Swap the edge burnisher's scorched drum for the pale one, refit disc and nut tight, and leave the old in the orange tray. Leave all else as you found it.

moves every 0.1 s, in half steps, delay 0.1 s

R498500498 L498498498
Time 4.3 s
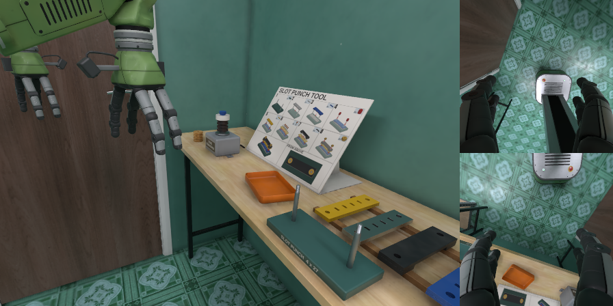C521 R460533357500600500422500562126t518426647i518574647m482574647r482426647e413493299 L368533413500600500578500437126t518574647i518426647m482426647r482574647e328496353

R498494498 L498494498
R498478498e502480502 L498480498e502482502
R498462498e502464502 L498464498e502466502
R498454498e502456502 L498454498e502456502
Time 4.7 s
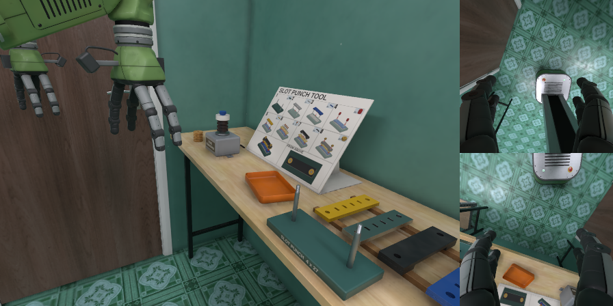C521 R460530357500600500422500562126t518426647i518574647m482574647r482426647e413491299 L368530413500600500578500437126t518574647i518426647m482426647r482574647e328494353

R498458498e502460500 L498458498e502458502
R498468498e500468500 L500468498e502468502
L500486500
L498496500
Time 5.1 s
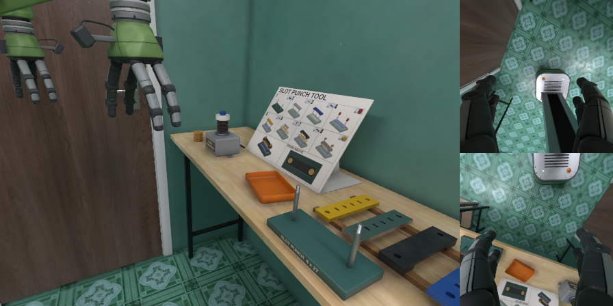C521 R460523356500600500422500562126t518426647i518574647m482574647r482426647e413483299 L368523413500600500578500437126t518574647i518426647m482426647r482574647e328486353

R500500500
L498498498
hold
hold
B503500499
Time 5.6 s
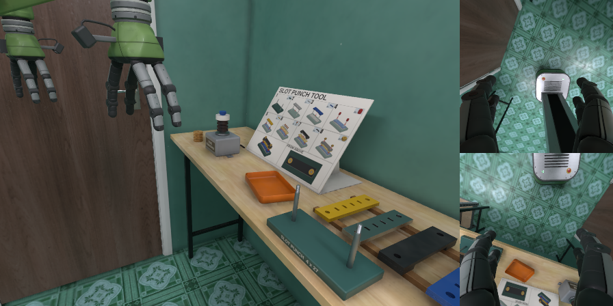C521 R460523357500600500422500562126t518426647i518574647m482574647r482426647e413483299 L368523413500600500578500437126t518574647i518426647m482426647r482574647e328486353

B509501498
B515502496
B521503494
B527504493
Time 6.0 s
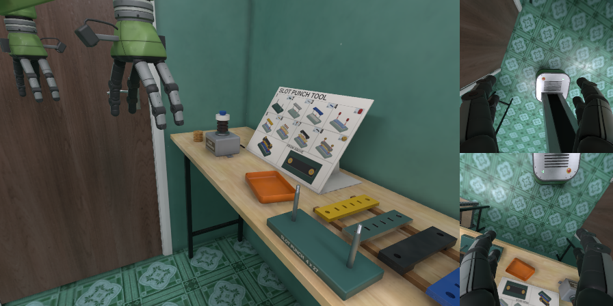C521 R462522358500600500422500563126t518426647i518574647m482574647r482426647e415483302 L370522415500600500578500437126t518574647i518426647m482426647r482574647e330486356

B532505492
B537505490
B541506488
B545506488
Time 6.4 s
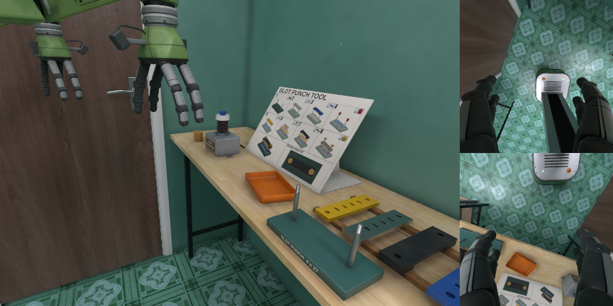C521 R470523367500600500424500565126t518426647i518574647m482574647r482426647e422483312 L381523427500600500576500435126t518574647i518426647m482426647r482574647e338486368

B549507487
B553507486
B555508485
B557508485
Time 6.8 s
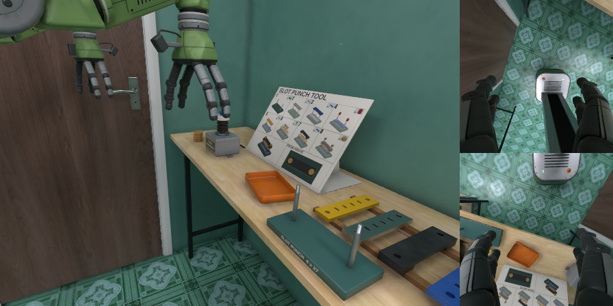C521 R484523380500600500426500568126t518426647i518574647m482574647r482426647e433483326 L396523443500600500573500432126t518574647i518426647m482426647r482574647e352486386

B558508484
B559507484
B560507484
B560508484
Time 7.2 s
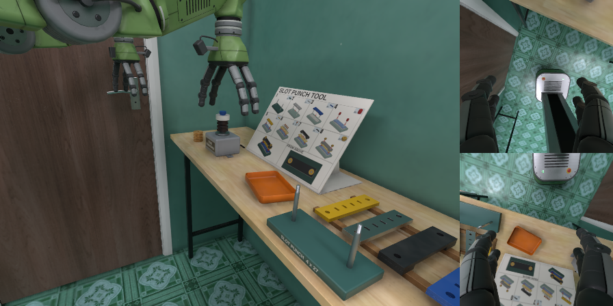C521 R501523395500600500429500571126t518426647i518574647m482574647r482426647e448483343 L417523462500600500570500429126t518574647i518426647m482426647r482574647e369486407

B558508484
B557508484
B556507485
B553507486
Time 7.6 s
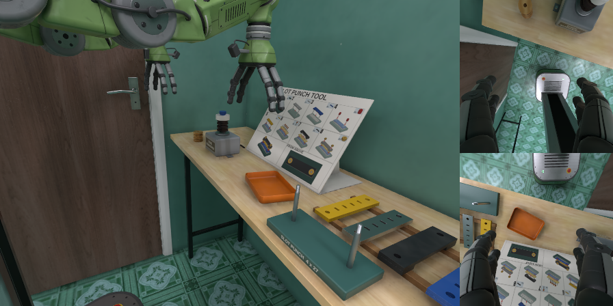C521 R519523409500600500433500574126t518426647i518574647m482574647r482426647e463483360 L438523480500600500567500426126t518574647i518426647m482426647r482574647e388486427

B549507487
B545507488
B542506489
B537505490
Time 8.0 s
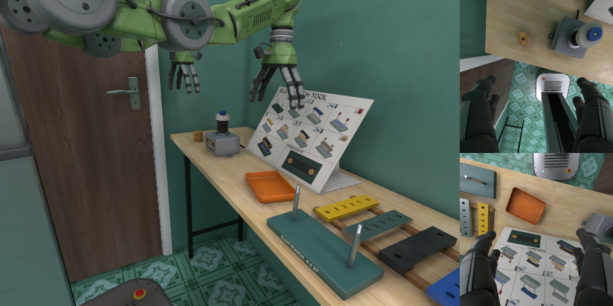C521 R535523420500600500436500577126t518426647i518574647m482574647r482426647e477483373 L457523495500600500564500423126t518574647i518426647m482426647r482574647e404486443

B531504491
B526504492
B521503494
B515502496
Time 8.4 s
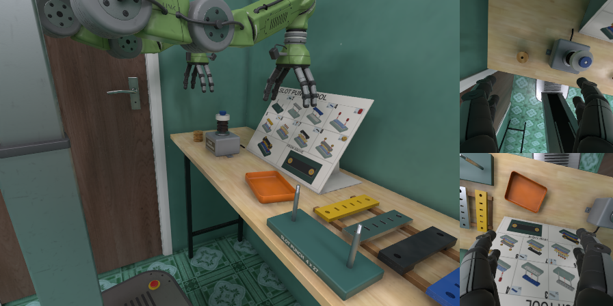C521 R545523427500600500438500579126t518426647i518574647m482574647r482426647e486483382 L469523504500600500562500421126t518574647i518426647m482426647r482574647e415486454

B509501498
hold
hold
R494498499500502500500 L496498499500502500500t500499500i500501500m500501500r500499500
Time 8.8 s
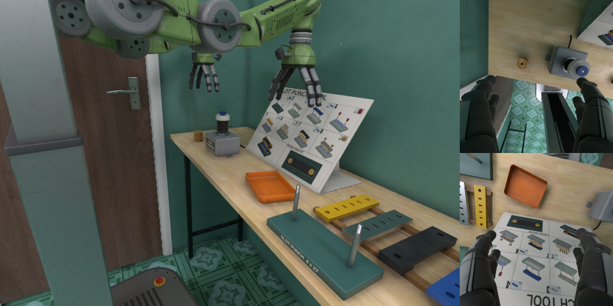C521 R549523430500600500439500579126t518426647i518574647m482574647r482426647e489483385 L473523507500600500561500421126t518574647i518426647m482426647r482574647e419486457

R484502512500514500500t500506500i500494500m500494500r500506500 L492506511500514500500t500494500i500506500m500506500r500494500
R471506530500526500500t500512500i500489500m500489500r500511500 L488518528500526500500t500488500i500512500m500512500r500488500
R454510552500532500500i500489500m500489500r500511500 L480530550500534500500t500488500i500512500m500512500r500488500
R439512568500534500500t500509499i500489499m500489499r500511499 L472538563500538500500t500491500i500511500m500511500r500489500
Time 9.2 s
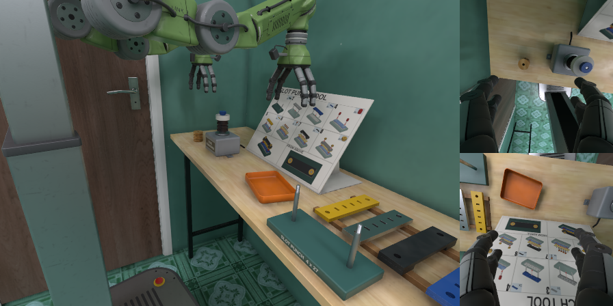C521 R545523432500600500447500585120t518432647i518568647m482568647r482432647e488484385 L471524509500600500553500415120t518568647i518432647m482432647r482568647e419487459

R428514574500534500500t500506500i500489500m500489500r500511500 L466540568500538500500t500494500i500511500m500511500r500489500
R424512576500534500500t500505500i500489500m500489500r500511500e484512526 L466538564500538500500t500495500i500511500m500511500r500489500e504524529
R424512574502532500500t500506500i500488500m500488500r500512500e484502528 L472530550502536498500t500495500i500511500m500511500r500489500e503510523
R424512574502532500500t500507500i500489500m500489500r500511500e485498530 L481520536502536498500t500494500i500510500m500510500r500490500e500506516
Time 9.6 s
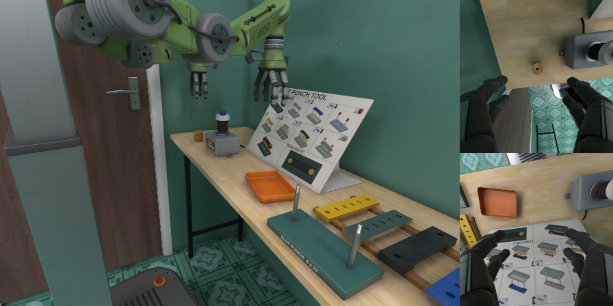C521 R531526448500600499470501595096t518442647i518554647m482554647r482446647e485488390 L465533523500600499528499404095t518557647i518446647m482446647r482554647e421494465

R426512574502534500500t500508500i500489500m500489500r500511500e487500534 L489510517502540500500t500493500i500504500m500504500r500496500e501500508
R428514574502534500500t500508500i500488500m500488500r500512500 L497502504502540500500t500492500i500504500m500504500r500496500
R428514574502534500500t500508500i500488500m500488500r500512500 L500498498502526500500t500500499
R428512574502534500500t500509500i500488500m500488500r500512500 Lt500491500i500520498m500520498r500480498
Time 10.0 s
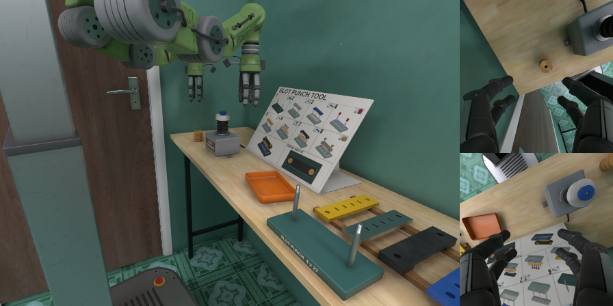C521 R515529464501600499493501600074t518451647i518541647m482541647r482459647e482488398 L463536528500600499500499400079t518549647i518454647m482454647r482546647e421494467

R429512572502534500500t500509500i500488500m500488500r500512500 L498498498500502500500t500500499i500501500m500501500r500499500
R431512569502534500500t500510500i500488500m500488500r500512500 Lt500498500i500501500m500501500r500499500
R445508554502534500500t500512500i500494500m500494500r500506500 Lt500499500i500491500m500491500r500509500
R462504539504532501500t500512500i500494500m500494500r500506500 Li500495500m500495500r500505500
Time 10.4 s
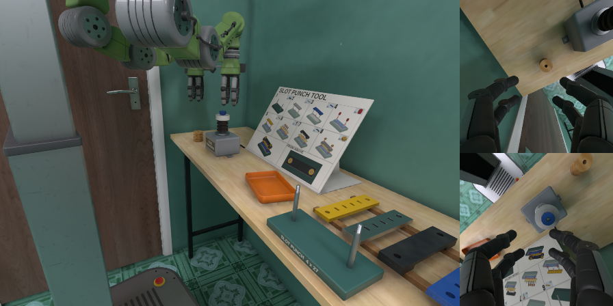C521 R500533479501600499519501598049t518462647i518527647m482527647r482473647e479491409 L463536528500600500495500400069t518546646i518461647m482461647r482539647e421494467

R481502517504520501500t500512500 L501498496t500498500
R495500503t500504499i500490498m500490498r500509498
Rt500518494i500471488m500471488r500529488
R501498496t500503500i500501500m500501500r500499500
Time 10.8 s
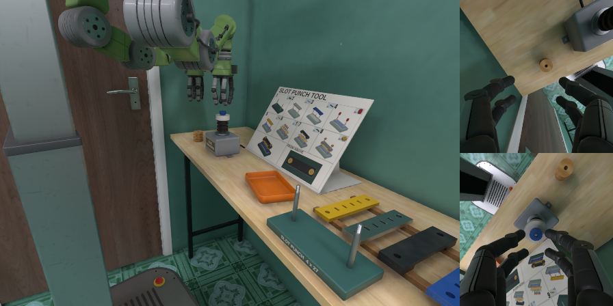C521 R495533485501600500533500594029t518476647i518521647m482521647r482479647e477492413 L463536528500600500495500400072t518544647i518457647m482457647r482543647e421494467

Rt500513497i500487495m500487495r500513495
Rt500495503i500516505m500514505r500486505
Rt500496502m500510503
hold
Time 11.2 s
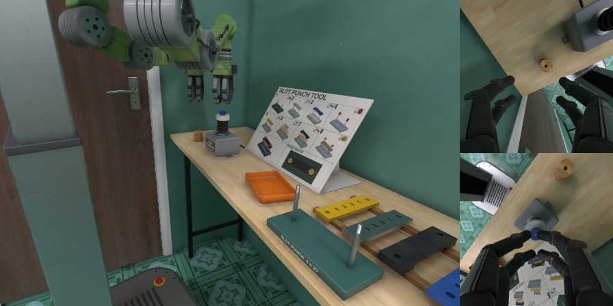C521 R495533485500600500533500594007t518486644i518508643m482509643r482491643e477492413 L463536528500600500495500400072t518544646i518456647m482456647r482544647e421494467

R501498494 L501496496
Ri500502501 L501496494
hold
hold
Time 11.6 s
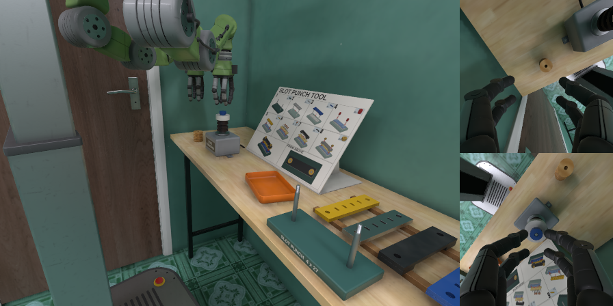C521 R495533485500600500533500594025t518479647i518521646m482521647r482480647e477492412 L463536528500600500495500400072t518544646i518456647m482456647r482544647e421494467

hold
R500510498500508500500t500504500i500495500m500496500r500504500
R498524498500514500500t500512495i500484494m500484494r500516494
R498534498500520500500t500503500i500498500m500498500r500502500
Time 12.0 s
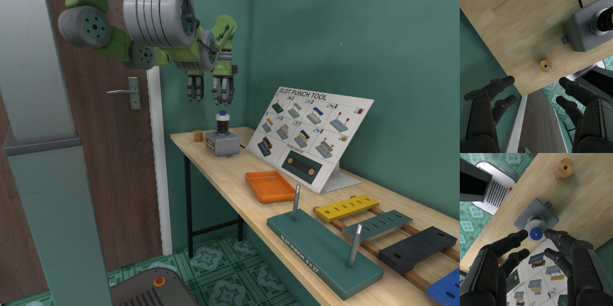C521 R495534485500600500535500594025t518480647i518521647m482520647r482480647e477493413 L463536528500600500495500400072t518544646i518456647m482456647r482544647e421494467

R498536498500522500500t500507498i500490497m500490497r500510497
R499532496500518500500t500516493i500477489m500477489r500523489
R499522496502514500500t500497501i500503502m500503502r500497502
R498512498502508500500
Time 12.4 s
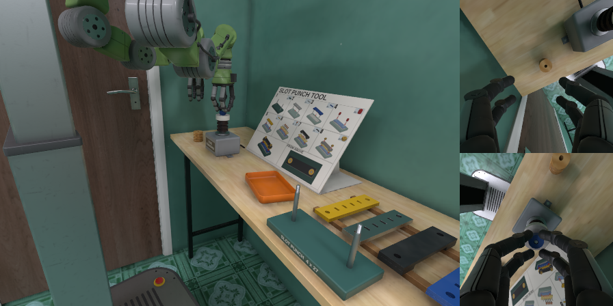C521 R495542485500600499548500588000t518491644i518507643m482507643r482493643e477497412 L463536528500600500495500400072t518544646i518456647m482456647r482544647e421494467

Ri500512505r500489504
Ri500509502r500492502
Ri500503500
R501498496t500502500i500497500m500497500r500503500
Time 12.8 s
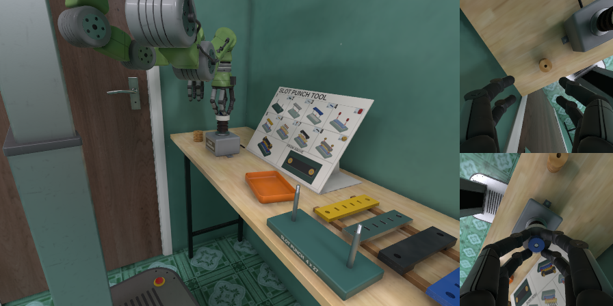C521 R494543485500600500551500586016t518483646i518516647m482515647r482484647e477499412 L463536528500600500495500400072t518544646i518456647m482456647r482544647e421494467

Rt500505500i500495500m500495500r500505500
Rm500495500
Rt500505500i500495500m500495500r500505500
Rt500504500i500495500m500494500r500505500
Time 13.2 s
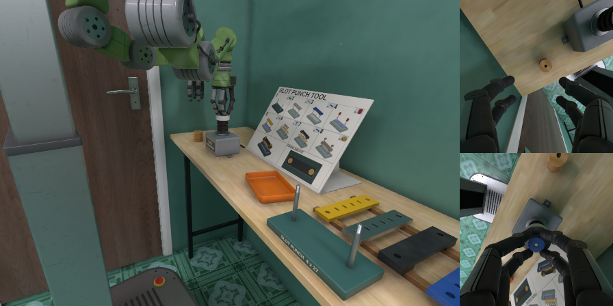C521 R495543485500600500551500586010t518487646i518513647m482512647r482487647e477499412 L463536528500600500495500400072t518544646i518456647m482456647r482544647e421494467

Rt500504500i500495500m500494500r500505500
Rt500505500i500500499m500495500r500505500
Rt500501500i500498499m500498499r500502499
Rt500509495i500485493m500486492r500514493
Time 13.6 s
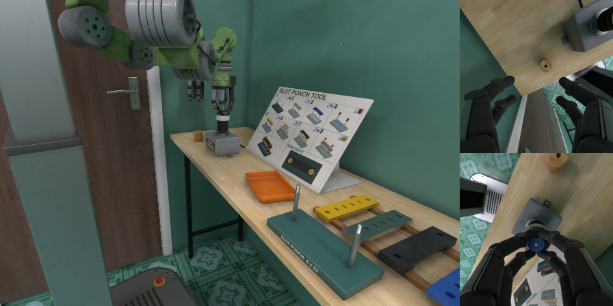C521 R495543485500600500551500586003t518492647i518511647m482507648r482492647e477499412 L463536528500600499495499400072t518544646i518456647m482456647r482544647e421494467

Rt500517490i500472485m500473484r500525485
R500498498500498500500t500523486i500466478m500466477r500532478
R500496498500482500500t500521488i500470481r500530480
R499496496500462500500i500471481r500530480
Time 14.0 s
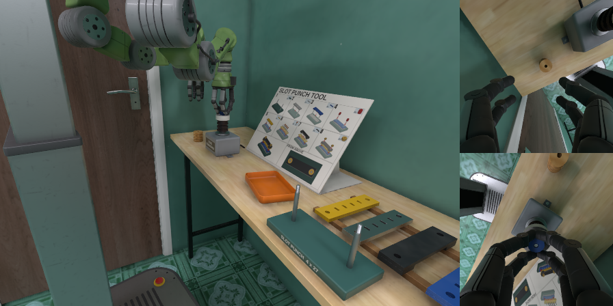C521 R495544485500600500549500587000t519495645i518503644m482504646r482496644e477499412 L463536528500600499495499400072t518544646i518456647m482456647r482544647e421494467

R499496496500432500500m500469479r500528482
R499496496500408500500t499517490i500476485m500472481r500525484e500480498 Le502502502
R499496496500394500500t499519489i500473483m500469479r500528482
R501496496502392500500
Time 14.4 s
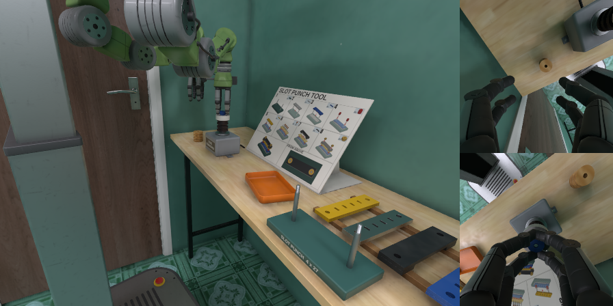C521 R495544485500600500497500600000t520496644i518502644m482504645r482497644e477497411 L463536528500600500495500400072t518544646i518456647m482456647r482544647e421494467

R501496496500392500500i500473482
R501496496500392500500
R501496496500392500500m500468478
R501496496500392500500
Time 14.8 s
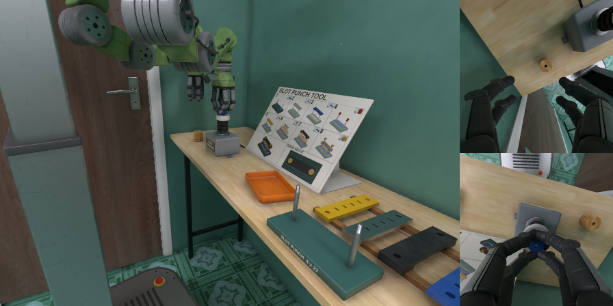C521 R494543485500600500427500568000t520497644i518503644m482504646r482497644e477493411 L463536528500600499495499400072t518544646i518456647m482456647r482544647e421494467

R501496496500392500500
R501498496500392500500
R501498496500392500500
R501496496502392500500
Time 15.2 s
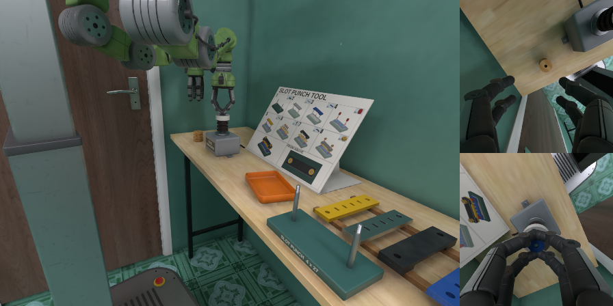C521 R494543485500600500400500496000t520497644i518503644m482504646r482497644e477491410 L463536528500600499495499400072t518544646i518456647m482456647r482544647e421494467

R501498496502392500500
R501498496500392500500
R501498496500392500500
R500498498500392500500
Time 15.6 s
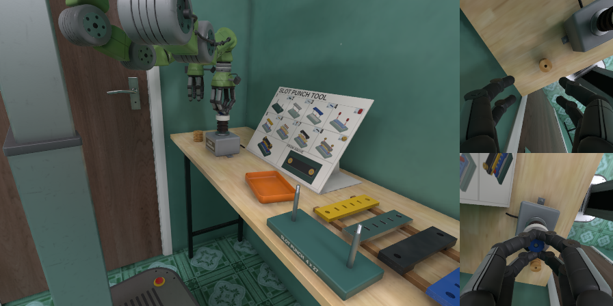C521 R494543485500600500433499426000t520497645i518503644m482503646r482497644e477488410 L463536528500600500495500400072t518544646i518456647m482456647r482544647e421494467

R500498498502392500500
R500498498502392500500
R500498498500392500500
R500498498500392500500t498519488i500472482
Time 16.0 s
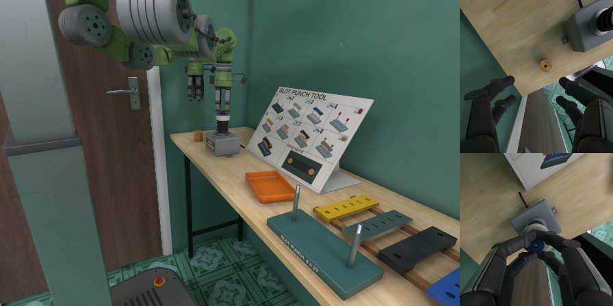C521 R494543485500600500506500400000t520497645i518503644m482503646r482497644e477485410 L463536528500600500495500400072t518544646i518456647m482456647r482544647e421494467

R500498498502392500500r500529481
R500498498502392500500
R500498498500394500500
R500498498500392500500
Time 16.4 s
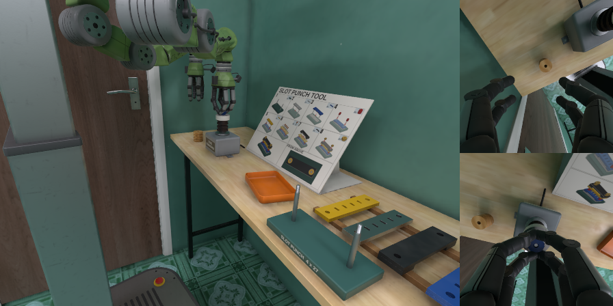C521 R495543485500600500575500434000t519496645i518503644m482503646r482497644e477482410 L463536528500600500495500400072t518544646i518456647m482456647r482544647e421494467

R500498498500392500500
R500498498500392500500e500500500
R498498498500392500500
R498498498500400500500
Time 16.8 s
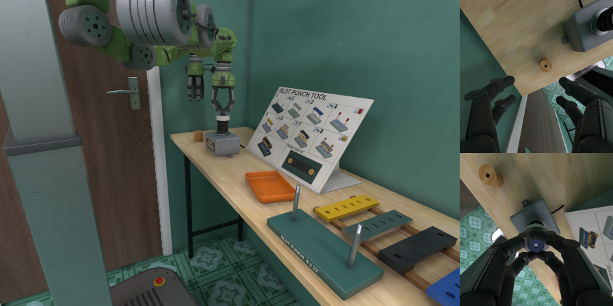C521 R495543485500600500600500507000t519496645i518503644m482503645r482497644e477479410 L463536528500600500495500400072t518544646i518456647m482456647r482544647e421495467

R498498498500436500500
hold
Rt499517489i500475484m500472481r500526484
R499498496500500502500t499513493i500480489m500477487r500520489
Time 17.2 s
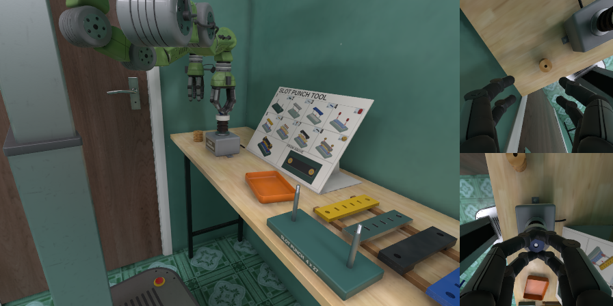C521 R495543485501600500590500544000t519496645i518503644m482503646r482497644e476478410 L463536528500600500495500400072t518544646i518456647m482456647r482544647e421495467

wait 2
Rt499514492i500479488m500476485r500521488
Rt499508495i500487492m500484490r500514492
Rt499497499i500502499m500500497r500499499
Rt499489502i500512502m500511500r500488502
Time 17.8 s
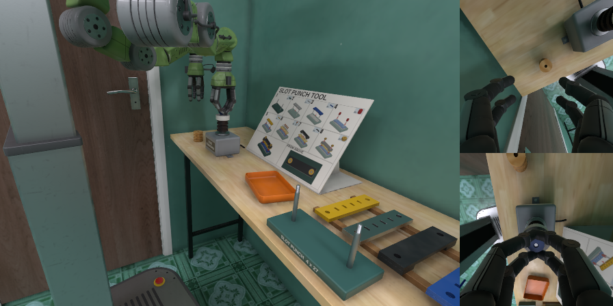C521 R495543485500600500590500544000t519496645i518503644m482504646r482497644e477478410 L463536528500600500495500400072t518544646i518456647m482456647r482544647e421495467

Rt499487503i500514503m500513501r500486503
Rt499487503i500515504m500514502r500485503
R500500498t500495501i500511503m500508502r500492502
Rt500499500i500503501m500502501r500498501
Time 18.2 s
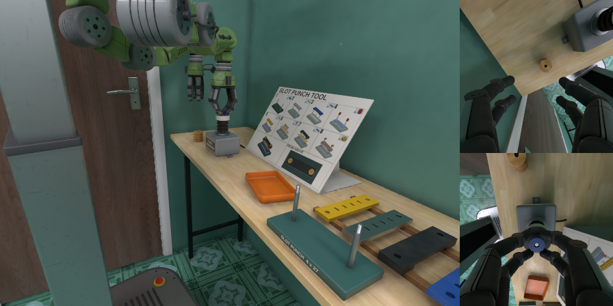C521 R494543485500600500590500544014t518484647i518514646m482515646r482485646e477478410 L463536528500600500495500400072t518544646i518456647m482456647r482544647e421495467

Rt500502500i500499500m500499500r500501500
R501498496500508500500i500497499
R501498496500520500500t500501500
R501498496500536498500m500499500
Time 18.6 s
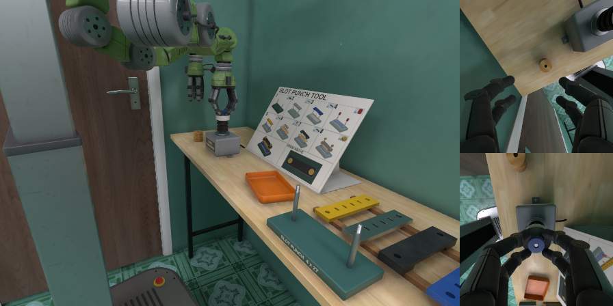C521 R495543485500600500591501542018t518484647i518517647m482517647r482483647e477478410 L463536528500600499495499400072t518544646i518456647m482456647r482544647e421495467

R498498498502554498500
R498498498502580500500
R500500498500600500500
R501500496500610500500
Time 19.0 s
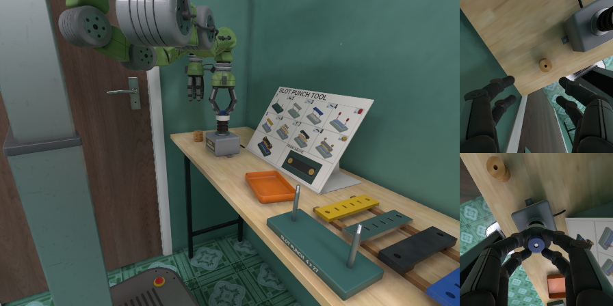C521 R494543485500600500600500504016t518484647i518516647m482516647r482483647e477481409 L463536528500600500495500400072t518544646i518456647m482456647r482544647e421495467

R499498496500614500500
R500498498500614500500
R500498498500614500500
R498498498500612500500
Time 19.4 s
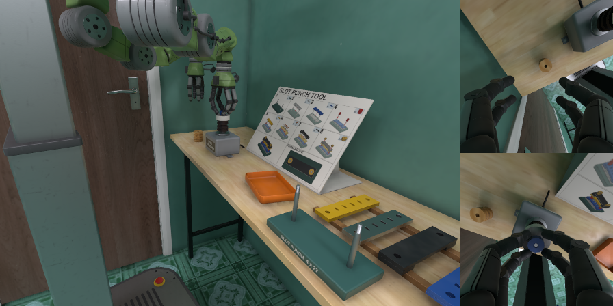C521 R495543485500600500571500429016t518484647i518516647m482516647r482483647e477485410 L463536528500600500495500400072t518544646i518456647m482456647r482544647e421495467

R499498496500612500500
R499500496500614500500
R501500496500614500500
R500498498500612500500
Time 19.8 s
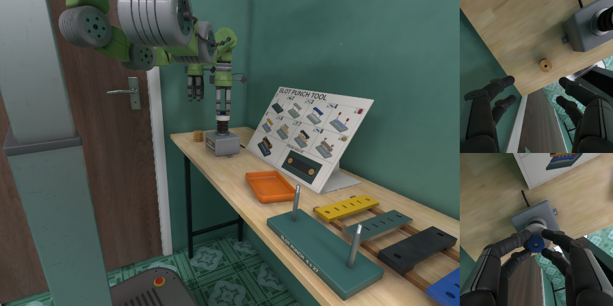C521 R494543485500600500495500400016t518484647i518516647m482516647r482483647e477489410 L463536528500600500495500400072t518544646i518456647m482456647r482544647e421495467

R500498498500612500500
R500498498500614500500
R498500498500614500500
R499500496500614500500
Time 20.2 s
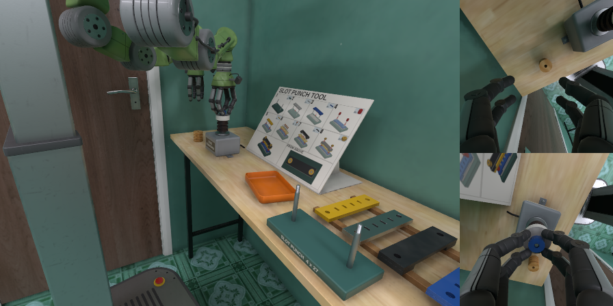C521 R495543485500600500423500436016t518484647i518516647m482516647r482483647e477492411 L463536528500600500495500400072t518544646i518456647m482456647r482544647e421495467

R499498496500612500500
R500498498500614500500
R500500498500614500500
R500498498500614500500
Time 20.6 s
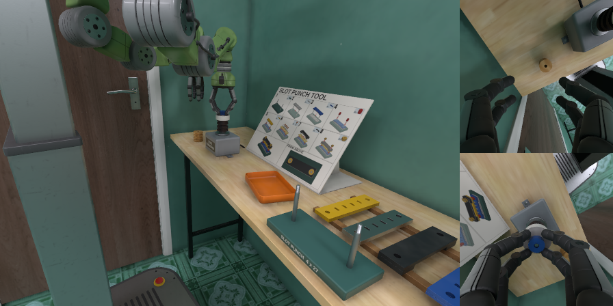C521 R495543485500600500401500514016t518484647i518516647m482516647r482483647e477496411 L463536528500600500495500400072t518544646i518456647m482456647r482544647e421495467

R499498496500612500500
R500498498500612500500
R500500498500612500500
R499498496500614500500
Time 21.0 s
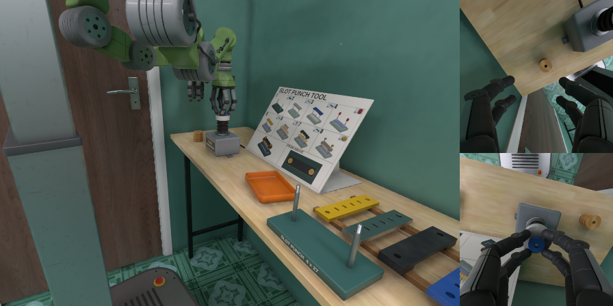C521 R495543485500600500444500583016t518484647i518516647m482516647r482483647e477499412 L463536528500600500495500400072t518544646i518456647m482456647r482544647e421495467

R499498496500614500500
R500498498500612500500
R500500498500606500500
R499498496502568500500e500500500 Le502502502
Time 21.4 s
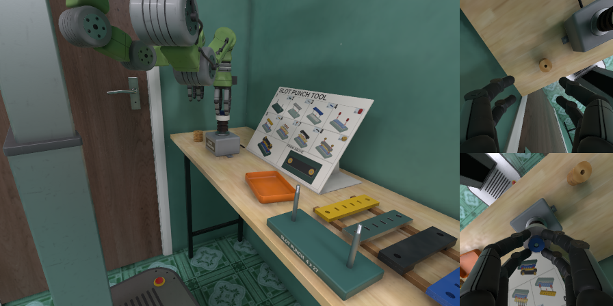C521 R495543485500600500523500597016t518484647i518516647m482516647r482483647e477502413 L463536528500600500495500400072t518544646i518456647m482456647r482544647e421495467

R501498496
R501498496500504500500
hold
hold
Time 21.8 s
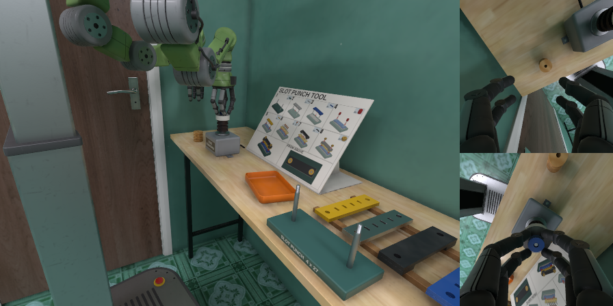C521 R495543485500600500551500586016t518484647i518516647m482516647r482483647e477502413 L463536528500600499495499400072t518544646i518456647m482456647r482544647e421495467

Rt500504500i500497500m500497500r500503500
Rt500506500i500495500m500495500r500505500
Ri500495500m500495500r500505500
Rt500506500i500495500m500495500r500506500
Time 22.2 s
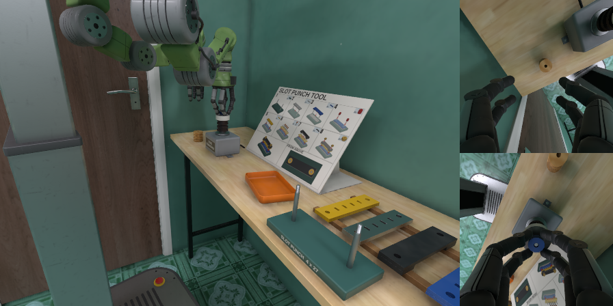C521 R495543485500600500551500586009t518488647i518513647m482513647r482486647e477502413 L463536528500600499495499400072t518544646i518456647m482456647r482544647e421495467

Rt500506500i500495500m500495500r500506500
Rt500501500i500498500m500495500r500506500
Rt500500499i500500499m500494500r500506500
Rt500506497i500493497m500494497r500506497
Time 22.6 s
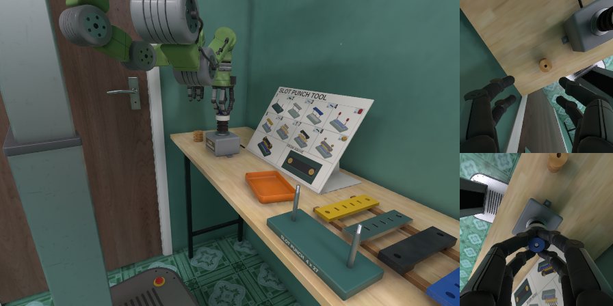C521 R495543485500600500551500586003t518491648i518511647m482509647r482491647e477502413 L463536528500600500495500400072t518544646i518456647m482456647r482544647e421495467

Rt500513494i500485493m500487493r500512493
Rt500514494i500482492m500485492r500514492
R500498498500498500500i500485493m500485492r500514492
R500498498502482500500i500485493m500485492r500515492
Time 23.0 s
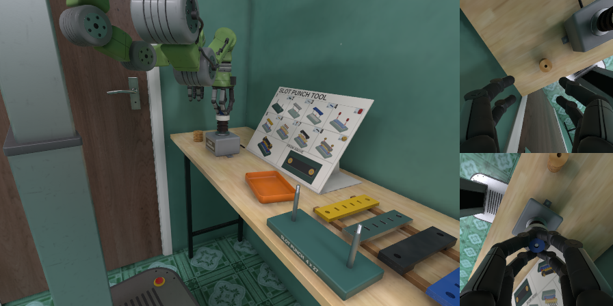C521 R495543485500600500551500586000t519495646i518506645m482506646r482495646e477502413 L463536528500600499495499400072t518544646i518456647m482456647r482544647e421495467

R500496498502462500500t500511494
R500496498500432500500t499510495i500487494m500486493r500513493
R500496498500406500500t499508496
R498496498500394500500t499509496i500487494m500488494r500512494
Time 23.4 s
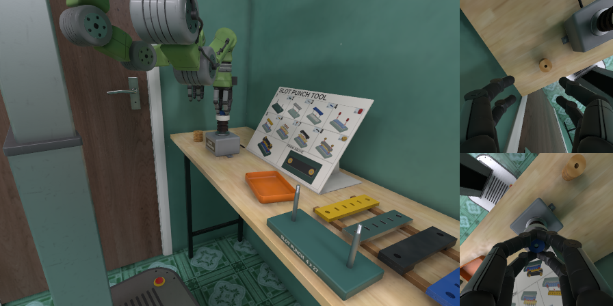C521 R495544485500600500516501599000t519497645i518504645m482503644r482497644e477501413 L463536528500600499495499400072t518544646i518456647m482456647r482544647e421495467

R499496496502392500500t499510495i500485493m500486493r500514493
R501496496502392500500t499512494i500483491m500484491r500517491
R500496498500392500500t499512493i500481490m500483490r500518490
R498496498500394498500
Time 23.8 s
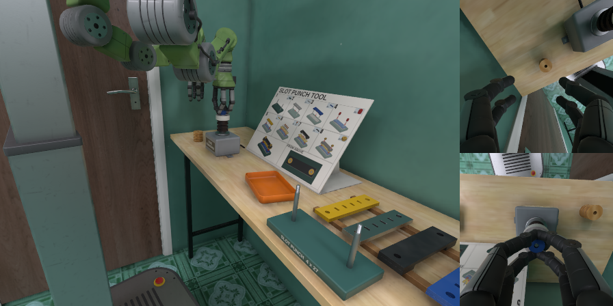C521 R495544485499600500441500581000t519499645i518505645m482503645r482497644e477499412 L463536528500600499495499400072t518544646i518456647m482456647r482544647e421495467

R498496498500394498500
R501496496500392500500
R501496496500392500500
R499496496500392500500
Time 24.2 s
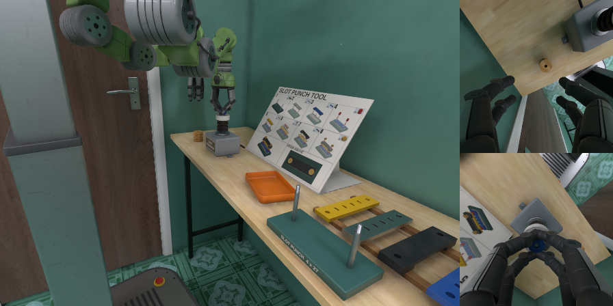C521 R495543485500600500401500515000t519499644i518505645m482503645r482497644e477497411 L463536528500600499495499400072t518544646i518456647m482456647r482544647e421495467

R499498496500392500500
R501498496500392500500
R501498496502392500500
R501498496500392500500
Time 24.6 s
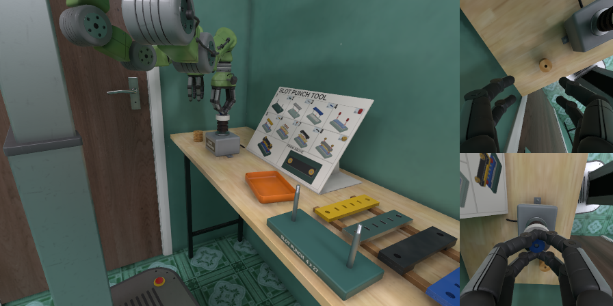C521 R495543485500600500420500441000t519499644i518505645m482503645r482497644e477494411 L463536528500600499495499400072t518544646i518456647m482456647r482544647e421495467

R501496496500392500500
R501498496500392500500
R501498496500392500500
R501498496500392500500
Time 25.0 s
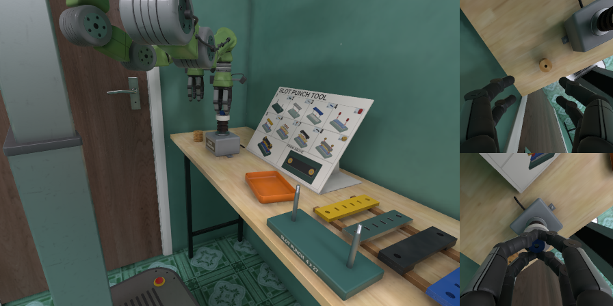C521 R494543485500600500486500401000t519499644i518505645m482503645r482497644e477491410 L463536528500600499495499400072t518544646i518456647m482456647r482544647e421495467

R501498496502394500500
R501498496502394500500t499512494
R501498496500392500500
R500498498500392500500
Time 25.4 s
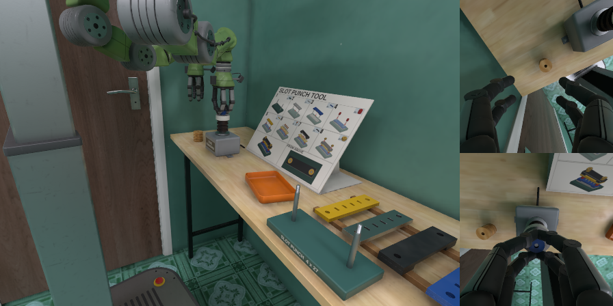C521 R494543485500600500561500420000t520499645i518505645m482503645r482497645e477488410 L463536528500600500495500400072t518544646i518456647m482456647r482544647e421495467

R500498498500392500500m500482490
R501498496500392500500
R500498498500392500500r500519490
R500498498500392500500
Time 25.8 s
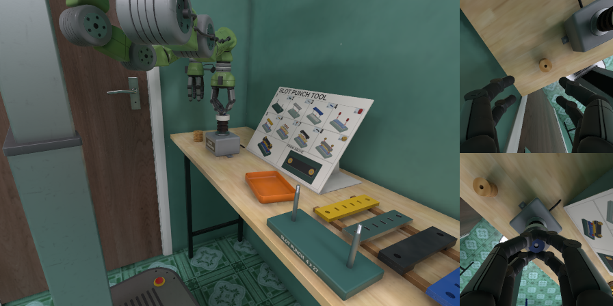C521 R495543485500600500599500487000t520499645i518505645m482502645r482496645e477485410 L463536528500600500495500400072t518544646i518456647m482456647r482544647e421495467

R500498498500400500500
R500498498500436500500i500480489r500520489
R500498498500476500500
Rt499510495i500483491m500486492r500517491
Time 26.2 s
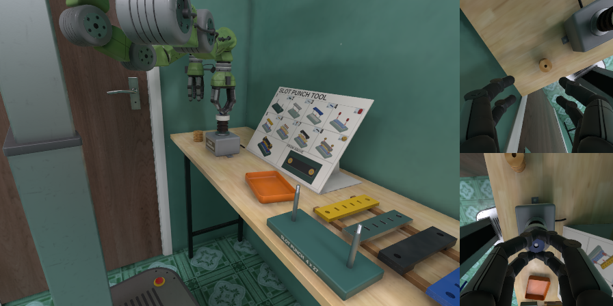C521 R495543485500600500590500544000t520499645i518505645m482502644r482496645e477482410 L463536528500600500495500400072t518544646i518456647m482456647r482544647e421495467

Rt499508496i500487493m500489494r500514493
hold
Rt499502498i500492496m500495497r500508496
Rt499493500i500503499m500506500r500497499
Rt499486502i500510502m500513502r500489501
Rt499485502i500512502m500514502r500487502
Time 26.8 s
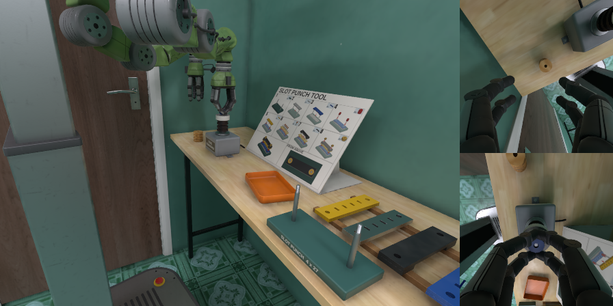C521 R495543485500600500590500544000t520497645i518505645m482503644r482496645e477482410 L463536528500600500495500400072t518544646i518456647m482456647r482544647e421495467

Rt499487502i500512503m500514503r500487503
R499500496t499495500i500506501m500506501r500493501
Rt499500500i500501500m500501500r500499500
Rt500502500
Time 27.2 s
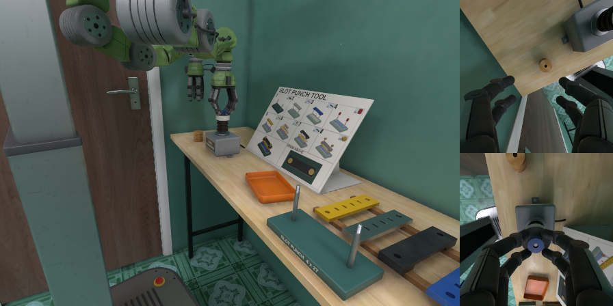C521 R495543485500600500590500544019t518482647i518517647m482517647r482482647e477482410 L463536528500600499495499400072t518544646i518456647m482456647r482544647e421495467

R499498496500508500500
R498498498500520500500
R500500498500536500500
R500500498500552500500
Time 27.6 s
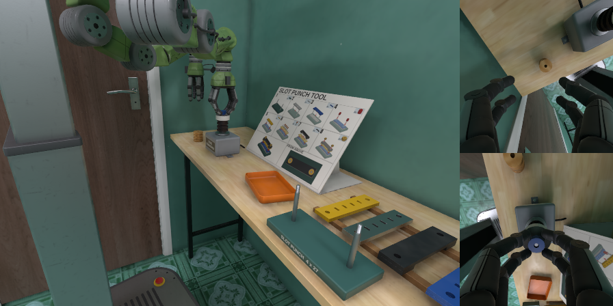C521 R494543485500600500593500538017t518484647i518516647m482516646r482483647e477482410 L463536528500600500495500400072t518544646i518456647m482456647r482544647e421495467

R501498496500578500500
R499498496500600500500
R500498498502612500500
R500498498502614500500
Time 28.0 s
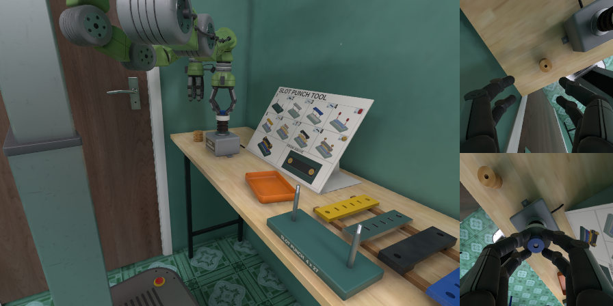C521 R495543485500600499599500484017t518484647i518516647m482516646r482483647e477485410 L463536528500600500495500400072t518544646i518456647m482456647r482544647e421495467

R501498496500614500500
R499498496500612500500
R498500498500614500500
R498500498500614500500
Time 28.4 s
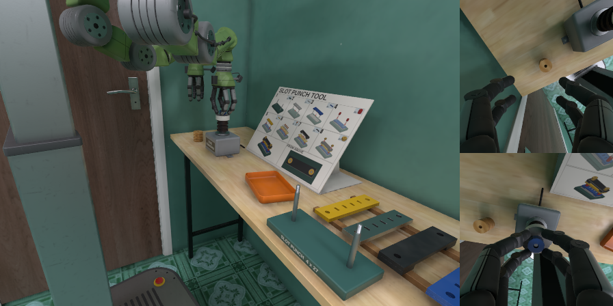C521 R495543485500600500555500416017t518484647i518516647m482516646r482483647e477489410 L463536528500600500495500400072t518544646i518456647m482456647r482544647e421495467

R500498498500612500500
R501498496500614500500
R501498496500614500500
R498498498500612500500
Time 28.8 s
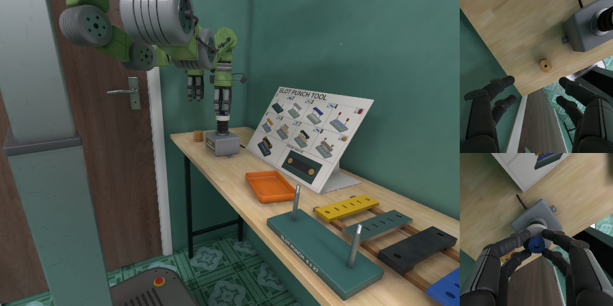C521 R495543485500600500475500403017t518484647i518516647m482516646r482483647e477492410 L463536528500600500495500400072t518544646i518456647m482456647r482544647e421495467

R498498498500612500500
R500500498500614500500
R500500498500614500500
R500498498500612500500
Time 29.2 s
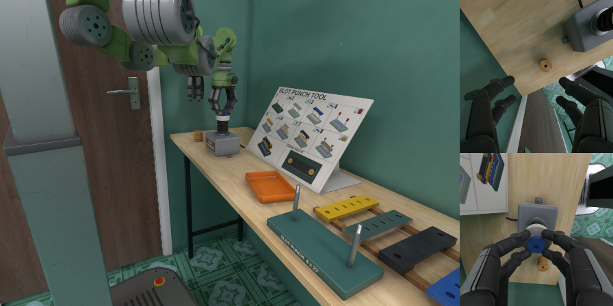C521 R495543485500600500411500454017t518484647i518516647m482516646r482483647e477496411 L463536528500600500495500400072t518544646i518456647m482456647r482544647e421495467

R499498496500612500500
R499498496500614500500
R499500496500614500500
R500500498500614500500
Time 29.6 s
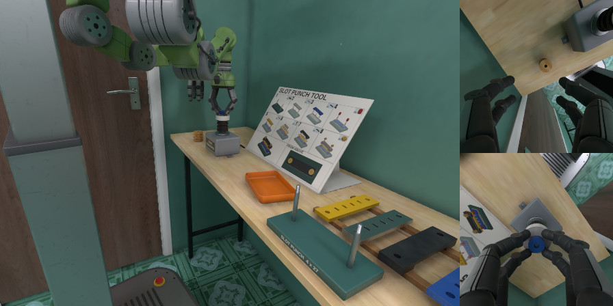C521 R495543485500600500406500534017t518484647i518516647m482516646r482483647e477499412 L463536528500600500495500400072t518544646i518456647m482456647r482544647e421495467

R500498498500614500500
R500498498500612500500
R499498496500612500500
R499498496502612500500
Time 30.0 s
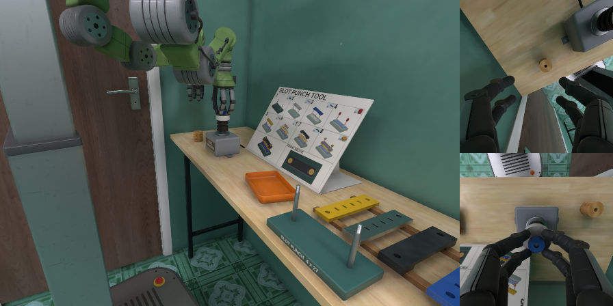C521 R495543485500600500463500593017t518484647i518516647m482516646r482483647e477501413 L463536528500600500495500400072t518544646i518456647m482456647r482544647e421495467

R499498496502614500500
R500498498500606500500
R500500498500566500500
R500500498500524500500
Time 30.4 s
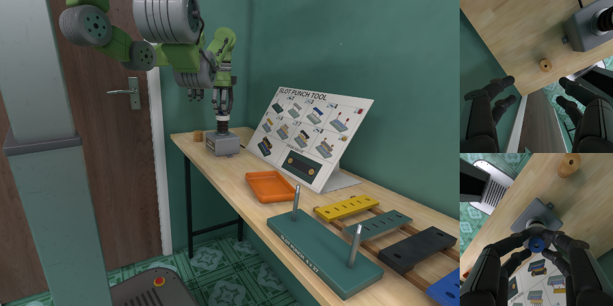C521 R494543485500600500542500591017t518484647i518516647m482516646r482483647e477504413 L463536528500600500495500400072t518544646i518456647m482456647r482544647e421495467

hold
hold
Rt500503500i500497500m500498500r500503500
Rt500505500i500495500m500495500r500505500
Rt500505500i500495500r500505500
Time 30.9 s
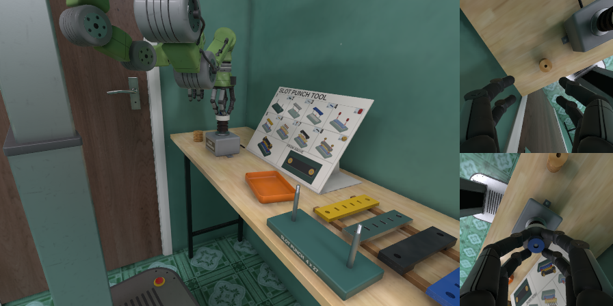C521 R495543485500600500551500586016t518484647i518516647m482516646r482484647e477504413 L463536528500600500495500400072t518544646i518456647m482456647r482544647e421495467

Rt500505500i500495500m500495500r500505500
Rt500505500i500495500m500495500r500505500
Rt500505500i500495500m500495500r500505500
Ri500494500m500495500r500506500
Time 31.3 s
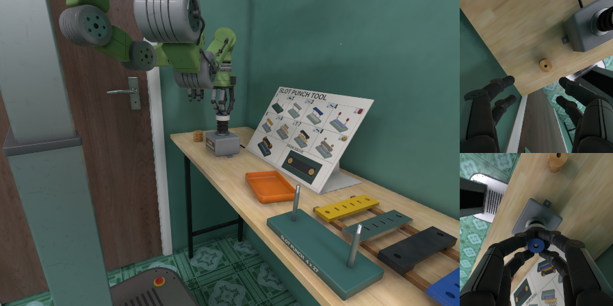C521 R495543485500600500551500586004t518490647i518510647m482511647r482489647e477504413 L463536528500600500495500400072t518544646i518456647m482456647r482544647e421495467

Rt500500499m500495500
Rt500506497i500492496m500492496r500508496
Rt500512494i500484491m500485492r500516491
R501498496500498500500t500513494
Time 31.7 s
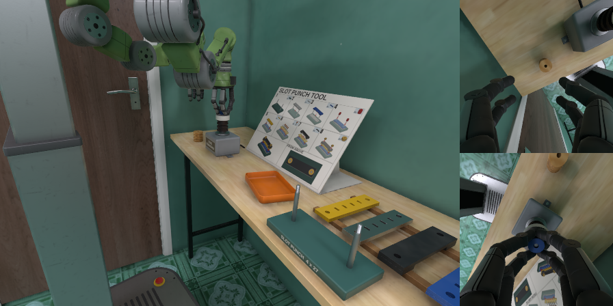C521 R495543485500600500551500586000t519492647i518507647m482507647r482493647e477504413 L463536528500600500495500400072t518544646i518456647m482456647r482544647e421495467

R501496496500484500500
R501496496500462500500m500486493r500514493
R501496496502432500500i500485493m500485493
R500496498502406500500i500486493r500512494
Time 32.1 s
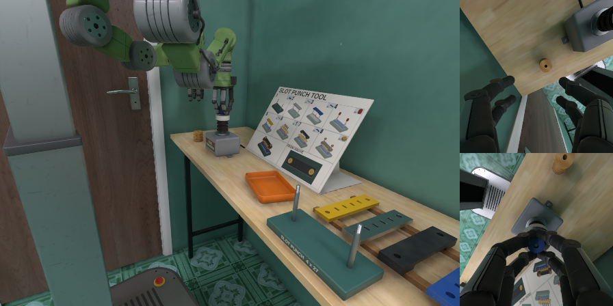C521 R495544485500600499539501592000t519496645i518504645m482504645r482497644e477504413 L463536528500600499495499400072t518544646i518456647m482456647r482544647e421495467

R498496498500394500500t499509496i500485493
R499496496500392500500t499511495i500483491m500485492r500515492
R499496496500392500500t499512493i500481489m500483490r500517490
R501496496500392500500t499513493i500480489m500482490r500519490
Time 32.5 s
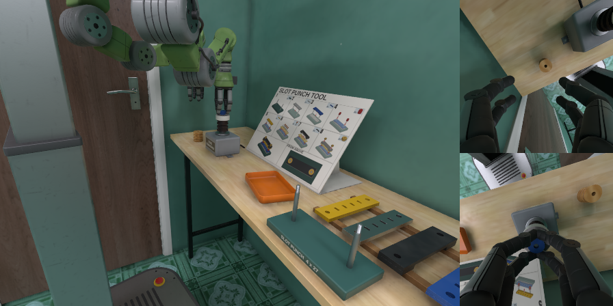C521 R495544485500600500468500595000t519497645i518504645m482503645r482497645e477502413 L463536528500600499495499400072t518544646i518456647m482456647r482544647e421495467

R501496496500392500500
R501496496500392500500i500480489
R501496496500392500500
R499496496500392500500
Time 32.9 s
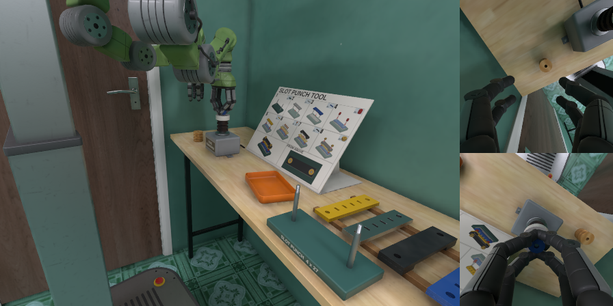C521 R495543485500600500410500543000t519499644i518504646m482503645r482498645e477500412 L463536528500600499495499400072t518544646i518456647m482456647r482544647e421495467

R499496496500392500500i500479488m500481489
R499496496500394500500r500519489
R501496496502394500500
R501496496500392500500
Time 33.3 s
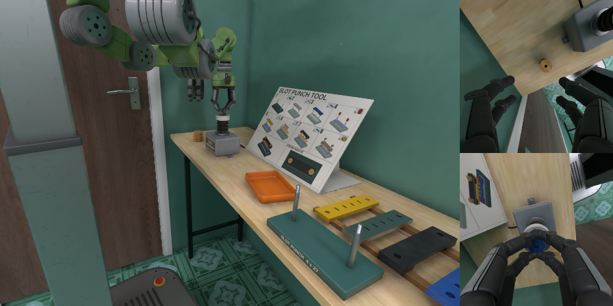C521 R495543485500600500406500467000t519498645i518505646m482503645r482497645e477497411 L463536528500600499495499400072t518544646i518456647m482456647r482544647e421495467

R501496496500390500500
R501496496500392500500
R501496496500394500500
R501496496500394500500
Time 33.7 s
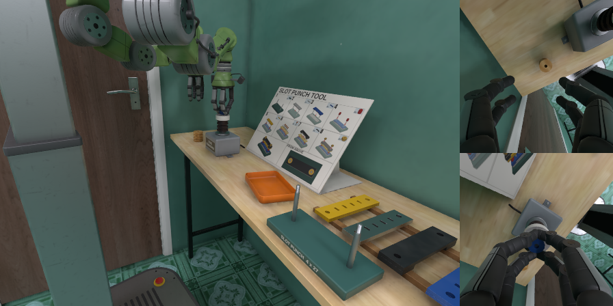C521 R494543485500600500458500409000t519499645i518505646m482503645r482497645e477494411 L463536528500600499495499400072t518544646i518456647m482456647r482544647e421495467

R501496496502392500500
R501496496502392500500
R501496496500392500500
R500496498500392500500
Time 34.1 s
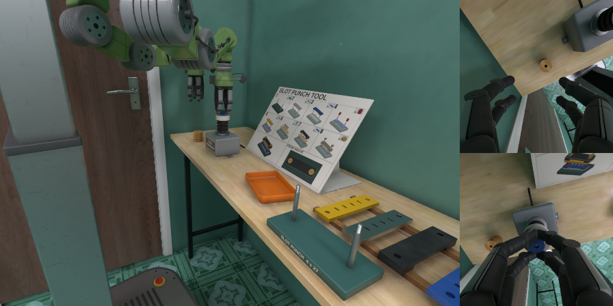C521 R494543485500600500535500406000t519498645i518505646m482503645r482497645e477491410 L463536528500600499495499400072t518544646i518456647m482456647r482544647e421495467

R500496498500392500500
R501496496502394500500
R500496498502392500500
R500496498500392500500
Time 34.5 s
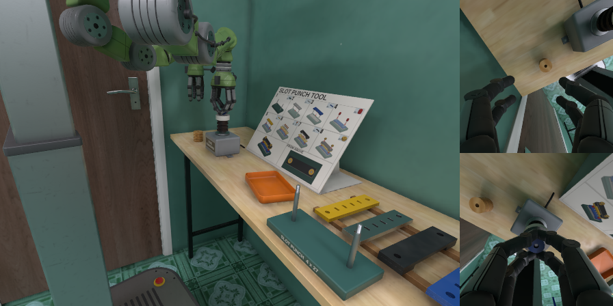C521 R494543485500600500591500459000t520499645i518504646m482502645r482496645e477488410 L463536528500600500495500400072t518544646i518456647m482456647r482544647e421495467

R500496498500392500500
R500496498500400500500
R500496498502436500500
hold
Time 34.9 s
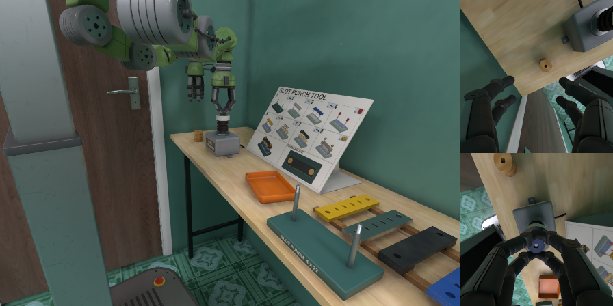C521 R495543485500600499594500534000t520499645i518504646m482502645r482496646e477485410 L463536528500600500495500400072t518544646i518456647m482456647r482544647e421495467

R500496498500496500500
Re500476500
Rt499508497i500485493m500488494r500514493e500476498
Rt499509496i500484492m500487493r500515492
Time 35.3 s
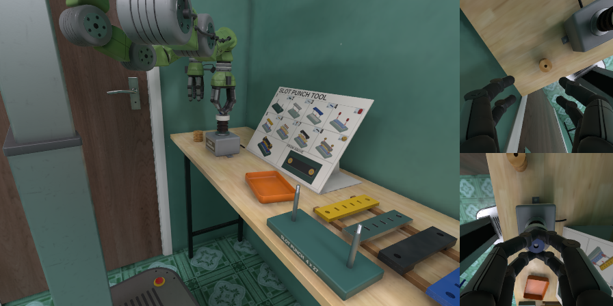C521 R495543485500600500590500544000t520498645i518504646m482502645r482496646e477483410 L463536528500600500495500400072t518544646i518456647m482456647r482544647e421495467

hold
Rt499508496i500485493m500488494r500514493
Rt499503497i500491495m500494496r500508495
Rt499493500i500503499m500505500r500497499
Rt499487501i500511501m500513502r500489501
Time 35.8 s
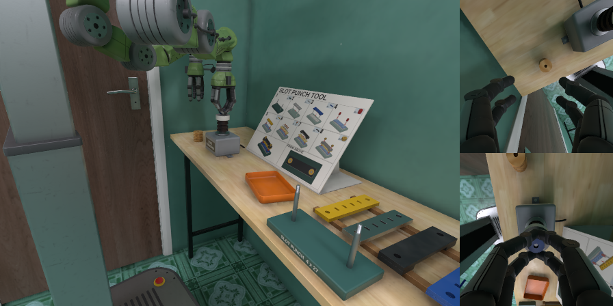C521 R495543485500600500590500544000t520498645i518504646m482502645r482496646e477482410 L463536528500600500495500400072t518544646i518456647m482456647r482544647e421495467

Rt499486502i500513501m500514502r500487502
Rt499488502i500513502m500514502r500487502
Rt499496501i500506501m500506501
R499500496i500501500m500501500r500498500
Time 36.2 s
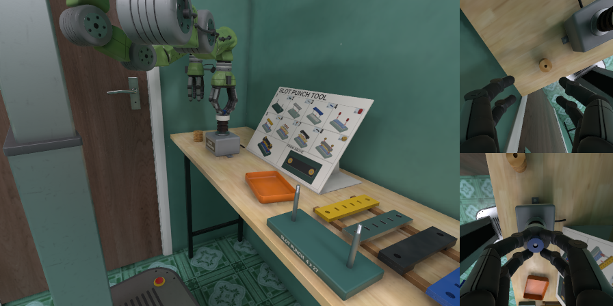C521 R495543485500600500590500544015t519484647i518515646m482515646r482485647e477482410 L463536528500600500495500400072t518544646i518456647m482456647r482544647e421495467

R499500496500502500500t500502500r500501500
R499500496500510500500r500502500
R499498496500520500500
R501498496500534500500
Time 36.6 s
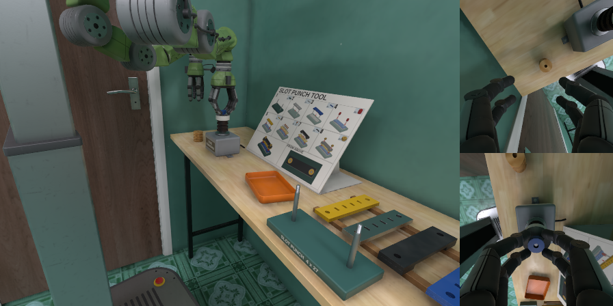C521 R495543485500600500591500541017t518484647i518517647m482517647r482483647e477482410 L463536528500600499495499400072t518544646i518456647m482456647r482544647e421495467

R500498498500552500500
R500500498500578500500
R498498498502600500500
R499500496500610500500
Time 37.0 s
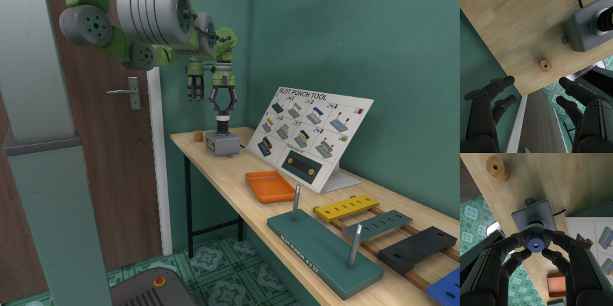C521 R495543485500600500600500504016t518484647i518516647m482516646r482483647e477484410 L463536528500600500495500400072t518544646i518456647m482456647r482544647e421495467

R501500496500614500500
R500498498500614498500e500510502
R499498496500614500500
R499498496500614500500
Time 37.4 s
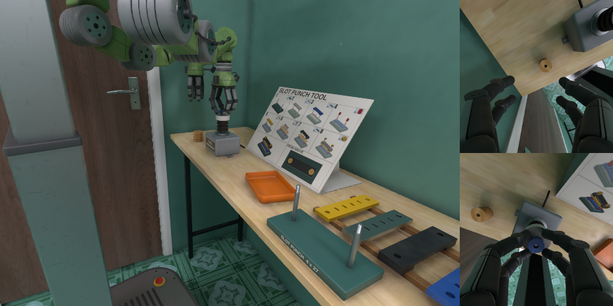C521 R495543485500600500571500430016t518484647i518516647m482516646r482483647e477487410 L463536528500600500495500400072t518544646i518456647m482456647r482544647e421495467

R500500498500612500500
R500500498500614500500
R500498498500614500500
R499498496500612500500
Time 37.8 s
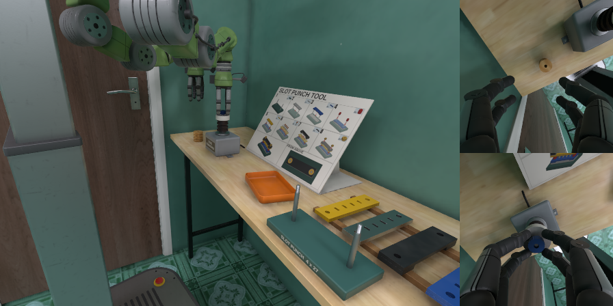C521 R495543485500600500495500400016t518484647i518516647m482516646r482483647e477491410 L463536528500600500495500400072t518544646i518456647m482456647r482544647e421495467

R499498496500614500500
R498498498500612500500
R500498498500612500500
R500500498500614500500
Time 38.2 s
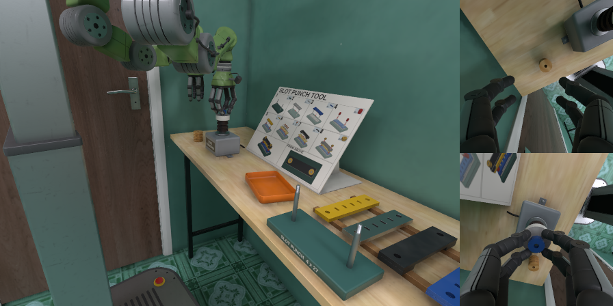C521 R495543485500600500423500436016t518484647i518516647m482516646r482483647e477494411 L463536528500600500495500400072t518544646i518456647m482456647r482544647e421495467

R500498498500614500500
R501498496500612500500
R499498496500614500500
R498500498500614500500
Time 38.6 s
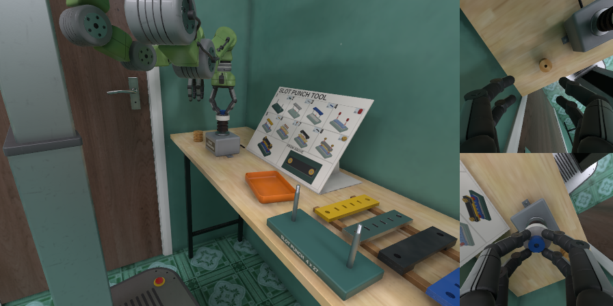C521 R495543485500600500401500514016t518484647i518516647m482516646r482483647e477498411 L463536528500600500495500400072t518544646i518456647m482456647r482544647e421495467

R498500498500612500500
R500498498500612500500
R501498496500612500500
R500498498500614500500
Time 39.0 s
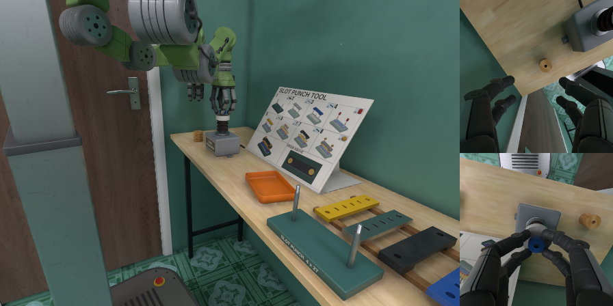C521 R495543485500600500444500583016t518484647i518516647m482516646r482483647e477501412 L463536528500600500495500400072t518544646i518456647m482456647r482544647e421495467

R501498496500614500500
R498498498502614500500
R498498498502606500500
R499498496500566500500
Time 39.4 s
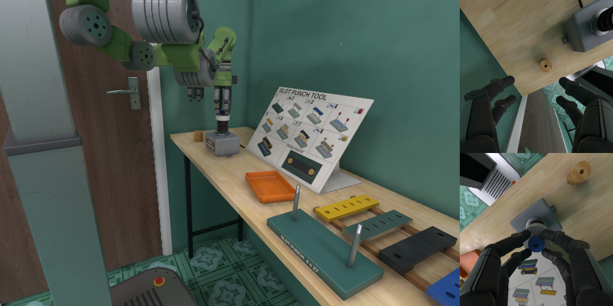C521 R495543485500600500524500597016t518484647i518516647m482516646r482483647e477503413 L463536528500600500495500400072t518544646i518456647m482456647r482544647e421495467

R501498496500524500500
hold
hold
Rt500504500i500497500m500498500r500504500
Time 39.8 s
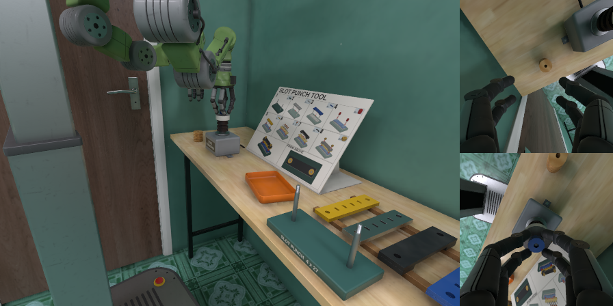C521 R495543485500600500552500586016t518484647i518516647m482516646r482483647e477504413 L463536528500600500495500400072t518544646i518456647m482456647r482544647e421495467

R500500498500500500500t500506500i500495500m500495500r500506500
Rt500506500i500495500
R499498496t500506500i500495500m500495500r500506500
R499498496t500506500i500495500m500495500r500506500
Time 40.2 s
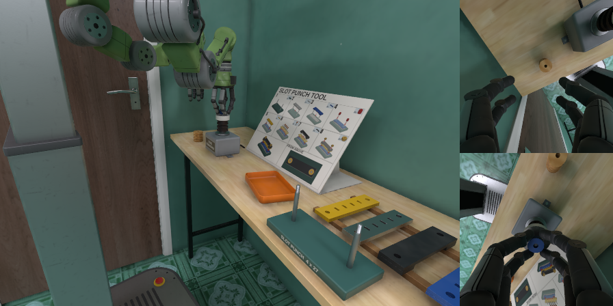C521 R495543485500600500552500586006t518490647i518512647m482512647r482488647e478504413 L463536528500600500495500400072t518544646i518456647m482456647r482544647e421495467

Rt500500499i500495500m500495500r500506499
Ri500494500m500495500r500506499
Ri500494499m500495500
Rt500509497i500492496m500493496r500508496
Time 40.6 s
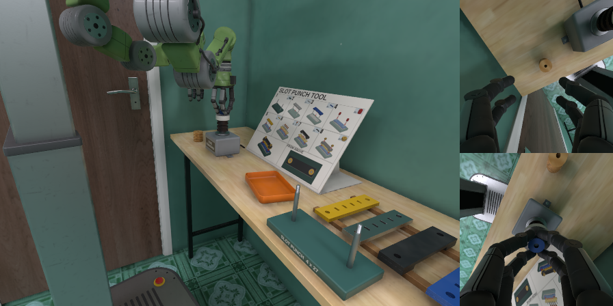C521 R495543485500600500552500586002t518491646i518508647m482508647r482493647e477504413 L463536528500600500495500400072t518544646i518456647m482456647r482544647e421495467

Rt500515495i500485492m500486492r500516492
R499498496500496500500t500519492i500479488m500479488r500523487
R501498496500482500500t500516492i500480488m500479488
R500498498500462500500i500479488
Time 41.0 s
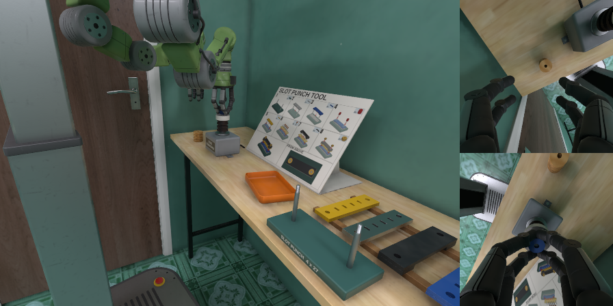C521 R494543485500600500549500587000t519495646i518506646m482506646r482496646e477504413 L463536528500600500495500400072t518544646i518456647m482456647r482544647e421495467

R500496498500432500500t499513493
R500496498500408500500m500482490
R500496498502396500500
R500496498502392500500
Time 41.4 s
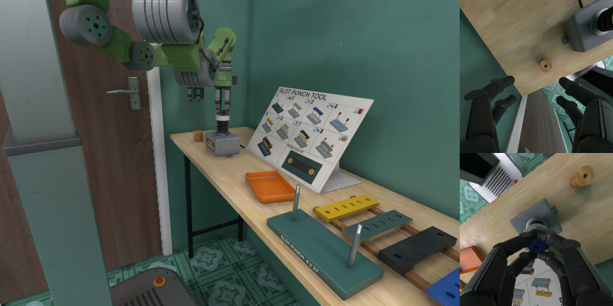C521 R495543485500600500498500600000t519498645i518504645m482504645r482498645e477503413 L463536528500600499495499400072t518544646i518456647m482456647r482544647e421495467

R500496498500392500500
R500496498500392500500
R498496498500392500500
R499496496500394500500
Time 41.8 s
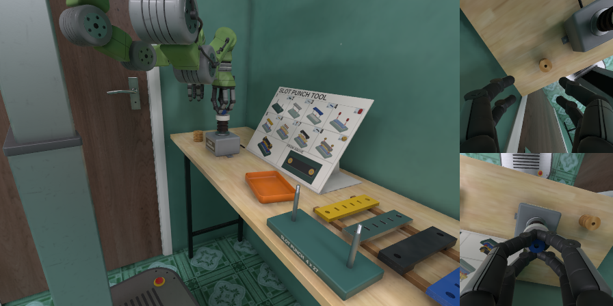C521 R495543485500600500427500568000t519498645i518504645m482504645r482498645e477501413 L463536528500600499495499400072t518544646i518456647m482456647r482544647e421495467

R499496496500392500500
R499496496502392500500
R499496496502392500500
R501496496500394500500r500519489
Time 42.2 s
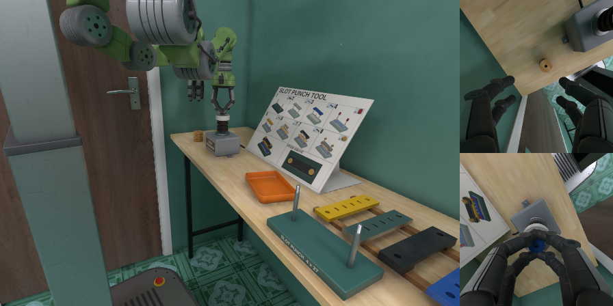C521 R495543485500600500400500496000t519498645i518504645m482504645r482498645e477498412 L463536528500600499495499400072t518544646i518456647m482456647r482544647e421495467

R501496496500392500500
R501496496500392500500
R499496496500394500500
R501496496500392500500
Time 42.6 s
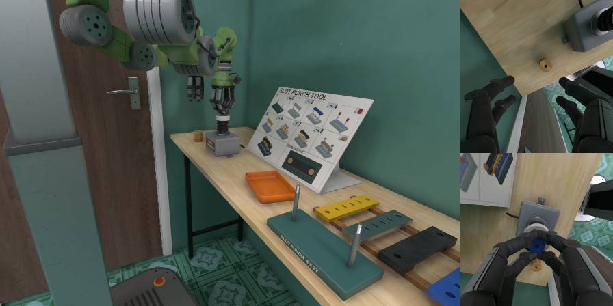C521 R495543485500600500433499426000t519498645i518504645m482504645r482498645e477495411 L463536528500600499495499400072t518544646i518456647m482456647r482544647e421495467

R501496496502392500500
R501496496502392500500
R501496496500394500500m500482490
R501496496500392500500
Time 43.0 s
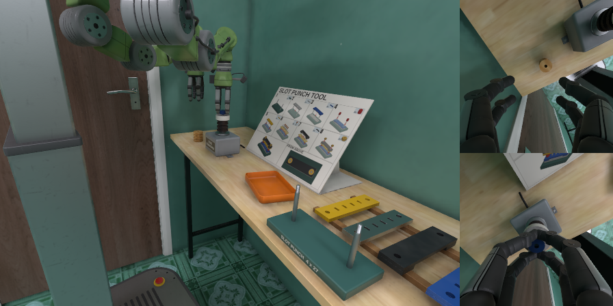C521 R494543485500600500505500400000t519498645i518504645m482504645r482498645e477493411 L463536528500600499495499400072t518544646i518456647m482456647r482544647e421495467

R501496496502392500500
R501496496502392500500
R501496496500392500500
R500496498500392498500
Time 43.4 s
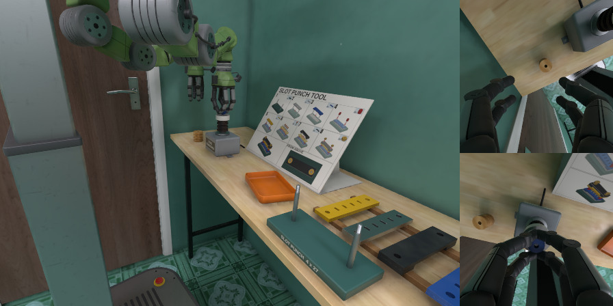C521 R494543485500600500575500434000t519498645i518504645m482503644r482497645e477489410 L463536528500600499495499400072t518544646i518456647m482456647r482544647e421495467

R500496498502392500500
R501496496502392500500
R500496498500392500500
R500496498500398500500
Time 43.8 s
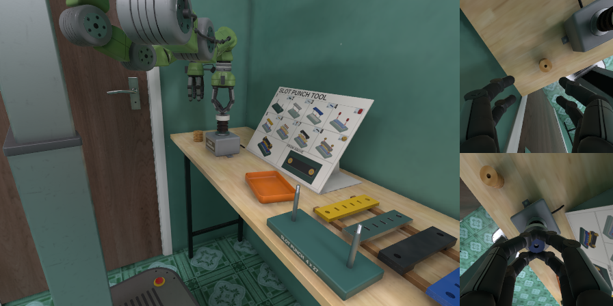C521 R494543485500600500600500507000t519498645i518504645m482503644r482497645e477486410 L463536528500600500495500400072t518544646i518456647m482456647r482544647e421495467

R500496498500436500500
R500496498500476500500
hold
Rt499510495i500484492m500485493r500517491e500478498
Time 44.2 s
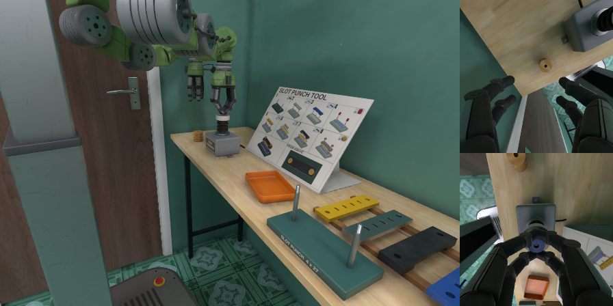C521 R495543485500600500590500544000t519498645i518504645m482503644r482497645e477484410 L463536528500600500495500400072t518544646i518456647m482456647r482544647e421495467

Re500480498
Rt499512494i500482490m500483491r500519489
Rm500483490
hold
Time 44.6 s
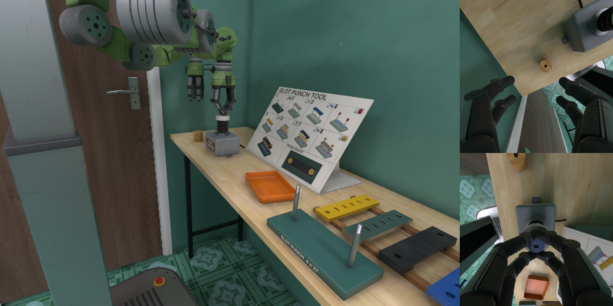C521 R495543485500600500590500544000t520498645i518504645m482503645r482497645e477482410 L463536528500600500495500400072t518544646i518456647m482456647r482544647e421495467

Rt499506496i500488494m500490494r500512493
Rt499495499i500501498m500503499r500498498
Rt499487501i500511501m500512502r500488501
Rt499486502i500513502m500514503r500486502
Rt499487502i500514503m500514503r500486503
Rt499495501i500507501m500507501r500490501
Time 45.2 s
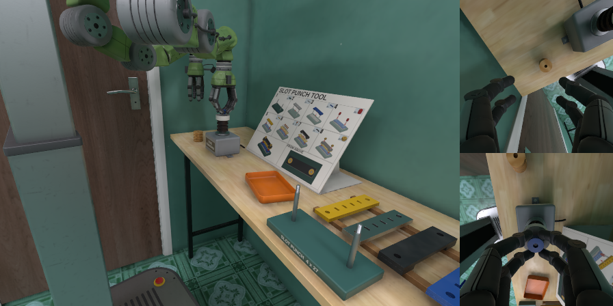C521 R495542485500600500590500544012t519486646i518513646m482513646r482487646e477482410 L463536528500600500495500400072t518544646i518456647m482456647r482544647e421495467

R499500496t500499500i500502500m500502500r500498500
R499500496500502500500t500502500i500499500m500499500r500501500
R501500496500510500500r500503500
R501498496500520500500m500499500
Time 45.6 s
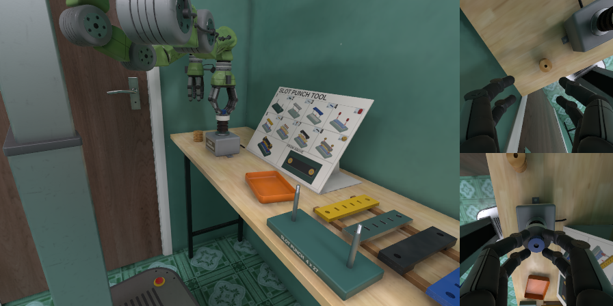C521 R494543485500600500590500543018t518483647i518517647m482517647r482482647e477482410 L463536528500600499495499400072t518544646i518456647m482456647r482544647e421495467

R500498498500534500500i500499500
R498498498500552500500
R499500496500578500500
R499500496500600498500
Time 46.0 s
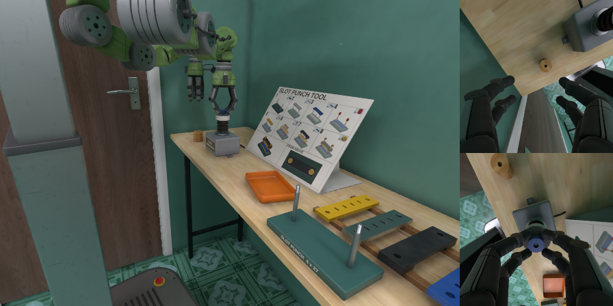C521 R495542485500600499599500513016t518484647i518516647m482516647r482484647e477483410 L463536528500600500495500400072t518544646i518456647m482456647r482544647e421495467

R501500496500610498500e500510500
R500498498502612500500
R498498498502614500500
R500498498500614500500
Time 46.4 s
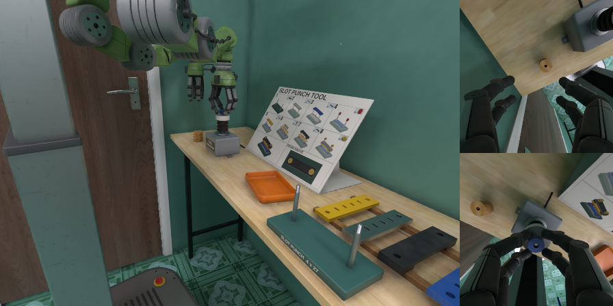C521 R495543485500600500578500437016t518484647i518516647m482516647r482484647e477486410 L463536528500600500495500400072t518544646i518456647m482456647r482544647e421495467

R501498496500614500500
R501500496500612500500
R498500498500614500500
R498498498500614500500
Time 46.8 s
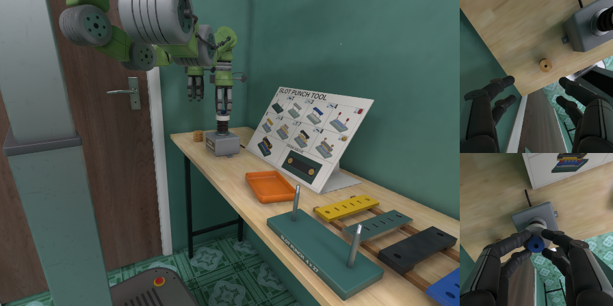C521 R495543485500600500506500400016t518484647i518516647m482516647r482484647e477490410 L463536528500600500495500400072t518544646i518456647m482456647r482544647e421495467

R498498498500614500500
R501498496500612500500
R501498496500612500500
R500498498500612500500
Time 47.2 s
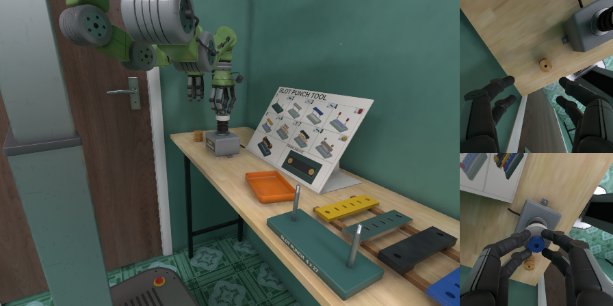C521 R495542485500600500430500429016t518484647i518516647m482516647r482484647e477493411 L463536528500600500495500400072t518544646i518456647m482456647r482544647e421495467

R498500498500614500500
R498500498500614500500
R499498496500612500500
R501498496500614500500
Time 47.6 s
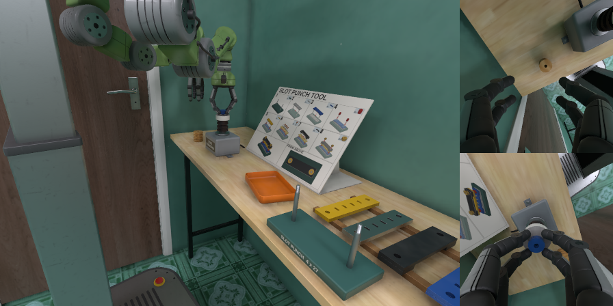C521 R494543485500600500400500505016t518484647i518516647m482516647r482484647e477497411 L463536528500600500495500400072t518544646i518456647m482456647r482544647e421495467

R500498498500612500500
R500500498500612500500
R498498498500612500500
R499498496500614500500
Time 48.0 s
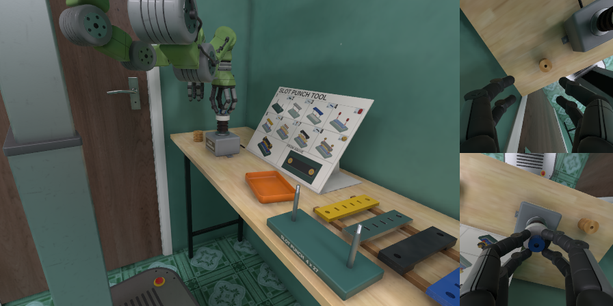C521 R495543485500600500436500577016t518484647i518516647m482516647r482484647e477500412 L463536528500600500495500400072t518544646i518456647m482456647r482544647e421495467

R500498498502614500500
R500500498502614500500
R501498496500614500500
R501498496500606500500
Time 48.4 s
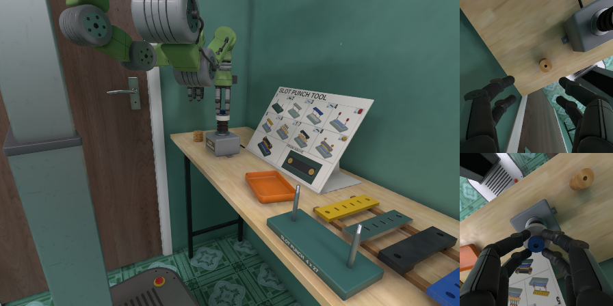C521 R495543485500600500514500599016t518484647i518516647m482516647r482484647e477502413 L463536528500600500495500400072t518544646i518456647m482456647r482544647e421495467

R498498498500568500500
R498498498
hold
hold
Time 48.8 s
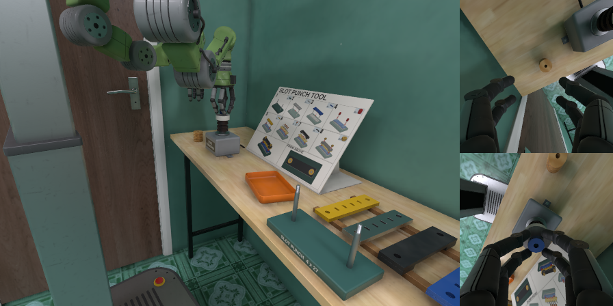C521 R495543485500600500552500586016t518484647i518516647m482516647r482484647e477504414 L463536528500600500495500400072t518544646i518456647m482456647r482544647e421495467

R501498496500500500500t500505500i500495500m500494500r500505500
hold
Rt500505500i500495500m500494500r500505500
Rt500505500i500494500m500494500r500506500
Rt500505500i500494500m500494500r500505500
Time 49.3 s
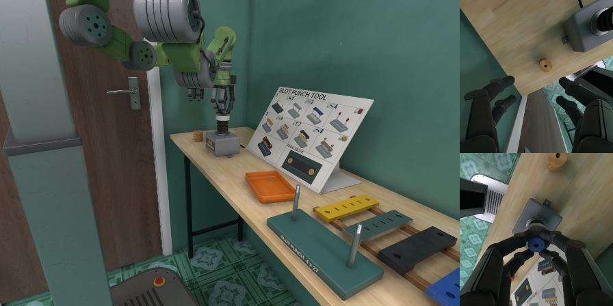C521 R495542485500600500552500586007t518489647i518512647m482511647r482489647e478503414 L463536528500600500495500400072t518544646i518456647m482456647r482544647e421495467

Rt500506500i500499500m500494500r500506500
Rt500503499i500495498m500495498r500505498
Rt500508495i500486493m500488493r500512493
Rt500511493i500481490m500483490r500516491
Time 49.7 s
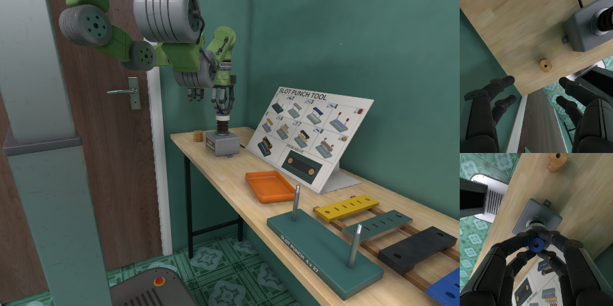C521 R495542485500600500552500586001t519492647i518509647m482507647r482493647e478503414 L463536528500600500495500400072t518544646i518456647m482456647r482544647e421495467

Ri500485492
R500498498502490500500t500511495i500486494m500484492
R499496496502474500500i500486493
R499496496500448500500
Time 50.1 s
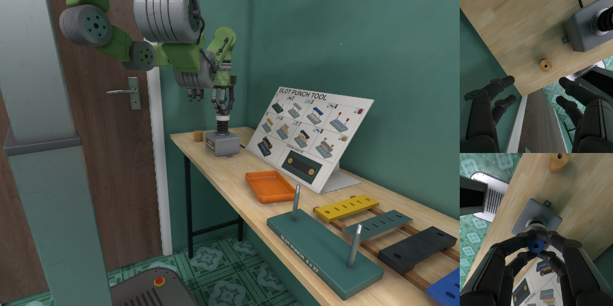C521 R495543485500600500547500588000t519494646i518506645m482506646r482495645e478504413 L463536528500600499495499400072t518544646i518456647m482456647r482544647e421495467

R500498498500418500500t499508496
R500496498500398500500t499508496i500485493m500484492r500514493
R501496496500392500500t499507497i500487494m500486493r500513494
R501496496500392500500t499509495i500484492m500484491r500515492
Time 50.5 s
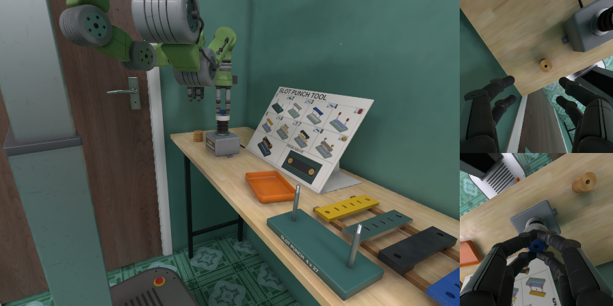C521 R495543485500600500488500599000t519498644i518504645m482503645r482497644e477502413 L463536528500600499495499400072t518544646i518456647m482456647r482544647e421495467

R501498496500392500500t499510494i500482490m500482489r500518490
R501498496502392500500t499511494i500481489m500481489r500519490
R501496496502392500500
R501496496500392500500
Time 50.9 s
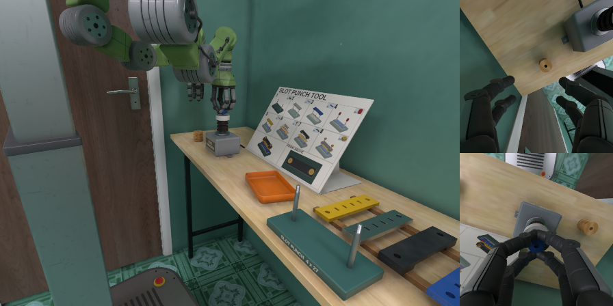C521 R495543485500600500420499561000t519498644i518504645m482503645r482497644e477500412 L463536528500600499495499400072t518544646i518456647m482456647r482544647e421495467

R501498496500394498500
R501498496500392498500
R501498496500392500500
R501498496500392500500
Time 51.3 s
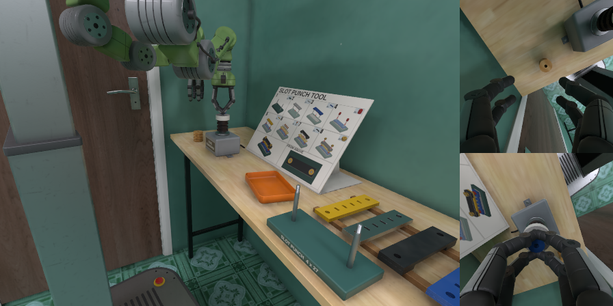C521 R495543485500600500401500486000t519498644i518504645m482503645r482497645e477498412 L463536528500600499495499400072t518544646i518456647m482456647r482544647e421495467

R501498496500392500500
R501498496500392500500
R501498496500392500500
R501498496500392500500
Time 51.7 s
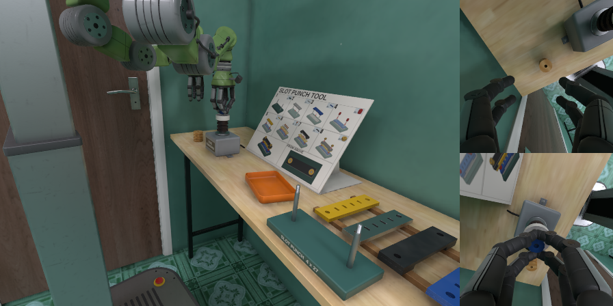C521 R494543485500600500441500420000t519498644i518503645m482503645r482497645e477495411 L463536528500600499495499400072t518544646i518456647m482456647r482544647e421495467

R501498496500392500500
R501498496502394500500
R500498498502392500500m500480489
R500498498500392500500
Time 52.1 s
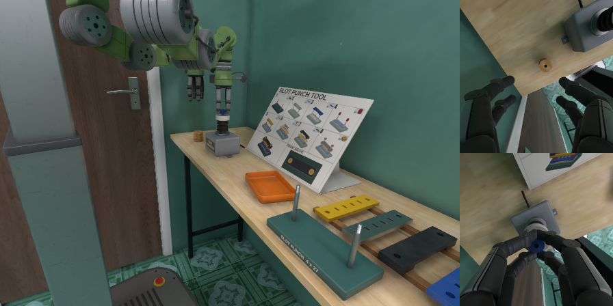C521 R495542485500600500515500401000t519498645i518503645m482503645r482497645e477492411 L463536528500600500495500400072t518544646i518456647m482456647r482544647e421495467

R500498498500392500500
R500500498500394500500i500481489
R501500496500394500500m500480488
R500498498502392500500t499512494
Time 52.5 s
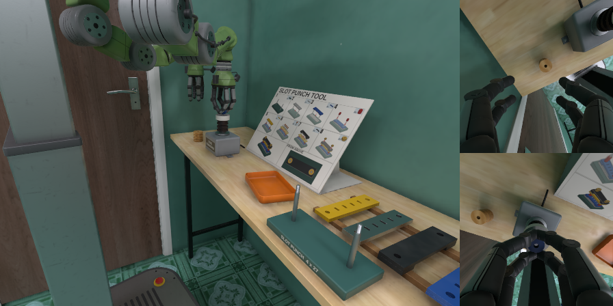C521 R495543485500600499581500441000t519497645i518503645m482503646r482497645e477489410 L463536528500600500495500400072t518544646i518456647m482456647r482544647e421495467

R498498498502392500500
R501498496500392500500
R498498498500392500500
R498496498500416500500i500480489
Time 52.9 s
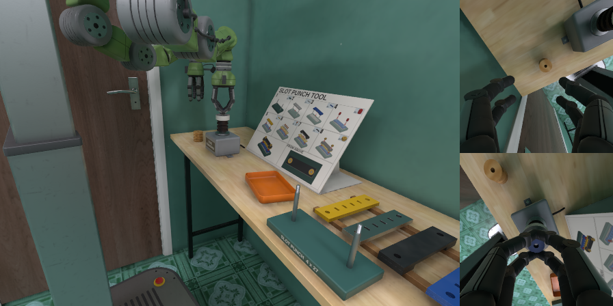C521 R495542485500600500599500517000t520497645i518503645m482503645r482497645e477485410 L463536528500600500495500400072t518544646i518456647m482456647r482544647e421495467

R499490496500458500500r500519489
R501486496
R500482498t499510495i500484492m500483491r500516492
R500480498t499508496i500487494m500486493r500513494
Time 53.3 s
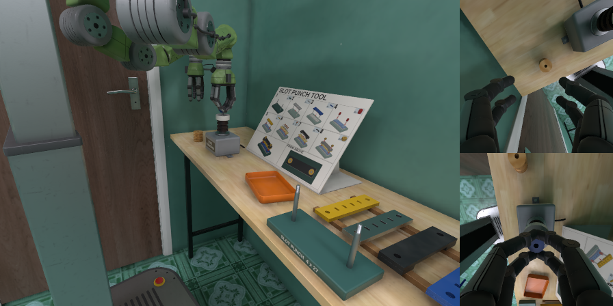C521 R495541485500600500590500544000t520497645i518503645m482503645r482497645e477483410 L463536528500600499495499400072t518544646i518456647m482456647r482544647e421495467

R498476498
R499480496
R499488496i500486493e500476500 Le502502502
hold
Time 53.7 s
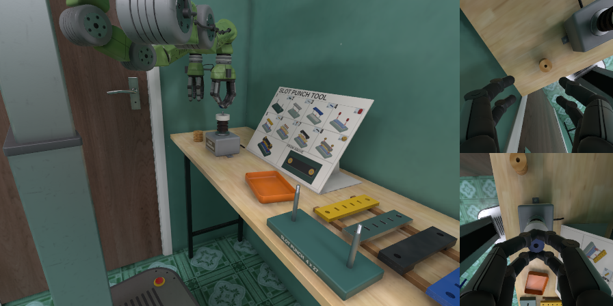C521 R494537485500600500590500544000t520497645i518503645m482503646r482497645e477479410 L463536528500600499495499400072t518544646i518456647m482456647r482544647e421495467

R500498498
hold
R503492494500506500500 L506498487
R510480485500516500500 L519496470
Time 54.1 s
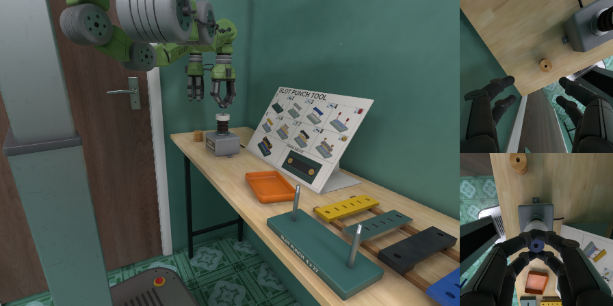C521 R495536485500600500590500543000t520497645i518503645m482503646r482497645e477477410 L463536528500600500495500400072t518544646i518456647m482456647r482544647e421495467

R527474470500524500500 L534494448
R548480447500530500500 L549492427
R565488431500532500500e515520456 L562492412
R573496420500532500500t499510495i500484492m500483491r500516492e515530454 L567492407
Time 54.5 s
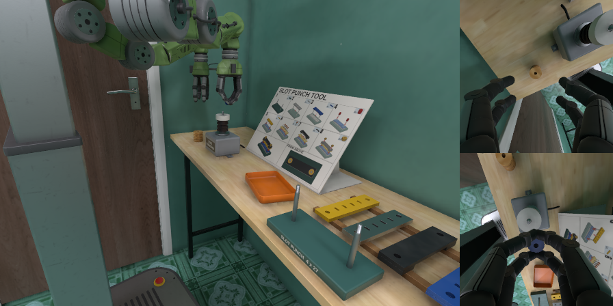C521 R502532477500600500597500526000t520497645i518503645m482503646r482497645e478477405 L472535516500600500495500400072t518544646i518456647m482456647r482544647e421494463

R575500420500530500500t499511494i500482490m500481489r500518490e515526456 L564492409
R575500420500532500500t499513493i500480489m500479488r500520489e514516460 L564492409
R574500422498532500500e514520464 L562494412e515482482
R574500422498532500500e511516483 L557498419e517482484
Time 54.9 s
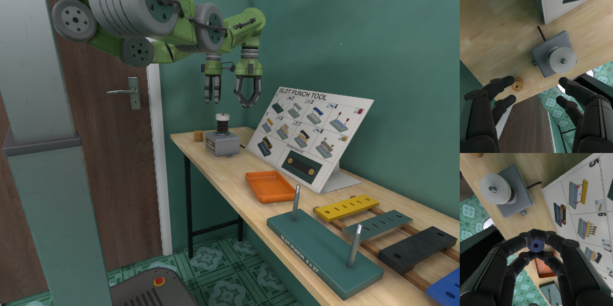C521 R518532461499600501600501503000t520497645i518503645m482503646r482497645e481482395 L486534497499600500495500400072t518544646i518456647m482456647r482544647e423492457

R574502422498530500500e515510470 L546502436
R573502420498530498500e512502472 L529510458
R573500420498532498500i500480488 L513514478
R572500422498532500500
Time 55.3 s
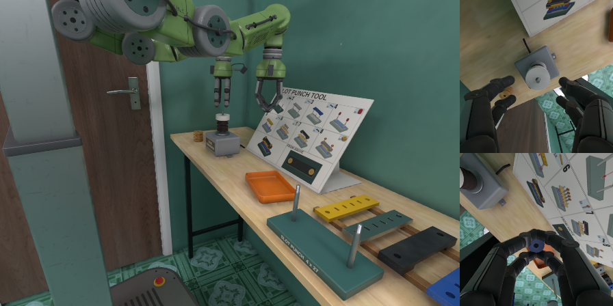C521 R535533444500600500598500480000t520497645i518503645m482503646r482497645e484485388 L494535485499600500495500400072t518544646i518456647m482456647r482544647e426490455

R570500422500532500500
R569500419500530498500
R558500412498530498500t499511495i500483491m500482490r500517491
R545500404498532500500t499512493i500481489m500480488r500519489
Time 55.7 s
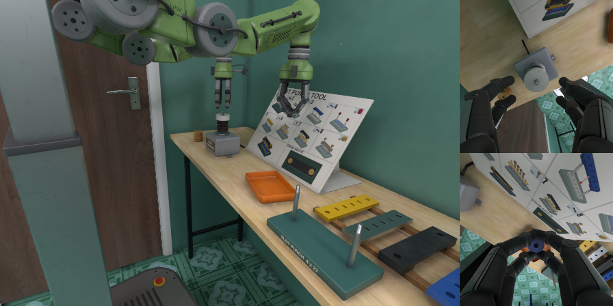C521 R550533428500600501591501458000t520497645i518503645m482503646r482497645e488485384 L495536485500600500495500400072t518544646i518456647m482456647r482544647e426491455

R528502397498532500500t499513493i500480489m500479488r500520489
R516502395498532498500e487514468
R508504394498532498500
R506504392498530500500
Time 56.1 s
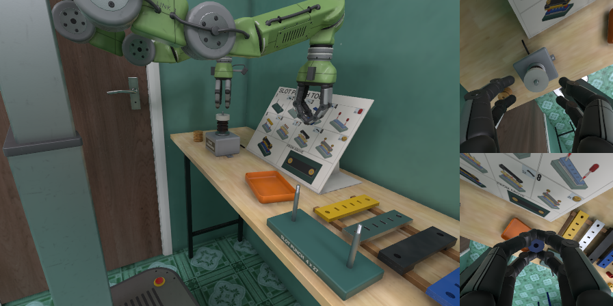C521 R556534406500600501578500437000t520497645i518503646m482503646r482497645e487486377 L495536485500600500495500400072t518544646i518456647m482456647r482544647e426491455

R508502392498530500500
R508502392498532500500
R508502394498532500500
R508504394498530500500
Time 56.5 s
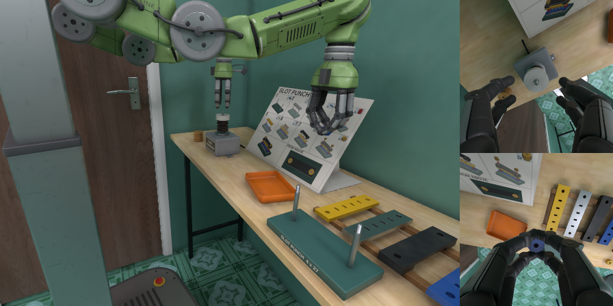C521 R558534382500600501561501421000t520497645i518503646m482503646r482497645e484488371 L495536485500600499495499400072t518544646i518456647m482456647r482544647e426491455

R508504394498530500500
R508502392498532500500
R508502392498532500500
R506504396498532500500
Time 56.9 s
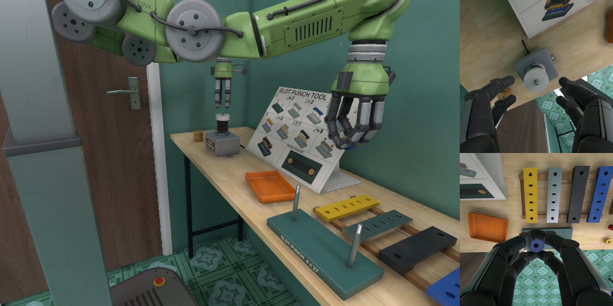C521 R561535360500600501541501409000t520497645i518503646m482503646r482497645e485488366 L495536485500600500495500400072t518544646i518456647m482456647r482544647e426491455

R505502410498530500500i500479488
R504500432498530500500
R502498458498524500500
R498498484498512500500
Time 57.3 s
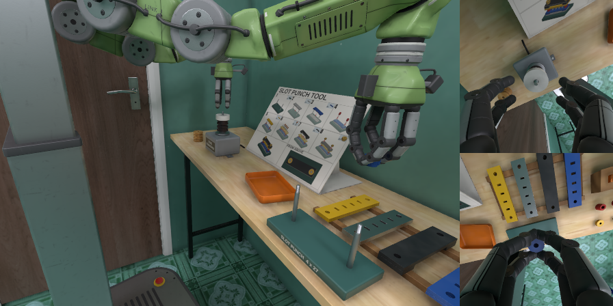C521 R562536342500600500520500402000t520497645i518503646m482503646r482497645e489488362 L495536485500600500495500400072t518544646i518456647m482456647r482544647e426491455

hold
R498498502
hold
hold
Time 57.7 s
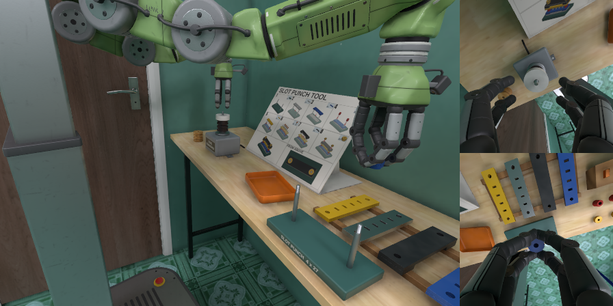C521 R562536341500600500517500402000t520497645i518503646m482503646r482497645e489488361 L495536485500600500495500400072t518544646i518456647m482456647r482544647e426491455

hold
R495498503 L496500501
hold
hold
hold
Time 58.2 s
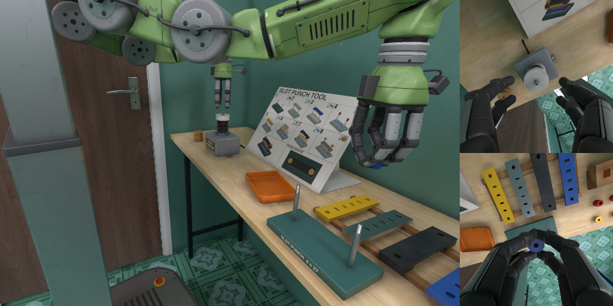C521 R562536341500600500517500402000t520497645i518503646m482503646r482497645e489488361 L495536485500600500495500400072t518544646i518456647m482456647r482544647e426491455

L498512502t500495500i500505500m500505500r500495500
L498526502
L496538501t500495500i500505500m500505500r500495500
L496542499t500495500i500505500m500505500r500495500
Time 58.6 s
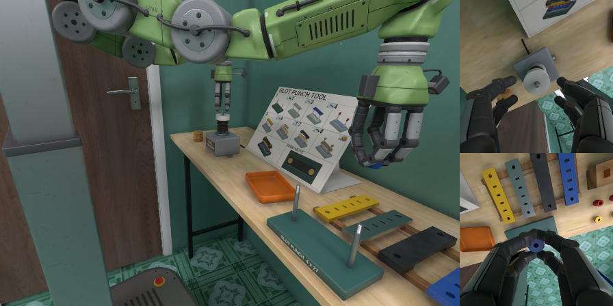C521 R562536341500600500517500402000t520497645i518503646m482503646r482497645e489488361 L495539485500600499495499400064t518540646i518460647m482460647r482540647e426493455

L496538499t500495500i500505500m500505500r500495500
L498532500t500495500i500505500m500505500r500495500
L498518502t500495500i500505500m500505500r500495500
Lt500495500i500505500m500505500r500495500
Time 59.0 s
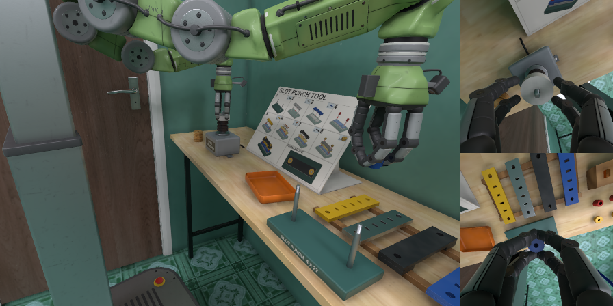C521 R562536341500600500517500402000t520497645i518503646m482503646r482497645e489488361 L494547485499600500495499400054t518534647i518465647m482465647r482535647e425496454

Lt500495500i500505500m500505500r500495500
Lt500495500i500505500m500505500r500495500
Lt500501500i500505500m500505500r500495500
Lt500501500i500505500m500505500r500495500
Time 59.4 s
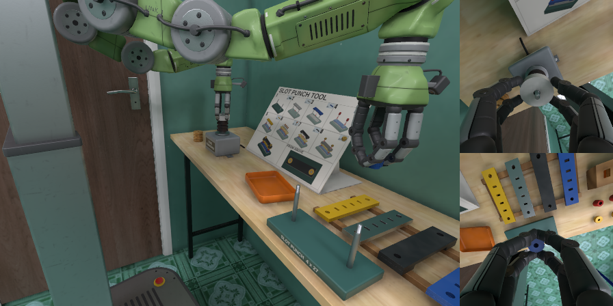C521 R562536341500600500517500402000t520497645i518503646m482503646r482497645e489488361 L495548485500600500495500400044t518530647i518471647m482470647r482529647e425497454

Li500505500m500501500r500495500
Li500505500r500499500
Lt500499499i500502499m500502499r500498499
Lt500494499i500508498m500509498r500491498
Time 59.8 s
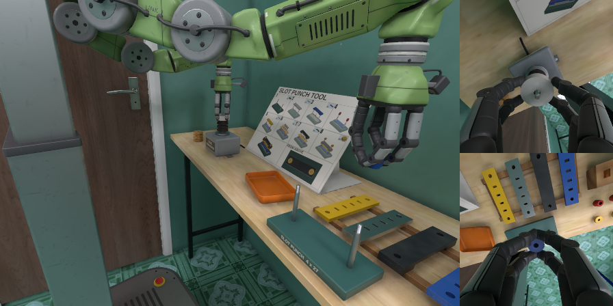C521 R562536341500600500517500402000t520497645i518503646m482503646r482497645e489488361 L494547485500600500495500400041t518531647i518475647m482471647r482528647e425497454

Rr500520488 L498496500500502500500t500490498i500514496m500515496r500484496
L498480500500514500500t500487497i500517494m500519494r500481494
L498462500500526498500
L498450500500534498500t500493499i500511497m500512497r500488497
Rm500478487 L499450494500534500500i500510498
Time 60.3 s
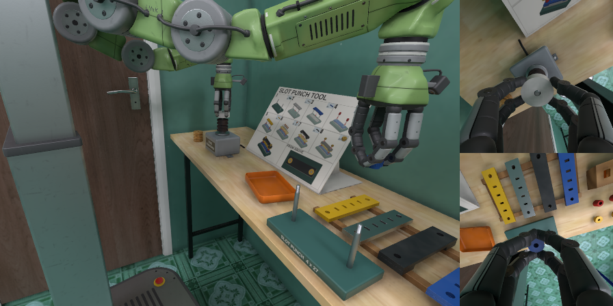C521 R562536341500600500517500402000t520497645i518503646m482503646r482497645e489488361 L495544485500600500485500401035t519528646i518477646m482474646r482526646e425496454

L508460477500534502500t500493498i500510497
L518474458500534502500i500509497m500511498
L532494436500534500500
L540510421500534500500
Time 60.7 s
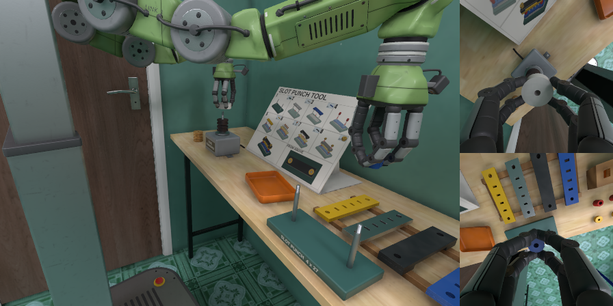C521 R562536341500600500517500402000t520497645i518503646m482503646r482498645e489488361 L497535481500600500461500408035t519528646i518477646m482475646r482525646e427492454

L538532421500536500500i500510497m500511497
L533554428498536500500i500512496m500513496r500487496
L527572439498534498500t499491498i500513496m500514496r500486496
L524582451498534498500t499490497i500515495m500516495r500484495
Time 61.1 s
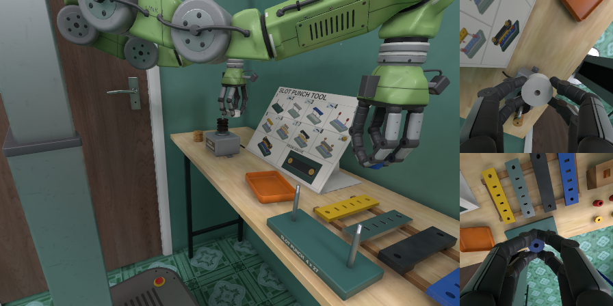C521 R562536341500600500517500402000t520497645i518503646m482503646r482498645e489488361 L505542464499600500438500421035t519528646i518477646m482475646r482525646e431494450

L520588459498534498500
L518592464498534498500
L512596472500534498500i500514496
L507596479500534498500t500490498
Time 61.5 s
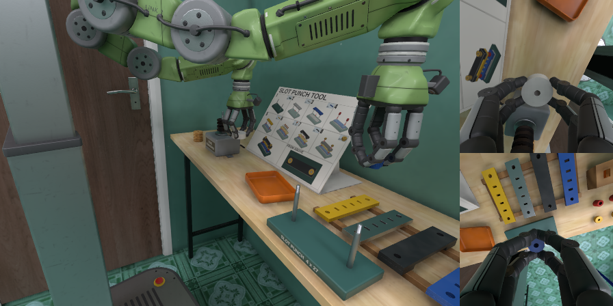C521 R562536341500600500517500402000t520497645i518503646m482503646r482498645e489488361 L511560455499600500421499439034t518528646i518478646m482475646r482524646e434502448

L502582488500534498500
L498562498498534498500
L498540502498526498500
L498524502500516498500
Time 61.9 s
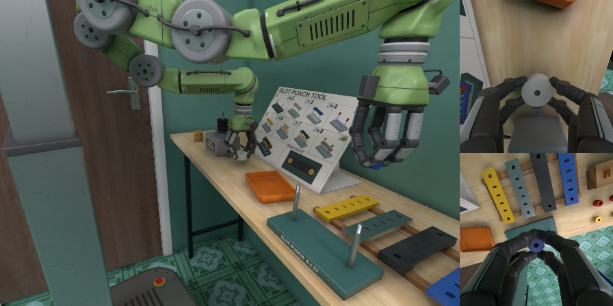C521 R562536341500600500517500402000t520497645i518504646m482503646r482498645e489488361 L512578452499600500408499461034t519528646i518478646m482475646r482524646e436507447

L498516502500512498500t500492498i500511497m500513497r500487497
L498512502500510498500t500494498i500508497m500510497r500490497
L498506502
L498502500500502500500
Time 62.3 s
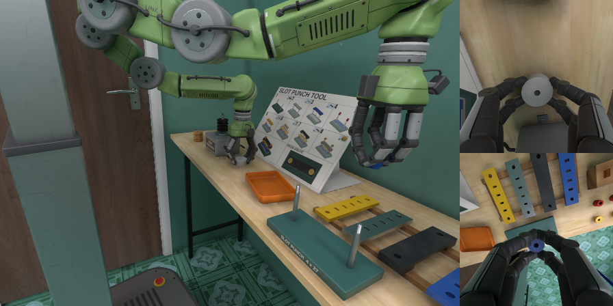C521 R562536341500600500517500402000t520497645i518504646m482503646r482498645e489488361 L512582452500600500404500471034t519528646i518478646m482475646r482524646e436508447

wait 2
L496500501t500495499i500507498m500508498r500492498
Lt500498500i500502500m500503500r500497500
Lt500501500i500499500m500499500r500501500
Lt500501500i500499500m500499500r500501500
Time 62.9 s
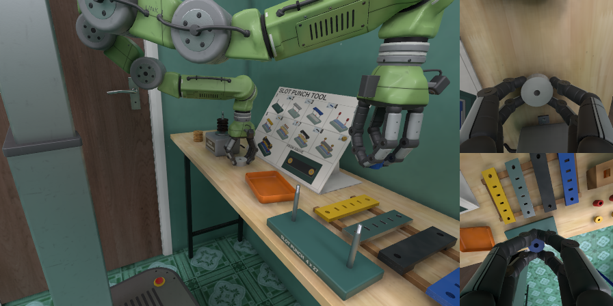C521 R562536341500600500517500402000t520497645i518504646m482503646r482498645e489488361 L512582452500600500404500472038t519529646i518476646m482473646r482526646e436508447

Lt500502500i500499500m500498500r500502500
Lt500503500i500498500m500498500r500502500
Lt500506500i500493500m500493500r500508500
Lt500507500i500489500m500492500r500510500
Lt500504500r500508500
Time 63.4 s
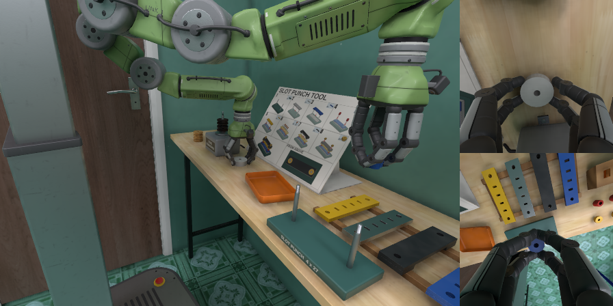C521 R562536341500600500517500402000t520497645i518504646m482503646r482498645e489488361 L512583452500600500404500472046t519533646i518472646m482469646r482530646e436508447

Lt500500501i500495500m500497500r500503500
L498494500
Re502498500 L498476500500496500500e498506500
L498454500500492500500
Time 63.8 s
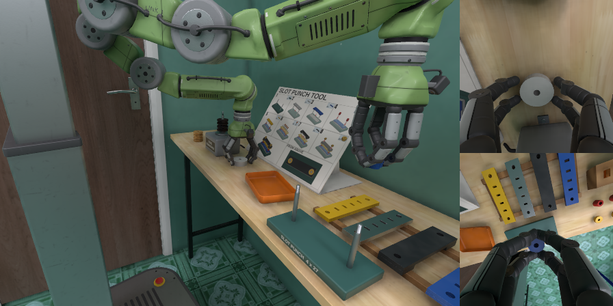C521 R562536341500600500517500402000t520497645i518504646m482503646r482498645e489488361 L512582452500600500404500472054t519535647i518465646m482465646r482535646e436508447

L498434500500490500500
L497418504500492500500
L490410515500492500500
L484406528500490500500
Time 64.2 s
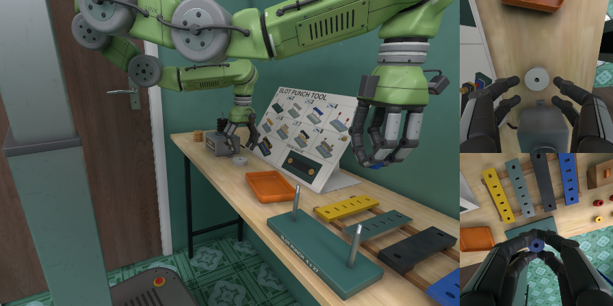C521 R562536341500600500517500402000t520497645i518504646m482503646r482498645e489488361 L512567452500600500406500466054t519535647i518465646m482465646r482535646e435506447

L478402539500490502500
L475404547500492502500
L469410556500492502500
L464422565500490502500e489470517
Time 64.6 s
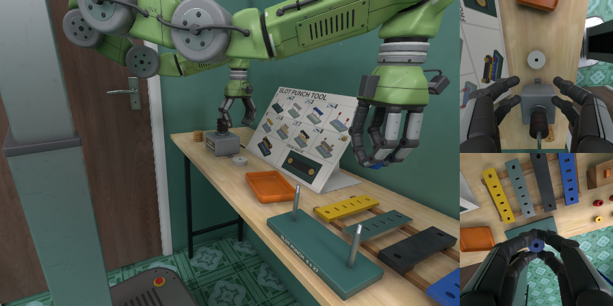C521 R562536341500600500517500402000t520497645i518504646m482503646r482498645e489488361 L507547461501600500409501460054t519535647i518465646m482465646r482535646e432500449

L458442577500490502500e487480518
Re500500500 L455466584500490502500e483480520
L456494578500490502500e483492516
L464520563502492500500e484508512
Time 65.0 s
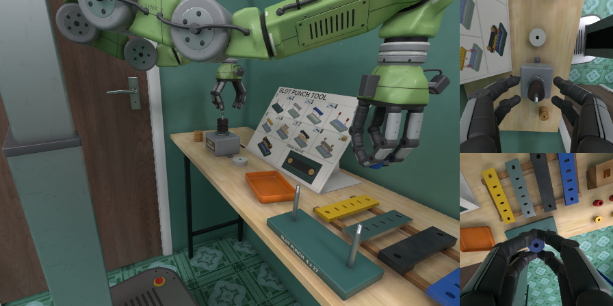C521 R562536341500600500517500402000t520497645i518504646m482503646r482498645e489488361 L499536477500600499412500453054t519535647i518465646m482465646r482535646e429495453

Re500500500 L475550543502492500500e487526506
L486568524502492500500
L492568511500490500500
L495552503500492500500
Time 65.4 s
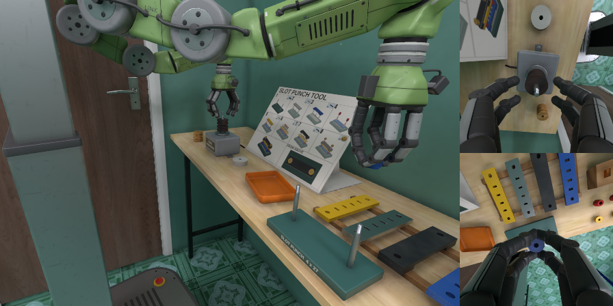C521 R562536341500600500517500402000t520497645i518504646m482503646r482498645e489488361 L495548485500600500415500448054t519535647i518465646m482465646r482535646e426499454

L496530499
L496510499502498498500
hold
hold
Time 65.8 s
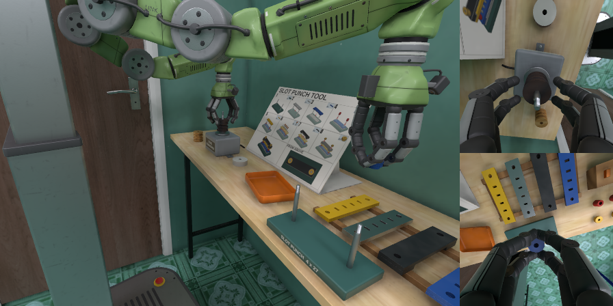C521 R562536341500600500517500402000t520497645i518504646m482503646r482498645e489488361 L494553485500600500417500445054t519535647i518465646m482465646r482535646e425502454

Lt500497499i500502500m500503500r500497500
Lt500495499i500505500m500505500r500495500
Lt500495500
Lt500496500i500505500m500505500r500495500
Lt500496500i500505500m500505500r500495500
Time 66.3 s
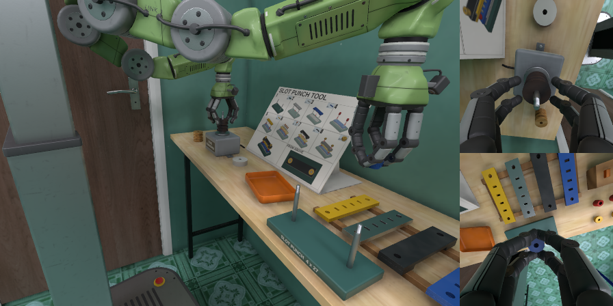C521 R562536341500600500517500402000t520497645i518504646m482503646r482498645e489488361 L494553485500600500417500445047t519531646i518468646m482469646r482531647e425502454

Lt500495500m500505500r500495500
Li500504500m500505500r500495500
Lt500496500i500504500m500505500r500495500
Lt500496500i500504500m500505500r500495500
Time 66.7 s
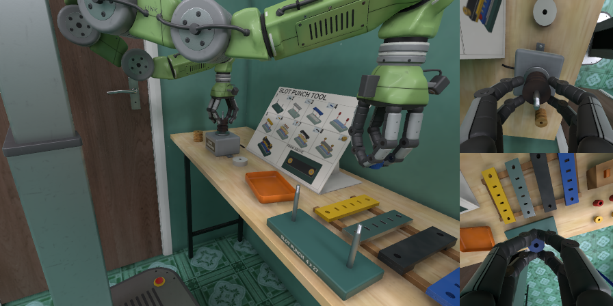C521 R562536341500600500517500402000t520497645i518504646m482503646r482498645e489488361 L494553485500600500417500445037t519525646i518473646m482474646r482526646e425502454

Lt500496500i500504500m500505500r500495500
Lt500498500i500501500m500505500r500495500
Lt500499500m500501500r500499500
L498500500t500493498i500510497m500509497r500491497
Lt500487495i500519493m500518493r500482493
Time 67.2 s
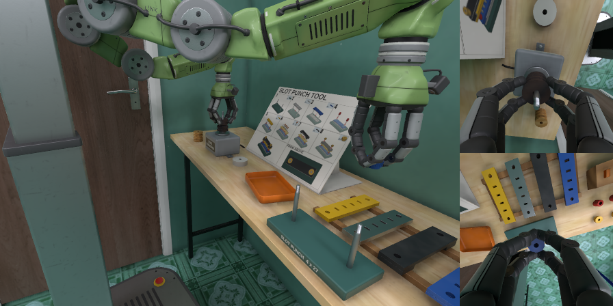C521 R562536341500600500517500402000t520497645i518504646m482503646r482498645e489488361 L494553485500600500417500445032t519523647i518475647m482478647r482522647e425502454

L498496500i500518494
L498478500m500515495r500485495
L498456500
L498428500
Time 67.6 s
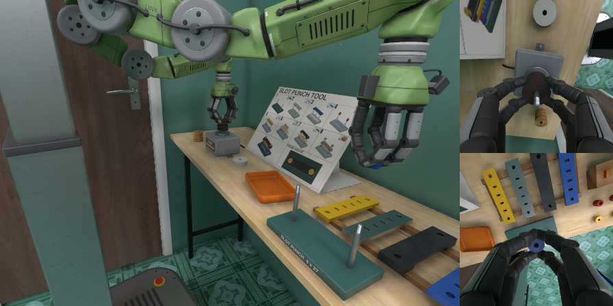C521 R562536341500600500517500402000t520497645i518504646m482503646r482498645e489488361 L494551485500600500417500445028t520521646i518477646m482481646r482519646e425501454

L498410500t499488496i500518494m500516494r500484494
L498416500t499487495i500520493m500519493r500482493
Rr500520489 L501434494t499485495i500522492m500521492r500479492
L509456477t499484494i500523491m500522491r500478491
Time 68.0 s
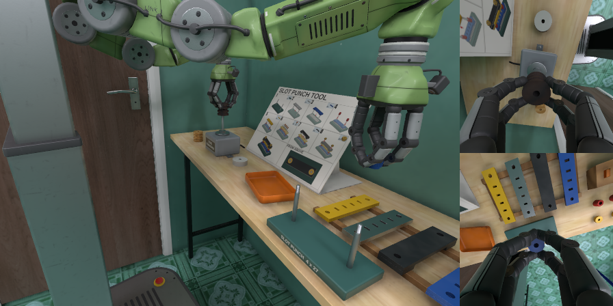C521 R562536341500600500517500402000t520497645i518504646m482503646r482498645e489488361 L494535485501600500417501445027t520521646i518478646m482481646r482519646e426493455

L519474454m500521491
L529490429
L537506413
L541520405
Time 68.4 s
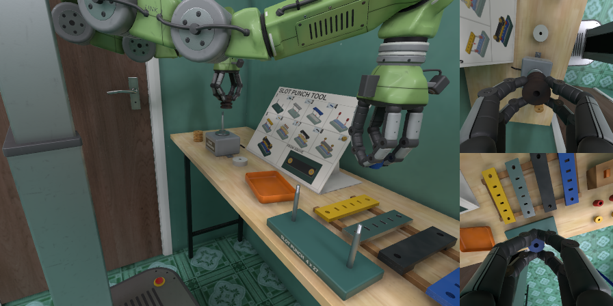C521 R562536342500600500517500402000t520497645i518504646m482503646r482497645e489488361 L499529476500600500417500445027t520520646i518478645m482481646r482519646e428488453

L538530407498500500500
L538536409
L538540411
L538540411
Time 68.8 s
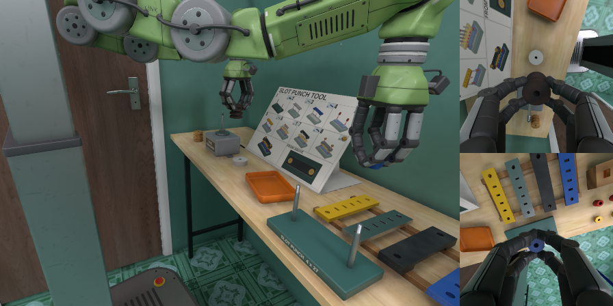C521 R562536341500600500517500402000t520497645i518504646m482503646r482497645e489488361 L508535456499600500417500445027t520520646i518478645m482481646r482519646e433489448

L540540409
L540538411
L538538411
L538540409
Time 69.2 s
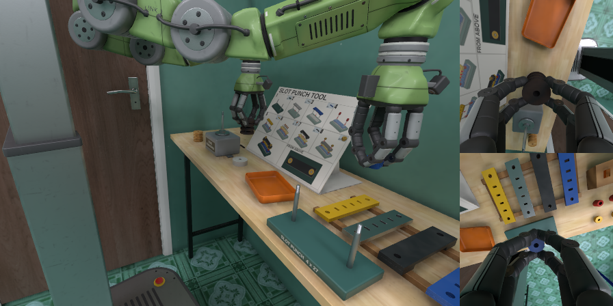C521 R562536341500600500517500402000t520497645i518504646m482503646r482497645e489488361 L517544437499600500417499445027t520520646i518478645m482481646r482519646e441490443

L538540409
L540540411
L539540413
L534542422
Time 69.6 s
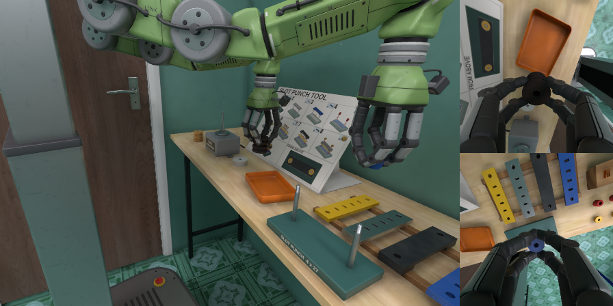C521 R562536341500600500517500402000t520497645i518504646m482503646r482497645e489488362 L526553417499600500417499445027t520520646i518478645m482481646r482519646e451490435

L528542435
L516538460
L507530483
L500518498
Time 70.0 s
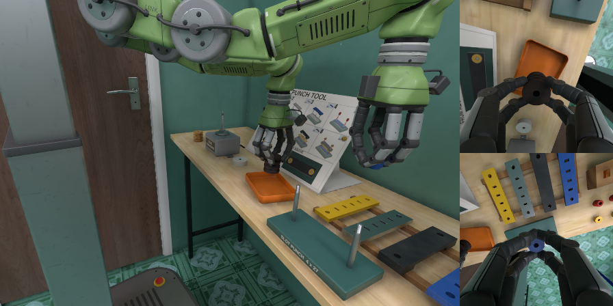C521 R562536341500600500517500402000t520497645i518504646m482503646r482497645e489488362 L532562403499600500417499445027t520520646i518478645m482481646r482519646e460488428

hold
hold
Li501522492m501521491r501479491
L498498502
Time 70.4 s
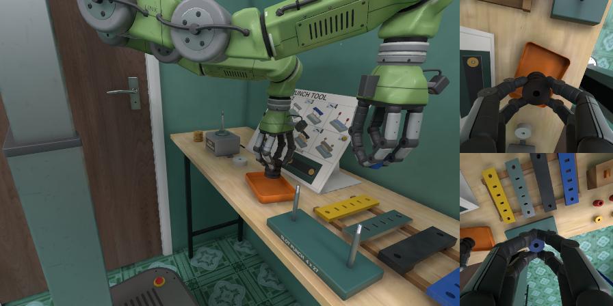C521 R562536342500600500517500402000t520497645i518504646m482503646r482497645e489488362 L532564403500600500417500445027t520520646i518478645m482481646r482519646e460488427

hold
Lt498484494i501523492m501521491r501479491
Li501523492m501521491r501479491
L496498501i501522492m501521491r501479491
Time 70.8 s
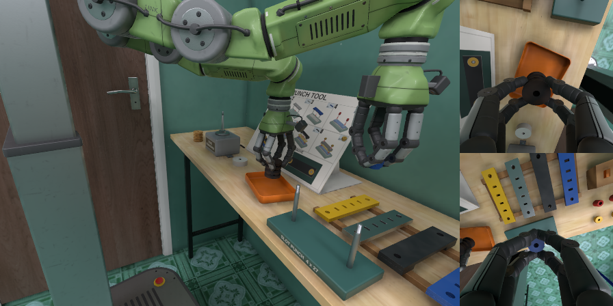C521 R562536341500600500517500402000t520497645i518504646m482503646r482497645e489488362 L532564403500600500417500445027t519520646i518478646m482481646r482519646e460489427

Li501522491m501521491r501479491
Li501522491m501521491r501479491
Li501522491m501521491r501479491
Li501522491m501521491r501479491
Li501522491m501521491r501479491
L498508502i501522491m501521491r501479491
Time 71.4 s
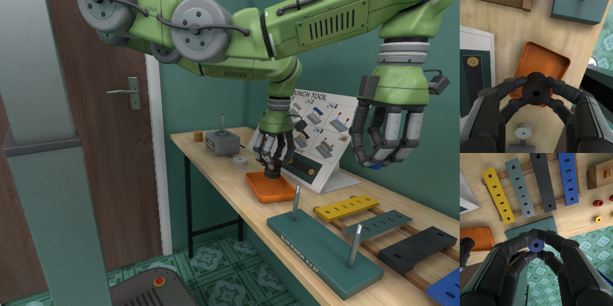C521 R562536341500600500517500402000t520497645i518504646m482503646r482497645e489488362 L532564403500600500417500445027t519520646i518478646m482481646r482519646e460489428

L498526502i501522491m501521491r501479491
L496538501i501522492m501521491r501479492
L496542499i501522492m501521491r501479492
L498534500i501522491m501521491r501479491
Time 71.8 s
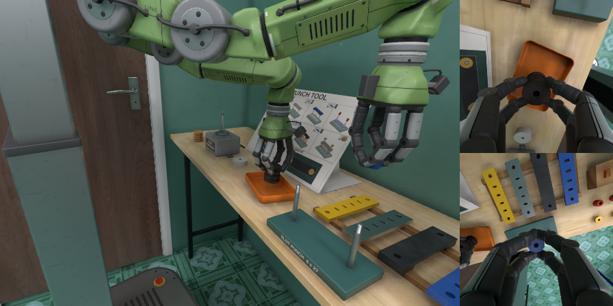C521 R562536341500600500517500402000t520497645i518504646m482503646r482497645e489488362 L532569403500600500417500445027t519520646i518478646m482481646r482519646e461490427

L496524499i501522491m501521491r501479491
L498512502i501522491m501521491r501479491
Li501522491m501521491r501479491
Li501522491m501521491r501479491
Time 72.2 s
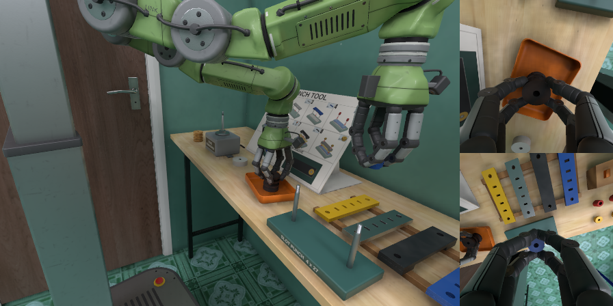C521 R562536341500600500517500402000t520497645i518504646m482503646r482497645e489488362 L532575403500600500417500445027t519520646i518478646m482481646r482519646e462491427

L496498499i501522491m501521491r501479491
Li501522492m501521492r501479492
Li501522492m501521492r501479492
Lt499488496i501517494m501516494r501484494
Lt500496498i500506498m500506498r500494498
Lt500501500i500499500m500499500r500501500
Lt500501500i500499500m500499500r500501500
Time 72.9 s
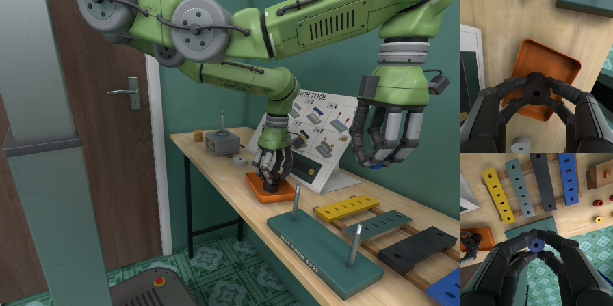C521 R562536341500600500517500402000t520497645i518504646m482503646r482497645e489488362 L532575403500600500417500445028t519521646i518478646m482481646r482519646e462491427

Lt500502500i500499500m500498500r500501500
Lt500502500i500498500m500498500r500502500
Lt499506500i500495500m500493500r500507500
Lt499512500i500487500m500486500r500514500
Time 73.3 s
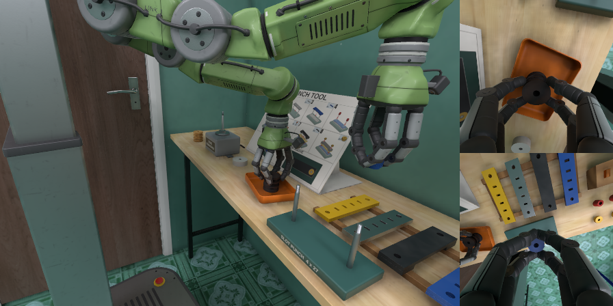C521 R562536341500600500517500402000t520497645i518504646m482503646r482497645e489488362 L532575403500600500417500445033t519524646i518475646m482478646r482522646e462491427

Li500489500m500488500
Lt500506500i500494500r500508500
hold
hold
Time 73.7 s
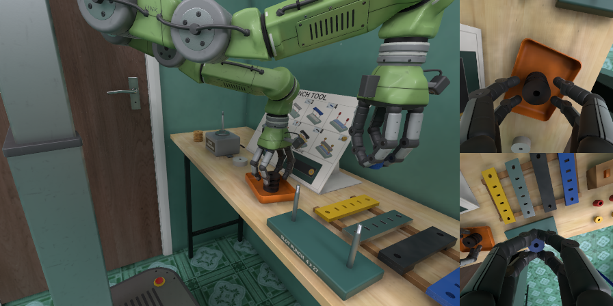C521 R562536341500600500517500402000t520497645i518504646m482503646r482497645e489488362 L532575403500600500417500445055t519535646i518465646m482466646r482534646e462491427

L498496502
Re502498498 L498480502e496504501
L496462501
L493452507
L487452518
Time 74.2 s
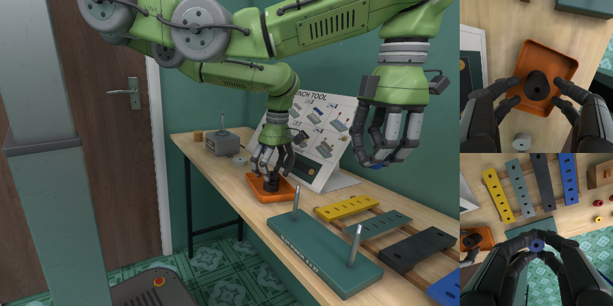C521 R562536341500600500517500402000t520497645i518504646m482503646r482497645e489488362 L532571403500600500417500445054t519535646i518465646m482465646r482535646e460492427

L476452541
L462452565
L452454580
L449460585e445514540
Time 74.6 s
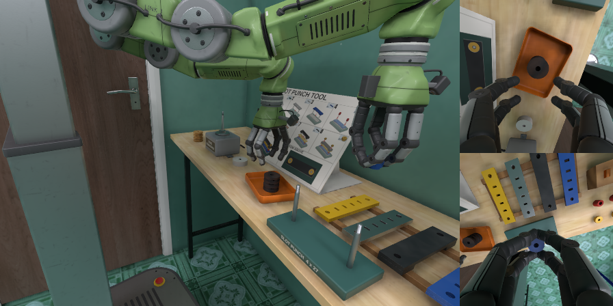C521 R562536341500600500517500402000t520497645i518504646m482503646r482497645e489488362 L528561411501600500417500445054t519535646i518465646m482465646r482535646e453492432

L449462585e450512537
L450462588e451508533
Re502508498 L450462588
L448462587
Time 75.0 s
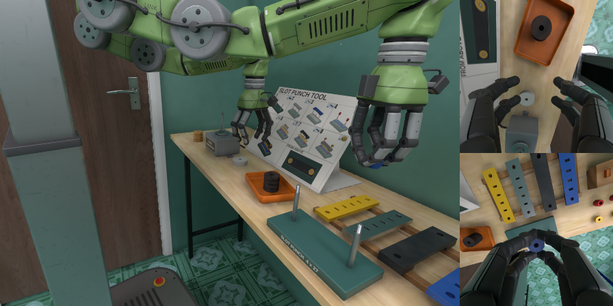C521 R562536342500600500517500402000t520497645i518504646m482503646r482497645e489487362 L517552429501600499417500445054t519535646i518465646m482465646r482535646e441495441

L448462587
L450460588
L448462587
L448462587
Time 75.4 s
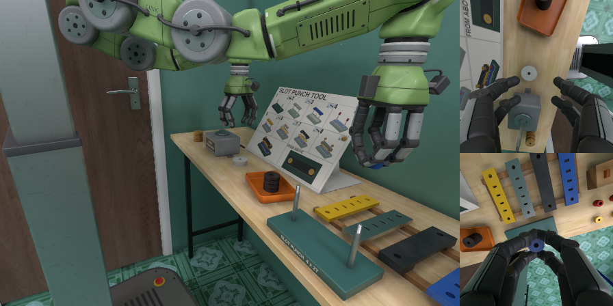C521 R562536341500600500517500402000t520497645i518504646m482503646r482497645e489488361 L507544447501600499417500445054t519535646i518465646m482465646r482535646e430494446

L448468589
L448474591
L446482593
L446490593e480504513
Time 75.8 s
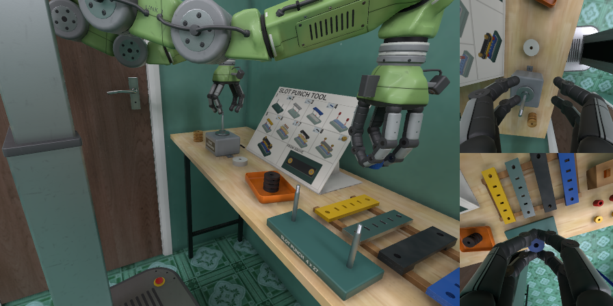C521 R562536341500600500517500402000t520497645i518504646m482503646r482497645e489488361 L496537466501600499417500445054t519535646i518465646m482465646r482535646e423492450

Re500500500 L446496593e486510512
Re500496500 L446502593e490512515
L446510593
L448520591
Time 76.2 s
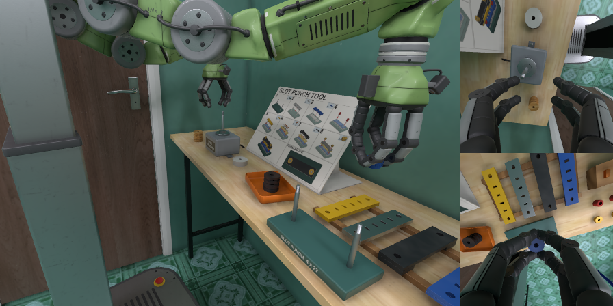C521 R562536341500600500517500402000t520497645i518504646m482503646r482497645e489488361 L485536486501600499417500445054t519535646i518465646m482465646r482535646e419493452

L451536586
L454552580
L456564574
L459566571
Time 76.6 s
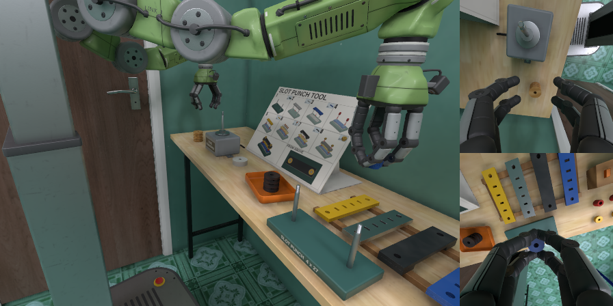C521 R562536341500600500517500402000t520497645i518504646m482503646r482497645e489488361 L475543504500600499417500445054t519535646i518465646m482465646r482535646e418498456

L460566565
L465562555
L479552535
L489538519
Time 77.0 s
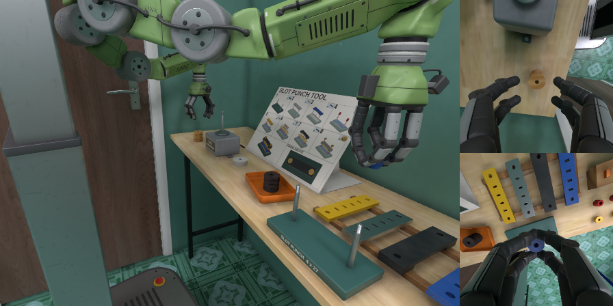C521 R562536342500600500517500402000t520497645i518504646m482503646r482497645e489488361 L467557518500600499417499445054t519535646i518465646m482465646r482535646e418504460

L495522505
hold
hold
hold
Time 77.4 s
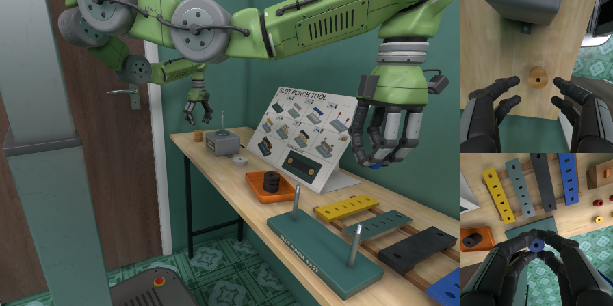C521 R562536342500600500517500402000t520497645i518504646m482503646r482497645e489488361 L466562520500600500417500445054t519535646i518465646m482465646r482535646e418506460

hold
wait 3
L498500498
hold
hold
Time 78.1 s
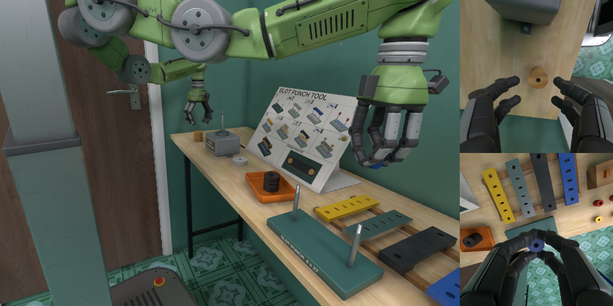C521 R562536342500600500517500402000t520497645i518504646m482503646r482497645e489488361 L466562520500600500417500445054t519535646i518465646m482465646r482535646e418506460

hold
L498516498t500499500i500502500m500502500r500498500
L496534497t500493499i500510499m500510499r500490499
L494546497t500498500i500502500m500502500r500498500
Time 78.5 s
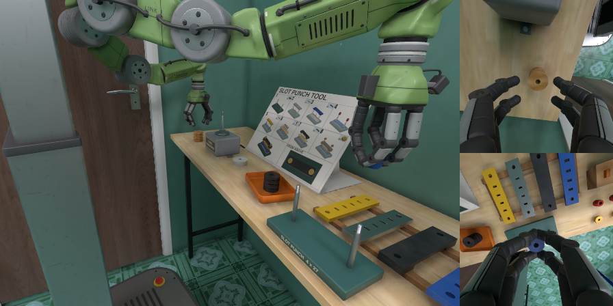C521 R562536341500600500517500402000t520497645i518504646m482503646r482497645e489488361 L466565519500600500417500445053t519534646i518466646m482466646r482534646e418506460

L496546497t500492499i500511498m500512498r500488498
L498542498t500502501i500497501m500496501r500504501
L498534498m500496501
L496520499
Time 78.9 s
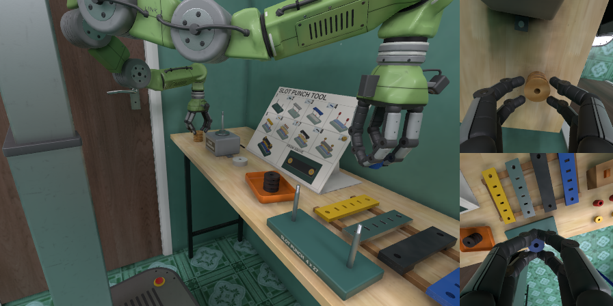C521 R562536342500600500517500402000t520497645i518504646m482503646r482497645e489488361 L466574519500600500417500445042t519530646i518472646m482472646r482528646e417509460

L498506500t500502500
hold
Li500499500
Lt500497500i500503500m500503500r500497500
Lt500495500i500505500m500505500r500495500
Lm500505500r500495500
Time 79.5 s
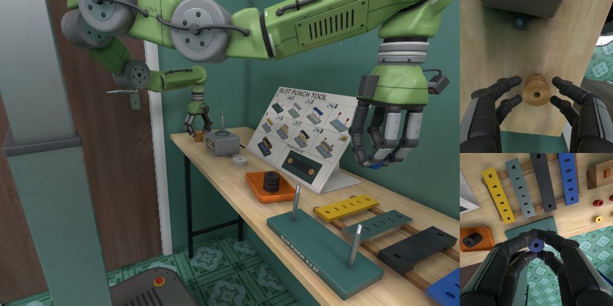C521 R562536341500600500517500402000t520497645i518504646m482503646r482497645e489488361 L466576519500600500417500445049t519532646i518468647m482467647r482533647e417510459

Lt500495500i500505500m500505500r500495500
Lt500495500i500505500m500505500r500495500
Lt500495500i500505500m500505500r500495500
Lt500495500i500505500m500505500r500495500
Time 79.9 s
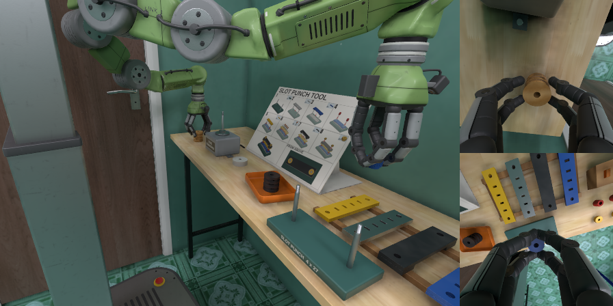C521 R562536342500600500517500402000t520497645i518504646m482503646r482497645e489488361 L466576519500600500417500445036t519526646i518474647m482473647r482527647e417510459

Lt500495500i500505500m500505500r500495500
Lt500495500i500505500m500502500r500499500
Lt500497499i500505498m500505498r500495498
Lt500491497i500514495m500515495r500485495
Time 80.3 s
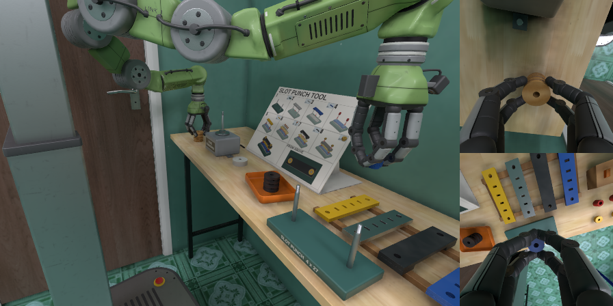C521 R562536341500600500517500402000t520497645i518504646m482503646r482497645e489488361 L466576519500600500417500445028t519521647i518478647m482477647r482524647e417510459

Lt500486494i500522491m500523491r500476491
L498496500i500520492
L498480500
L500460498i500519493m500522492r500477491
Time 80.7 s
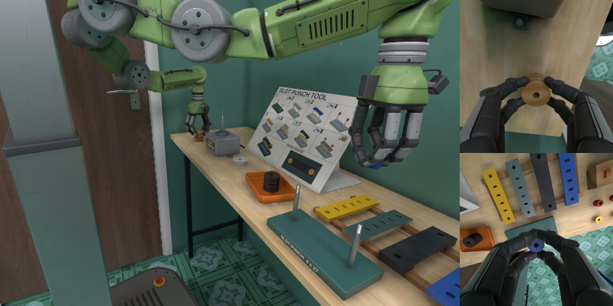C521 R562536342500600500517500402000t520497645i518504646m482503646r482497645e489488361 L466576519500600500417500445023t519519646i518481646m482478646r482522646e417510459

L508438487t499487495m500523491
L518420472i500520493r500476491e505482497
L528410462t499486495i500521492m500525490r500475490e509478495
L535408457t499486494
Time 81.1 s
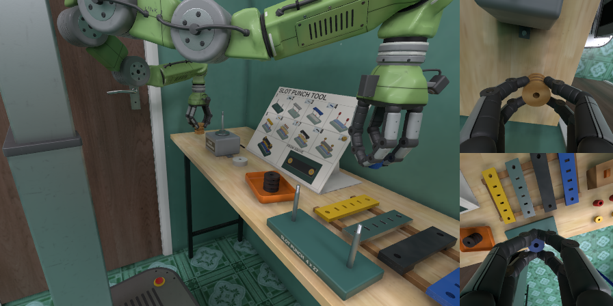C521 R562536342500600500517500402000t520497645i518504646m482503646r482497645e489488361 L468564516500600500417500445022t519519646i518481646m482478646r482522646e417507458

L537410455
L539410453m500524490
L540412449
L543416446
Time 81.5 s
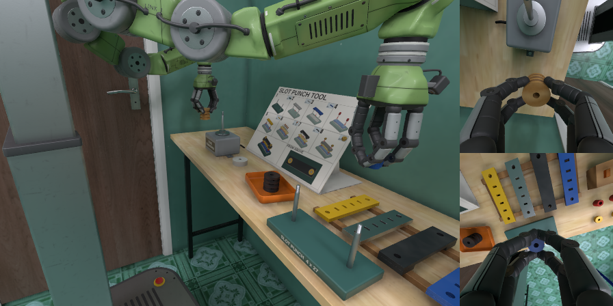C521 R562536341500600500517500402000t520497645i518504646m482503646r482497645e489487361 L476544507500600501417501445022t519519646i518481646m482478646r482522646e419499457

L550430439
L554446433
L555470431
L550492439
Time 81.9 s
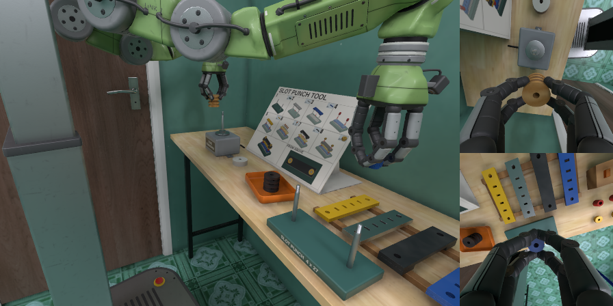C521 R562536341500600500517500402000t520497645i518504646m482503646r482497645e489487361 L487530495500600500417500445022t519519646i518481646m482478646r482522646e423489456

L533510458
Re500498500 L515518480e509516497
L503514494
hold
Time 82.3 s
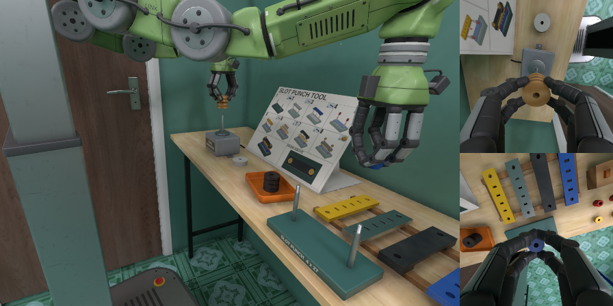C521 R562536341500600500517500402000t520497645i518504646m482503646r482497645e489487361 L495531485500600500417500445022t519519646i518481646m482478646r482522646e427489455

hold
hold
hold
L496506497
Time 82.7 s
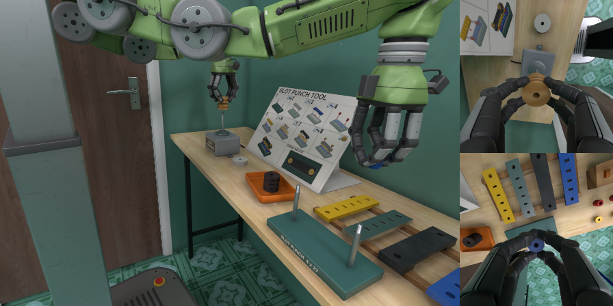C521 R562536341500600500517500402000t520497645i518504646m482503646r482497645e489487361 L495531485500600500417500445022t519519646i518481646m482478646r482522646e427490455

L496514497
L496516497
L496514499
L496512499
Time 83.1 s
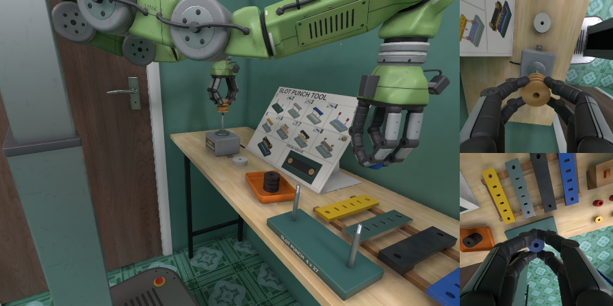C521 R562536341500600500517500402000t520497645i518504646m482503646r482497645e489487361 L495534485500600500417500445022t519519646i518481646m482478646r482522646e426491455

L498512500
L498512500
L498512500
L496512499
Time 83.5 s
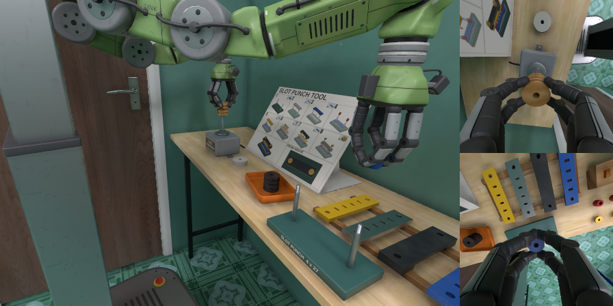C521 R562536341500600500517500402000t520497645i518504646m482503646r482497645e489487361 L495537485500600500417500445022t519519646i518481646m482478646r482522646e426493455

L496512499
hold
L498502502
hold
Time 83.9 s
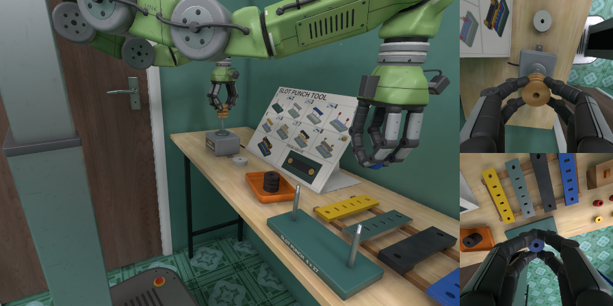C521 R562536341500600500517500402000t520497645i518504646m482503646r482497645e489487361 L495539485500600500417500445022t519519645i518481646m482478646r482522646e426494454

hold
L496516501
L496534501
L496546501r500474489
L496550501
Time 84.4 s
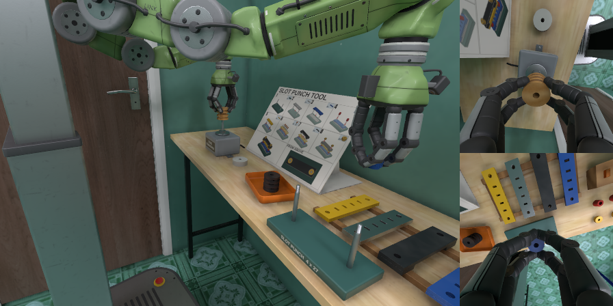C521 R562536341500600500517500402000t520497645i518504646m482503646r482497645e489487361 L495543485500600499417500445022t519519645i518481646m482478646r482522646e425496454

L496544501
L496532501
L496522501
L496516501
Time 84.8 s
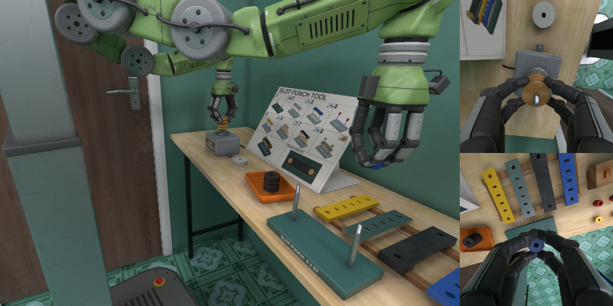C521 R562536341500600500517500402000t520497645i518504646m482503646r482497645e489487361 L495552484500600500417500445022t519519645i518481646m482478646r482522646e425500454

hold
L496504501
hold
hold
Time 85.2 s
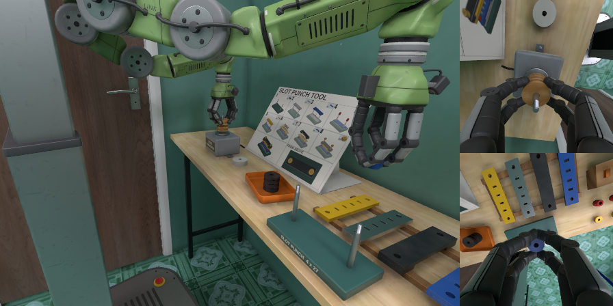C521 R562536341500600500517500402000t520497645i518504646m482503646r482497645e489487361 L495553484500600500417500445022t519519645i518481646m482478646r482522646e424500454

Lt500493498i500511497m500513496r500487496
Lt500499500i500501500m500501500r500499500
Lt500501500i500499500m500499500r500501500
Lt500501500i500498500m500498500r500501500
Lt500502500i500498500m500498500r500501500
Lt500502500i500498500m500498500r500502500
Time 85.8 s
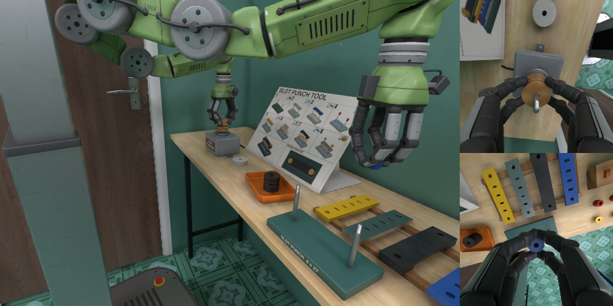C521 R562536341500600500517500402000t520497645i518504646m482503646r482497645e489487361 L495554485500600500417500445027t519521646i518478646m482476646r482524646e424500454

Lt499510500i500490500m500492500r500509500
Lt499516500i500482500m500487500r500514500
Lt499515500i500482500m500488500
Li500490500m500492500
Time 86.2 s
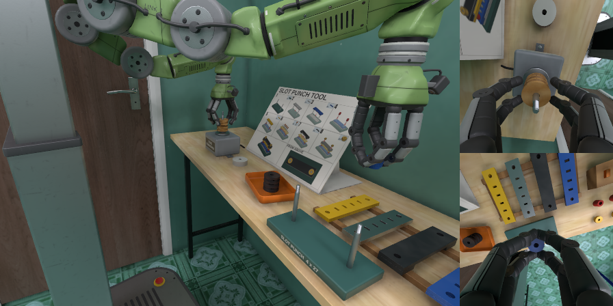C521 R562536341500600500517500402000t520497645i518504646m482503646r482497645e489487361 L494554485500600500417500445051t518533646i518467646m482467646r482534647e424501454

Li500497500m500496500
hold
L498490500i500501500
L498472500
L498450500
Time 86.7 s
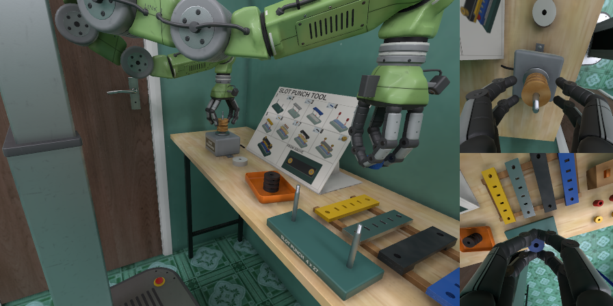C521 R562536341500600500517500402000t520497645i518504646m482503646r482497645e489487361 L494553485500600500417500445063t518539646i518460646m482462646r482539646e424500454

L498432502e510474503
Re502508498 L498430498e512472504
L503444492e512478502
L512466473e512482498
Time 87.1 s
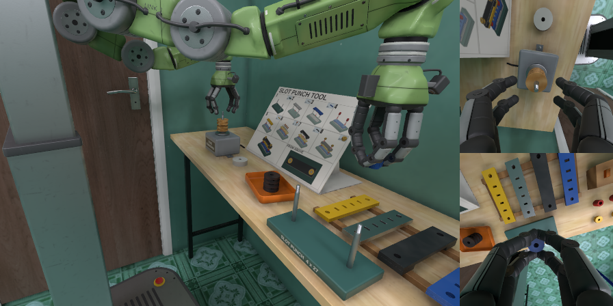C521 R562536341500600500517500402000t520497645i518504646m482503646r482497645e489488361 L495541485500600500417500445062t518539646i518461646m482461646r482539646e425495454

L524480451
L532498432
L538516421
L538536423
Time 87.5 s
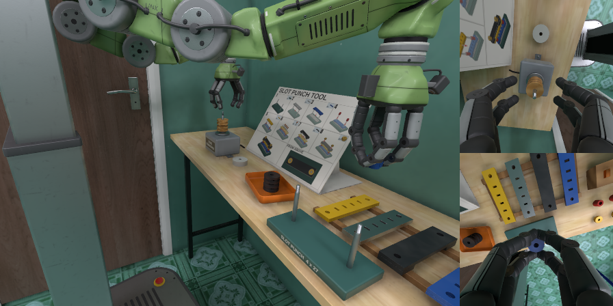C521 R562536341500600500517500402000t520497645i518504646m482503646r482497645e489488361 L500536475500600500417500445062t518539646i518461646m482461646r482539646e428492453

L534556432
L527572441
L524582451
L518586458
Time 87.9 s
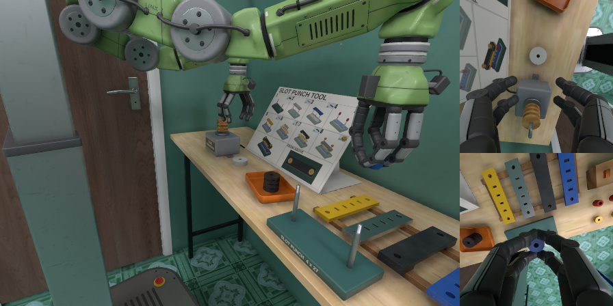C521 R562536341500600500517500402000t520497645i518504646m482503646r482497645e489488361 L508547460499600500417499445062t518539646i518461646m482461646r482539646e432496449

L516586464
L512572473e509528493
Re502502500 L506554487e505524497
L501534496
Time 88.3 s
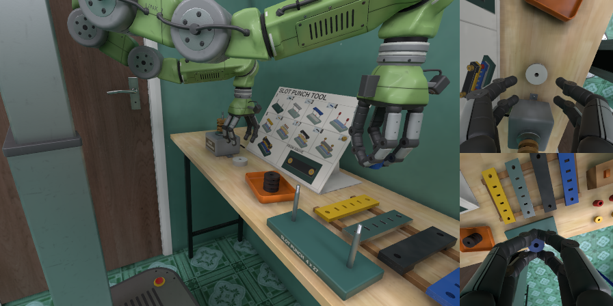C521 R562536341500600500517500402000t520497645i518504646m482503646r482497645e489488361 L512565452499600500417499445062t518539646i518461646m482461646r482539646e435501447

hold
L496502501
hold
hold
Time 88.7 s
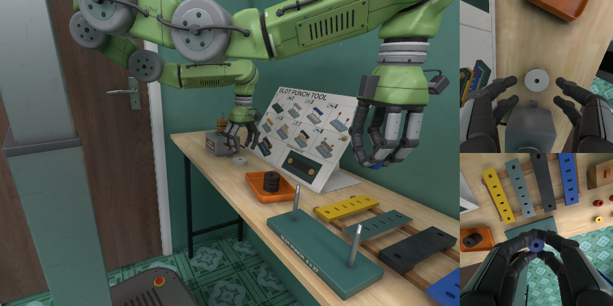C521 R562536341500600500517500402000t520497645i518504646m482503646r482497645e489488361 L512569452500600500417500445062t518539646i518461646m482461646r482539646e435503447

hold
L498514500t500498500i500504500m500504500r500496500
L496532501t500492500i500512499m500512499r500488499
L496542501t500497500i500505500m500505500r500495500
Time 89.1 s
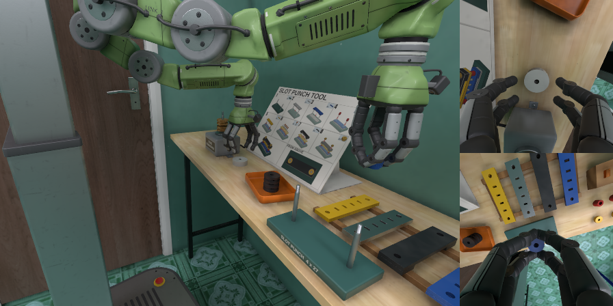C521 R562536341500600500517500402000t520497645i518504646m482503646r482497645e489488361 L512572451500600500417500445060t518538646i518462646m482463646r482537646e435503447

L496544501t500501500i500498500m500498500r500502500
L496540499
L498532500
L498518500
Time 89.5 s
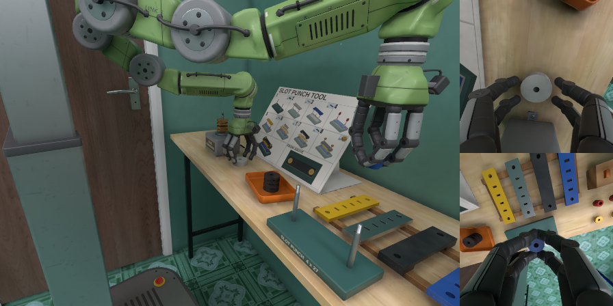C521 R562536341500600500517500402000t520497645i518504646m482503646r482497645e489488361 L512580452500600500417500445058t518537646i518464646m482464646r482536646e436506447

hold
hold
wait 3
Lt500496500i500505500m500505500r500495500
hold
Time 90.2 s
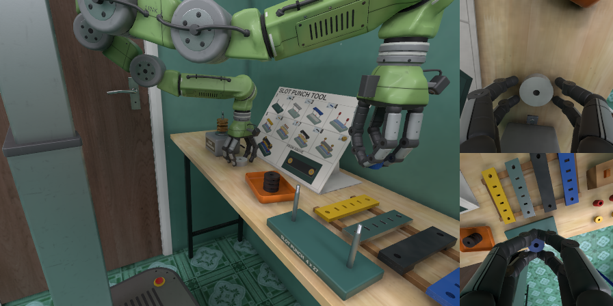C521 R562536341500600500517500402000t520497645i518504646m482503646r482497645e489488361 L512582452500600500417500445059t518537646i518463646m482463646r482537646e436506447

Lt500496500
Lt500496500i500505500m500505500r500495500
Lt500496500i500505500m500505500r500495500
Lt500496500m500505500r500495500
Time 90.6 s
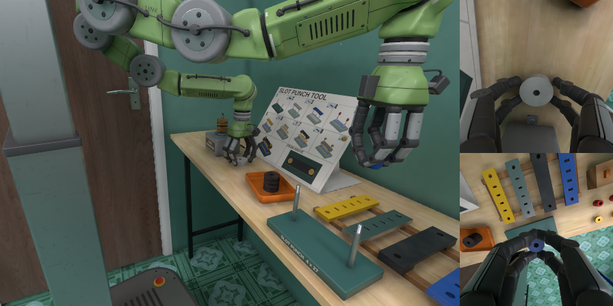C521 R562536341500600500517500402000t520497645i518504646m482503646r482497645e489488361 L512582452500600500417500445050t518533646i518468646m482468646r482532646e436506447

Lt500496500i500505500m500505500r500495500
Lt500496500i500499500m500505500r500501500
Lt500496500i500499500m500505500r500501500
Lt500499500m500499500
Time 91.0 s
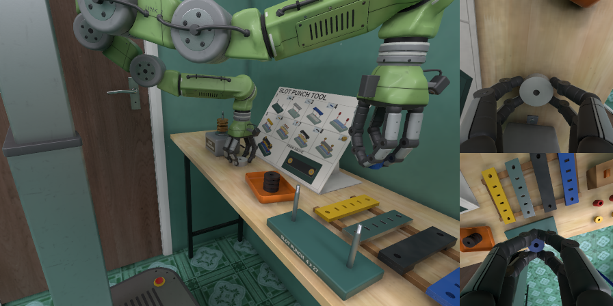C521 R562536341500600500517500402000t520497645i518504646m482503646r482497645e489488361 L512582452500600500417500445042t518528646i518471647m482473647r482529647e436506447

Lt500497499i500508498m500506498r500491498
Lt500493498i500514497m500513496r500485497
Lt500489497i500519495m500518494r500481495
Li500517496m500517495
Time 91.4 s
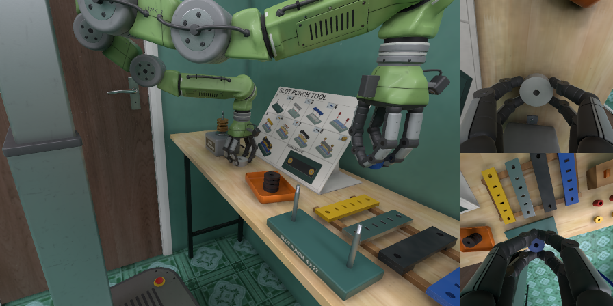C521 R562536341500600500517500402000t520497645i518504646m482503646r482497645e489488361 L512582452500600500417500445039t518527646i518472646m482474646r482528646e436506447

L498488500i500515496
L498468500m500515496
L498446502m500514496
L496428501
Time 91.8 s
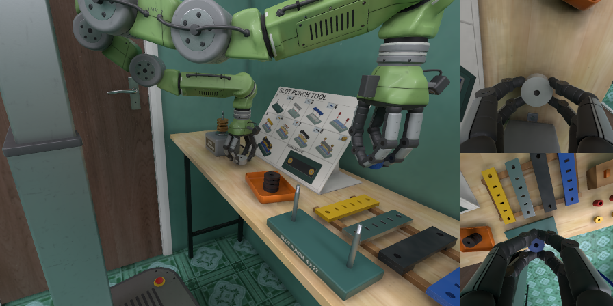C521 R562536341500600500517500402000t520497645i518504646m482503646r482497645e489488361 L512579452500600500417500445035t518525646i518474646m482477646r482527646e435506447

L493414507
L487408520
L481406534
L478406541
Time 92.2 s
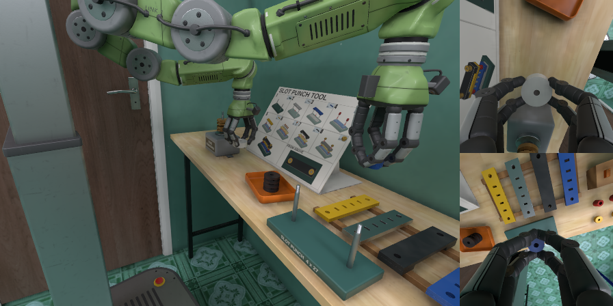C521 R562536341500600500517500402000t520497645i518504646m482503646r482497645e489488361 L511562454501600500417500445035t518525646i518474646m482477646r482526646e433501448

L473408548e494470511
L469412556e496474514
L464426565
L458442579
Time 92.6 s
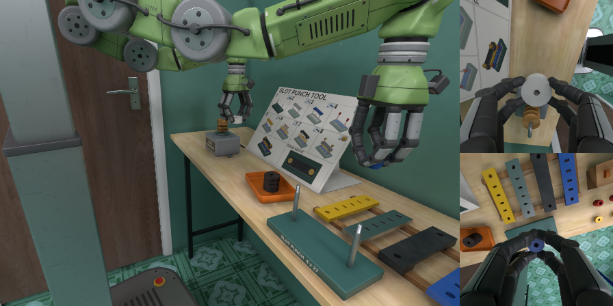C521 R562536341500600500517500402000t520497645i518504646m482503646r482497645e489488361 L506543463501600500417500445035t518525646i518474646m482477646r482526646e431495450

L455466582
L458486581
L465504561
L479516535
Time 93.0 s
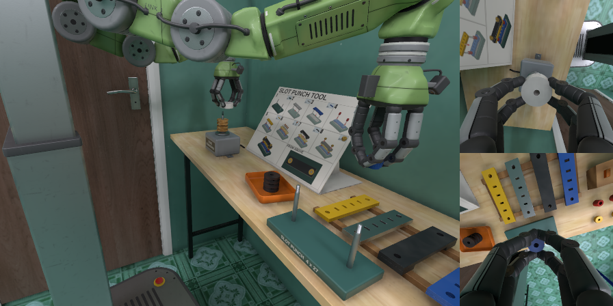C521 R562536341500600500517500402000t520497645i518504646m482503646r482497645e489488361 L497534480501600499417500445035t518525646i518474646m482477646r482526646e427492454

L490518515
L495508505
hold
hold
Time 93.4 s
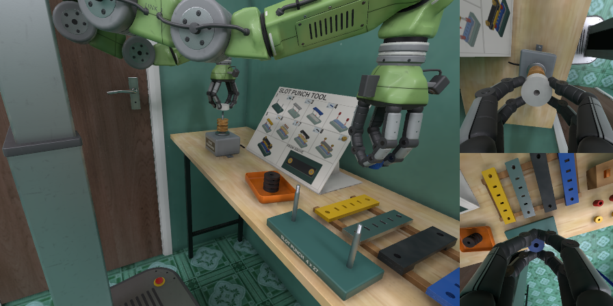C521 R562536341500600500517500402000t520497645i518504646m482503646r482497645e489488361 L494537485500600500417500445035t518525646i518474646m482477646r482526646e426493455

L498506500
L500514500
L500518500
L498516500
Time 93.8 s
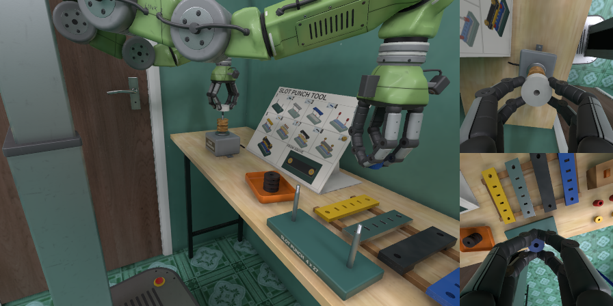C521 R562536341500600500517500402000t520497645i518504646m482503646r482497645e489488361 L495539485500600500417500445035t518525646i518474646m482477646r482526646e426494455

L498514500
L496516499
L496516501
L498514500
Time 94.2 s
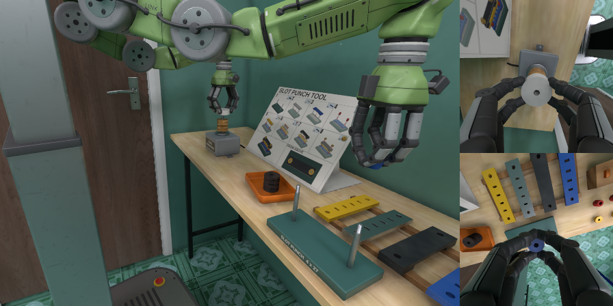C521 R562536341500600500517500402000t520497645i518504646m482503646r482497645e489488361 L495543485500600500417500445035t518525646i518474646m482477646r482526646e426496454

L498508500
hold
hold
L498506502
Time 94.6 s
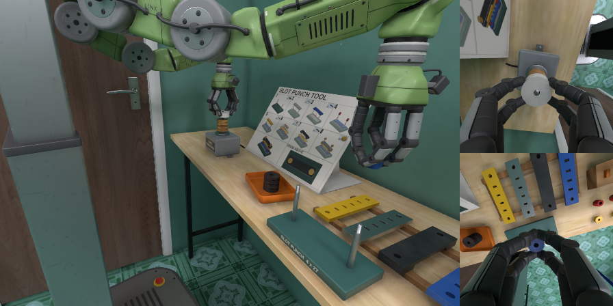C521 R562536341500600500517500402000t520497645i518504646m482503646r482497645e489488361 L495545485500600500417500445035t518525646i518474646m482477646r482526646e426497454

L498514502
L498516500
L498514500
hold
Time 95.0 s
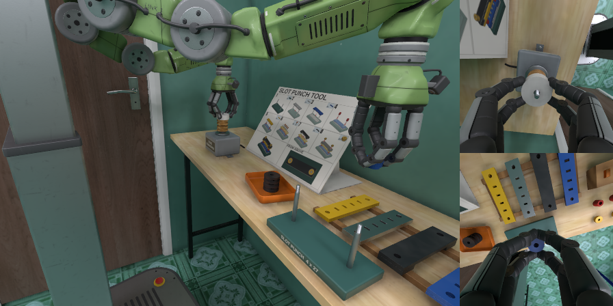C521 R562536341500600500517500402000t520497645i518504646m482503646r482497645e489488361 L495547485500600500417500445035t518525646i518475646m482477646r482526646e425498454

hold
Lt500493498i500510498m500510498r500489497
Lt500498499i500503499m500503499r500496499
Lt500501500i500499500m500499500r500501500
Lt500501500i500499500m500499500r500501500
Lt500502500i500499500m500499500r500501500
Lt500502500i500498500m500498500r500502500
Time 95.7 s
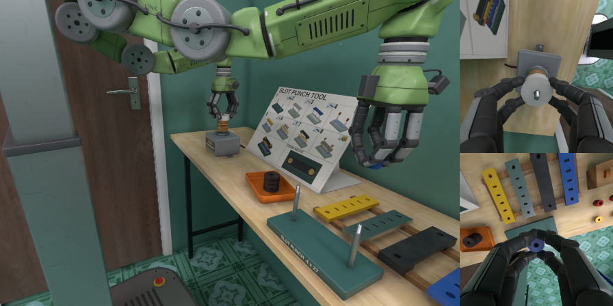C521 R562536341500600500517500402000t520497645i518504646m482503646r482497645e489488361 L495548485500600500417500445038t518527646i518473646m482475646r482528646e425498454

Lt500506500i500494500m500492500r500505500
Lt500513500i500487500m500485500r500512500
Lt500511500i500489500m500487500
Lt500506500i500493500m500492500r500507500
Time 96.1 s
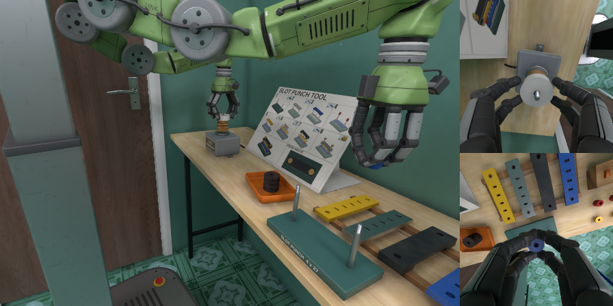C521 R562536341500600500517500402000t520497645i518504646m482503646r482497645e489488361 L495548485500600500417500445055t518536646i518465646m482466646r482535646e425498454

Lr500502500
Lt500500501i500500501
R497498504 L498496500
R495498521500490500500 L498480500
R493498544500478500500 L496464501
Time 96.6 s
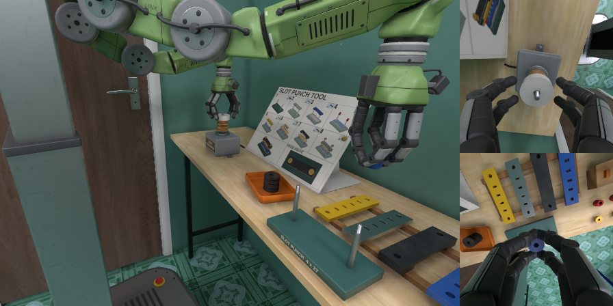C521 R562536342500600500517500402000t520497645i518504646m482503646r482497645e489488362 L495548485500600500417500445063t518539647i518461647m482461646r482540646e425498454

R491496572500474500500 L496452501
R488496593500472500500t498511495i500481490m500481490r500517491e485510522 L493452505e507480505
R487494603502472500500t498509495i500484491m500483491r500515492e487516522 L483460520e501486506
R488496607502474500500t498511494i500481489m500481489r500517490 L468472536e491490507
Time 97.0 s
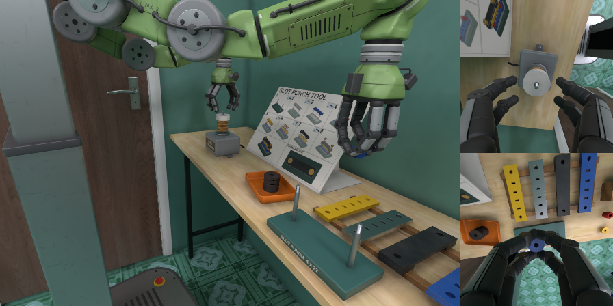C521 R561536356500600499535499406000t520497645i518504646m482503646r482497645e486488365 L494539485500600500417500445063t518539647i518461647m482461646r482540646e426494455

R488496607502474500500t499512494i500480489m500480489r500518490 L453484556e484494510
R488496607502474500500t499514493i500478487m500478487r500520489 L441494572e482498511
R488496607502472500500 L434500579e482500513
R488496609502472500500 L432502579
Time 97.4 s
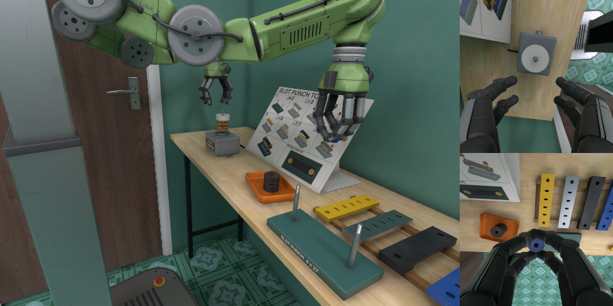C521 R559535378500600499552500415000t520497645i518504646m482504646r482497645e484489370 L486535496500600500417500445063t518539647i518461647m482461646r482540646e423493456

R488496607502474500500t498512493i500480488m500479488r500519490 L432502579
R488496607502474500500i500480489m500480489r500518490 L434502579
R488496607502474500500 L436500577
R489496603502474498500t499514493i500478487m500478487r500520488 L441500572
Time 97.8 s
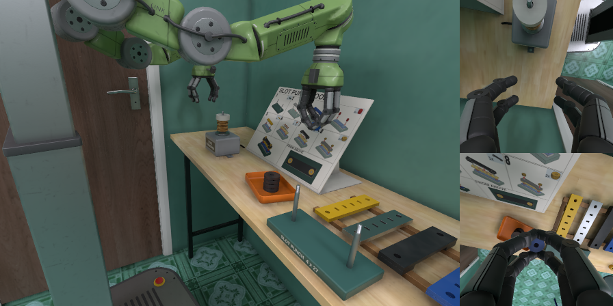C521 R556535402500600499568500427000t520497645i518504646m482503646r482497645e486489375 L471536513501600499417500445063t518539647i518461647m482461646r482540646e420494460

R490496594502472498500 L451500559
R490496579502472500500 L464500539
R483496562502472500500t498513494i500479488m500479488r500519490 L481500519
R471498548502474500500t498512494i500480489m500480489r500518491
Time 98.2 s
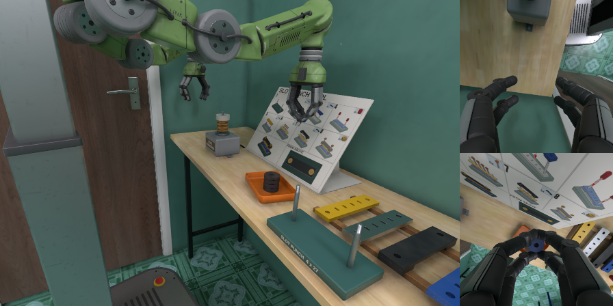C521 R554534422500600499582500442000t520498645i518504646m482504646r482497645e490488382 L461536526501600499417500445063t518539647i518461647m482461646r482540646e419494465

R452498551502474500500t498507497i500487494m500487494r500511495
R434500565502472500500t499506497i500489495m500489495r500510496 L499496496
R427500572500472498500r500509496
R424500576500474500500
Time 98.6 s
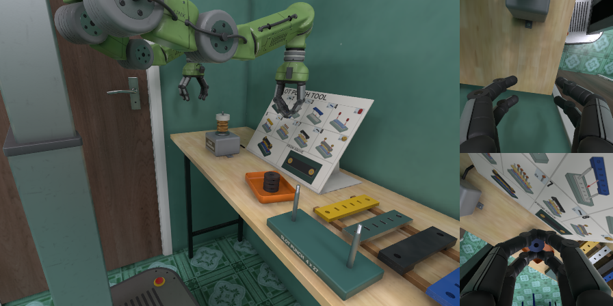C521 R544534435500600500592500460000t520497646i518504647m482503647r482497646e487488385 L460536527500600500417500445063t518539647i518461647m482461646r482540646e419494465

R424498578502474500500t499507497i500488494m500488494r500511495
R424500576502474500500t499508496i500486493m500487493r500513494
R424500576502474502500m500486493
R424498574502474502500m500487493r500512494e489490535
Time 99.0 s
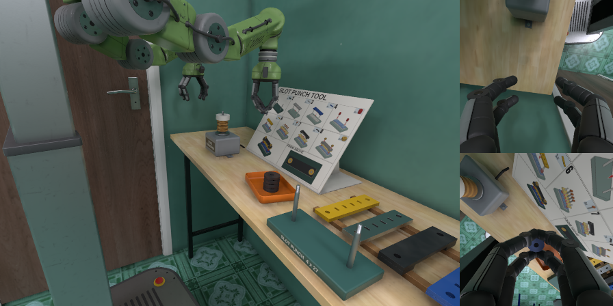C521 R528534451501600499598499479000t520497646i518504647m482503646r482497646e483488390 L460536527500600500417500445063t518539647i518461647m482461646r482540646e419494465

R424500576502472500500e488482537 Le500500500
R424500576502472500500
R424500576502474500500
R426500574502474500500r500513493
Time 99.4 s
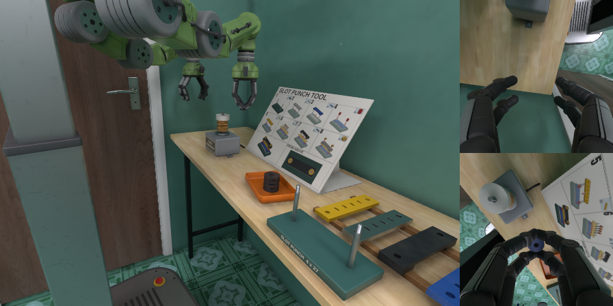C521 R512535468500600499600500499000t520498646i518504647m482503646r482497646e480485399 L460536527500600500417500445063t518539647i518461647m482461646r482540646e419494465

R431502569502472502500
R441506558502474502500m500486493
R460514538502478500500i500485492r500513493
R479518519502482500500t498509496m500485492r500514493
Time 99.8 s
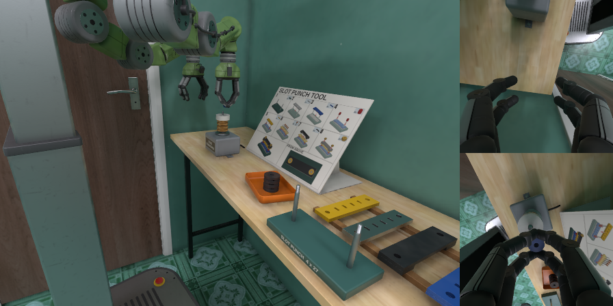C521 R497536483500600499598500519000t520498646i518504647m482503646r482497646e477483409 L460536527500600500417500445063t518539647i518461647m482461646r482540646e419494465

R493512503502490500500
hold
Rt499507496i500487493m500487493r500511494
Ri500487494m500488494r500511495
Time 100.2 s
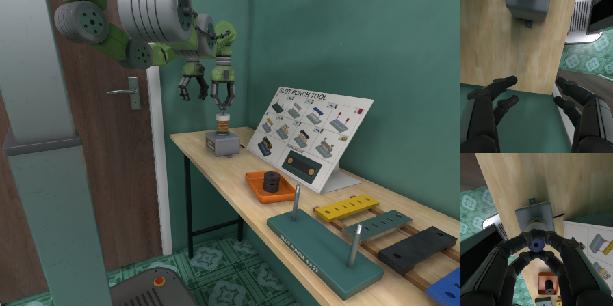C521 R494538485500600500596500527000t520497646i518504647m482503646r482497646e477484411 L460536527500600500417500445063t518539647i518461647m482461646r482540646e419494465

hold
Rt499510495i500483491m500484491r500516492
R500498498i500482491m500483491
hold
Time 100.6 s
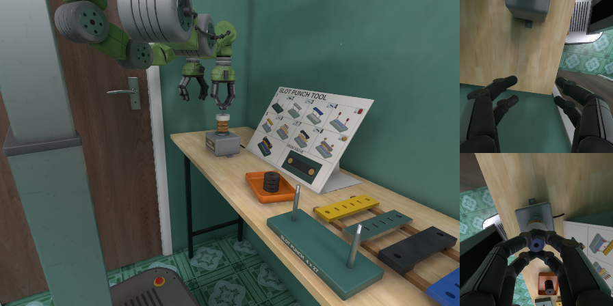C521 R494538486500600500596500527000t520498646i518504647m482503646r482497646e477484411 L460536527500600500417500445063t518539647i518461647m482461646r482540646e419494465

Ri500483491m500484491 L501498496
Rr500515492 L501498494
Rm500485492
hold
Rm500484491
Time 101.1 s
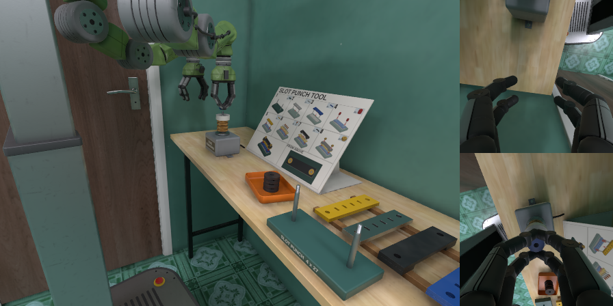C521 R494538486500600500596500527000t520498646i518504647m482503646r482497646e477484411 L460536527500600500417500445063t518539647i518461647m482461646r482540646e419494465

hold
R499502496
R501506496
R501506496
R501502496
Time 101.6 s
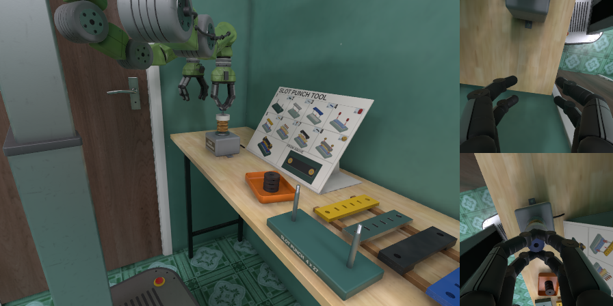C521 R494539485500600500596500527000t520498646i518504647m482503646r482497646e477484410 L460536527500600500417500445063t518539647i518461647m482461646r482540646e419494465

Rr500516492
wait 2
Rr500515492
Rm500484492
R501498494
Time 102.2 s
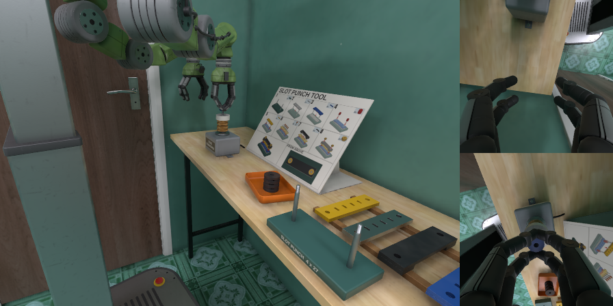C521 R495539485500600500596500527000t520498646i518504647m482503646r482497646e477485410 L460536527500600500417500445063t518539647i518461647m482461646r482540646e419494465

hold
hold
hold
R500502498
R500506498m500484492
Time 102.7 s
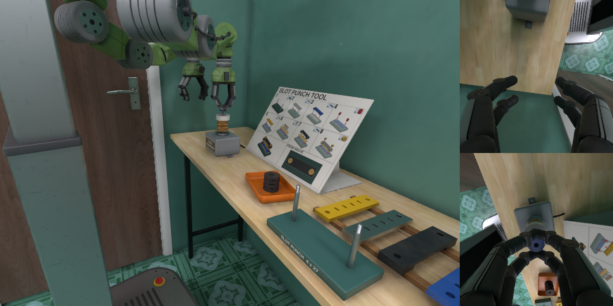C521 R495539485500600500596500527000t520498646i518504647m482503646r482497646e477485410 L460536527500600500417500445063t518539647i518461647m482461646r482540646e419494465

R498508498
R498508498
Rt498509496i500484492m500485492r500514493
R501500496
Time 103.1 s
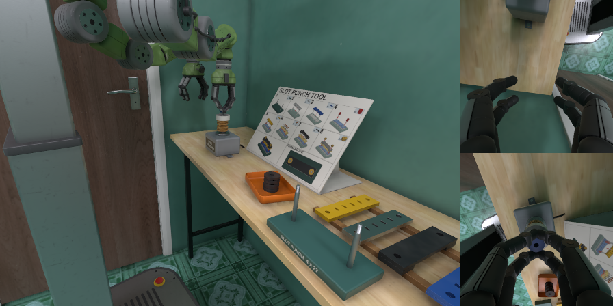C521 R495541485500600500596500527000t520498646i518504647m482503647r482497646e477485410 L460536527500600500417500445063t518539647i518461647m482461646r482540646e419494465

Ri500485492r500513493
Rt499507496i500487493m500488493r500511494
Ri500487494m500488494r500511495
R498502498t499508496i500486493m500487493r500512494
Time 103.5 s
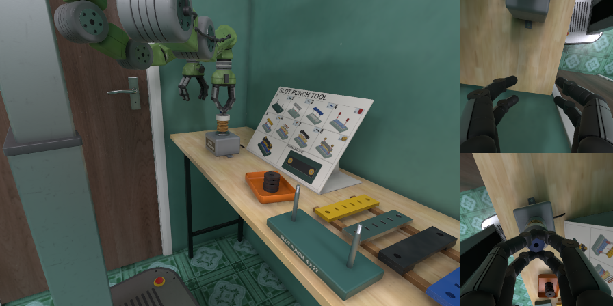C521 R495541485500600500596500527000t520497646i518504647m482503646r482497646e477486410 L460536527500600500417500445063t518539647i518461647m482461646r482540646e419494465

R498504498t499511494i500482490m500482490r500517491
R499504496i500481490
R499504496500506500500
R500504498500544500500
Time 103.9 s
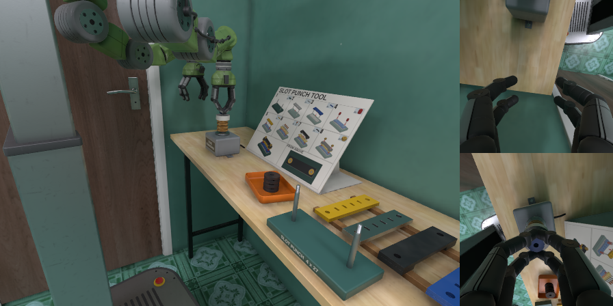C521 R495542485500600500597500526000t520497646i518504647m482503646r482497646e477486410 L460536527500600500417500445063t518539647i518461647m482461646r482540646e419494465

R500502498500584500500t498512494i500480489r500518491
R500502498500604500500m500481490 L500498498
R500504498500608500500
R500502498500610500500t499512494i500482490m500483490r500516491
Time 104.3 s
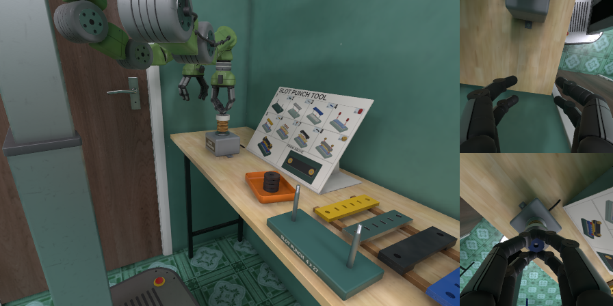C521 R495542485500600500595500467000t520497646i518504647m482503646r482498646e477488410 L460536526500600500417500445063t518539647i518461647m482461646r482540646e419494465

R500502498500610500500t499511495i500483491m500483491r500515492
R500504498500610500500
R500502498500608500500t499515492i500477487m500476487r500520488
R500502498500608500500
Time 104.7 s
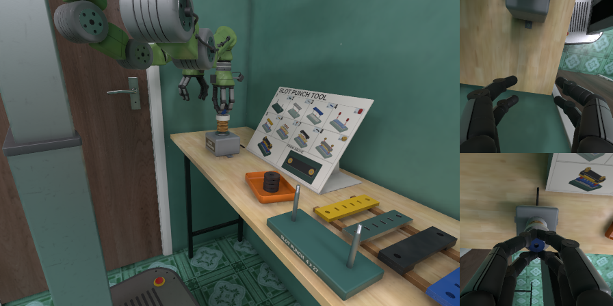C521 R494542485500600500543500410000t520497646i518504647m482504647r482498645e477492411 L460536526500600500417500445063t518539647i518461647m482461646r482540646e419494465

R500504498500610500500t499510495i500484492m500484492r500513493
R501504496500610500500t498515492i500477487m500476486r500520489
R501502496500610500500
R501504496500610500500t498510495i500484492m500484491r500512494
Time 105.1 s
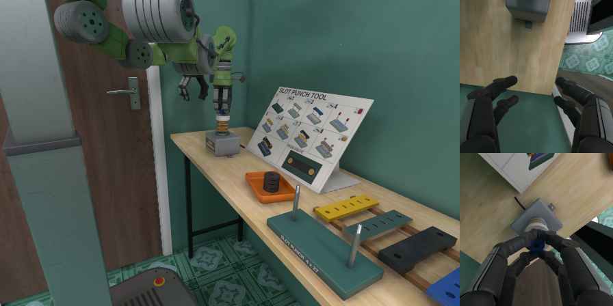C521 R494542485500600500466500406000t520497646i518504647m482505647r482499645e477495411 L460536527500600500417500445063t518539647i518461647m482461646r482540646e419494465

R501504496500610500500t499515492i500477487m500475486r500520489
R501502496500610500500
R501504496500610500500
R501504496500610502500
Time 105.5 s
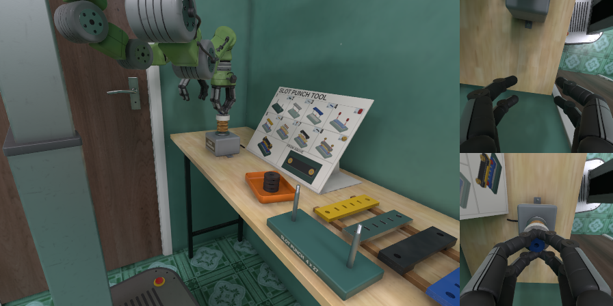C521 R494542485500600500409501459000t520497646i518504647m482505647r482499645e477498412 L460536527500600500417500445063t518539647i518461647m482461646r482540646e419494465

R501502496500610502500
R501504496500608500500
R501504496500608500500
R501502496500610500500
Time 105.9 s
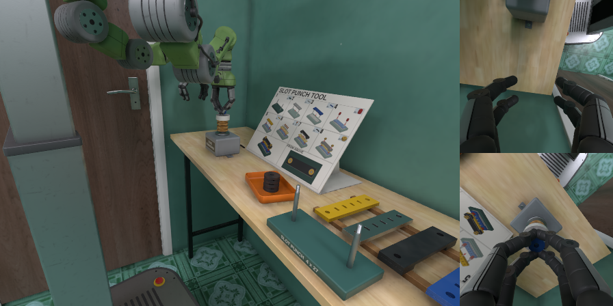C521 R495543485500600500407500536000t520497646i518504647m482505647r482499645e477500412 L460536527500600500417500445063t518539647i518461647m482461646r482540646e419494465

R501504496500610500500m500475485
R501504496500608500500
R501504496500610500500
R501504496500610500500t498508496i500487493m500486492r500509495
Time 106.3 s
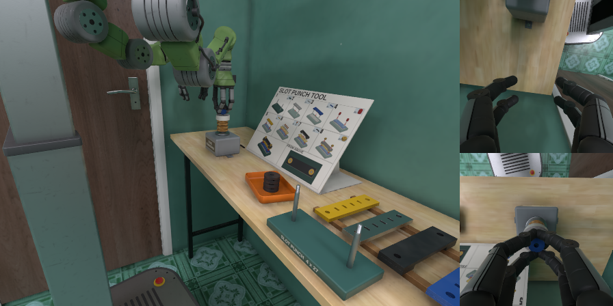C521 R495543485500600500461500592000t520497646i518504647m482505647r482499645e477502413 L460536526500600500417500445063t518539647i518461647m482461646r482540646e419494465

R500504498500608500500t498515492i500477487m500475486r500520489
R501504496500610500500t498509496i500486493m500485492r500511495
R501502496500610500500t499511495i500484492m500483491r500514493
R501504496500608500500t499516492i500477487m500475486r500520489
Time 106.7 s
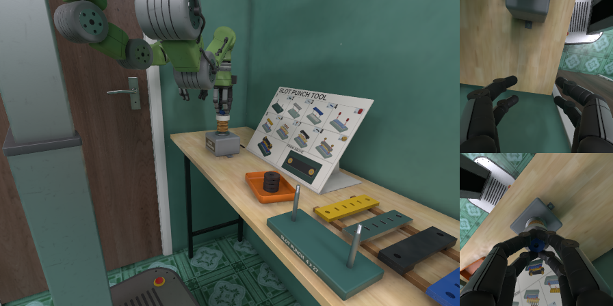C521 R495543485500600500538500592000t520496646i518504646m482505647r482499645e478504413 L460536526500600500417500445063t518539647i518461647m482461646r482540646e419494465

R501504496500602500500r500520488
R501502496500566500500
hold
hold
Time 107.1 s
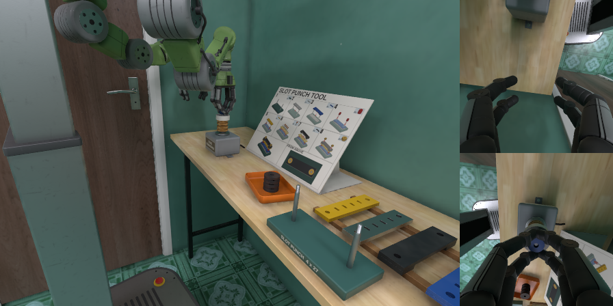C521 R495543485500600500583500556000t520496647i518504646m482505647r482499645e478505414 L460536527500600500417500445063t518539647i518461647m482461646r482540646e419494465

hold
R500504498t498514492i500480488m500477487r500517490
Rt499504496i500493495m500490493r500505496
Rt499493499i500507499m500505498r500491500
Rt499489500i500513501m500511499r500486502
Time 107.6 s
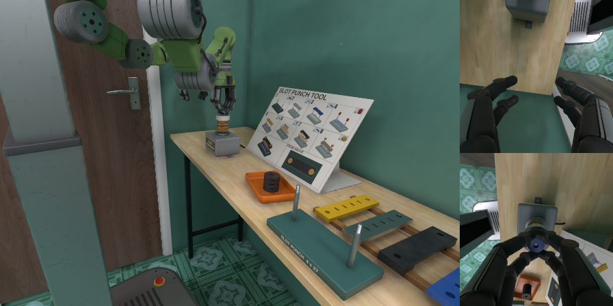C521 R495543485500600500583500556000t520495646i518503646m482505647r482498645e478505414 L460536526500600500417500445063t518539647i518461647m482461646r482540646e419494465

Rt499489501i500515502m500513501r500484503
Rt499491501i500514502m500510501r500485503
R499498496t500497501i500506501m500504501r500492501
Ri500501500r500499500
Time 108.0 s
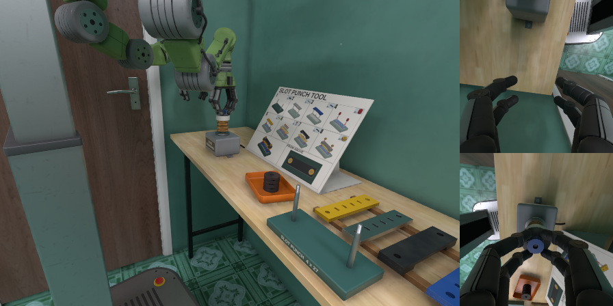C521 R495543485500600500583500556016t519484646i518516646m482516646r482484647e478505414 L460536527500600500417500445063t518539647i518461647m482461646r482540646e419494465

R499498496500496500500t500501500i500498500m500499500r500502500
R500498498500488500500r500503500
R500498498500474500500
R500498498500456500500
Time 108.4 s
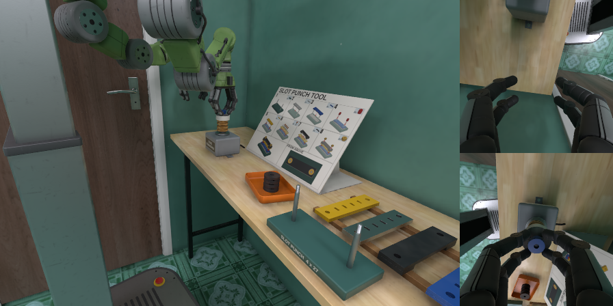C521 R495543485500600500581500559017t519484647i518517647m482516647r482483647e478505414 L460536527500600500417500445063t518539647i518461647m482461646r482540646e419494465

R499498496500434500500
R499498496500412500500
R499498496500396500500
R500498498500390500500
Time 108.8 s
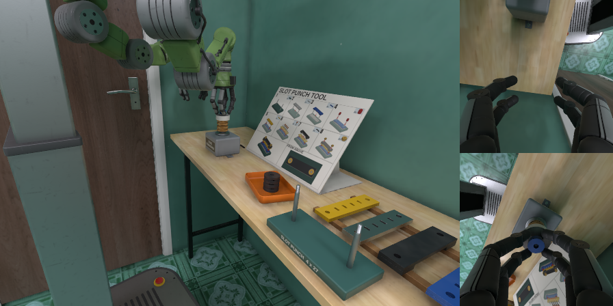C521 R495543485500600500546500589017t518484647i518516647m482516647r482484647e477505413 L460536527500600500417500445063t518539647i518461647m482461646r482540646e419494465

R500498498500388500500
R500498498500390502500
R501498496500390500500
R499498496500390500500
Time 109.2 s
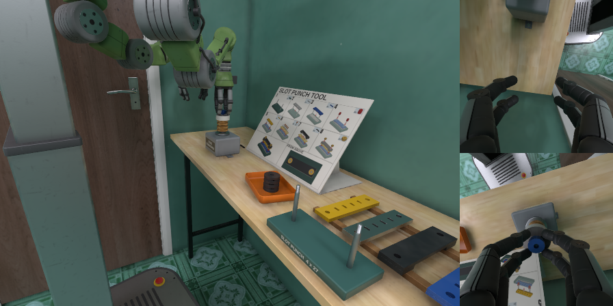C521 R495543485500600500467500595016t518484647i518516647m482516647r482484647e477503413 L460536527500600500417500445063t518539647i518461647m482461646r482540646e419494465

R498498498500390500500
R500498498500390500500
R500498498500390500500
R501500496500388500500
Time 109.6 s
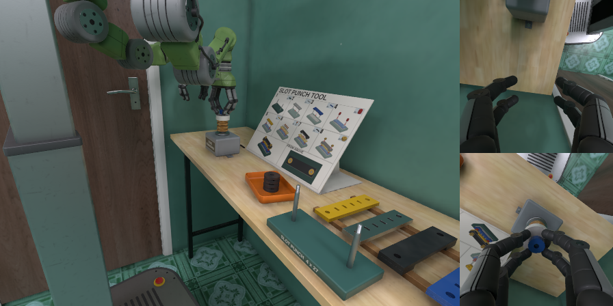C521 R495543485500600500409500542016t518484647i518516647m482516647r482484647e477501413 L460536527500600500417500445063t518539647i518461647m482461646r482540646e419494465

R499498496500390500500
R499498496500390500500
R498498498500390500500
R500498498502390500500
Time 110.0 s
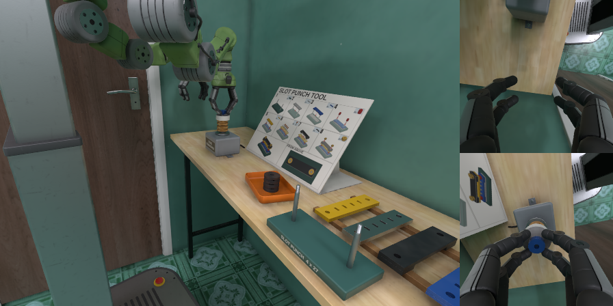C521 R495543485500600500407500463016t518484647i518516647m482516647r482484647e477499412 L460536527500600500417500445063t518539647i518461647m482461646r482540646e419494465

R501498496502390500500
R499498496500390500500
R499500496500390500500
R500498498500390500500
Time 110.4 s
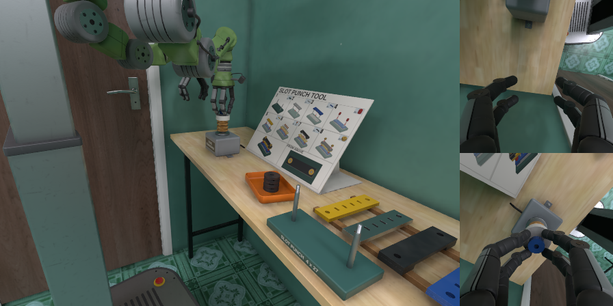C521 R495543485500600500464500407016t518484647i518516647m482516647r482484647e477496411 L460536527500600500417500445063t518539647i518461647m482461646r482540646e419494465

R500498498500388500500
R498498498500390500500
R498498498502390500500
R501498496502390500500
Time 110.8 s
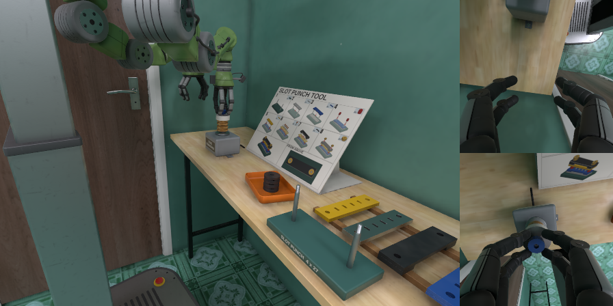C521 R495543485500600499542500409016t518484647i518516647m482516647r482484647e477493411 L460536527500600500417500445063t518539647i518461647m482461646r482540646e419494465

R501498496500390500500
R500498498500390500500
R498498498500390500500
R501498496500390500500
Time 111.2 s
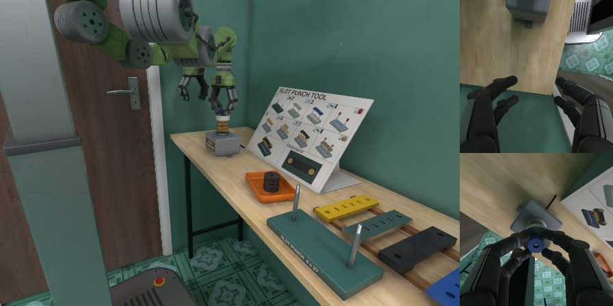C521 R495543485500600500595500468016t518484647i518516647m482516647r482484647e477490410 L460536527500600500417500445063t518539647i518461647m482461646r482540646e419494465

R501498496500414500500
R500498498500458500500
hold
hold
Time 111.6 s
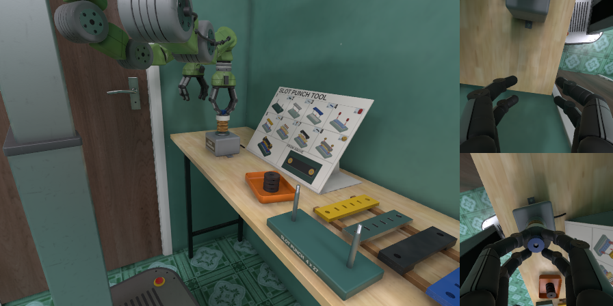C521 R495543485500600500596500527016t518484647i518516647m482516647r482484647e477487410 L460536527500600500417500445063t518539647i518461647m482461646r482540646e419494465

R499500496502500500500
hold
R501498496500500500500
R500498498
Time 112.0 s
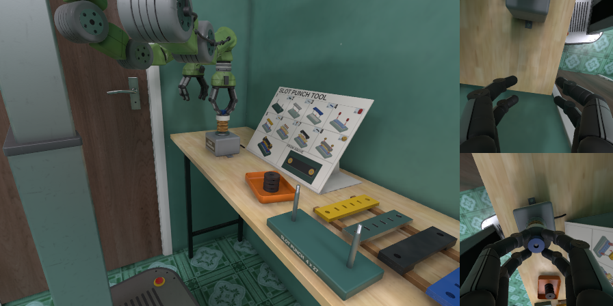C521 R495543485500600500596500527016t518484647i518516647m482516647r482484647e477488410 L460536527500600500417500445063t518539647i518461647m482461646r482540646e419494465

hold
hold
Rt500505500i500495500m500495500r500505500
hold
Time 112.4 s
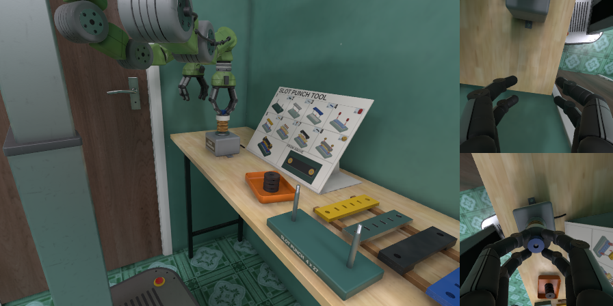C521 R495543485500600500596500527016t518484647i518516647m482516647r482484647e477488410 L460536527500600500417500445063t518539647i518461647m482461646r482540646e419494465

Rt500505500i500495500m500495500r500506500
Rt500505500i500495500m500495500r500506500
Rt500505500i500495500m500495500r500506500
Rt500503500i500495500m500495500r500501500
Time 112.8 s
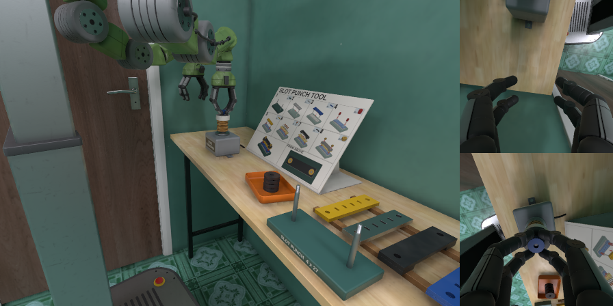C521 R495543485500600500596500527004t519490647i518510647m482510647r482490647e477488410 L460536527500600500417500445063t518539647i518461647m482461646r482540646e419494465

Ri500498499m500498499r500503498
Rt500507496i500490495m500490495r500511494
Rt500513494i500483491m500483491r500520490
Rt500516491i500478488m500478488r500524487
R499496496500510500500
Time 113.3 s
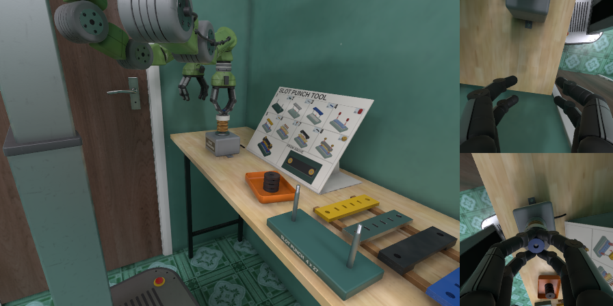C521 R495543485500600500596500527000t519494646i518507646m482507646r482493645e477488410 L460536527500600500417500445063t518539647i518461647m482461646r482540646e419494465

R499496496500526500500
R498496498500554500500t499512494r500520489
R498496498502586500500
R498498498502606500500m500480489
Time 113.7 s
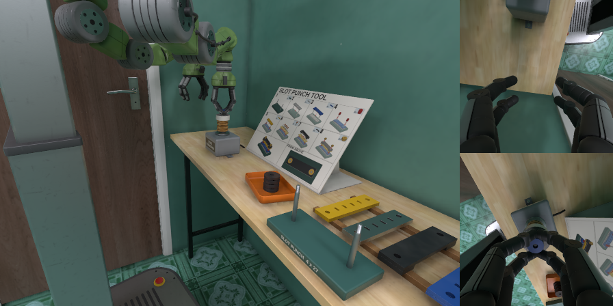C521 R495543485500600499600500507000t519496645i518506645m482506645r482496645e477488410 L460536527500600500417500445063t518539647i518461647m482461646r482540646e419494465

R498498498500612500500
R498496498500614500500
R498498500500612500500
R498498500500612500500
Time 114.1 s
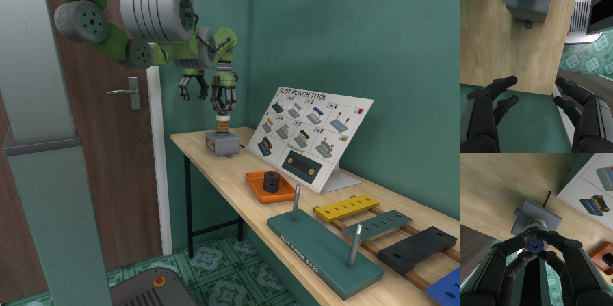C521 R495543485500600500574500433000t519495645i518506645m482506645r482496645e477492411 L460536526500600500417500445063t518539647i518461647m482461646r482540646e419494465

R500496498500614498500
R500498500500614498500
R500498500500614500500
R500496498500612500500
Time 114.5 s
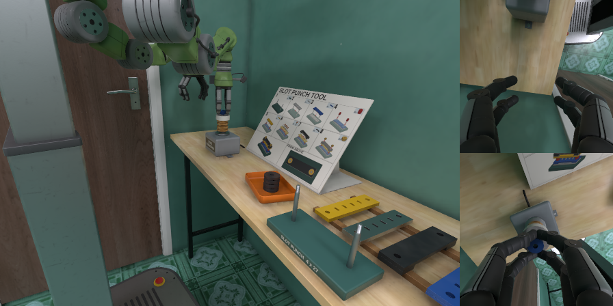C521 R494543485500600500501500400000t519496645i518506645m482506645r482496645e477495411 L460536526500600500417500445063t518539647i518461647m482461646r482540646e419494465

R502498498500614500500i500480489
R502498498500612498500
R502498498500612498500
R502498498500612500500
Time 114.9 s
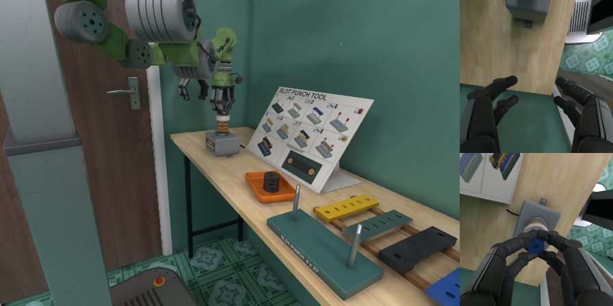C521 R494543485500600500427500432000t519496645i518506645m482506645r482496645e477498412 L460536527500600500417500445063t518539647i518461647m482461646r482540646e419494465

R502498498500614500500
R503498496500614500500
R503498496500614500500
R503498496500614500500
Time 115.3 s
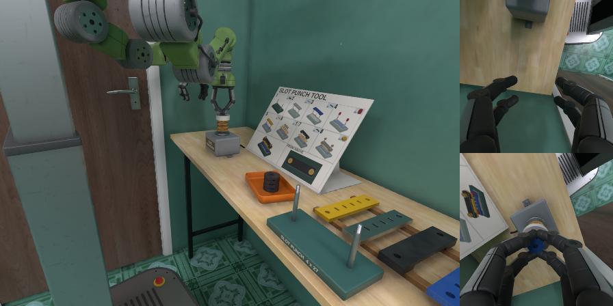C521 R494543485500600500400500507000t519496645i518506645m482506645r482496645e477501412 L460536527500600500417500445063t518539647i518461647m482461646r482540646e419494465

R503498496500612498500
R503498496500614498500
R501498496500614500500
R501498496500614500500
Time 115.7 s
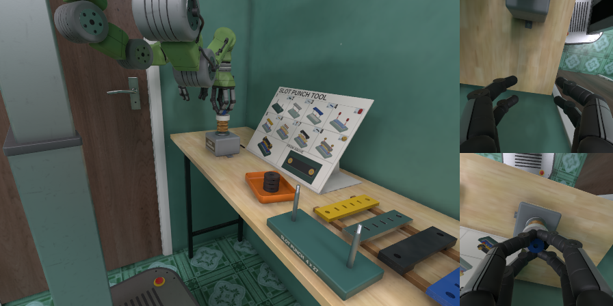C521 R494543485500600500438500579000t519496645i518506645m482506645r482496645e477503413 L460536527500600500417500445063t518539647i518461647m482461646r482540646e419494465

R501498494500614500500
R501498494500612500500
R501498496500612500500
R499498496500612500500
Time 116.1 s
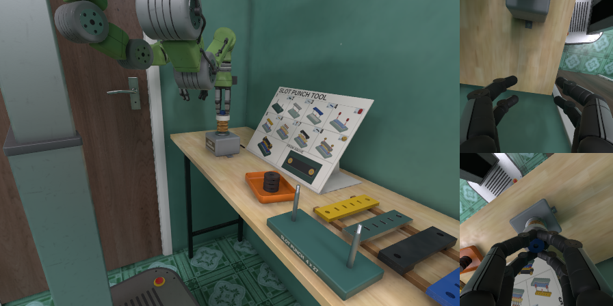C521 R495543485500600500517500599000t519496645i518506645m482506645r482496645e477505413 L460536527500600500417500445063t518539647i518461647m482461646r482540646e419494465

R499498496500614500500
R499498496502588500500
R499498496502544500500
R499498496500512500500
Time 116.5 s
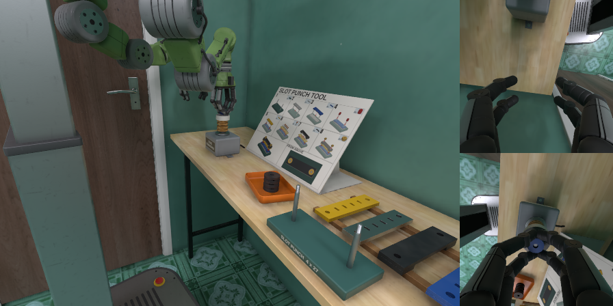C521 R495543485500600500580500560000t519496645i518506645m482506645r482496645e478506414 L461536527500600500417500445063t518539647i518461647m482461646r482540646e419494465

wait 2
Rt499510495i500482491m500482491r500517492
Rt499502498i500493496m500493496r500506497
Rt499492501i500505500m500505500r500493501
Rt499489501i500509501m500509501r500488501
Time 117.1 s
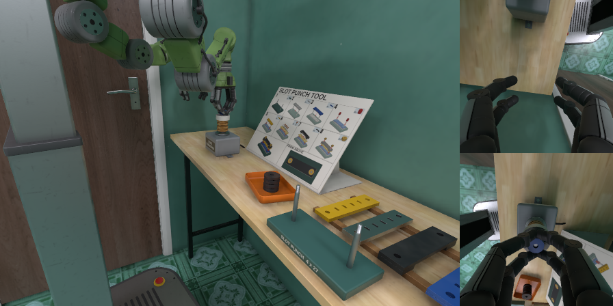C521 R495543485500600500583500555000t519495645i518506645m482507645r482496645e478506414 L460536527500600500417500445063t518539647i518461647m482461646r482540646e419494465

Rt499489502i500510502r500488502
Rt499490502m500506501r500488502
Rt500495501i500503500
Rt500499500r500498500
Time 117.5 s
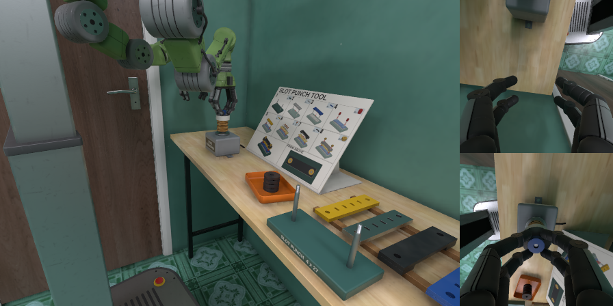C521 R495543485500600500583500555016t518484647i518516647m482515646r482485646e478506414 L460536527500600500417500445063t518539647i518461647m482461646r482540646e419494465

R500498498500494500500t500501500r500501500
R500498498500486500500t500502500
R500498498500474500500
R501498496500458500500
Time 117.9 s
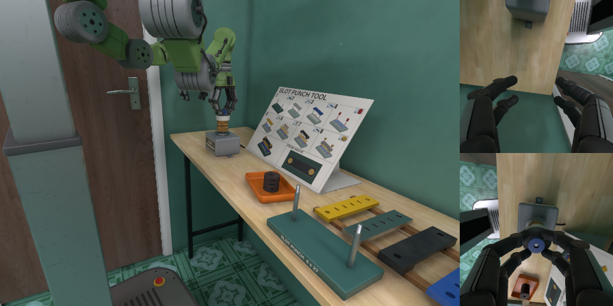C521 R495543485500600500581500559017t518483647i518516646m482516646r482483646e478506414 L460536527500600500417500445063t518539647i518461647m482461646r482540646e419494465

R499498496500436500500
R499500496500410500500
R500498498500394500500
R500498498500390500500
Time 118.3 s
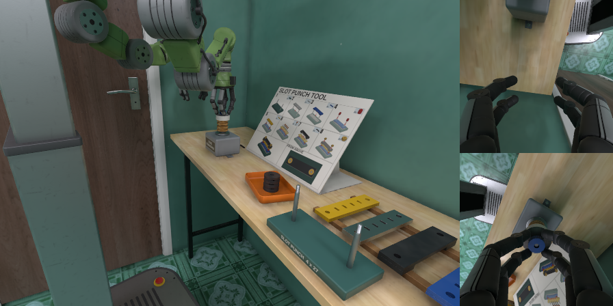C521 R495543485500600500546500589016t518484647i518516646m482516646r482484646e477505414 L460536527500600500417500445063t518539647i518461647m482461646r482540646e419494465

R500498498500390500500
R498498498500390500500
R499498496500390502500
R499498496500390500500
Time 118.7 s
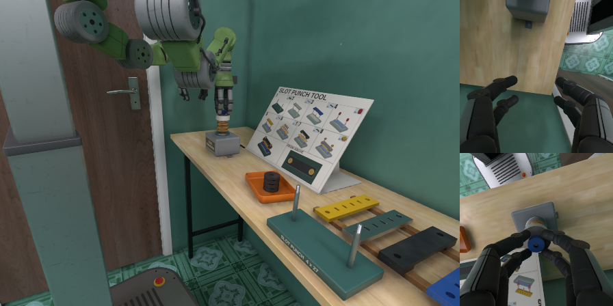C521 R495543485500600500467500594016t518484647i518516646m482516646r482484646e477504413 L460536527500600500417500445063t518539647i518461647m482461646r482540646e419494465

R501500496500390500500
R500498498500390500500
R500498498500390500500
R498498498500390500500
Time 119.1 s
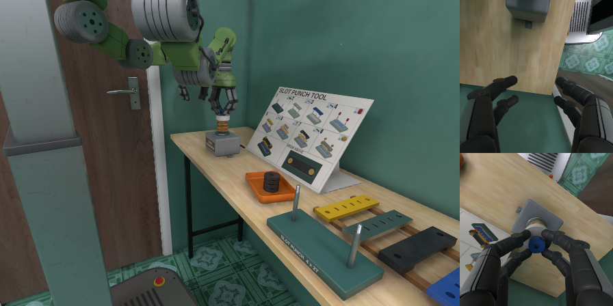C521 R495543485500600500409500541016t518484647i518516646m482516646r482484646e477502413 L460536527500600500417500445063t518539647i518461647m482461646r482540646e419494465

R499498496500390500500
R499498496500390500500
R500498498500390500500
R500500498500390500500
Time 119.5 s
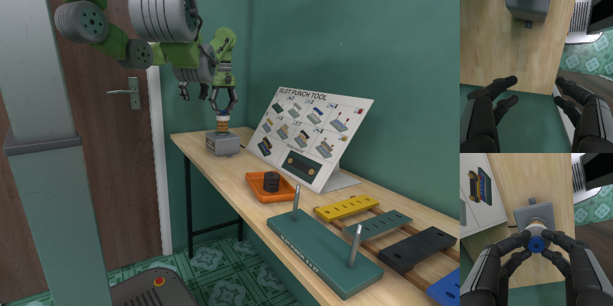C521 R495543485500600500407500463016t518484647i518516646m482516646r482484646e477500412 L460536527500600500417500445063t518539647i518461647m482461646r482540646e419494465

R501498496502390500500
R501500496500390500500
R498498498500390500500
R498498498500390500500
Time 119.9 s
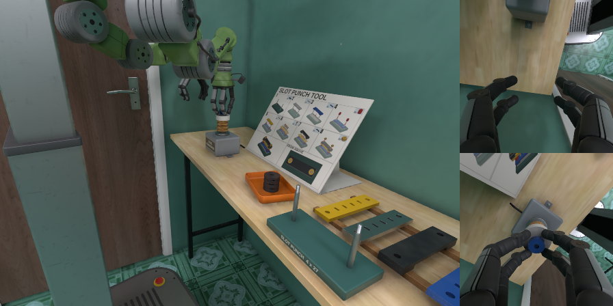C521 R495543485500600500463500407016t518484647i518516646m482516646r482484646e477497412 L460536527500600500417500445063t518539647i518461647m482461646r482540646e419494465

R499498496500390500500
R501498496500390500500
R501500496500390500500
R500498498502390500500
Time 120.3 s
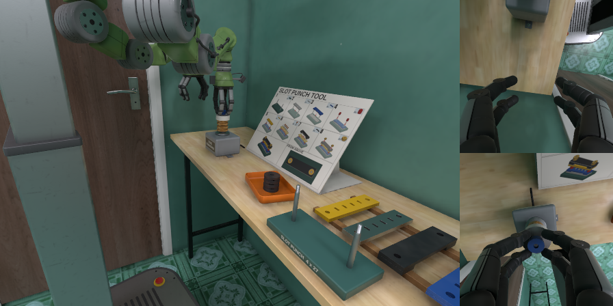C521 R495543485500600500542499409016t518484647i518516646m482516646r482484646e477494411 L460536527500600500417500445063t518539647i518461647m482461646r482540646e419494465

R500498498500390500500
R498498498500390500500
R498498498500390500500
R499500496500390502500
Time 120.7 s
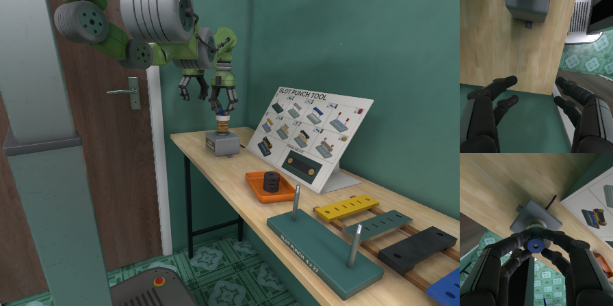C521 R495543485500600500595500468016t518484647i518516646m482516646r482484646e477491411 L460536527500600500417500445063t518539647i518461647m482461646r482540646e419494465

R501500496500414502500
R501498496500456500500
hold
hold
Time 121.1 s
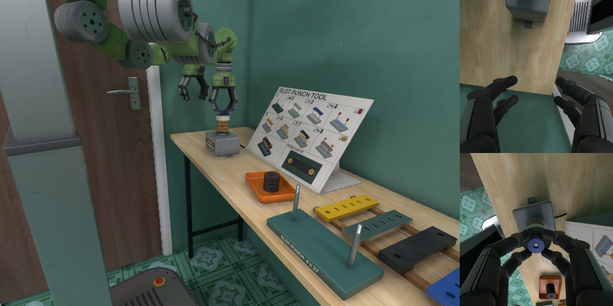C521 R495543485500600500596500527016t518484647i518516646m482516646r482484646e477489410 L460536527500600500417500445063t518539647i518461647m482461646r482540646e419494465

hold
Rt500505500i500496501m500495500r500505500
R500498498
Rt500505500i500496500
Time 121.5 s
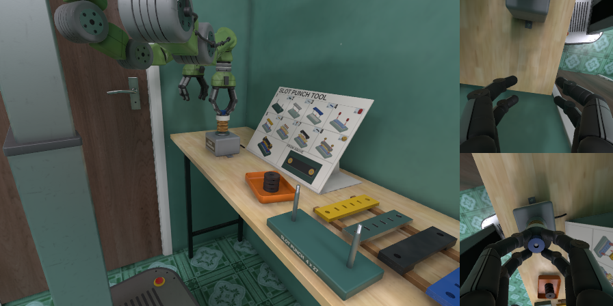C521 R495543485500600499596500527013t518486647i518515647m482514647r482486647e477489410 L460536527500600500417500445063t518539647i518461647m482461646r482540646e419494465

Rt500505500i500494500m500495500r500505500
Rt500505500i500494500m500495500r500505500
Rt500506500m500495500r500505500
Ri500494500m500495500r500505500
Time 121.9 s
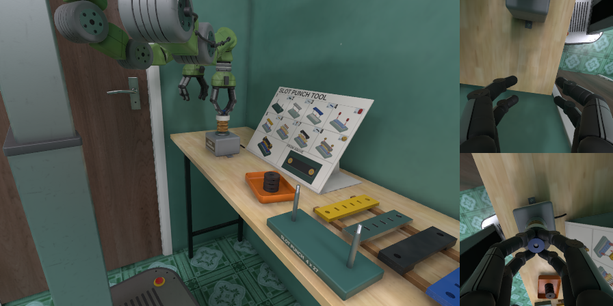C521 R495543485500600499596500527002t518492647i518509647m482509647r482491647e477488410 L460536527500600500417500445063t518539647i518461647m482461646r482540646e419494465

Rt500505498i500493497m500494498r500506498
Rt500511494i500484492m500485493r500515493
Rt500514493i500481490m500482491r500518491
R500498498502510500500
R500498498502526500500i500485493
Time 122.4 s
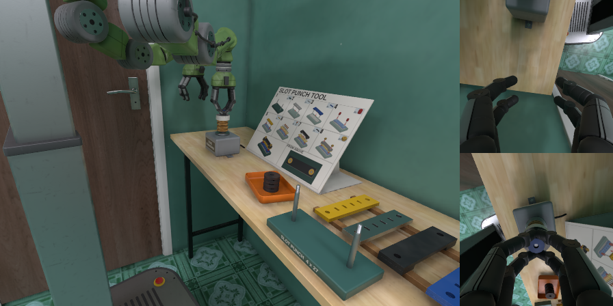C521 R495543485500600499596500527000t519496646i518504646m482503645r482497645e477489410 L460536527500600500417500445063t518539647i518461647m482461646r482540646e419494465

R499496496500554500500
R498496498500586500500
R500498498500606500500t499511495i500485492
R500498498500612500500t499512494i500482490m500483491r500516491
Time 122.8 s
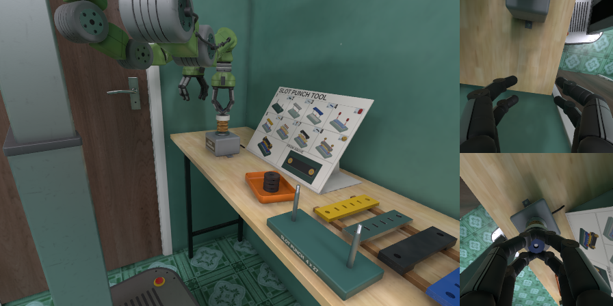C521 R495543485500600500599500489000t519497646i518503646m482503645r482497645e477490410 L460536527500600500417500445063t518539647i518461647m482461646r482540646e419494465

R500498498500614498500t499514493i500480489m500481490r500518490
R500498498500612498500t499515492i500479488m500480489r500519489
R500498498500612500500m500480488
R500498498500612500500
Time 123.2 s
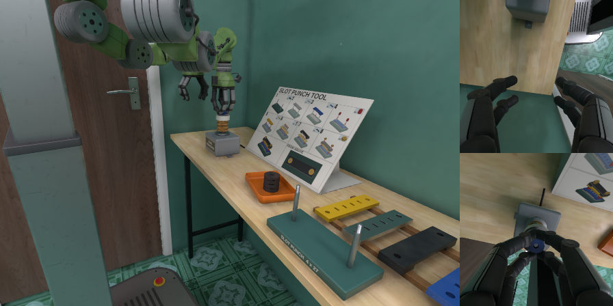C521 R495543485500600500559500419000t519497646i518503646m482503646r482497645e477494411 L460536527500600500417500445063t518539647i518461647m482461646r482540646e419494465

R500498498500614500500
R500498498500614500500
R500498498500612500500
R500498498500612500500
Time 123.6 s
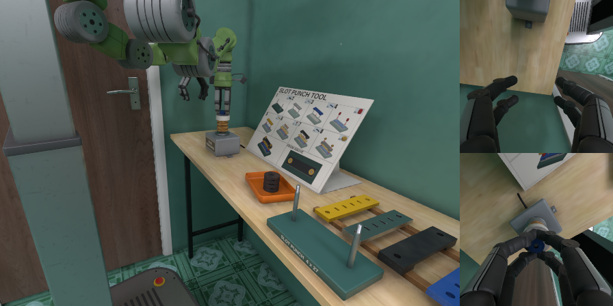C521 R494544485500600500480500402000t520497646i518503646m482503646r482497645e477497411 L460536527500600500417500445063t518539647i518461647m482461646r482540646e419494465

R501498496500614500500
R501498496500614500500
R501498496500612500500
R501498496500612500500
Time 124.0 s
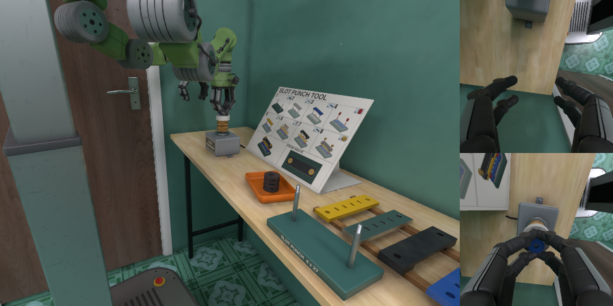C521 R494544485500600500414500449000t520497646i518503646m482504646r482497645e477500412 L460536527500600500417500445063t518539647i518461647m482461646r482540646e419494465

R501498496500614500500
R501498496500614500500
R501498496500612500500i500480488
R501498496500614500500i500479488
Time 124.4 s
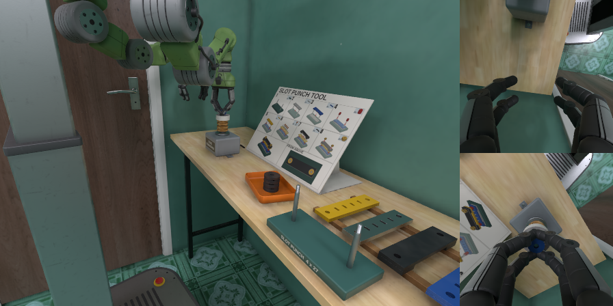C521 R494544485500600500404500528000t520497646i518503646m482504646r482497645e477502412 L460536527500600500417500445063t518539647i518461647m482461646r482540646e419494465

R501498496500614500500
R501498496500612500500i500480488
R501498496500612500500i500479488
R501498496500614500500
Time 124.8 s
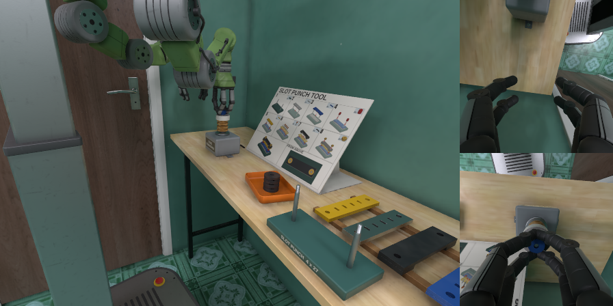C521 R495544485500600500456500590000t520497646i518503646m482504646r482497645e477504413 L460536527500600500417500445063t518539647i518461647m482461646r482540646e419494465

R501498496500614500500
R501498496500612500500
R501498496500612500500i500480488
R501498496500614500500i500479488
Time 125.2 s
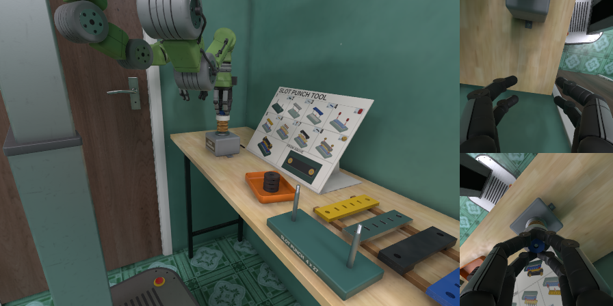C521 R495544485500600500536500593000t520497646i518503646m482504646r482497645e478505414 L460536527500600500417500445063t518539647i518461647m482461646r482540646e419494465

R501498496500588500500
R501498496500544500500m500480489
Rt499513493i500482490m500482490r500516491
Rt499514492i500480489m500480489r500518490
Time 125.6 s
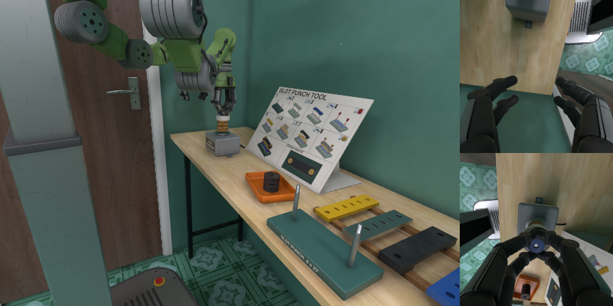C521 R495544485500600499583501556000t520497646i518503646m482504645r482497645e478506414 L460536527500600500417500445063t518539647i518461647m482461646r482540646e419494465

Rr500519489
Rt499512493i500482490m500483490r500516491
Rt499502497i500494496m500494496r500505496
Rt499491500i500508500m500508500r500492500
Rt499487501i500513501m500513501r500487501
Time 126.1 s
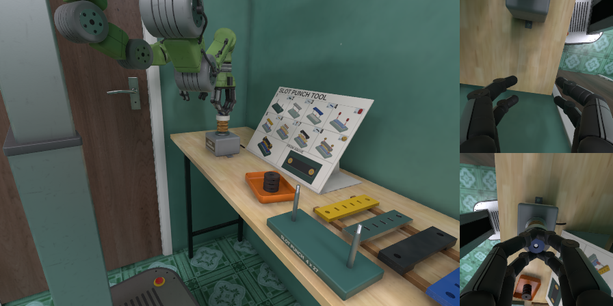C521 R495544485500600499583501556000t520497645i518503645m482503645r482497645e478506414 L460536527500600500417500445063t518539647i518461647m482461646r482540646e419494465

Rt498487502i500515502m500514502r500486502
Rt499491501i500513502m500511502r500487502
R498498498t500498500i500505501m500504501r500495501
Ri500501500m500500501r500500501
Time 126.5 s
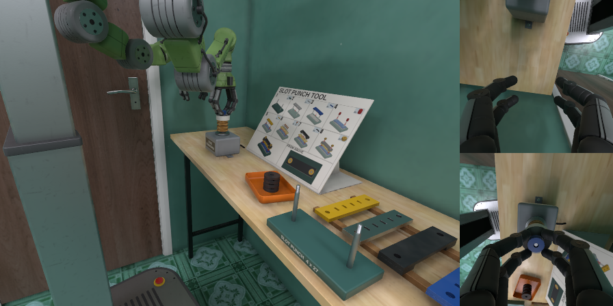C521 R495544485500600500583500556019t518482647i518517647m482517646r482482646e478506414 L460536526500600500417500445063t518539647i518461647m482461646r482540646e419494465

R498500498500496500500i500499500m500499500r500502500
R498500498500488500500t500501500i500498500
R499500496502474500500m500499500
R501498496502456500500
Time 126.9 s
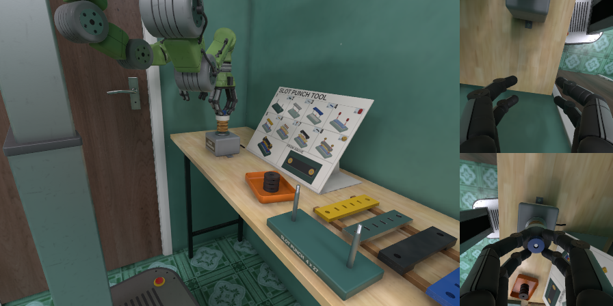C521 R495544485500600500579500561017t519484646i518517647m482516647r482483647e478506414 L460536527500600500417500445063t518539647i518461647m482461646r482540646e419494465

R501498496500434500500
R498498498500412500500
R498498498500396500500
R500498498500390500500m500501500
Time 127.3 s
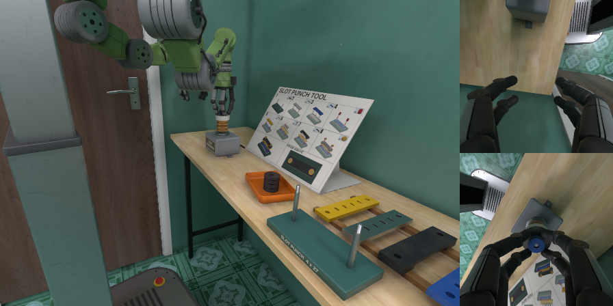C521 R495544485500600500537500593016t519484646i518516647m482515647r482484647e478505414 L460536527500600500417500445063t518539647i518461647m482461646r482540646e419494465

R501500496500390500500
R501500496500390500500
R498498498500390500500
R498498498500390500500
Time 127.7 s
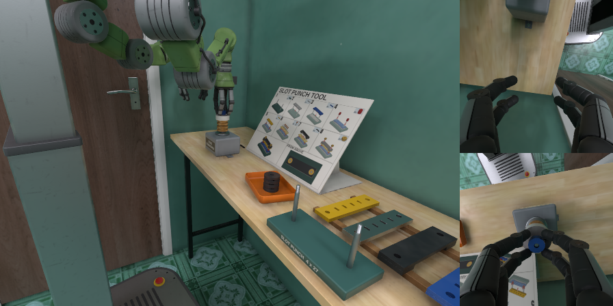C521 R495544485500600500458500591016t519484646i518516647m482516647r482484647e478504413 L460536527500600500417500445063t518539647i518461647m482461646r482540646e419494465

R498498498500390500500
R501500496500390500500
R501498496500390500500
R499498496500390500500
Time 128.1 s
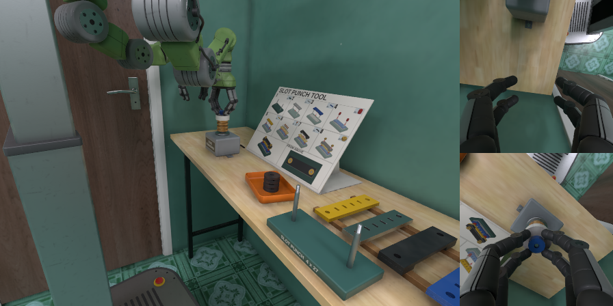C521 R495544485500600500405500532016t519484646i518516647m482516647r482484647e477502413 L460536527500600500417500445063t518539647i518461647m482461646r482540646e419494465

R498498498502390500500
R500500498500388500500
R500498498500388500500
R499498496500390500500
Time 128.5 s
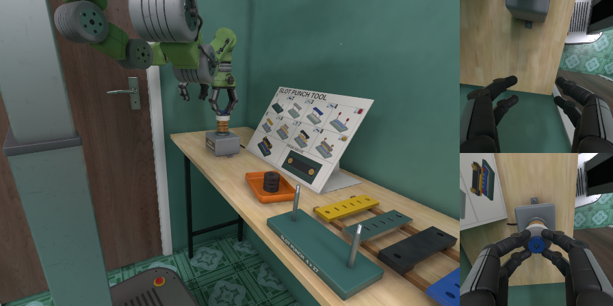C521 R495544485500600500412500453016t519484646i518516647m482516647r482484647e477500412 L460536527500600500417500445063t518539647i518461647m482461646r482540646e419494465

R501498496502390500500
R500500498500390500500
R500500498500390500500
R499498496500390500500
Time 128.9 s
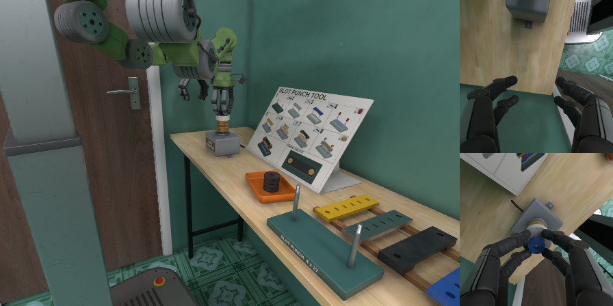C521 R495544485500600500473500404016t519484646i518516647m482516647r482484646e477498412 L460536527500600500417500445063t518539647i518461647m482461646r482540646e419494465

R499498496502390500500
R498498498502390500500
R500500498500390500500
R501498496500390500500
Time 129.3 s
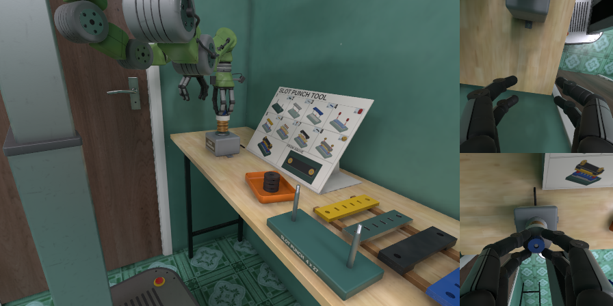C521 R495544485500600500551500414016t519484646i518516647m482516647r482484646e477495411 L460536527500600500417500445063t518539647i518461647m482461646r482540646e419494465

R501498496500390500500
R500500498500390500500
R498500498500390500500
R499498496502390500500
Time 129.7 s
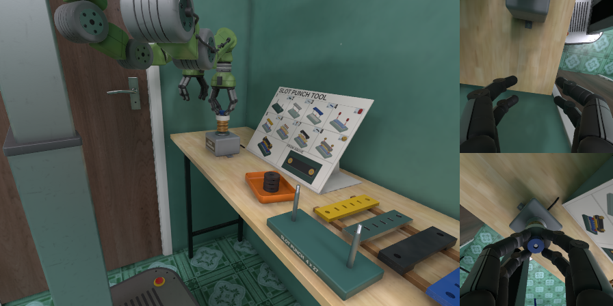C521 R495544485500600499598500478016t519484646i518516647m482516647r482484646e477492411 L460536527500600500417500445063t518539647i518461647m482461646r482540646e419494465

R499498496502414500500
R500498498500456500500
hold
R500498498
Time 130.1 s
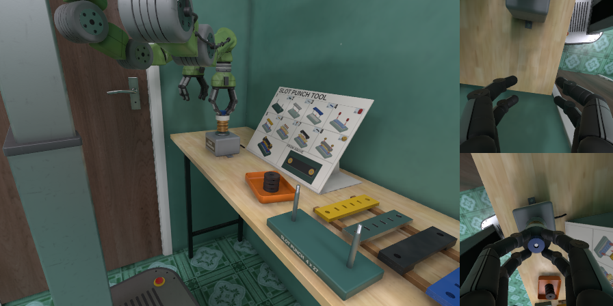C521 R495543485500600500596500528016t519484646i518516647m482516647r482484646e477490410 L460536527500600500417500445063t518539647i518461647m482461646r482540646e419494465

hold
Rt500505500i500495500m500495500r500505500
hold
Ri500495500m500495500
Rt500505500i500495500m500495500r500505500
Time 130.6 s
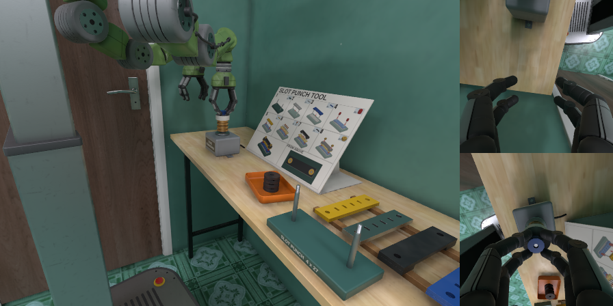C521 R495544485500600500596500527010t519487646i518513647m482513647r482487647e477489410 L460536527500600500417500445063t518539647i518461647m482461646r482540646e419494465

Ri500495500m500495500r500505500
Rt500505500i500494500m500495500r500505500
Rt500499500i500500499m500495500r500500499
Rt500506497i500491496m500492496r500509496
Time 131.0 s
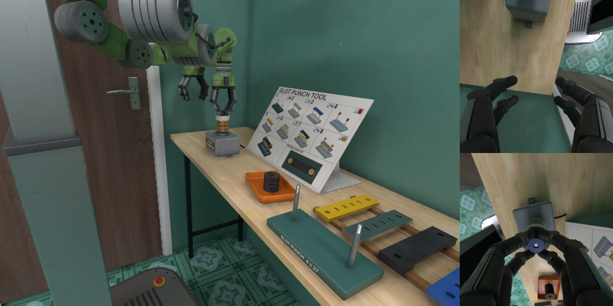C521 R495543485500600500596500527002t519491647i518509647m482509647r482490647e477489410 L460536527500600500417500445063t518539647i518461647m482461646r482540646e419494465

Rt500512494i500483491m500484491r500517491
hold
R498498498500510500500
R499498496500526500500i500486493m500486493
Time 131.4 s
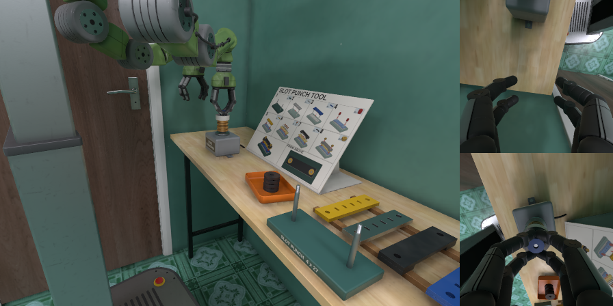C521 R495544485500600500596500527000t519493646i518505645m482506646r482494645e477489410 L460536527500600500417500445063t518539647i518461647m482461646r482540646e419494465

R501498496500554500500r500513494
R500498498500586500500
R500498498500606500500t499510495i500485492m500485492r500514493
R500498498500612500500t499512494i500483491m500483491r500517492
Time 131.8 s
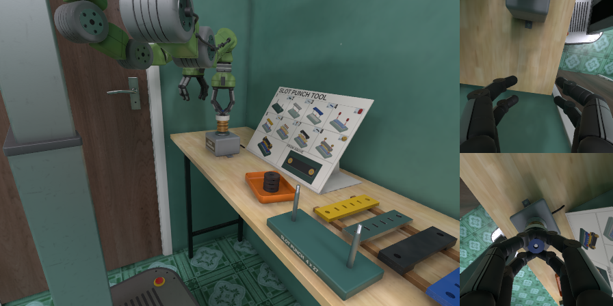C521 R495544485500600500599500489000t519494646i518505645m482506646r482494645e477491410 L460536527500600500417500445063t518539647i518461647m482461646r482540646e419494465

R500498498500612500500t499513493i500481489m500480489r500519490
R500496498500612498500t500514493i500480489r500519490
R500496498500612498500
R500496498500614500500
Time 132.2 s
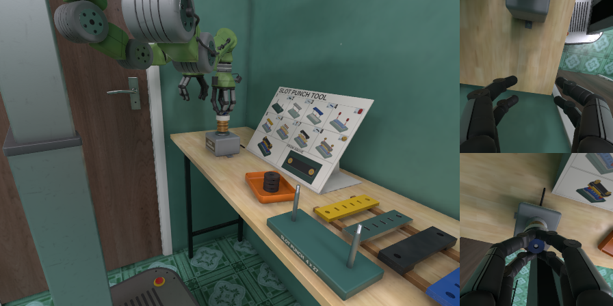C521 R495544485500600500559500419000t519494646i518505645m482506646r482495645e477494411 L460536527500600500417500445063t518539647i518461647m482461646r482540646e419494465

R500496498500614500500
R500498498500612500500
R500496498500612498500
R501496496500614500500
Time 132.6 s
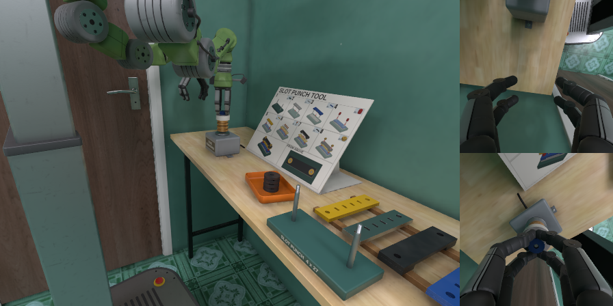C521 R494544485500600500481500402000t519494646i518505645m482506646r482495645e477497412 L460536527500600500417500445063t518539647i518461647m482461646r482540646e419494465

R501496496500614500500
R500496498500612500500
R501496496500612500500m500479489
R501496496500614500500
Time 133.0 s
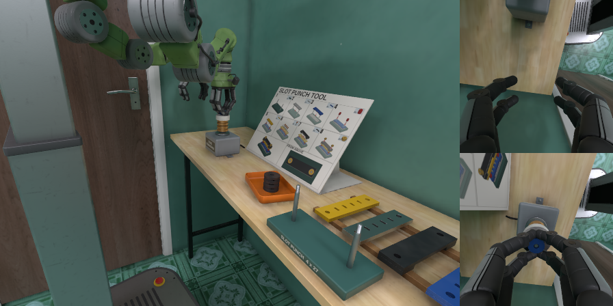C521 R494544485500600500415500448000t519494646i518505645m482506646r482495645e477500412 L460536527500600500417500445063t518539647i518461647m482461646r482540646e419494465

R501498496500614500500r500519490
R501496496500612500500
R501496496500612500500
R501498496500614500500
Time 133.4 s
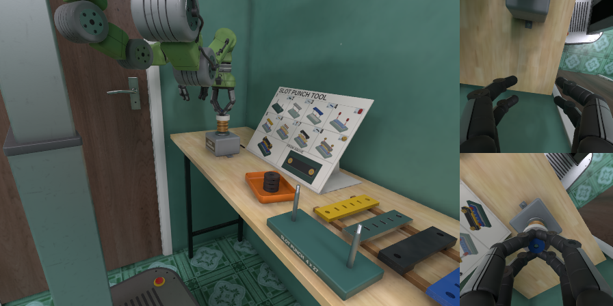C521 R494544485500600500404500528000t519494646i518505645m482506646r482495645e477502412 L460536527500600500417500445063t518539647i518461647m482461646r482540646e419494465

R501496496500614500500m500479488
R501496496500614500500
R500496498500614500500
R500496498500612500500
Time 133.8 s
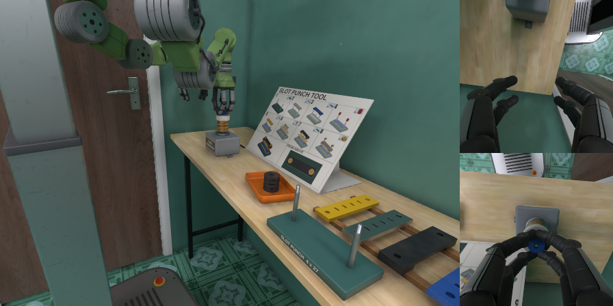C521 R495544485500600500456500590000t519494645i518505645m482506646r482495645e477504413 L460536527500600500417500445063t518539647i518461647m482461646r482540646e419494465

R501496496500612500500
R501496496500612500500
R501496496500614500500
R501496496500614500500
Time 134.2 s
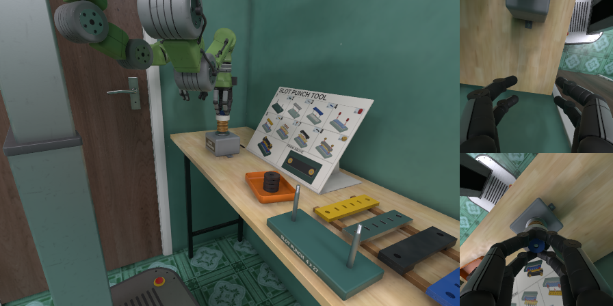C521 R495544485500600500536500593000t519494646i518505645m482506646r482495645e478505414 L460536527500600500417500445063t518539647i518461647m482461646r482540646e419494465

R501496496500588500500
R501496496500544500500
hold
hold
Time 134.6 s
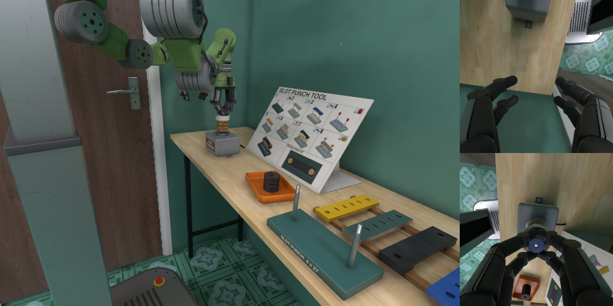C521 R495544485500600500583501556000t519494646i518505645m482506646r482495645e478506414 L460536527500600500417500445063t518539647i518461647m482461646r482540646e419494465

Rt499510495i500486493m500485492r500514493
Rt499502499i500497499m500496498r500503499
Rt499495501i500505501m500505501r500495501
Rt500491501i500510501m500510501r500490501
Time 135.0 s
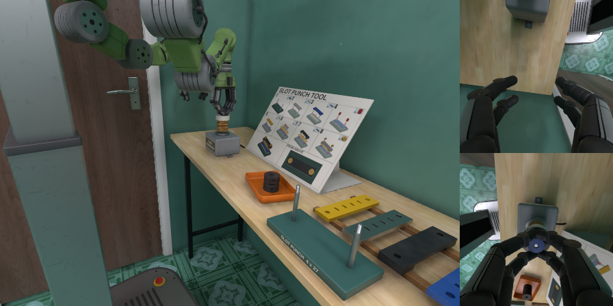C521 R495544485500600500583500555000t519494646i518505645m482506646r482495645e478506414 L460536527500600500417500445063t518539647i518461647m482461646r482540646e419494465

Rt500491501i500511501r500490501
Rt500493500i500511501r500490501
R498500498t500498500i500506501r500495501
Ri500501500r500499500
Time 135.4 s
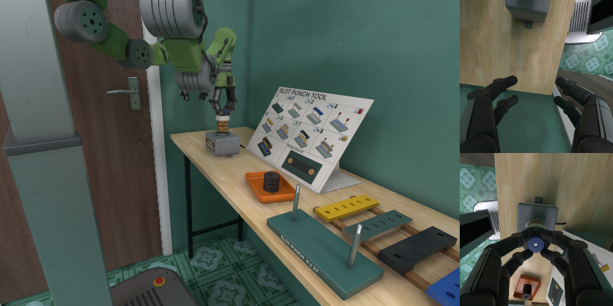C521 R495543485500600500583500555015t519484647i518515647m482515647r482485646e478506414 L460536527500600500417500445063t518539647i518461647m482461646r482540646e419494465

R498500498500498500500
R499500496500492500500
R499498496500480500500i500499500
R499498496500464500500
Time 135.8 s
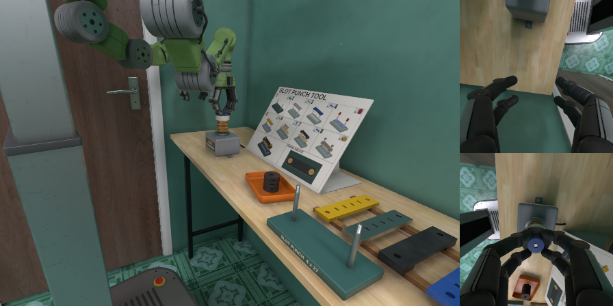C521 R495544485500600500582500558017t519484647i518517647m482516647r482484646e478506414 L460536527500600500417500445063t518539647i518461647m482461646r482540646e419494465

R500498498502448500500
R500498498502424500500
R501498496500402500500
R499500496500390500500
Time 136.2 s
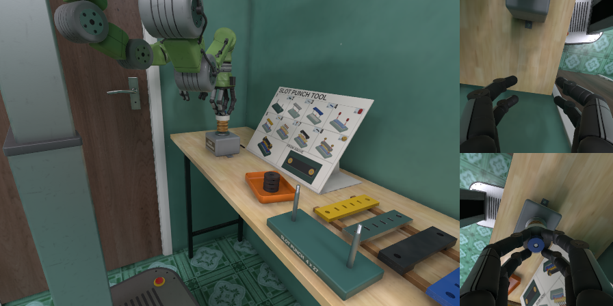C521 R495544485500600500554500584016t519484647i518516647m482516647r482484646e478506414 L460536527500600500417500445063t518539647i518461647m482461646r482540646e419494465

R498500498500390500500
R498498498500390500500
R500498498500390500500
R500498498500390500500
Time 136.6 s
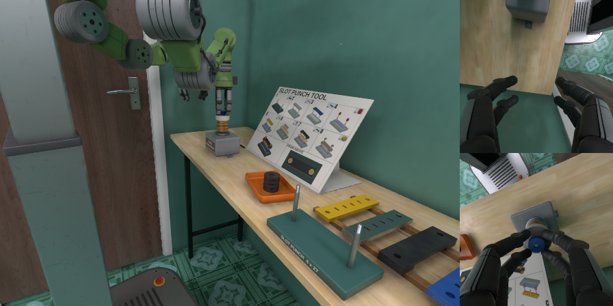C521 R495544485500600500477500597016t519484647i518516647m482516647r482484646e477504413 L460536527500600500417500445063t518539647i518461647m482461646r482540646e419494465

R501500496500390500500
R499498496500390500500
R499498496500390500500
R500498498500390500500
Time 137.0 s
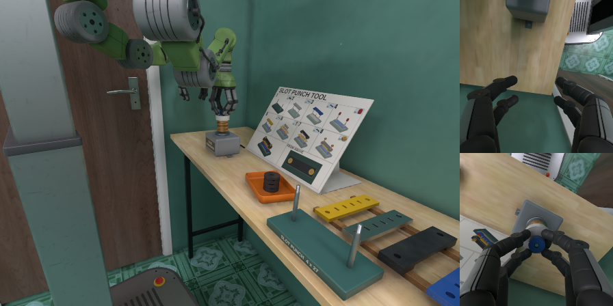C521 R495544485500600500414500550016t519484647i518516647m482516647r482484646e477503413 L460536527500600500417500445063t518539647i518461647m482461646r482540646e419494465

R500500498500390500500
R500498498500390500500
R499498496500390500500
R499498496502390500500
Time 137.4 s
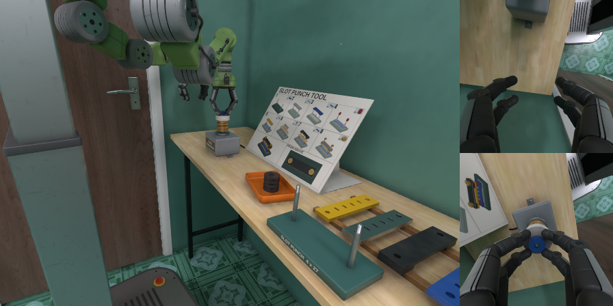C521 R495544485500600500404500472016t519484647i518516647m482516647r482484646e477501413 L460536527500600500417500445063t518539647i518461647m482461646r482540646e419494465

R499500496502390500500
R500500498500390500500
R500500498500390500500
R498498498500388500500
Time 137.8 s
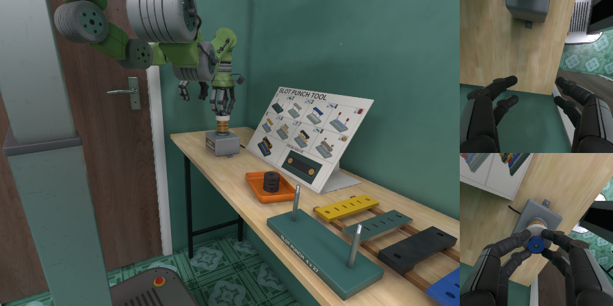C521 R495544485500600500454500411016t519484647i518516647m482516647r482484646e477498412 L460536527500600500417500445063t518539647i518461647m482461646r482540646e419494465

R501498496500390500500
R501500496500390500500
R500498498502390500500
R498498498502390500500
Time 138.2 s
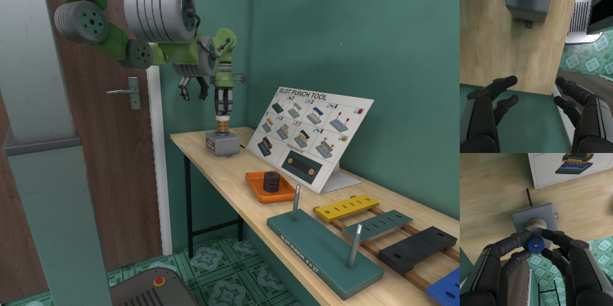C521 R495544485500600500533500405016t519484647i518516647m482516647r482484646e477496411 L460536527500600500417500445063t518539647i518461647m482461646r482540646e419494465

R499498496500390500500
R501498496500388500500
R500500498500388500500
R500500498500390500500
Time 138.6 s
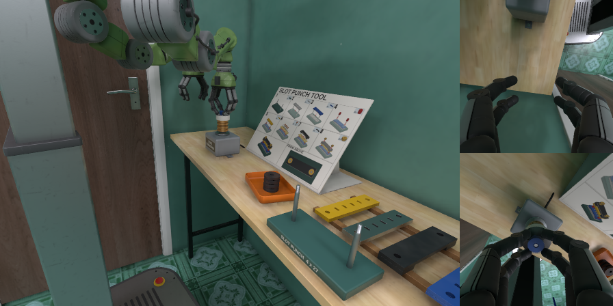C521 R495543485500600500591500459016t519484647i518516647m482516647r482484646e477492411 L460536527500600500417500445063t518539647i518461647m482461646r482540646e419494465

R498498498500398500500
R499498496502436500500
R499500496502476500500
R501500496500496500500
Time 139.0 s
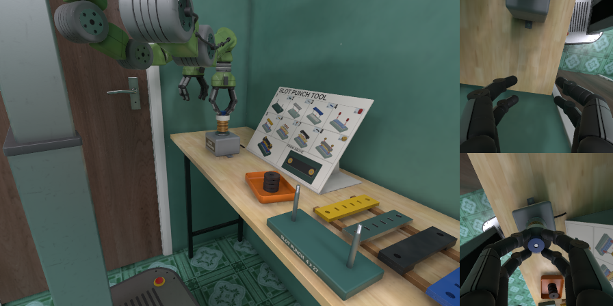C521 R494544485500600500597500525016t519484647i518516647m482516647r482484646e477490410 L460536527500600500417500445063t518539647i518461647m482461646r482540646e419494465

hold
R500498498
Rt500503500i500497500m500497500r500502500
Rt500505500i500495500m500495500r500505500
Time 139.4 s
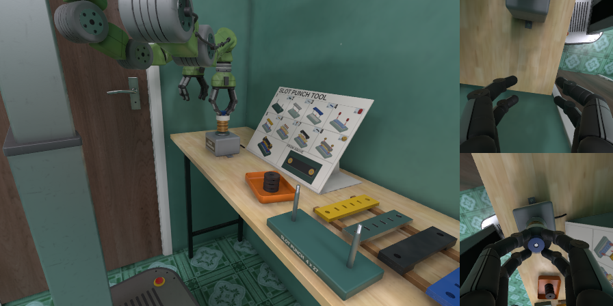C521 R495544485500600500596500527016t519484647i518516647m482516647r482484646e477490410 L460536527500600500417500445063t518539647i518461647m482461646r482540646e419494465

Rt500505500i500495500m500495500
Rt500505500i500495500m500495500r500505500
Rt500505500i500495500m500494500r500505500
Rt500501500i500495500r500505500
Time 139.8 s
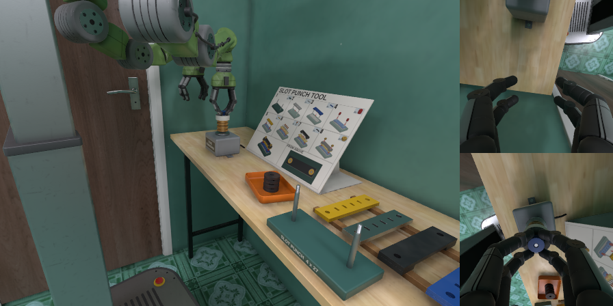C521 R495544485500600500596500527005t519490647i518511647m482511647r482489647e477490410 L460536527500600500417500445063t518539647i518461647m482461646r482540646e419494465

Ri500494500m500499500r500505500
Rt500502499i500498499m500497499r500501499
Rt500512495i500486493m500485493r500514493
Rt500521490i500474484m500472484r500526485
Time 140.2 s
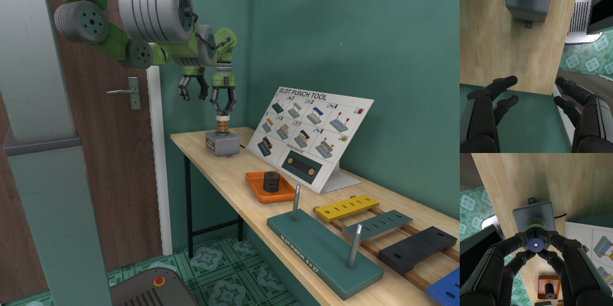C521 R495543485500600500596500527002t519490647i518508647m482509647r482491647e477490410 L460536527500600500417500445063t518539647i518461647m482461646r482540646e419494465

R498500498500502500500t499525485i500467477m500467477r500533478
R498498498500518500500t499516491i500475485m500476486r500524486
R499496496502538500500t499515492i500476487m500478487r500523487
R501496496502570500500i500477487m500480488r500522487
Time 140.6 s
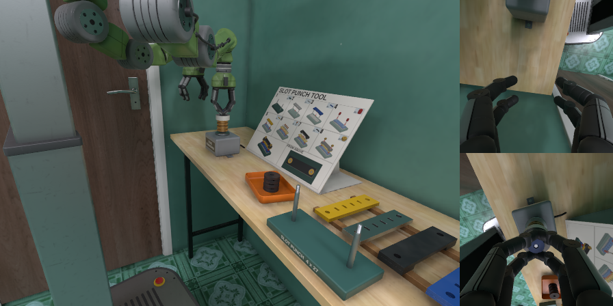C521 R495544485500600500598500518000t519498644i518504645m482501644r482495645e477490410 L460536527500600500417500445063t518539647i518461647m482461646r482540646e419494465

R500496498500598500500i500476486m500479487r500523486
R498496498500610500500t499516491i500474483m500476485r500526484
R498496498500612500500t499518489i500471481m500473482r500529481
R500496498500614500500t499519488i500471480
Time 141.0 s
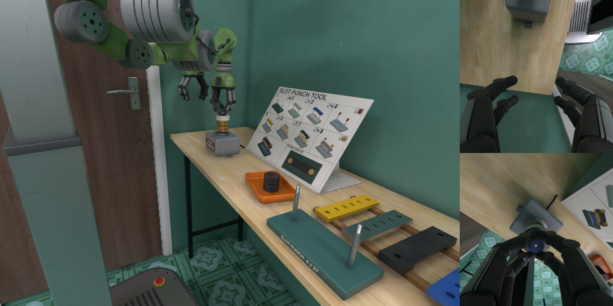C521 R495544485500600500587500450000t519498644i518503645m482502644r482496645e477493410 L460536527500600500417500445063t518539647i518461647m482461646r482540646e419494465

R500496498500614500500m500472481r500529481
R500496498500612498500
R500496498500612500500i500470480
R500496498500612500500
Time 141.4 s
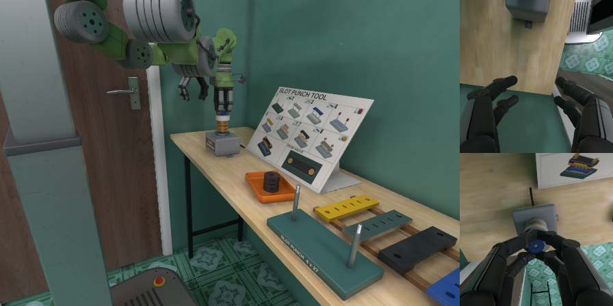C521 R494544485500600500522500402000t519498644i518504645m482502644r482496645e477496411 L460536527500600500417500445063t518539647i518461647m482461646r482540646e419494465

R500496498500612500500
R500496498500614500500
R500496498500614500500
R500496498500614500500
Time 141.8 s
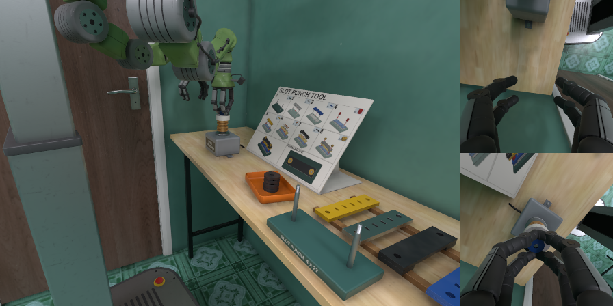C521 R494544485500600500442500418000t519498644i518504645m482502644r482496645e477499411 L460536527500600500417500445063t518539647i518461647m482461646r482540646e419494465

R500496498500612500500
R502496498500612500500
R501496496500612500500
R501496496500614500500
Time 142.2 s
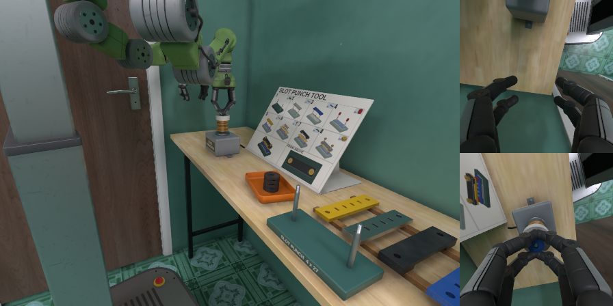C521 R494544485500600500401500486000t519498644i518504645m482502644r482496645e477501412 L460536527500600500417500445063t518539647i518461647m482461646r482540646e419494465

R501496496500614500500
R501496496500614500500i500470479
R501496496500614500500
R501496496500612500500
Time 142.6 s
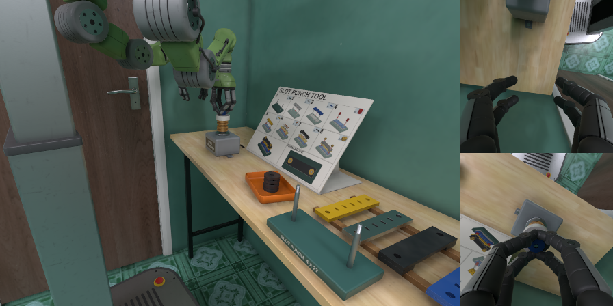C521 R494544485500600500424500565000t519498644i518504645m482502644r482496645e477503413 L460536527500600500417500445063t518539647i518461647m482461646r482540646e419494465

R501496496500612500500
R501496496500612500500
R501496496500614500500
R501496496500614500500r500529480
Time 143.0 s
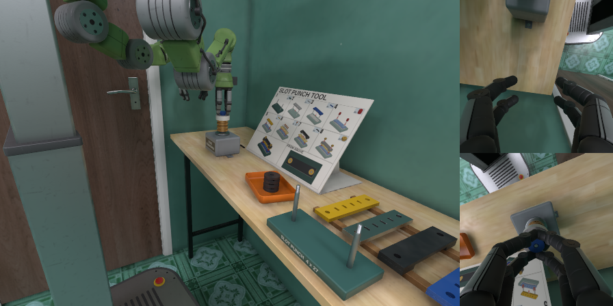C521 R495544485500600500496500600000t519498644i518504645m482502644r482496645e478505413 L460536527500600500417500445063t518539647i518461647m482461646r482540646e419494465

R501496496500612500500
R501496496500612500500
R499496496500606498500
R499496496500568498500
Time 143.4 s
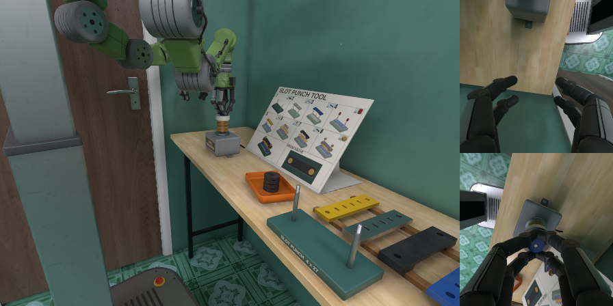C521 R495544485500600500570500571000t520498644i518504645m482502644r482496645e478506414 L460536527500600500417500445063t518539647i518461647m482461646r482540646e419494465

hold
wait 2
Rt499514491i500475483m500477485r500525484
Rt499495499i500497495m500499497r500503496
Rt499472502i500524501m500526502r500476501
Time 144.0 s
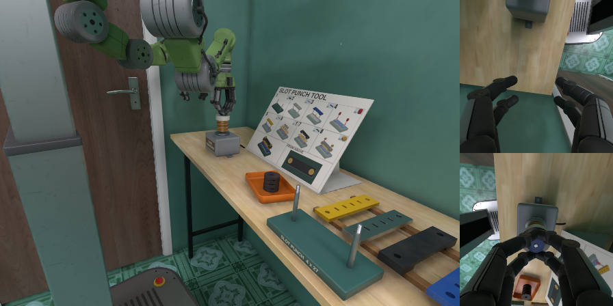C521 R495544485500600500583500556000t520498644i518504645m482502644r482496645e477506414 L460536527500600500417500445063t518539647i518461647m482461646r482540646e419494465

Rt499465503i500534502m500536503r500466502
Rt499464502i500538502m500539503r500463502
Rt500484501i500521501m500522501r500479501
Rt500496500i500507500m500508500r500493500
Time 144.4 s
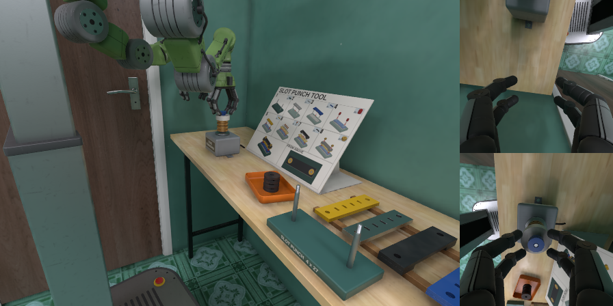C521 R495544485500600500583500556050t519465647i518531647m482531647r482468647e477506414 L460536526500600500417500445063t518539647i518461647m482461646r482540646e419494465

Rm500500499
R500488498500496500500t500502500m500498500r500502500
R500470498502486500500i500499500
R499458494500482500500r500501500
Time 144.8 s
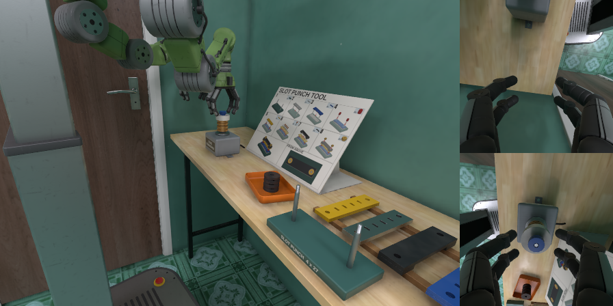C521 R495543485500600500582500557062t519461647i518539647m482539646r482461647e478506414 L460536527500600500417500445063t518539647i518461647m482461646r482540646e419494465

R498452488500482500500
R494450483500482502500
R494446473500482500500
R490438458500482500500
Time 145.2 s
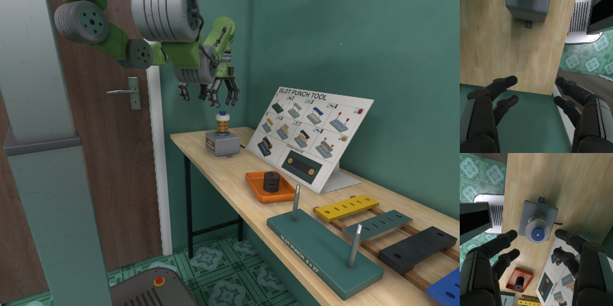C521 R494534483500600500574500567061t519462647i518538647m482538647r482462647e477499413 L460536527500600500417500445063t518539647i518461647m482461646r482540646e419494465

R489438450500480500500
R490448456500478500500
R493462469500480500500
R496480485
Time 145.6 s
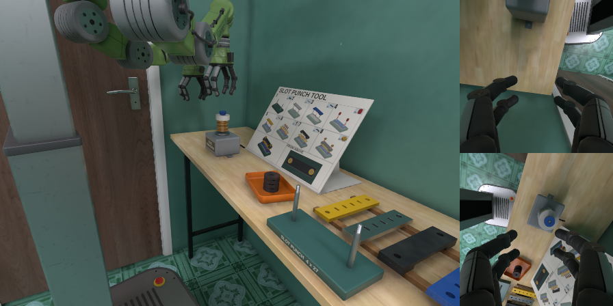C521 R492522474500600500563500578061t519462647i518538647m482538647r482462647e475488404 L460536526500600500417500445063t518539647i518461647m482461646r482540646e419494465

R499492496500496500500
hold
hold
hold
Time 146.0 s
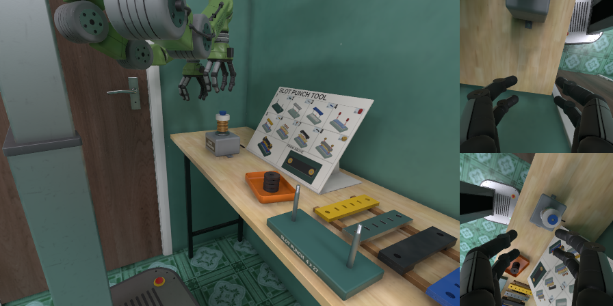C521 R492520473500600500559500581061t519462647i518538647m482538647r482462647e475486403 L460536527500600500417500445063t518539647i518461647m482461646r482540646e419494465

hold
hold
hold
hold
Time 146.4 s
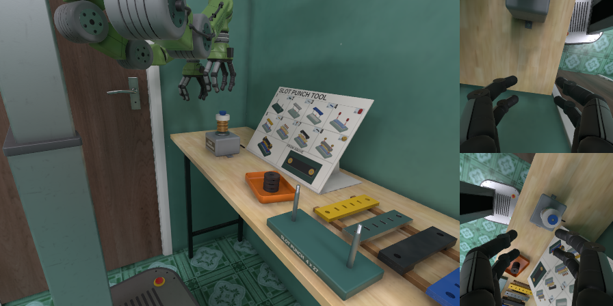C521 R492520473500600500559500581061t519462647i518538647m482538647r482462647e475485403 L460536526500600500417500445063t518539647i518461647m482461646r482540646e419494465

hold
hold
hold
hold
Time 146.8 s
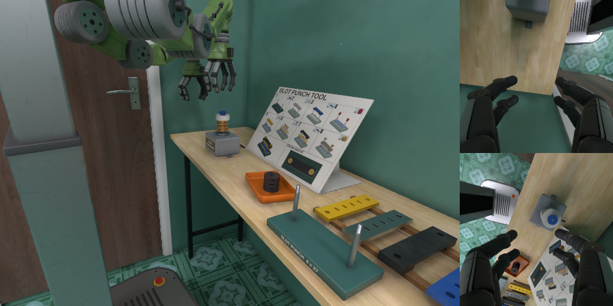C521 R492520473500600500559500581061t519462647i518538647m482538647r482462647e475485403 L460536527500600500417500445063t518539647i518461647m482461646r482540646e419494465

hold
hold
hold
hold
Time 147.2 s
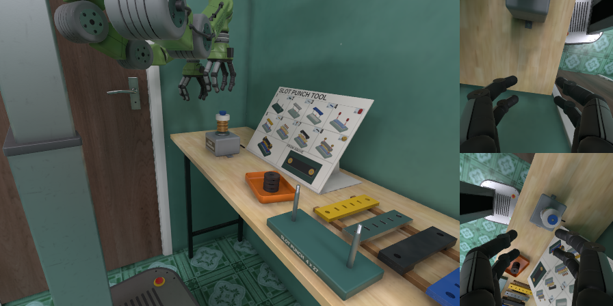C521 R492520473500600500559500581061t519462647i518538647m482538647r482462647e475485403 L460536527500600500417500445063t518539647i518461647m482461646r482540646e419494465

done
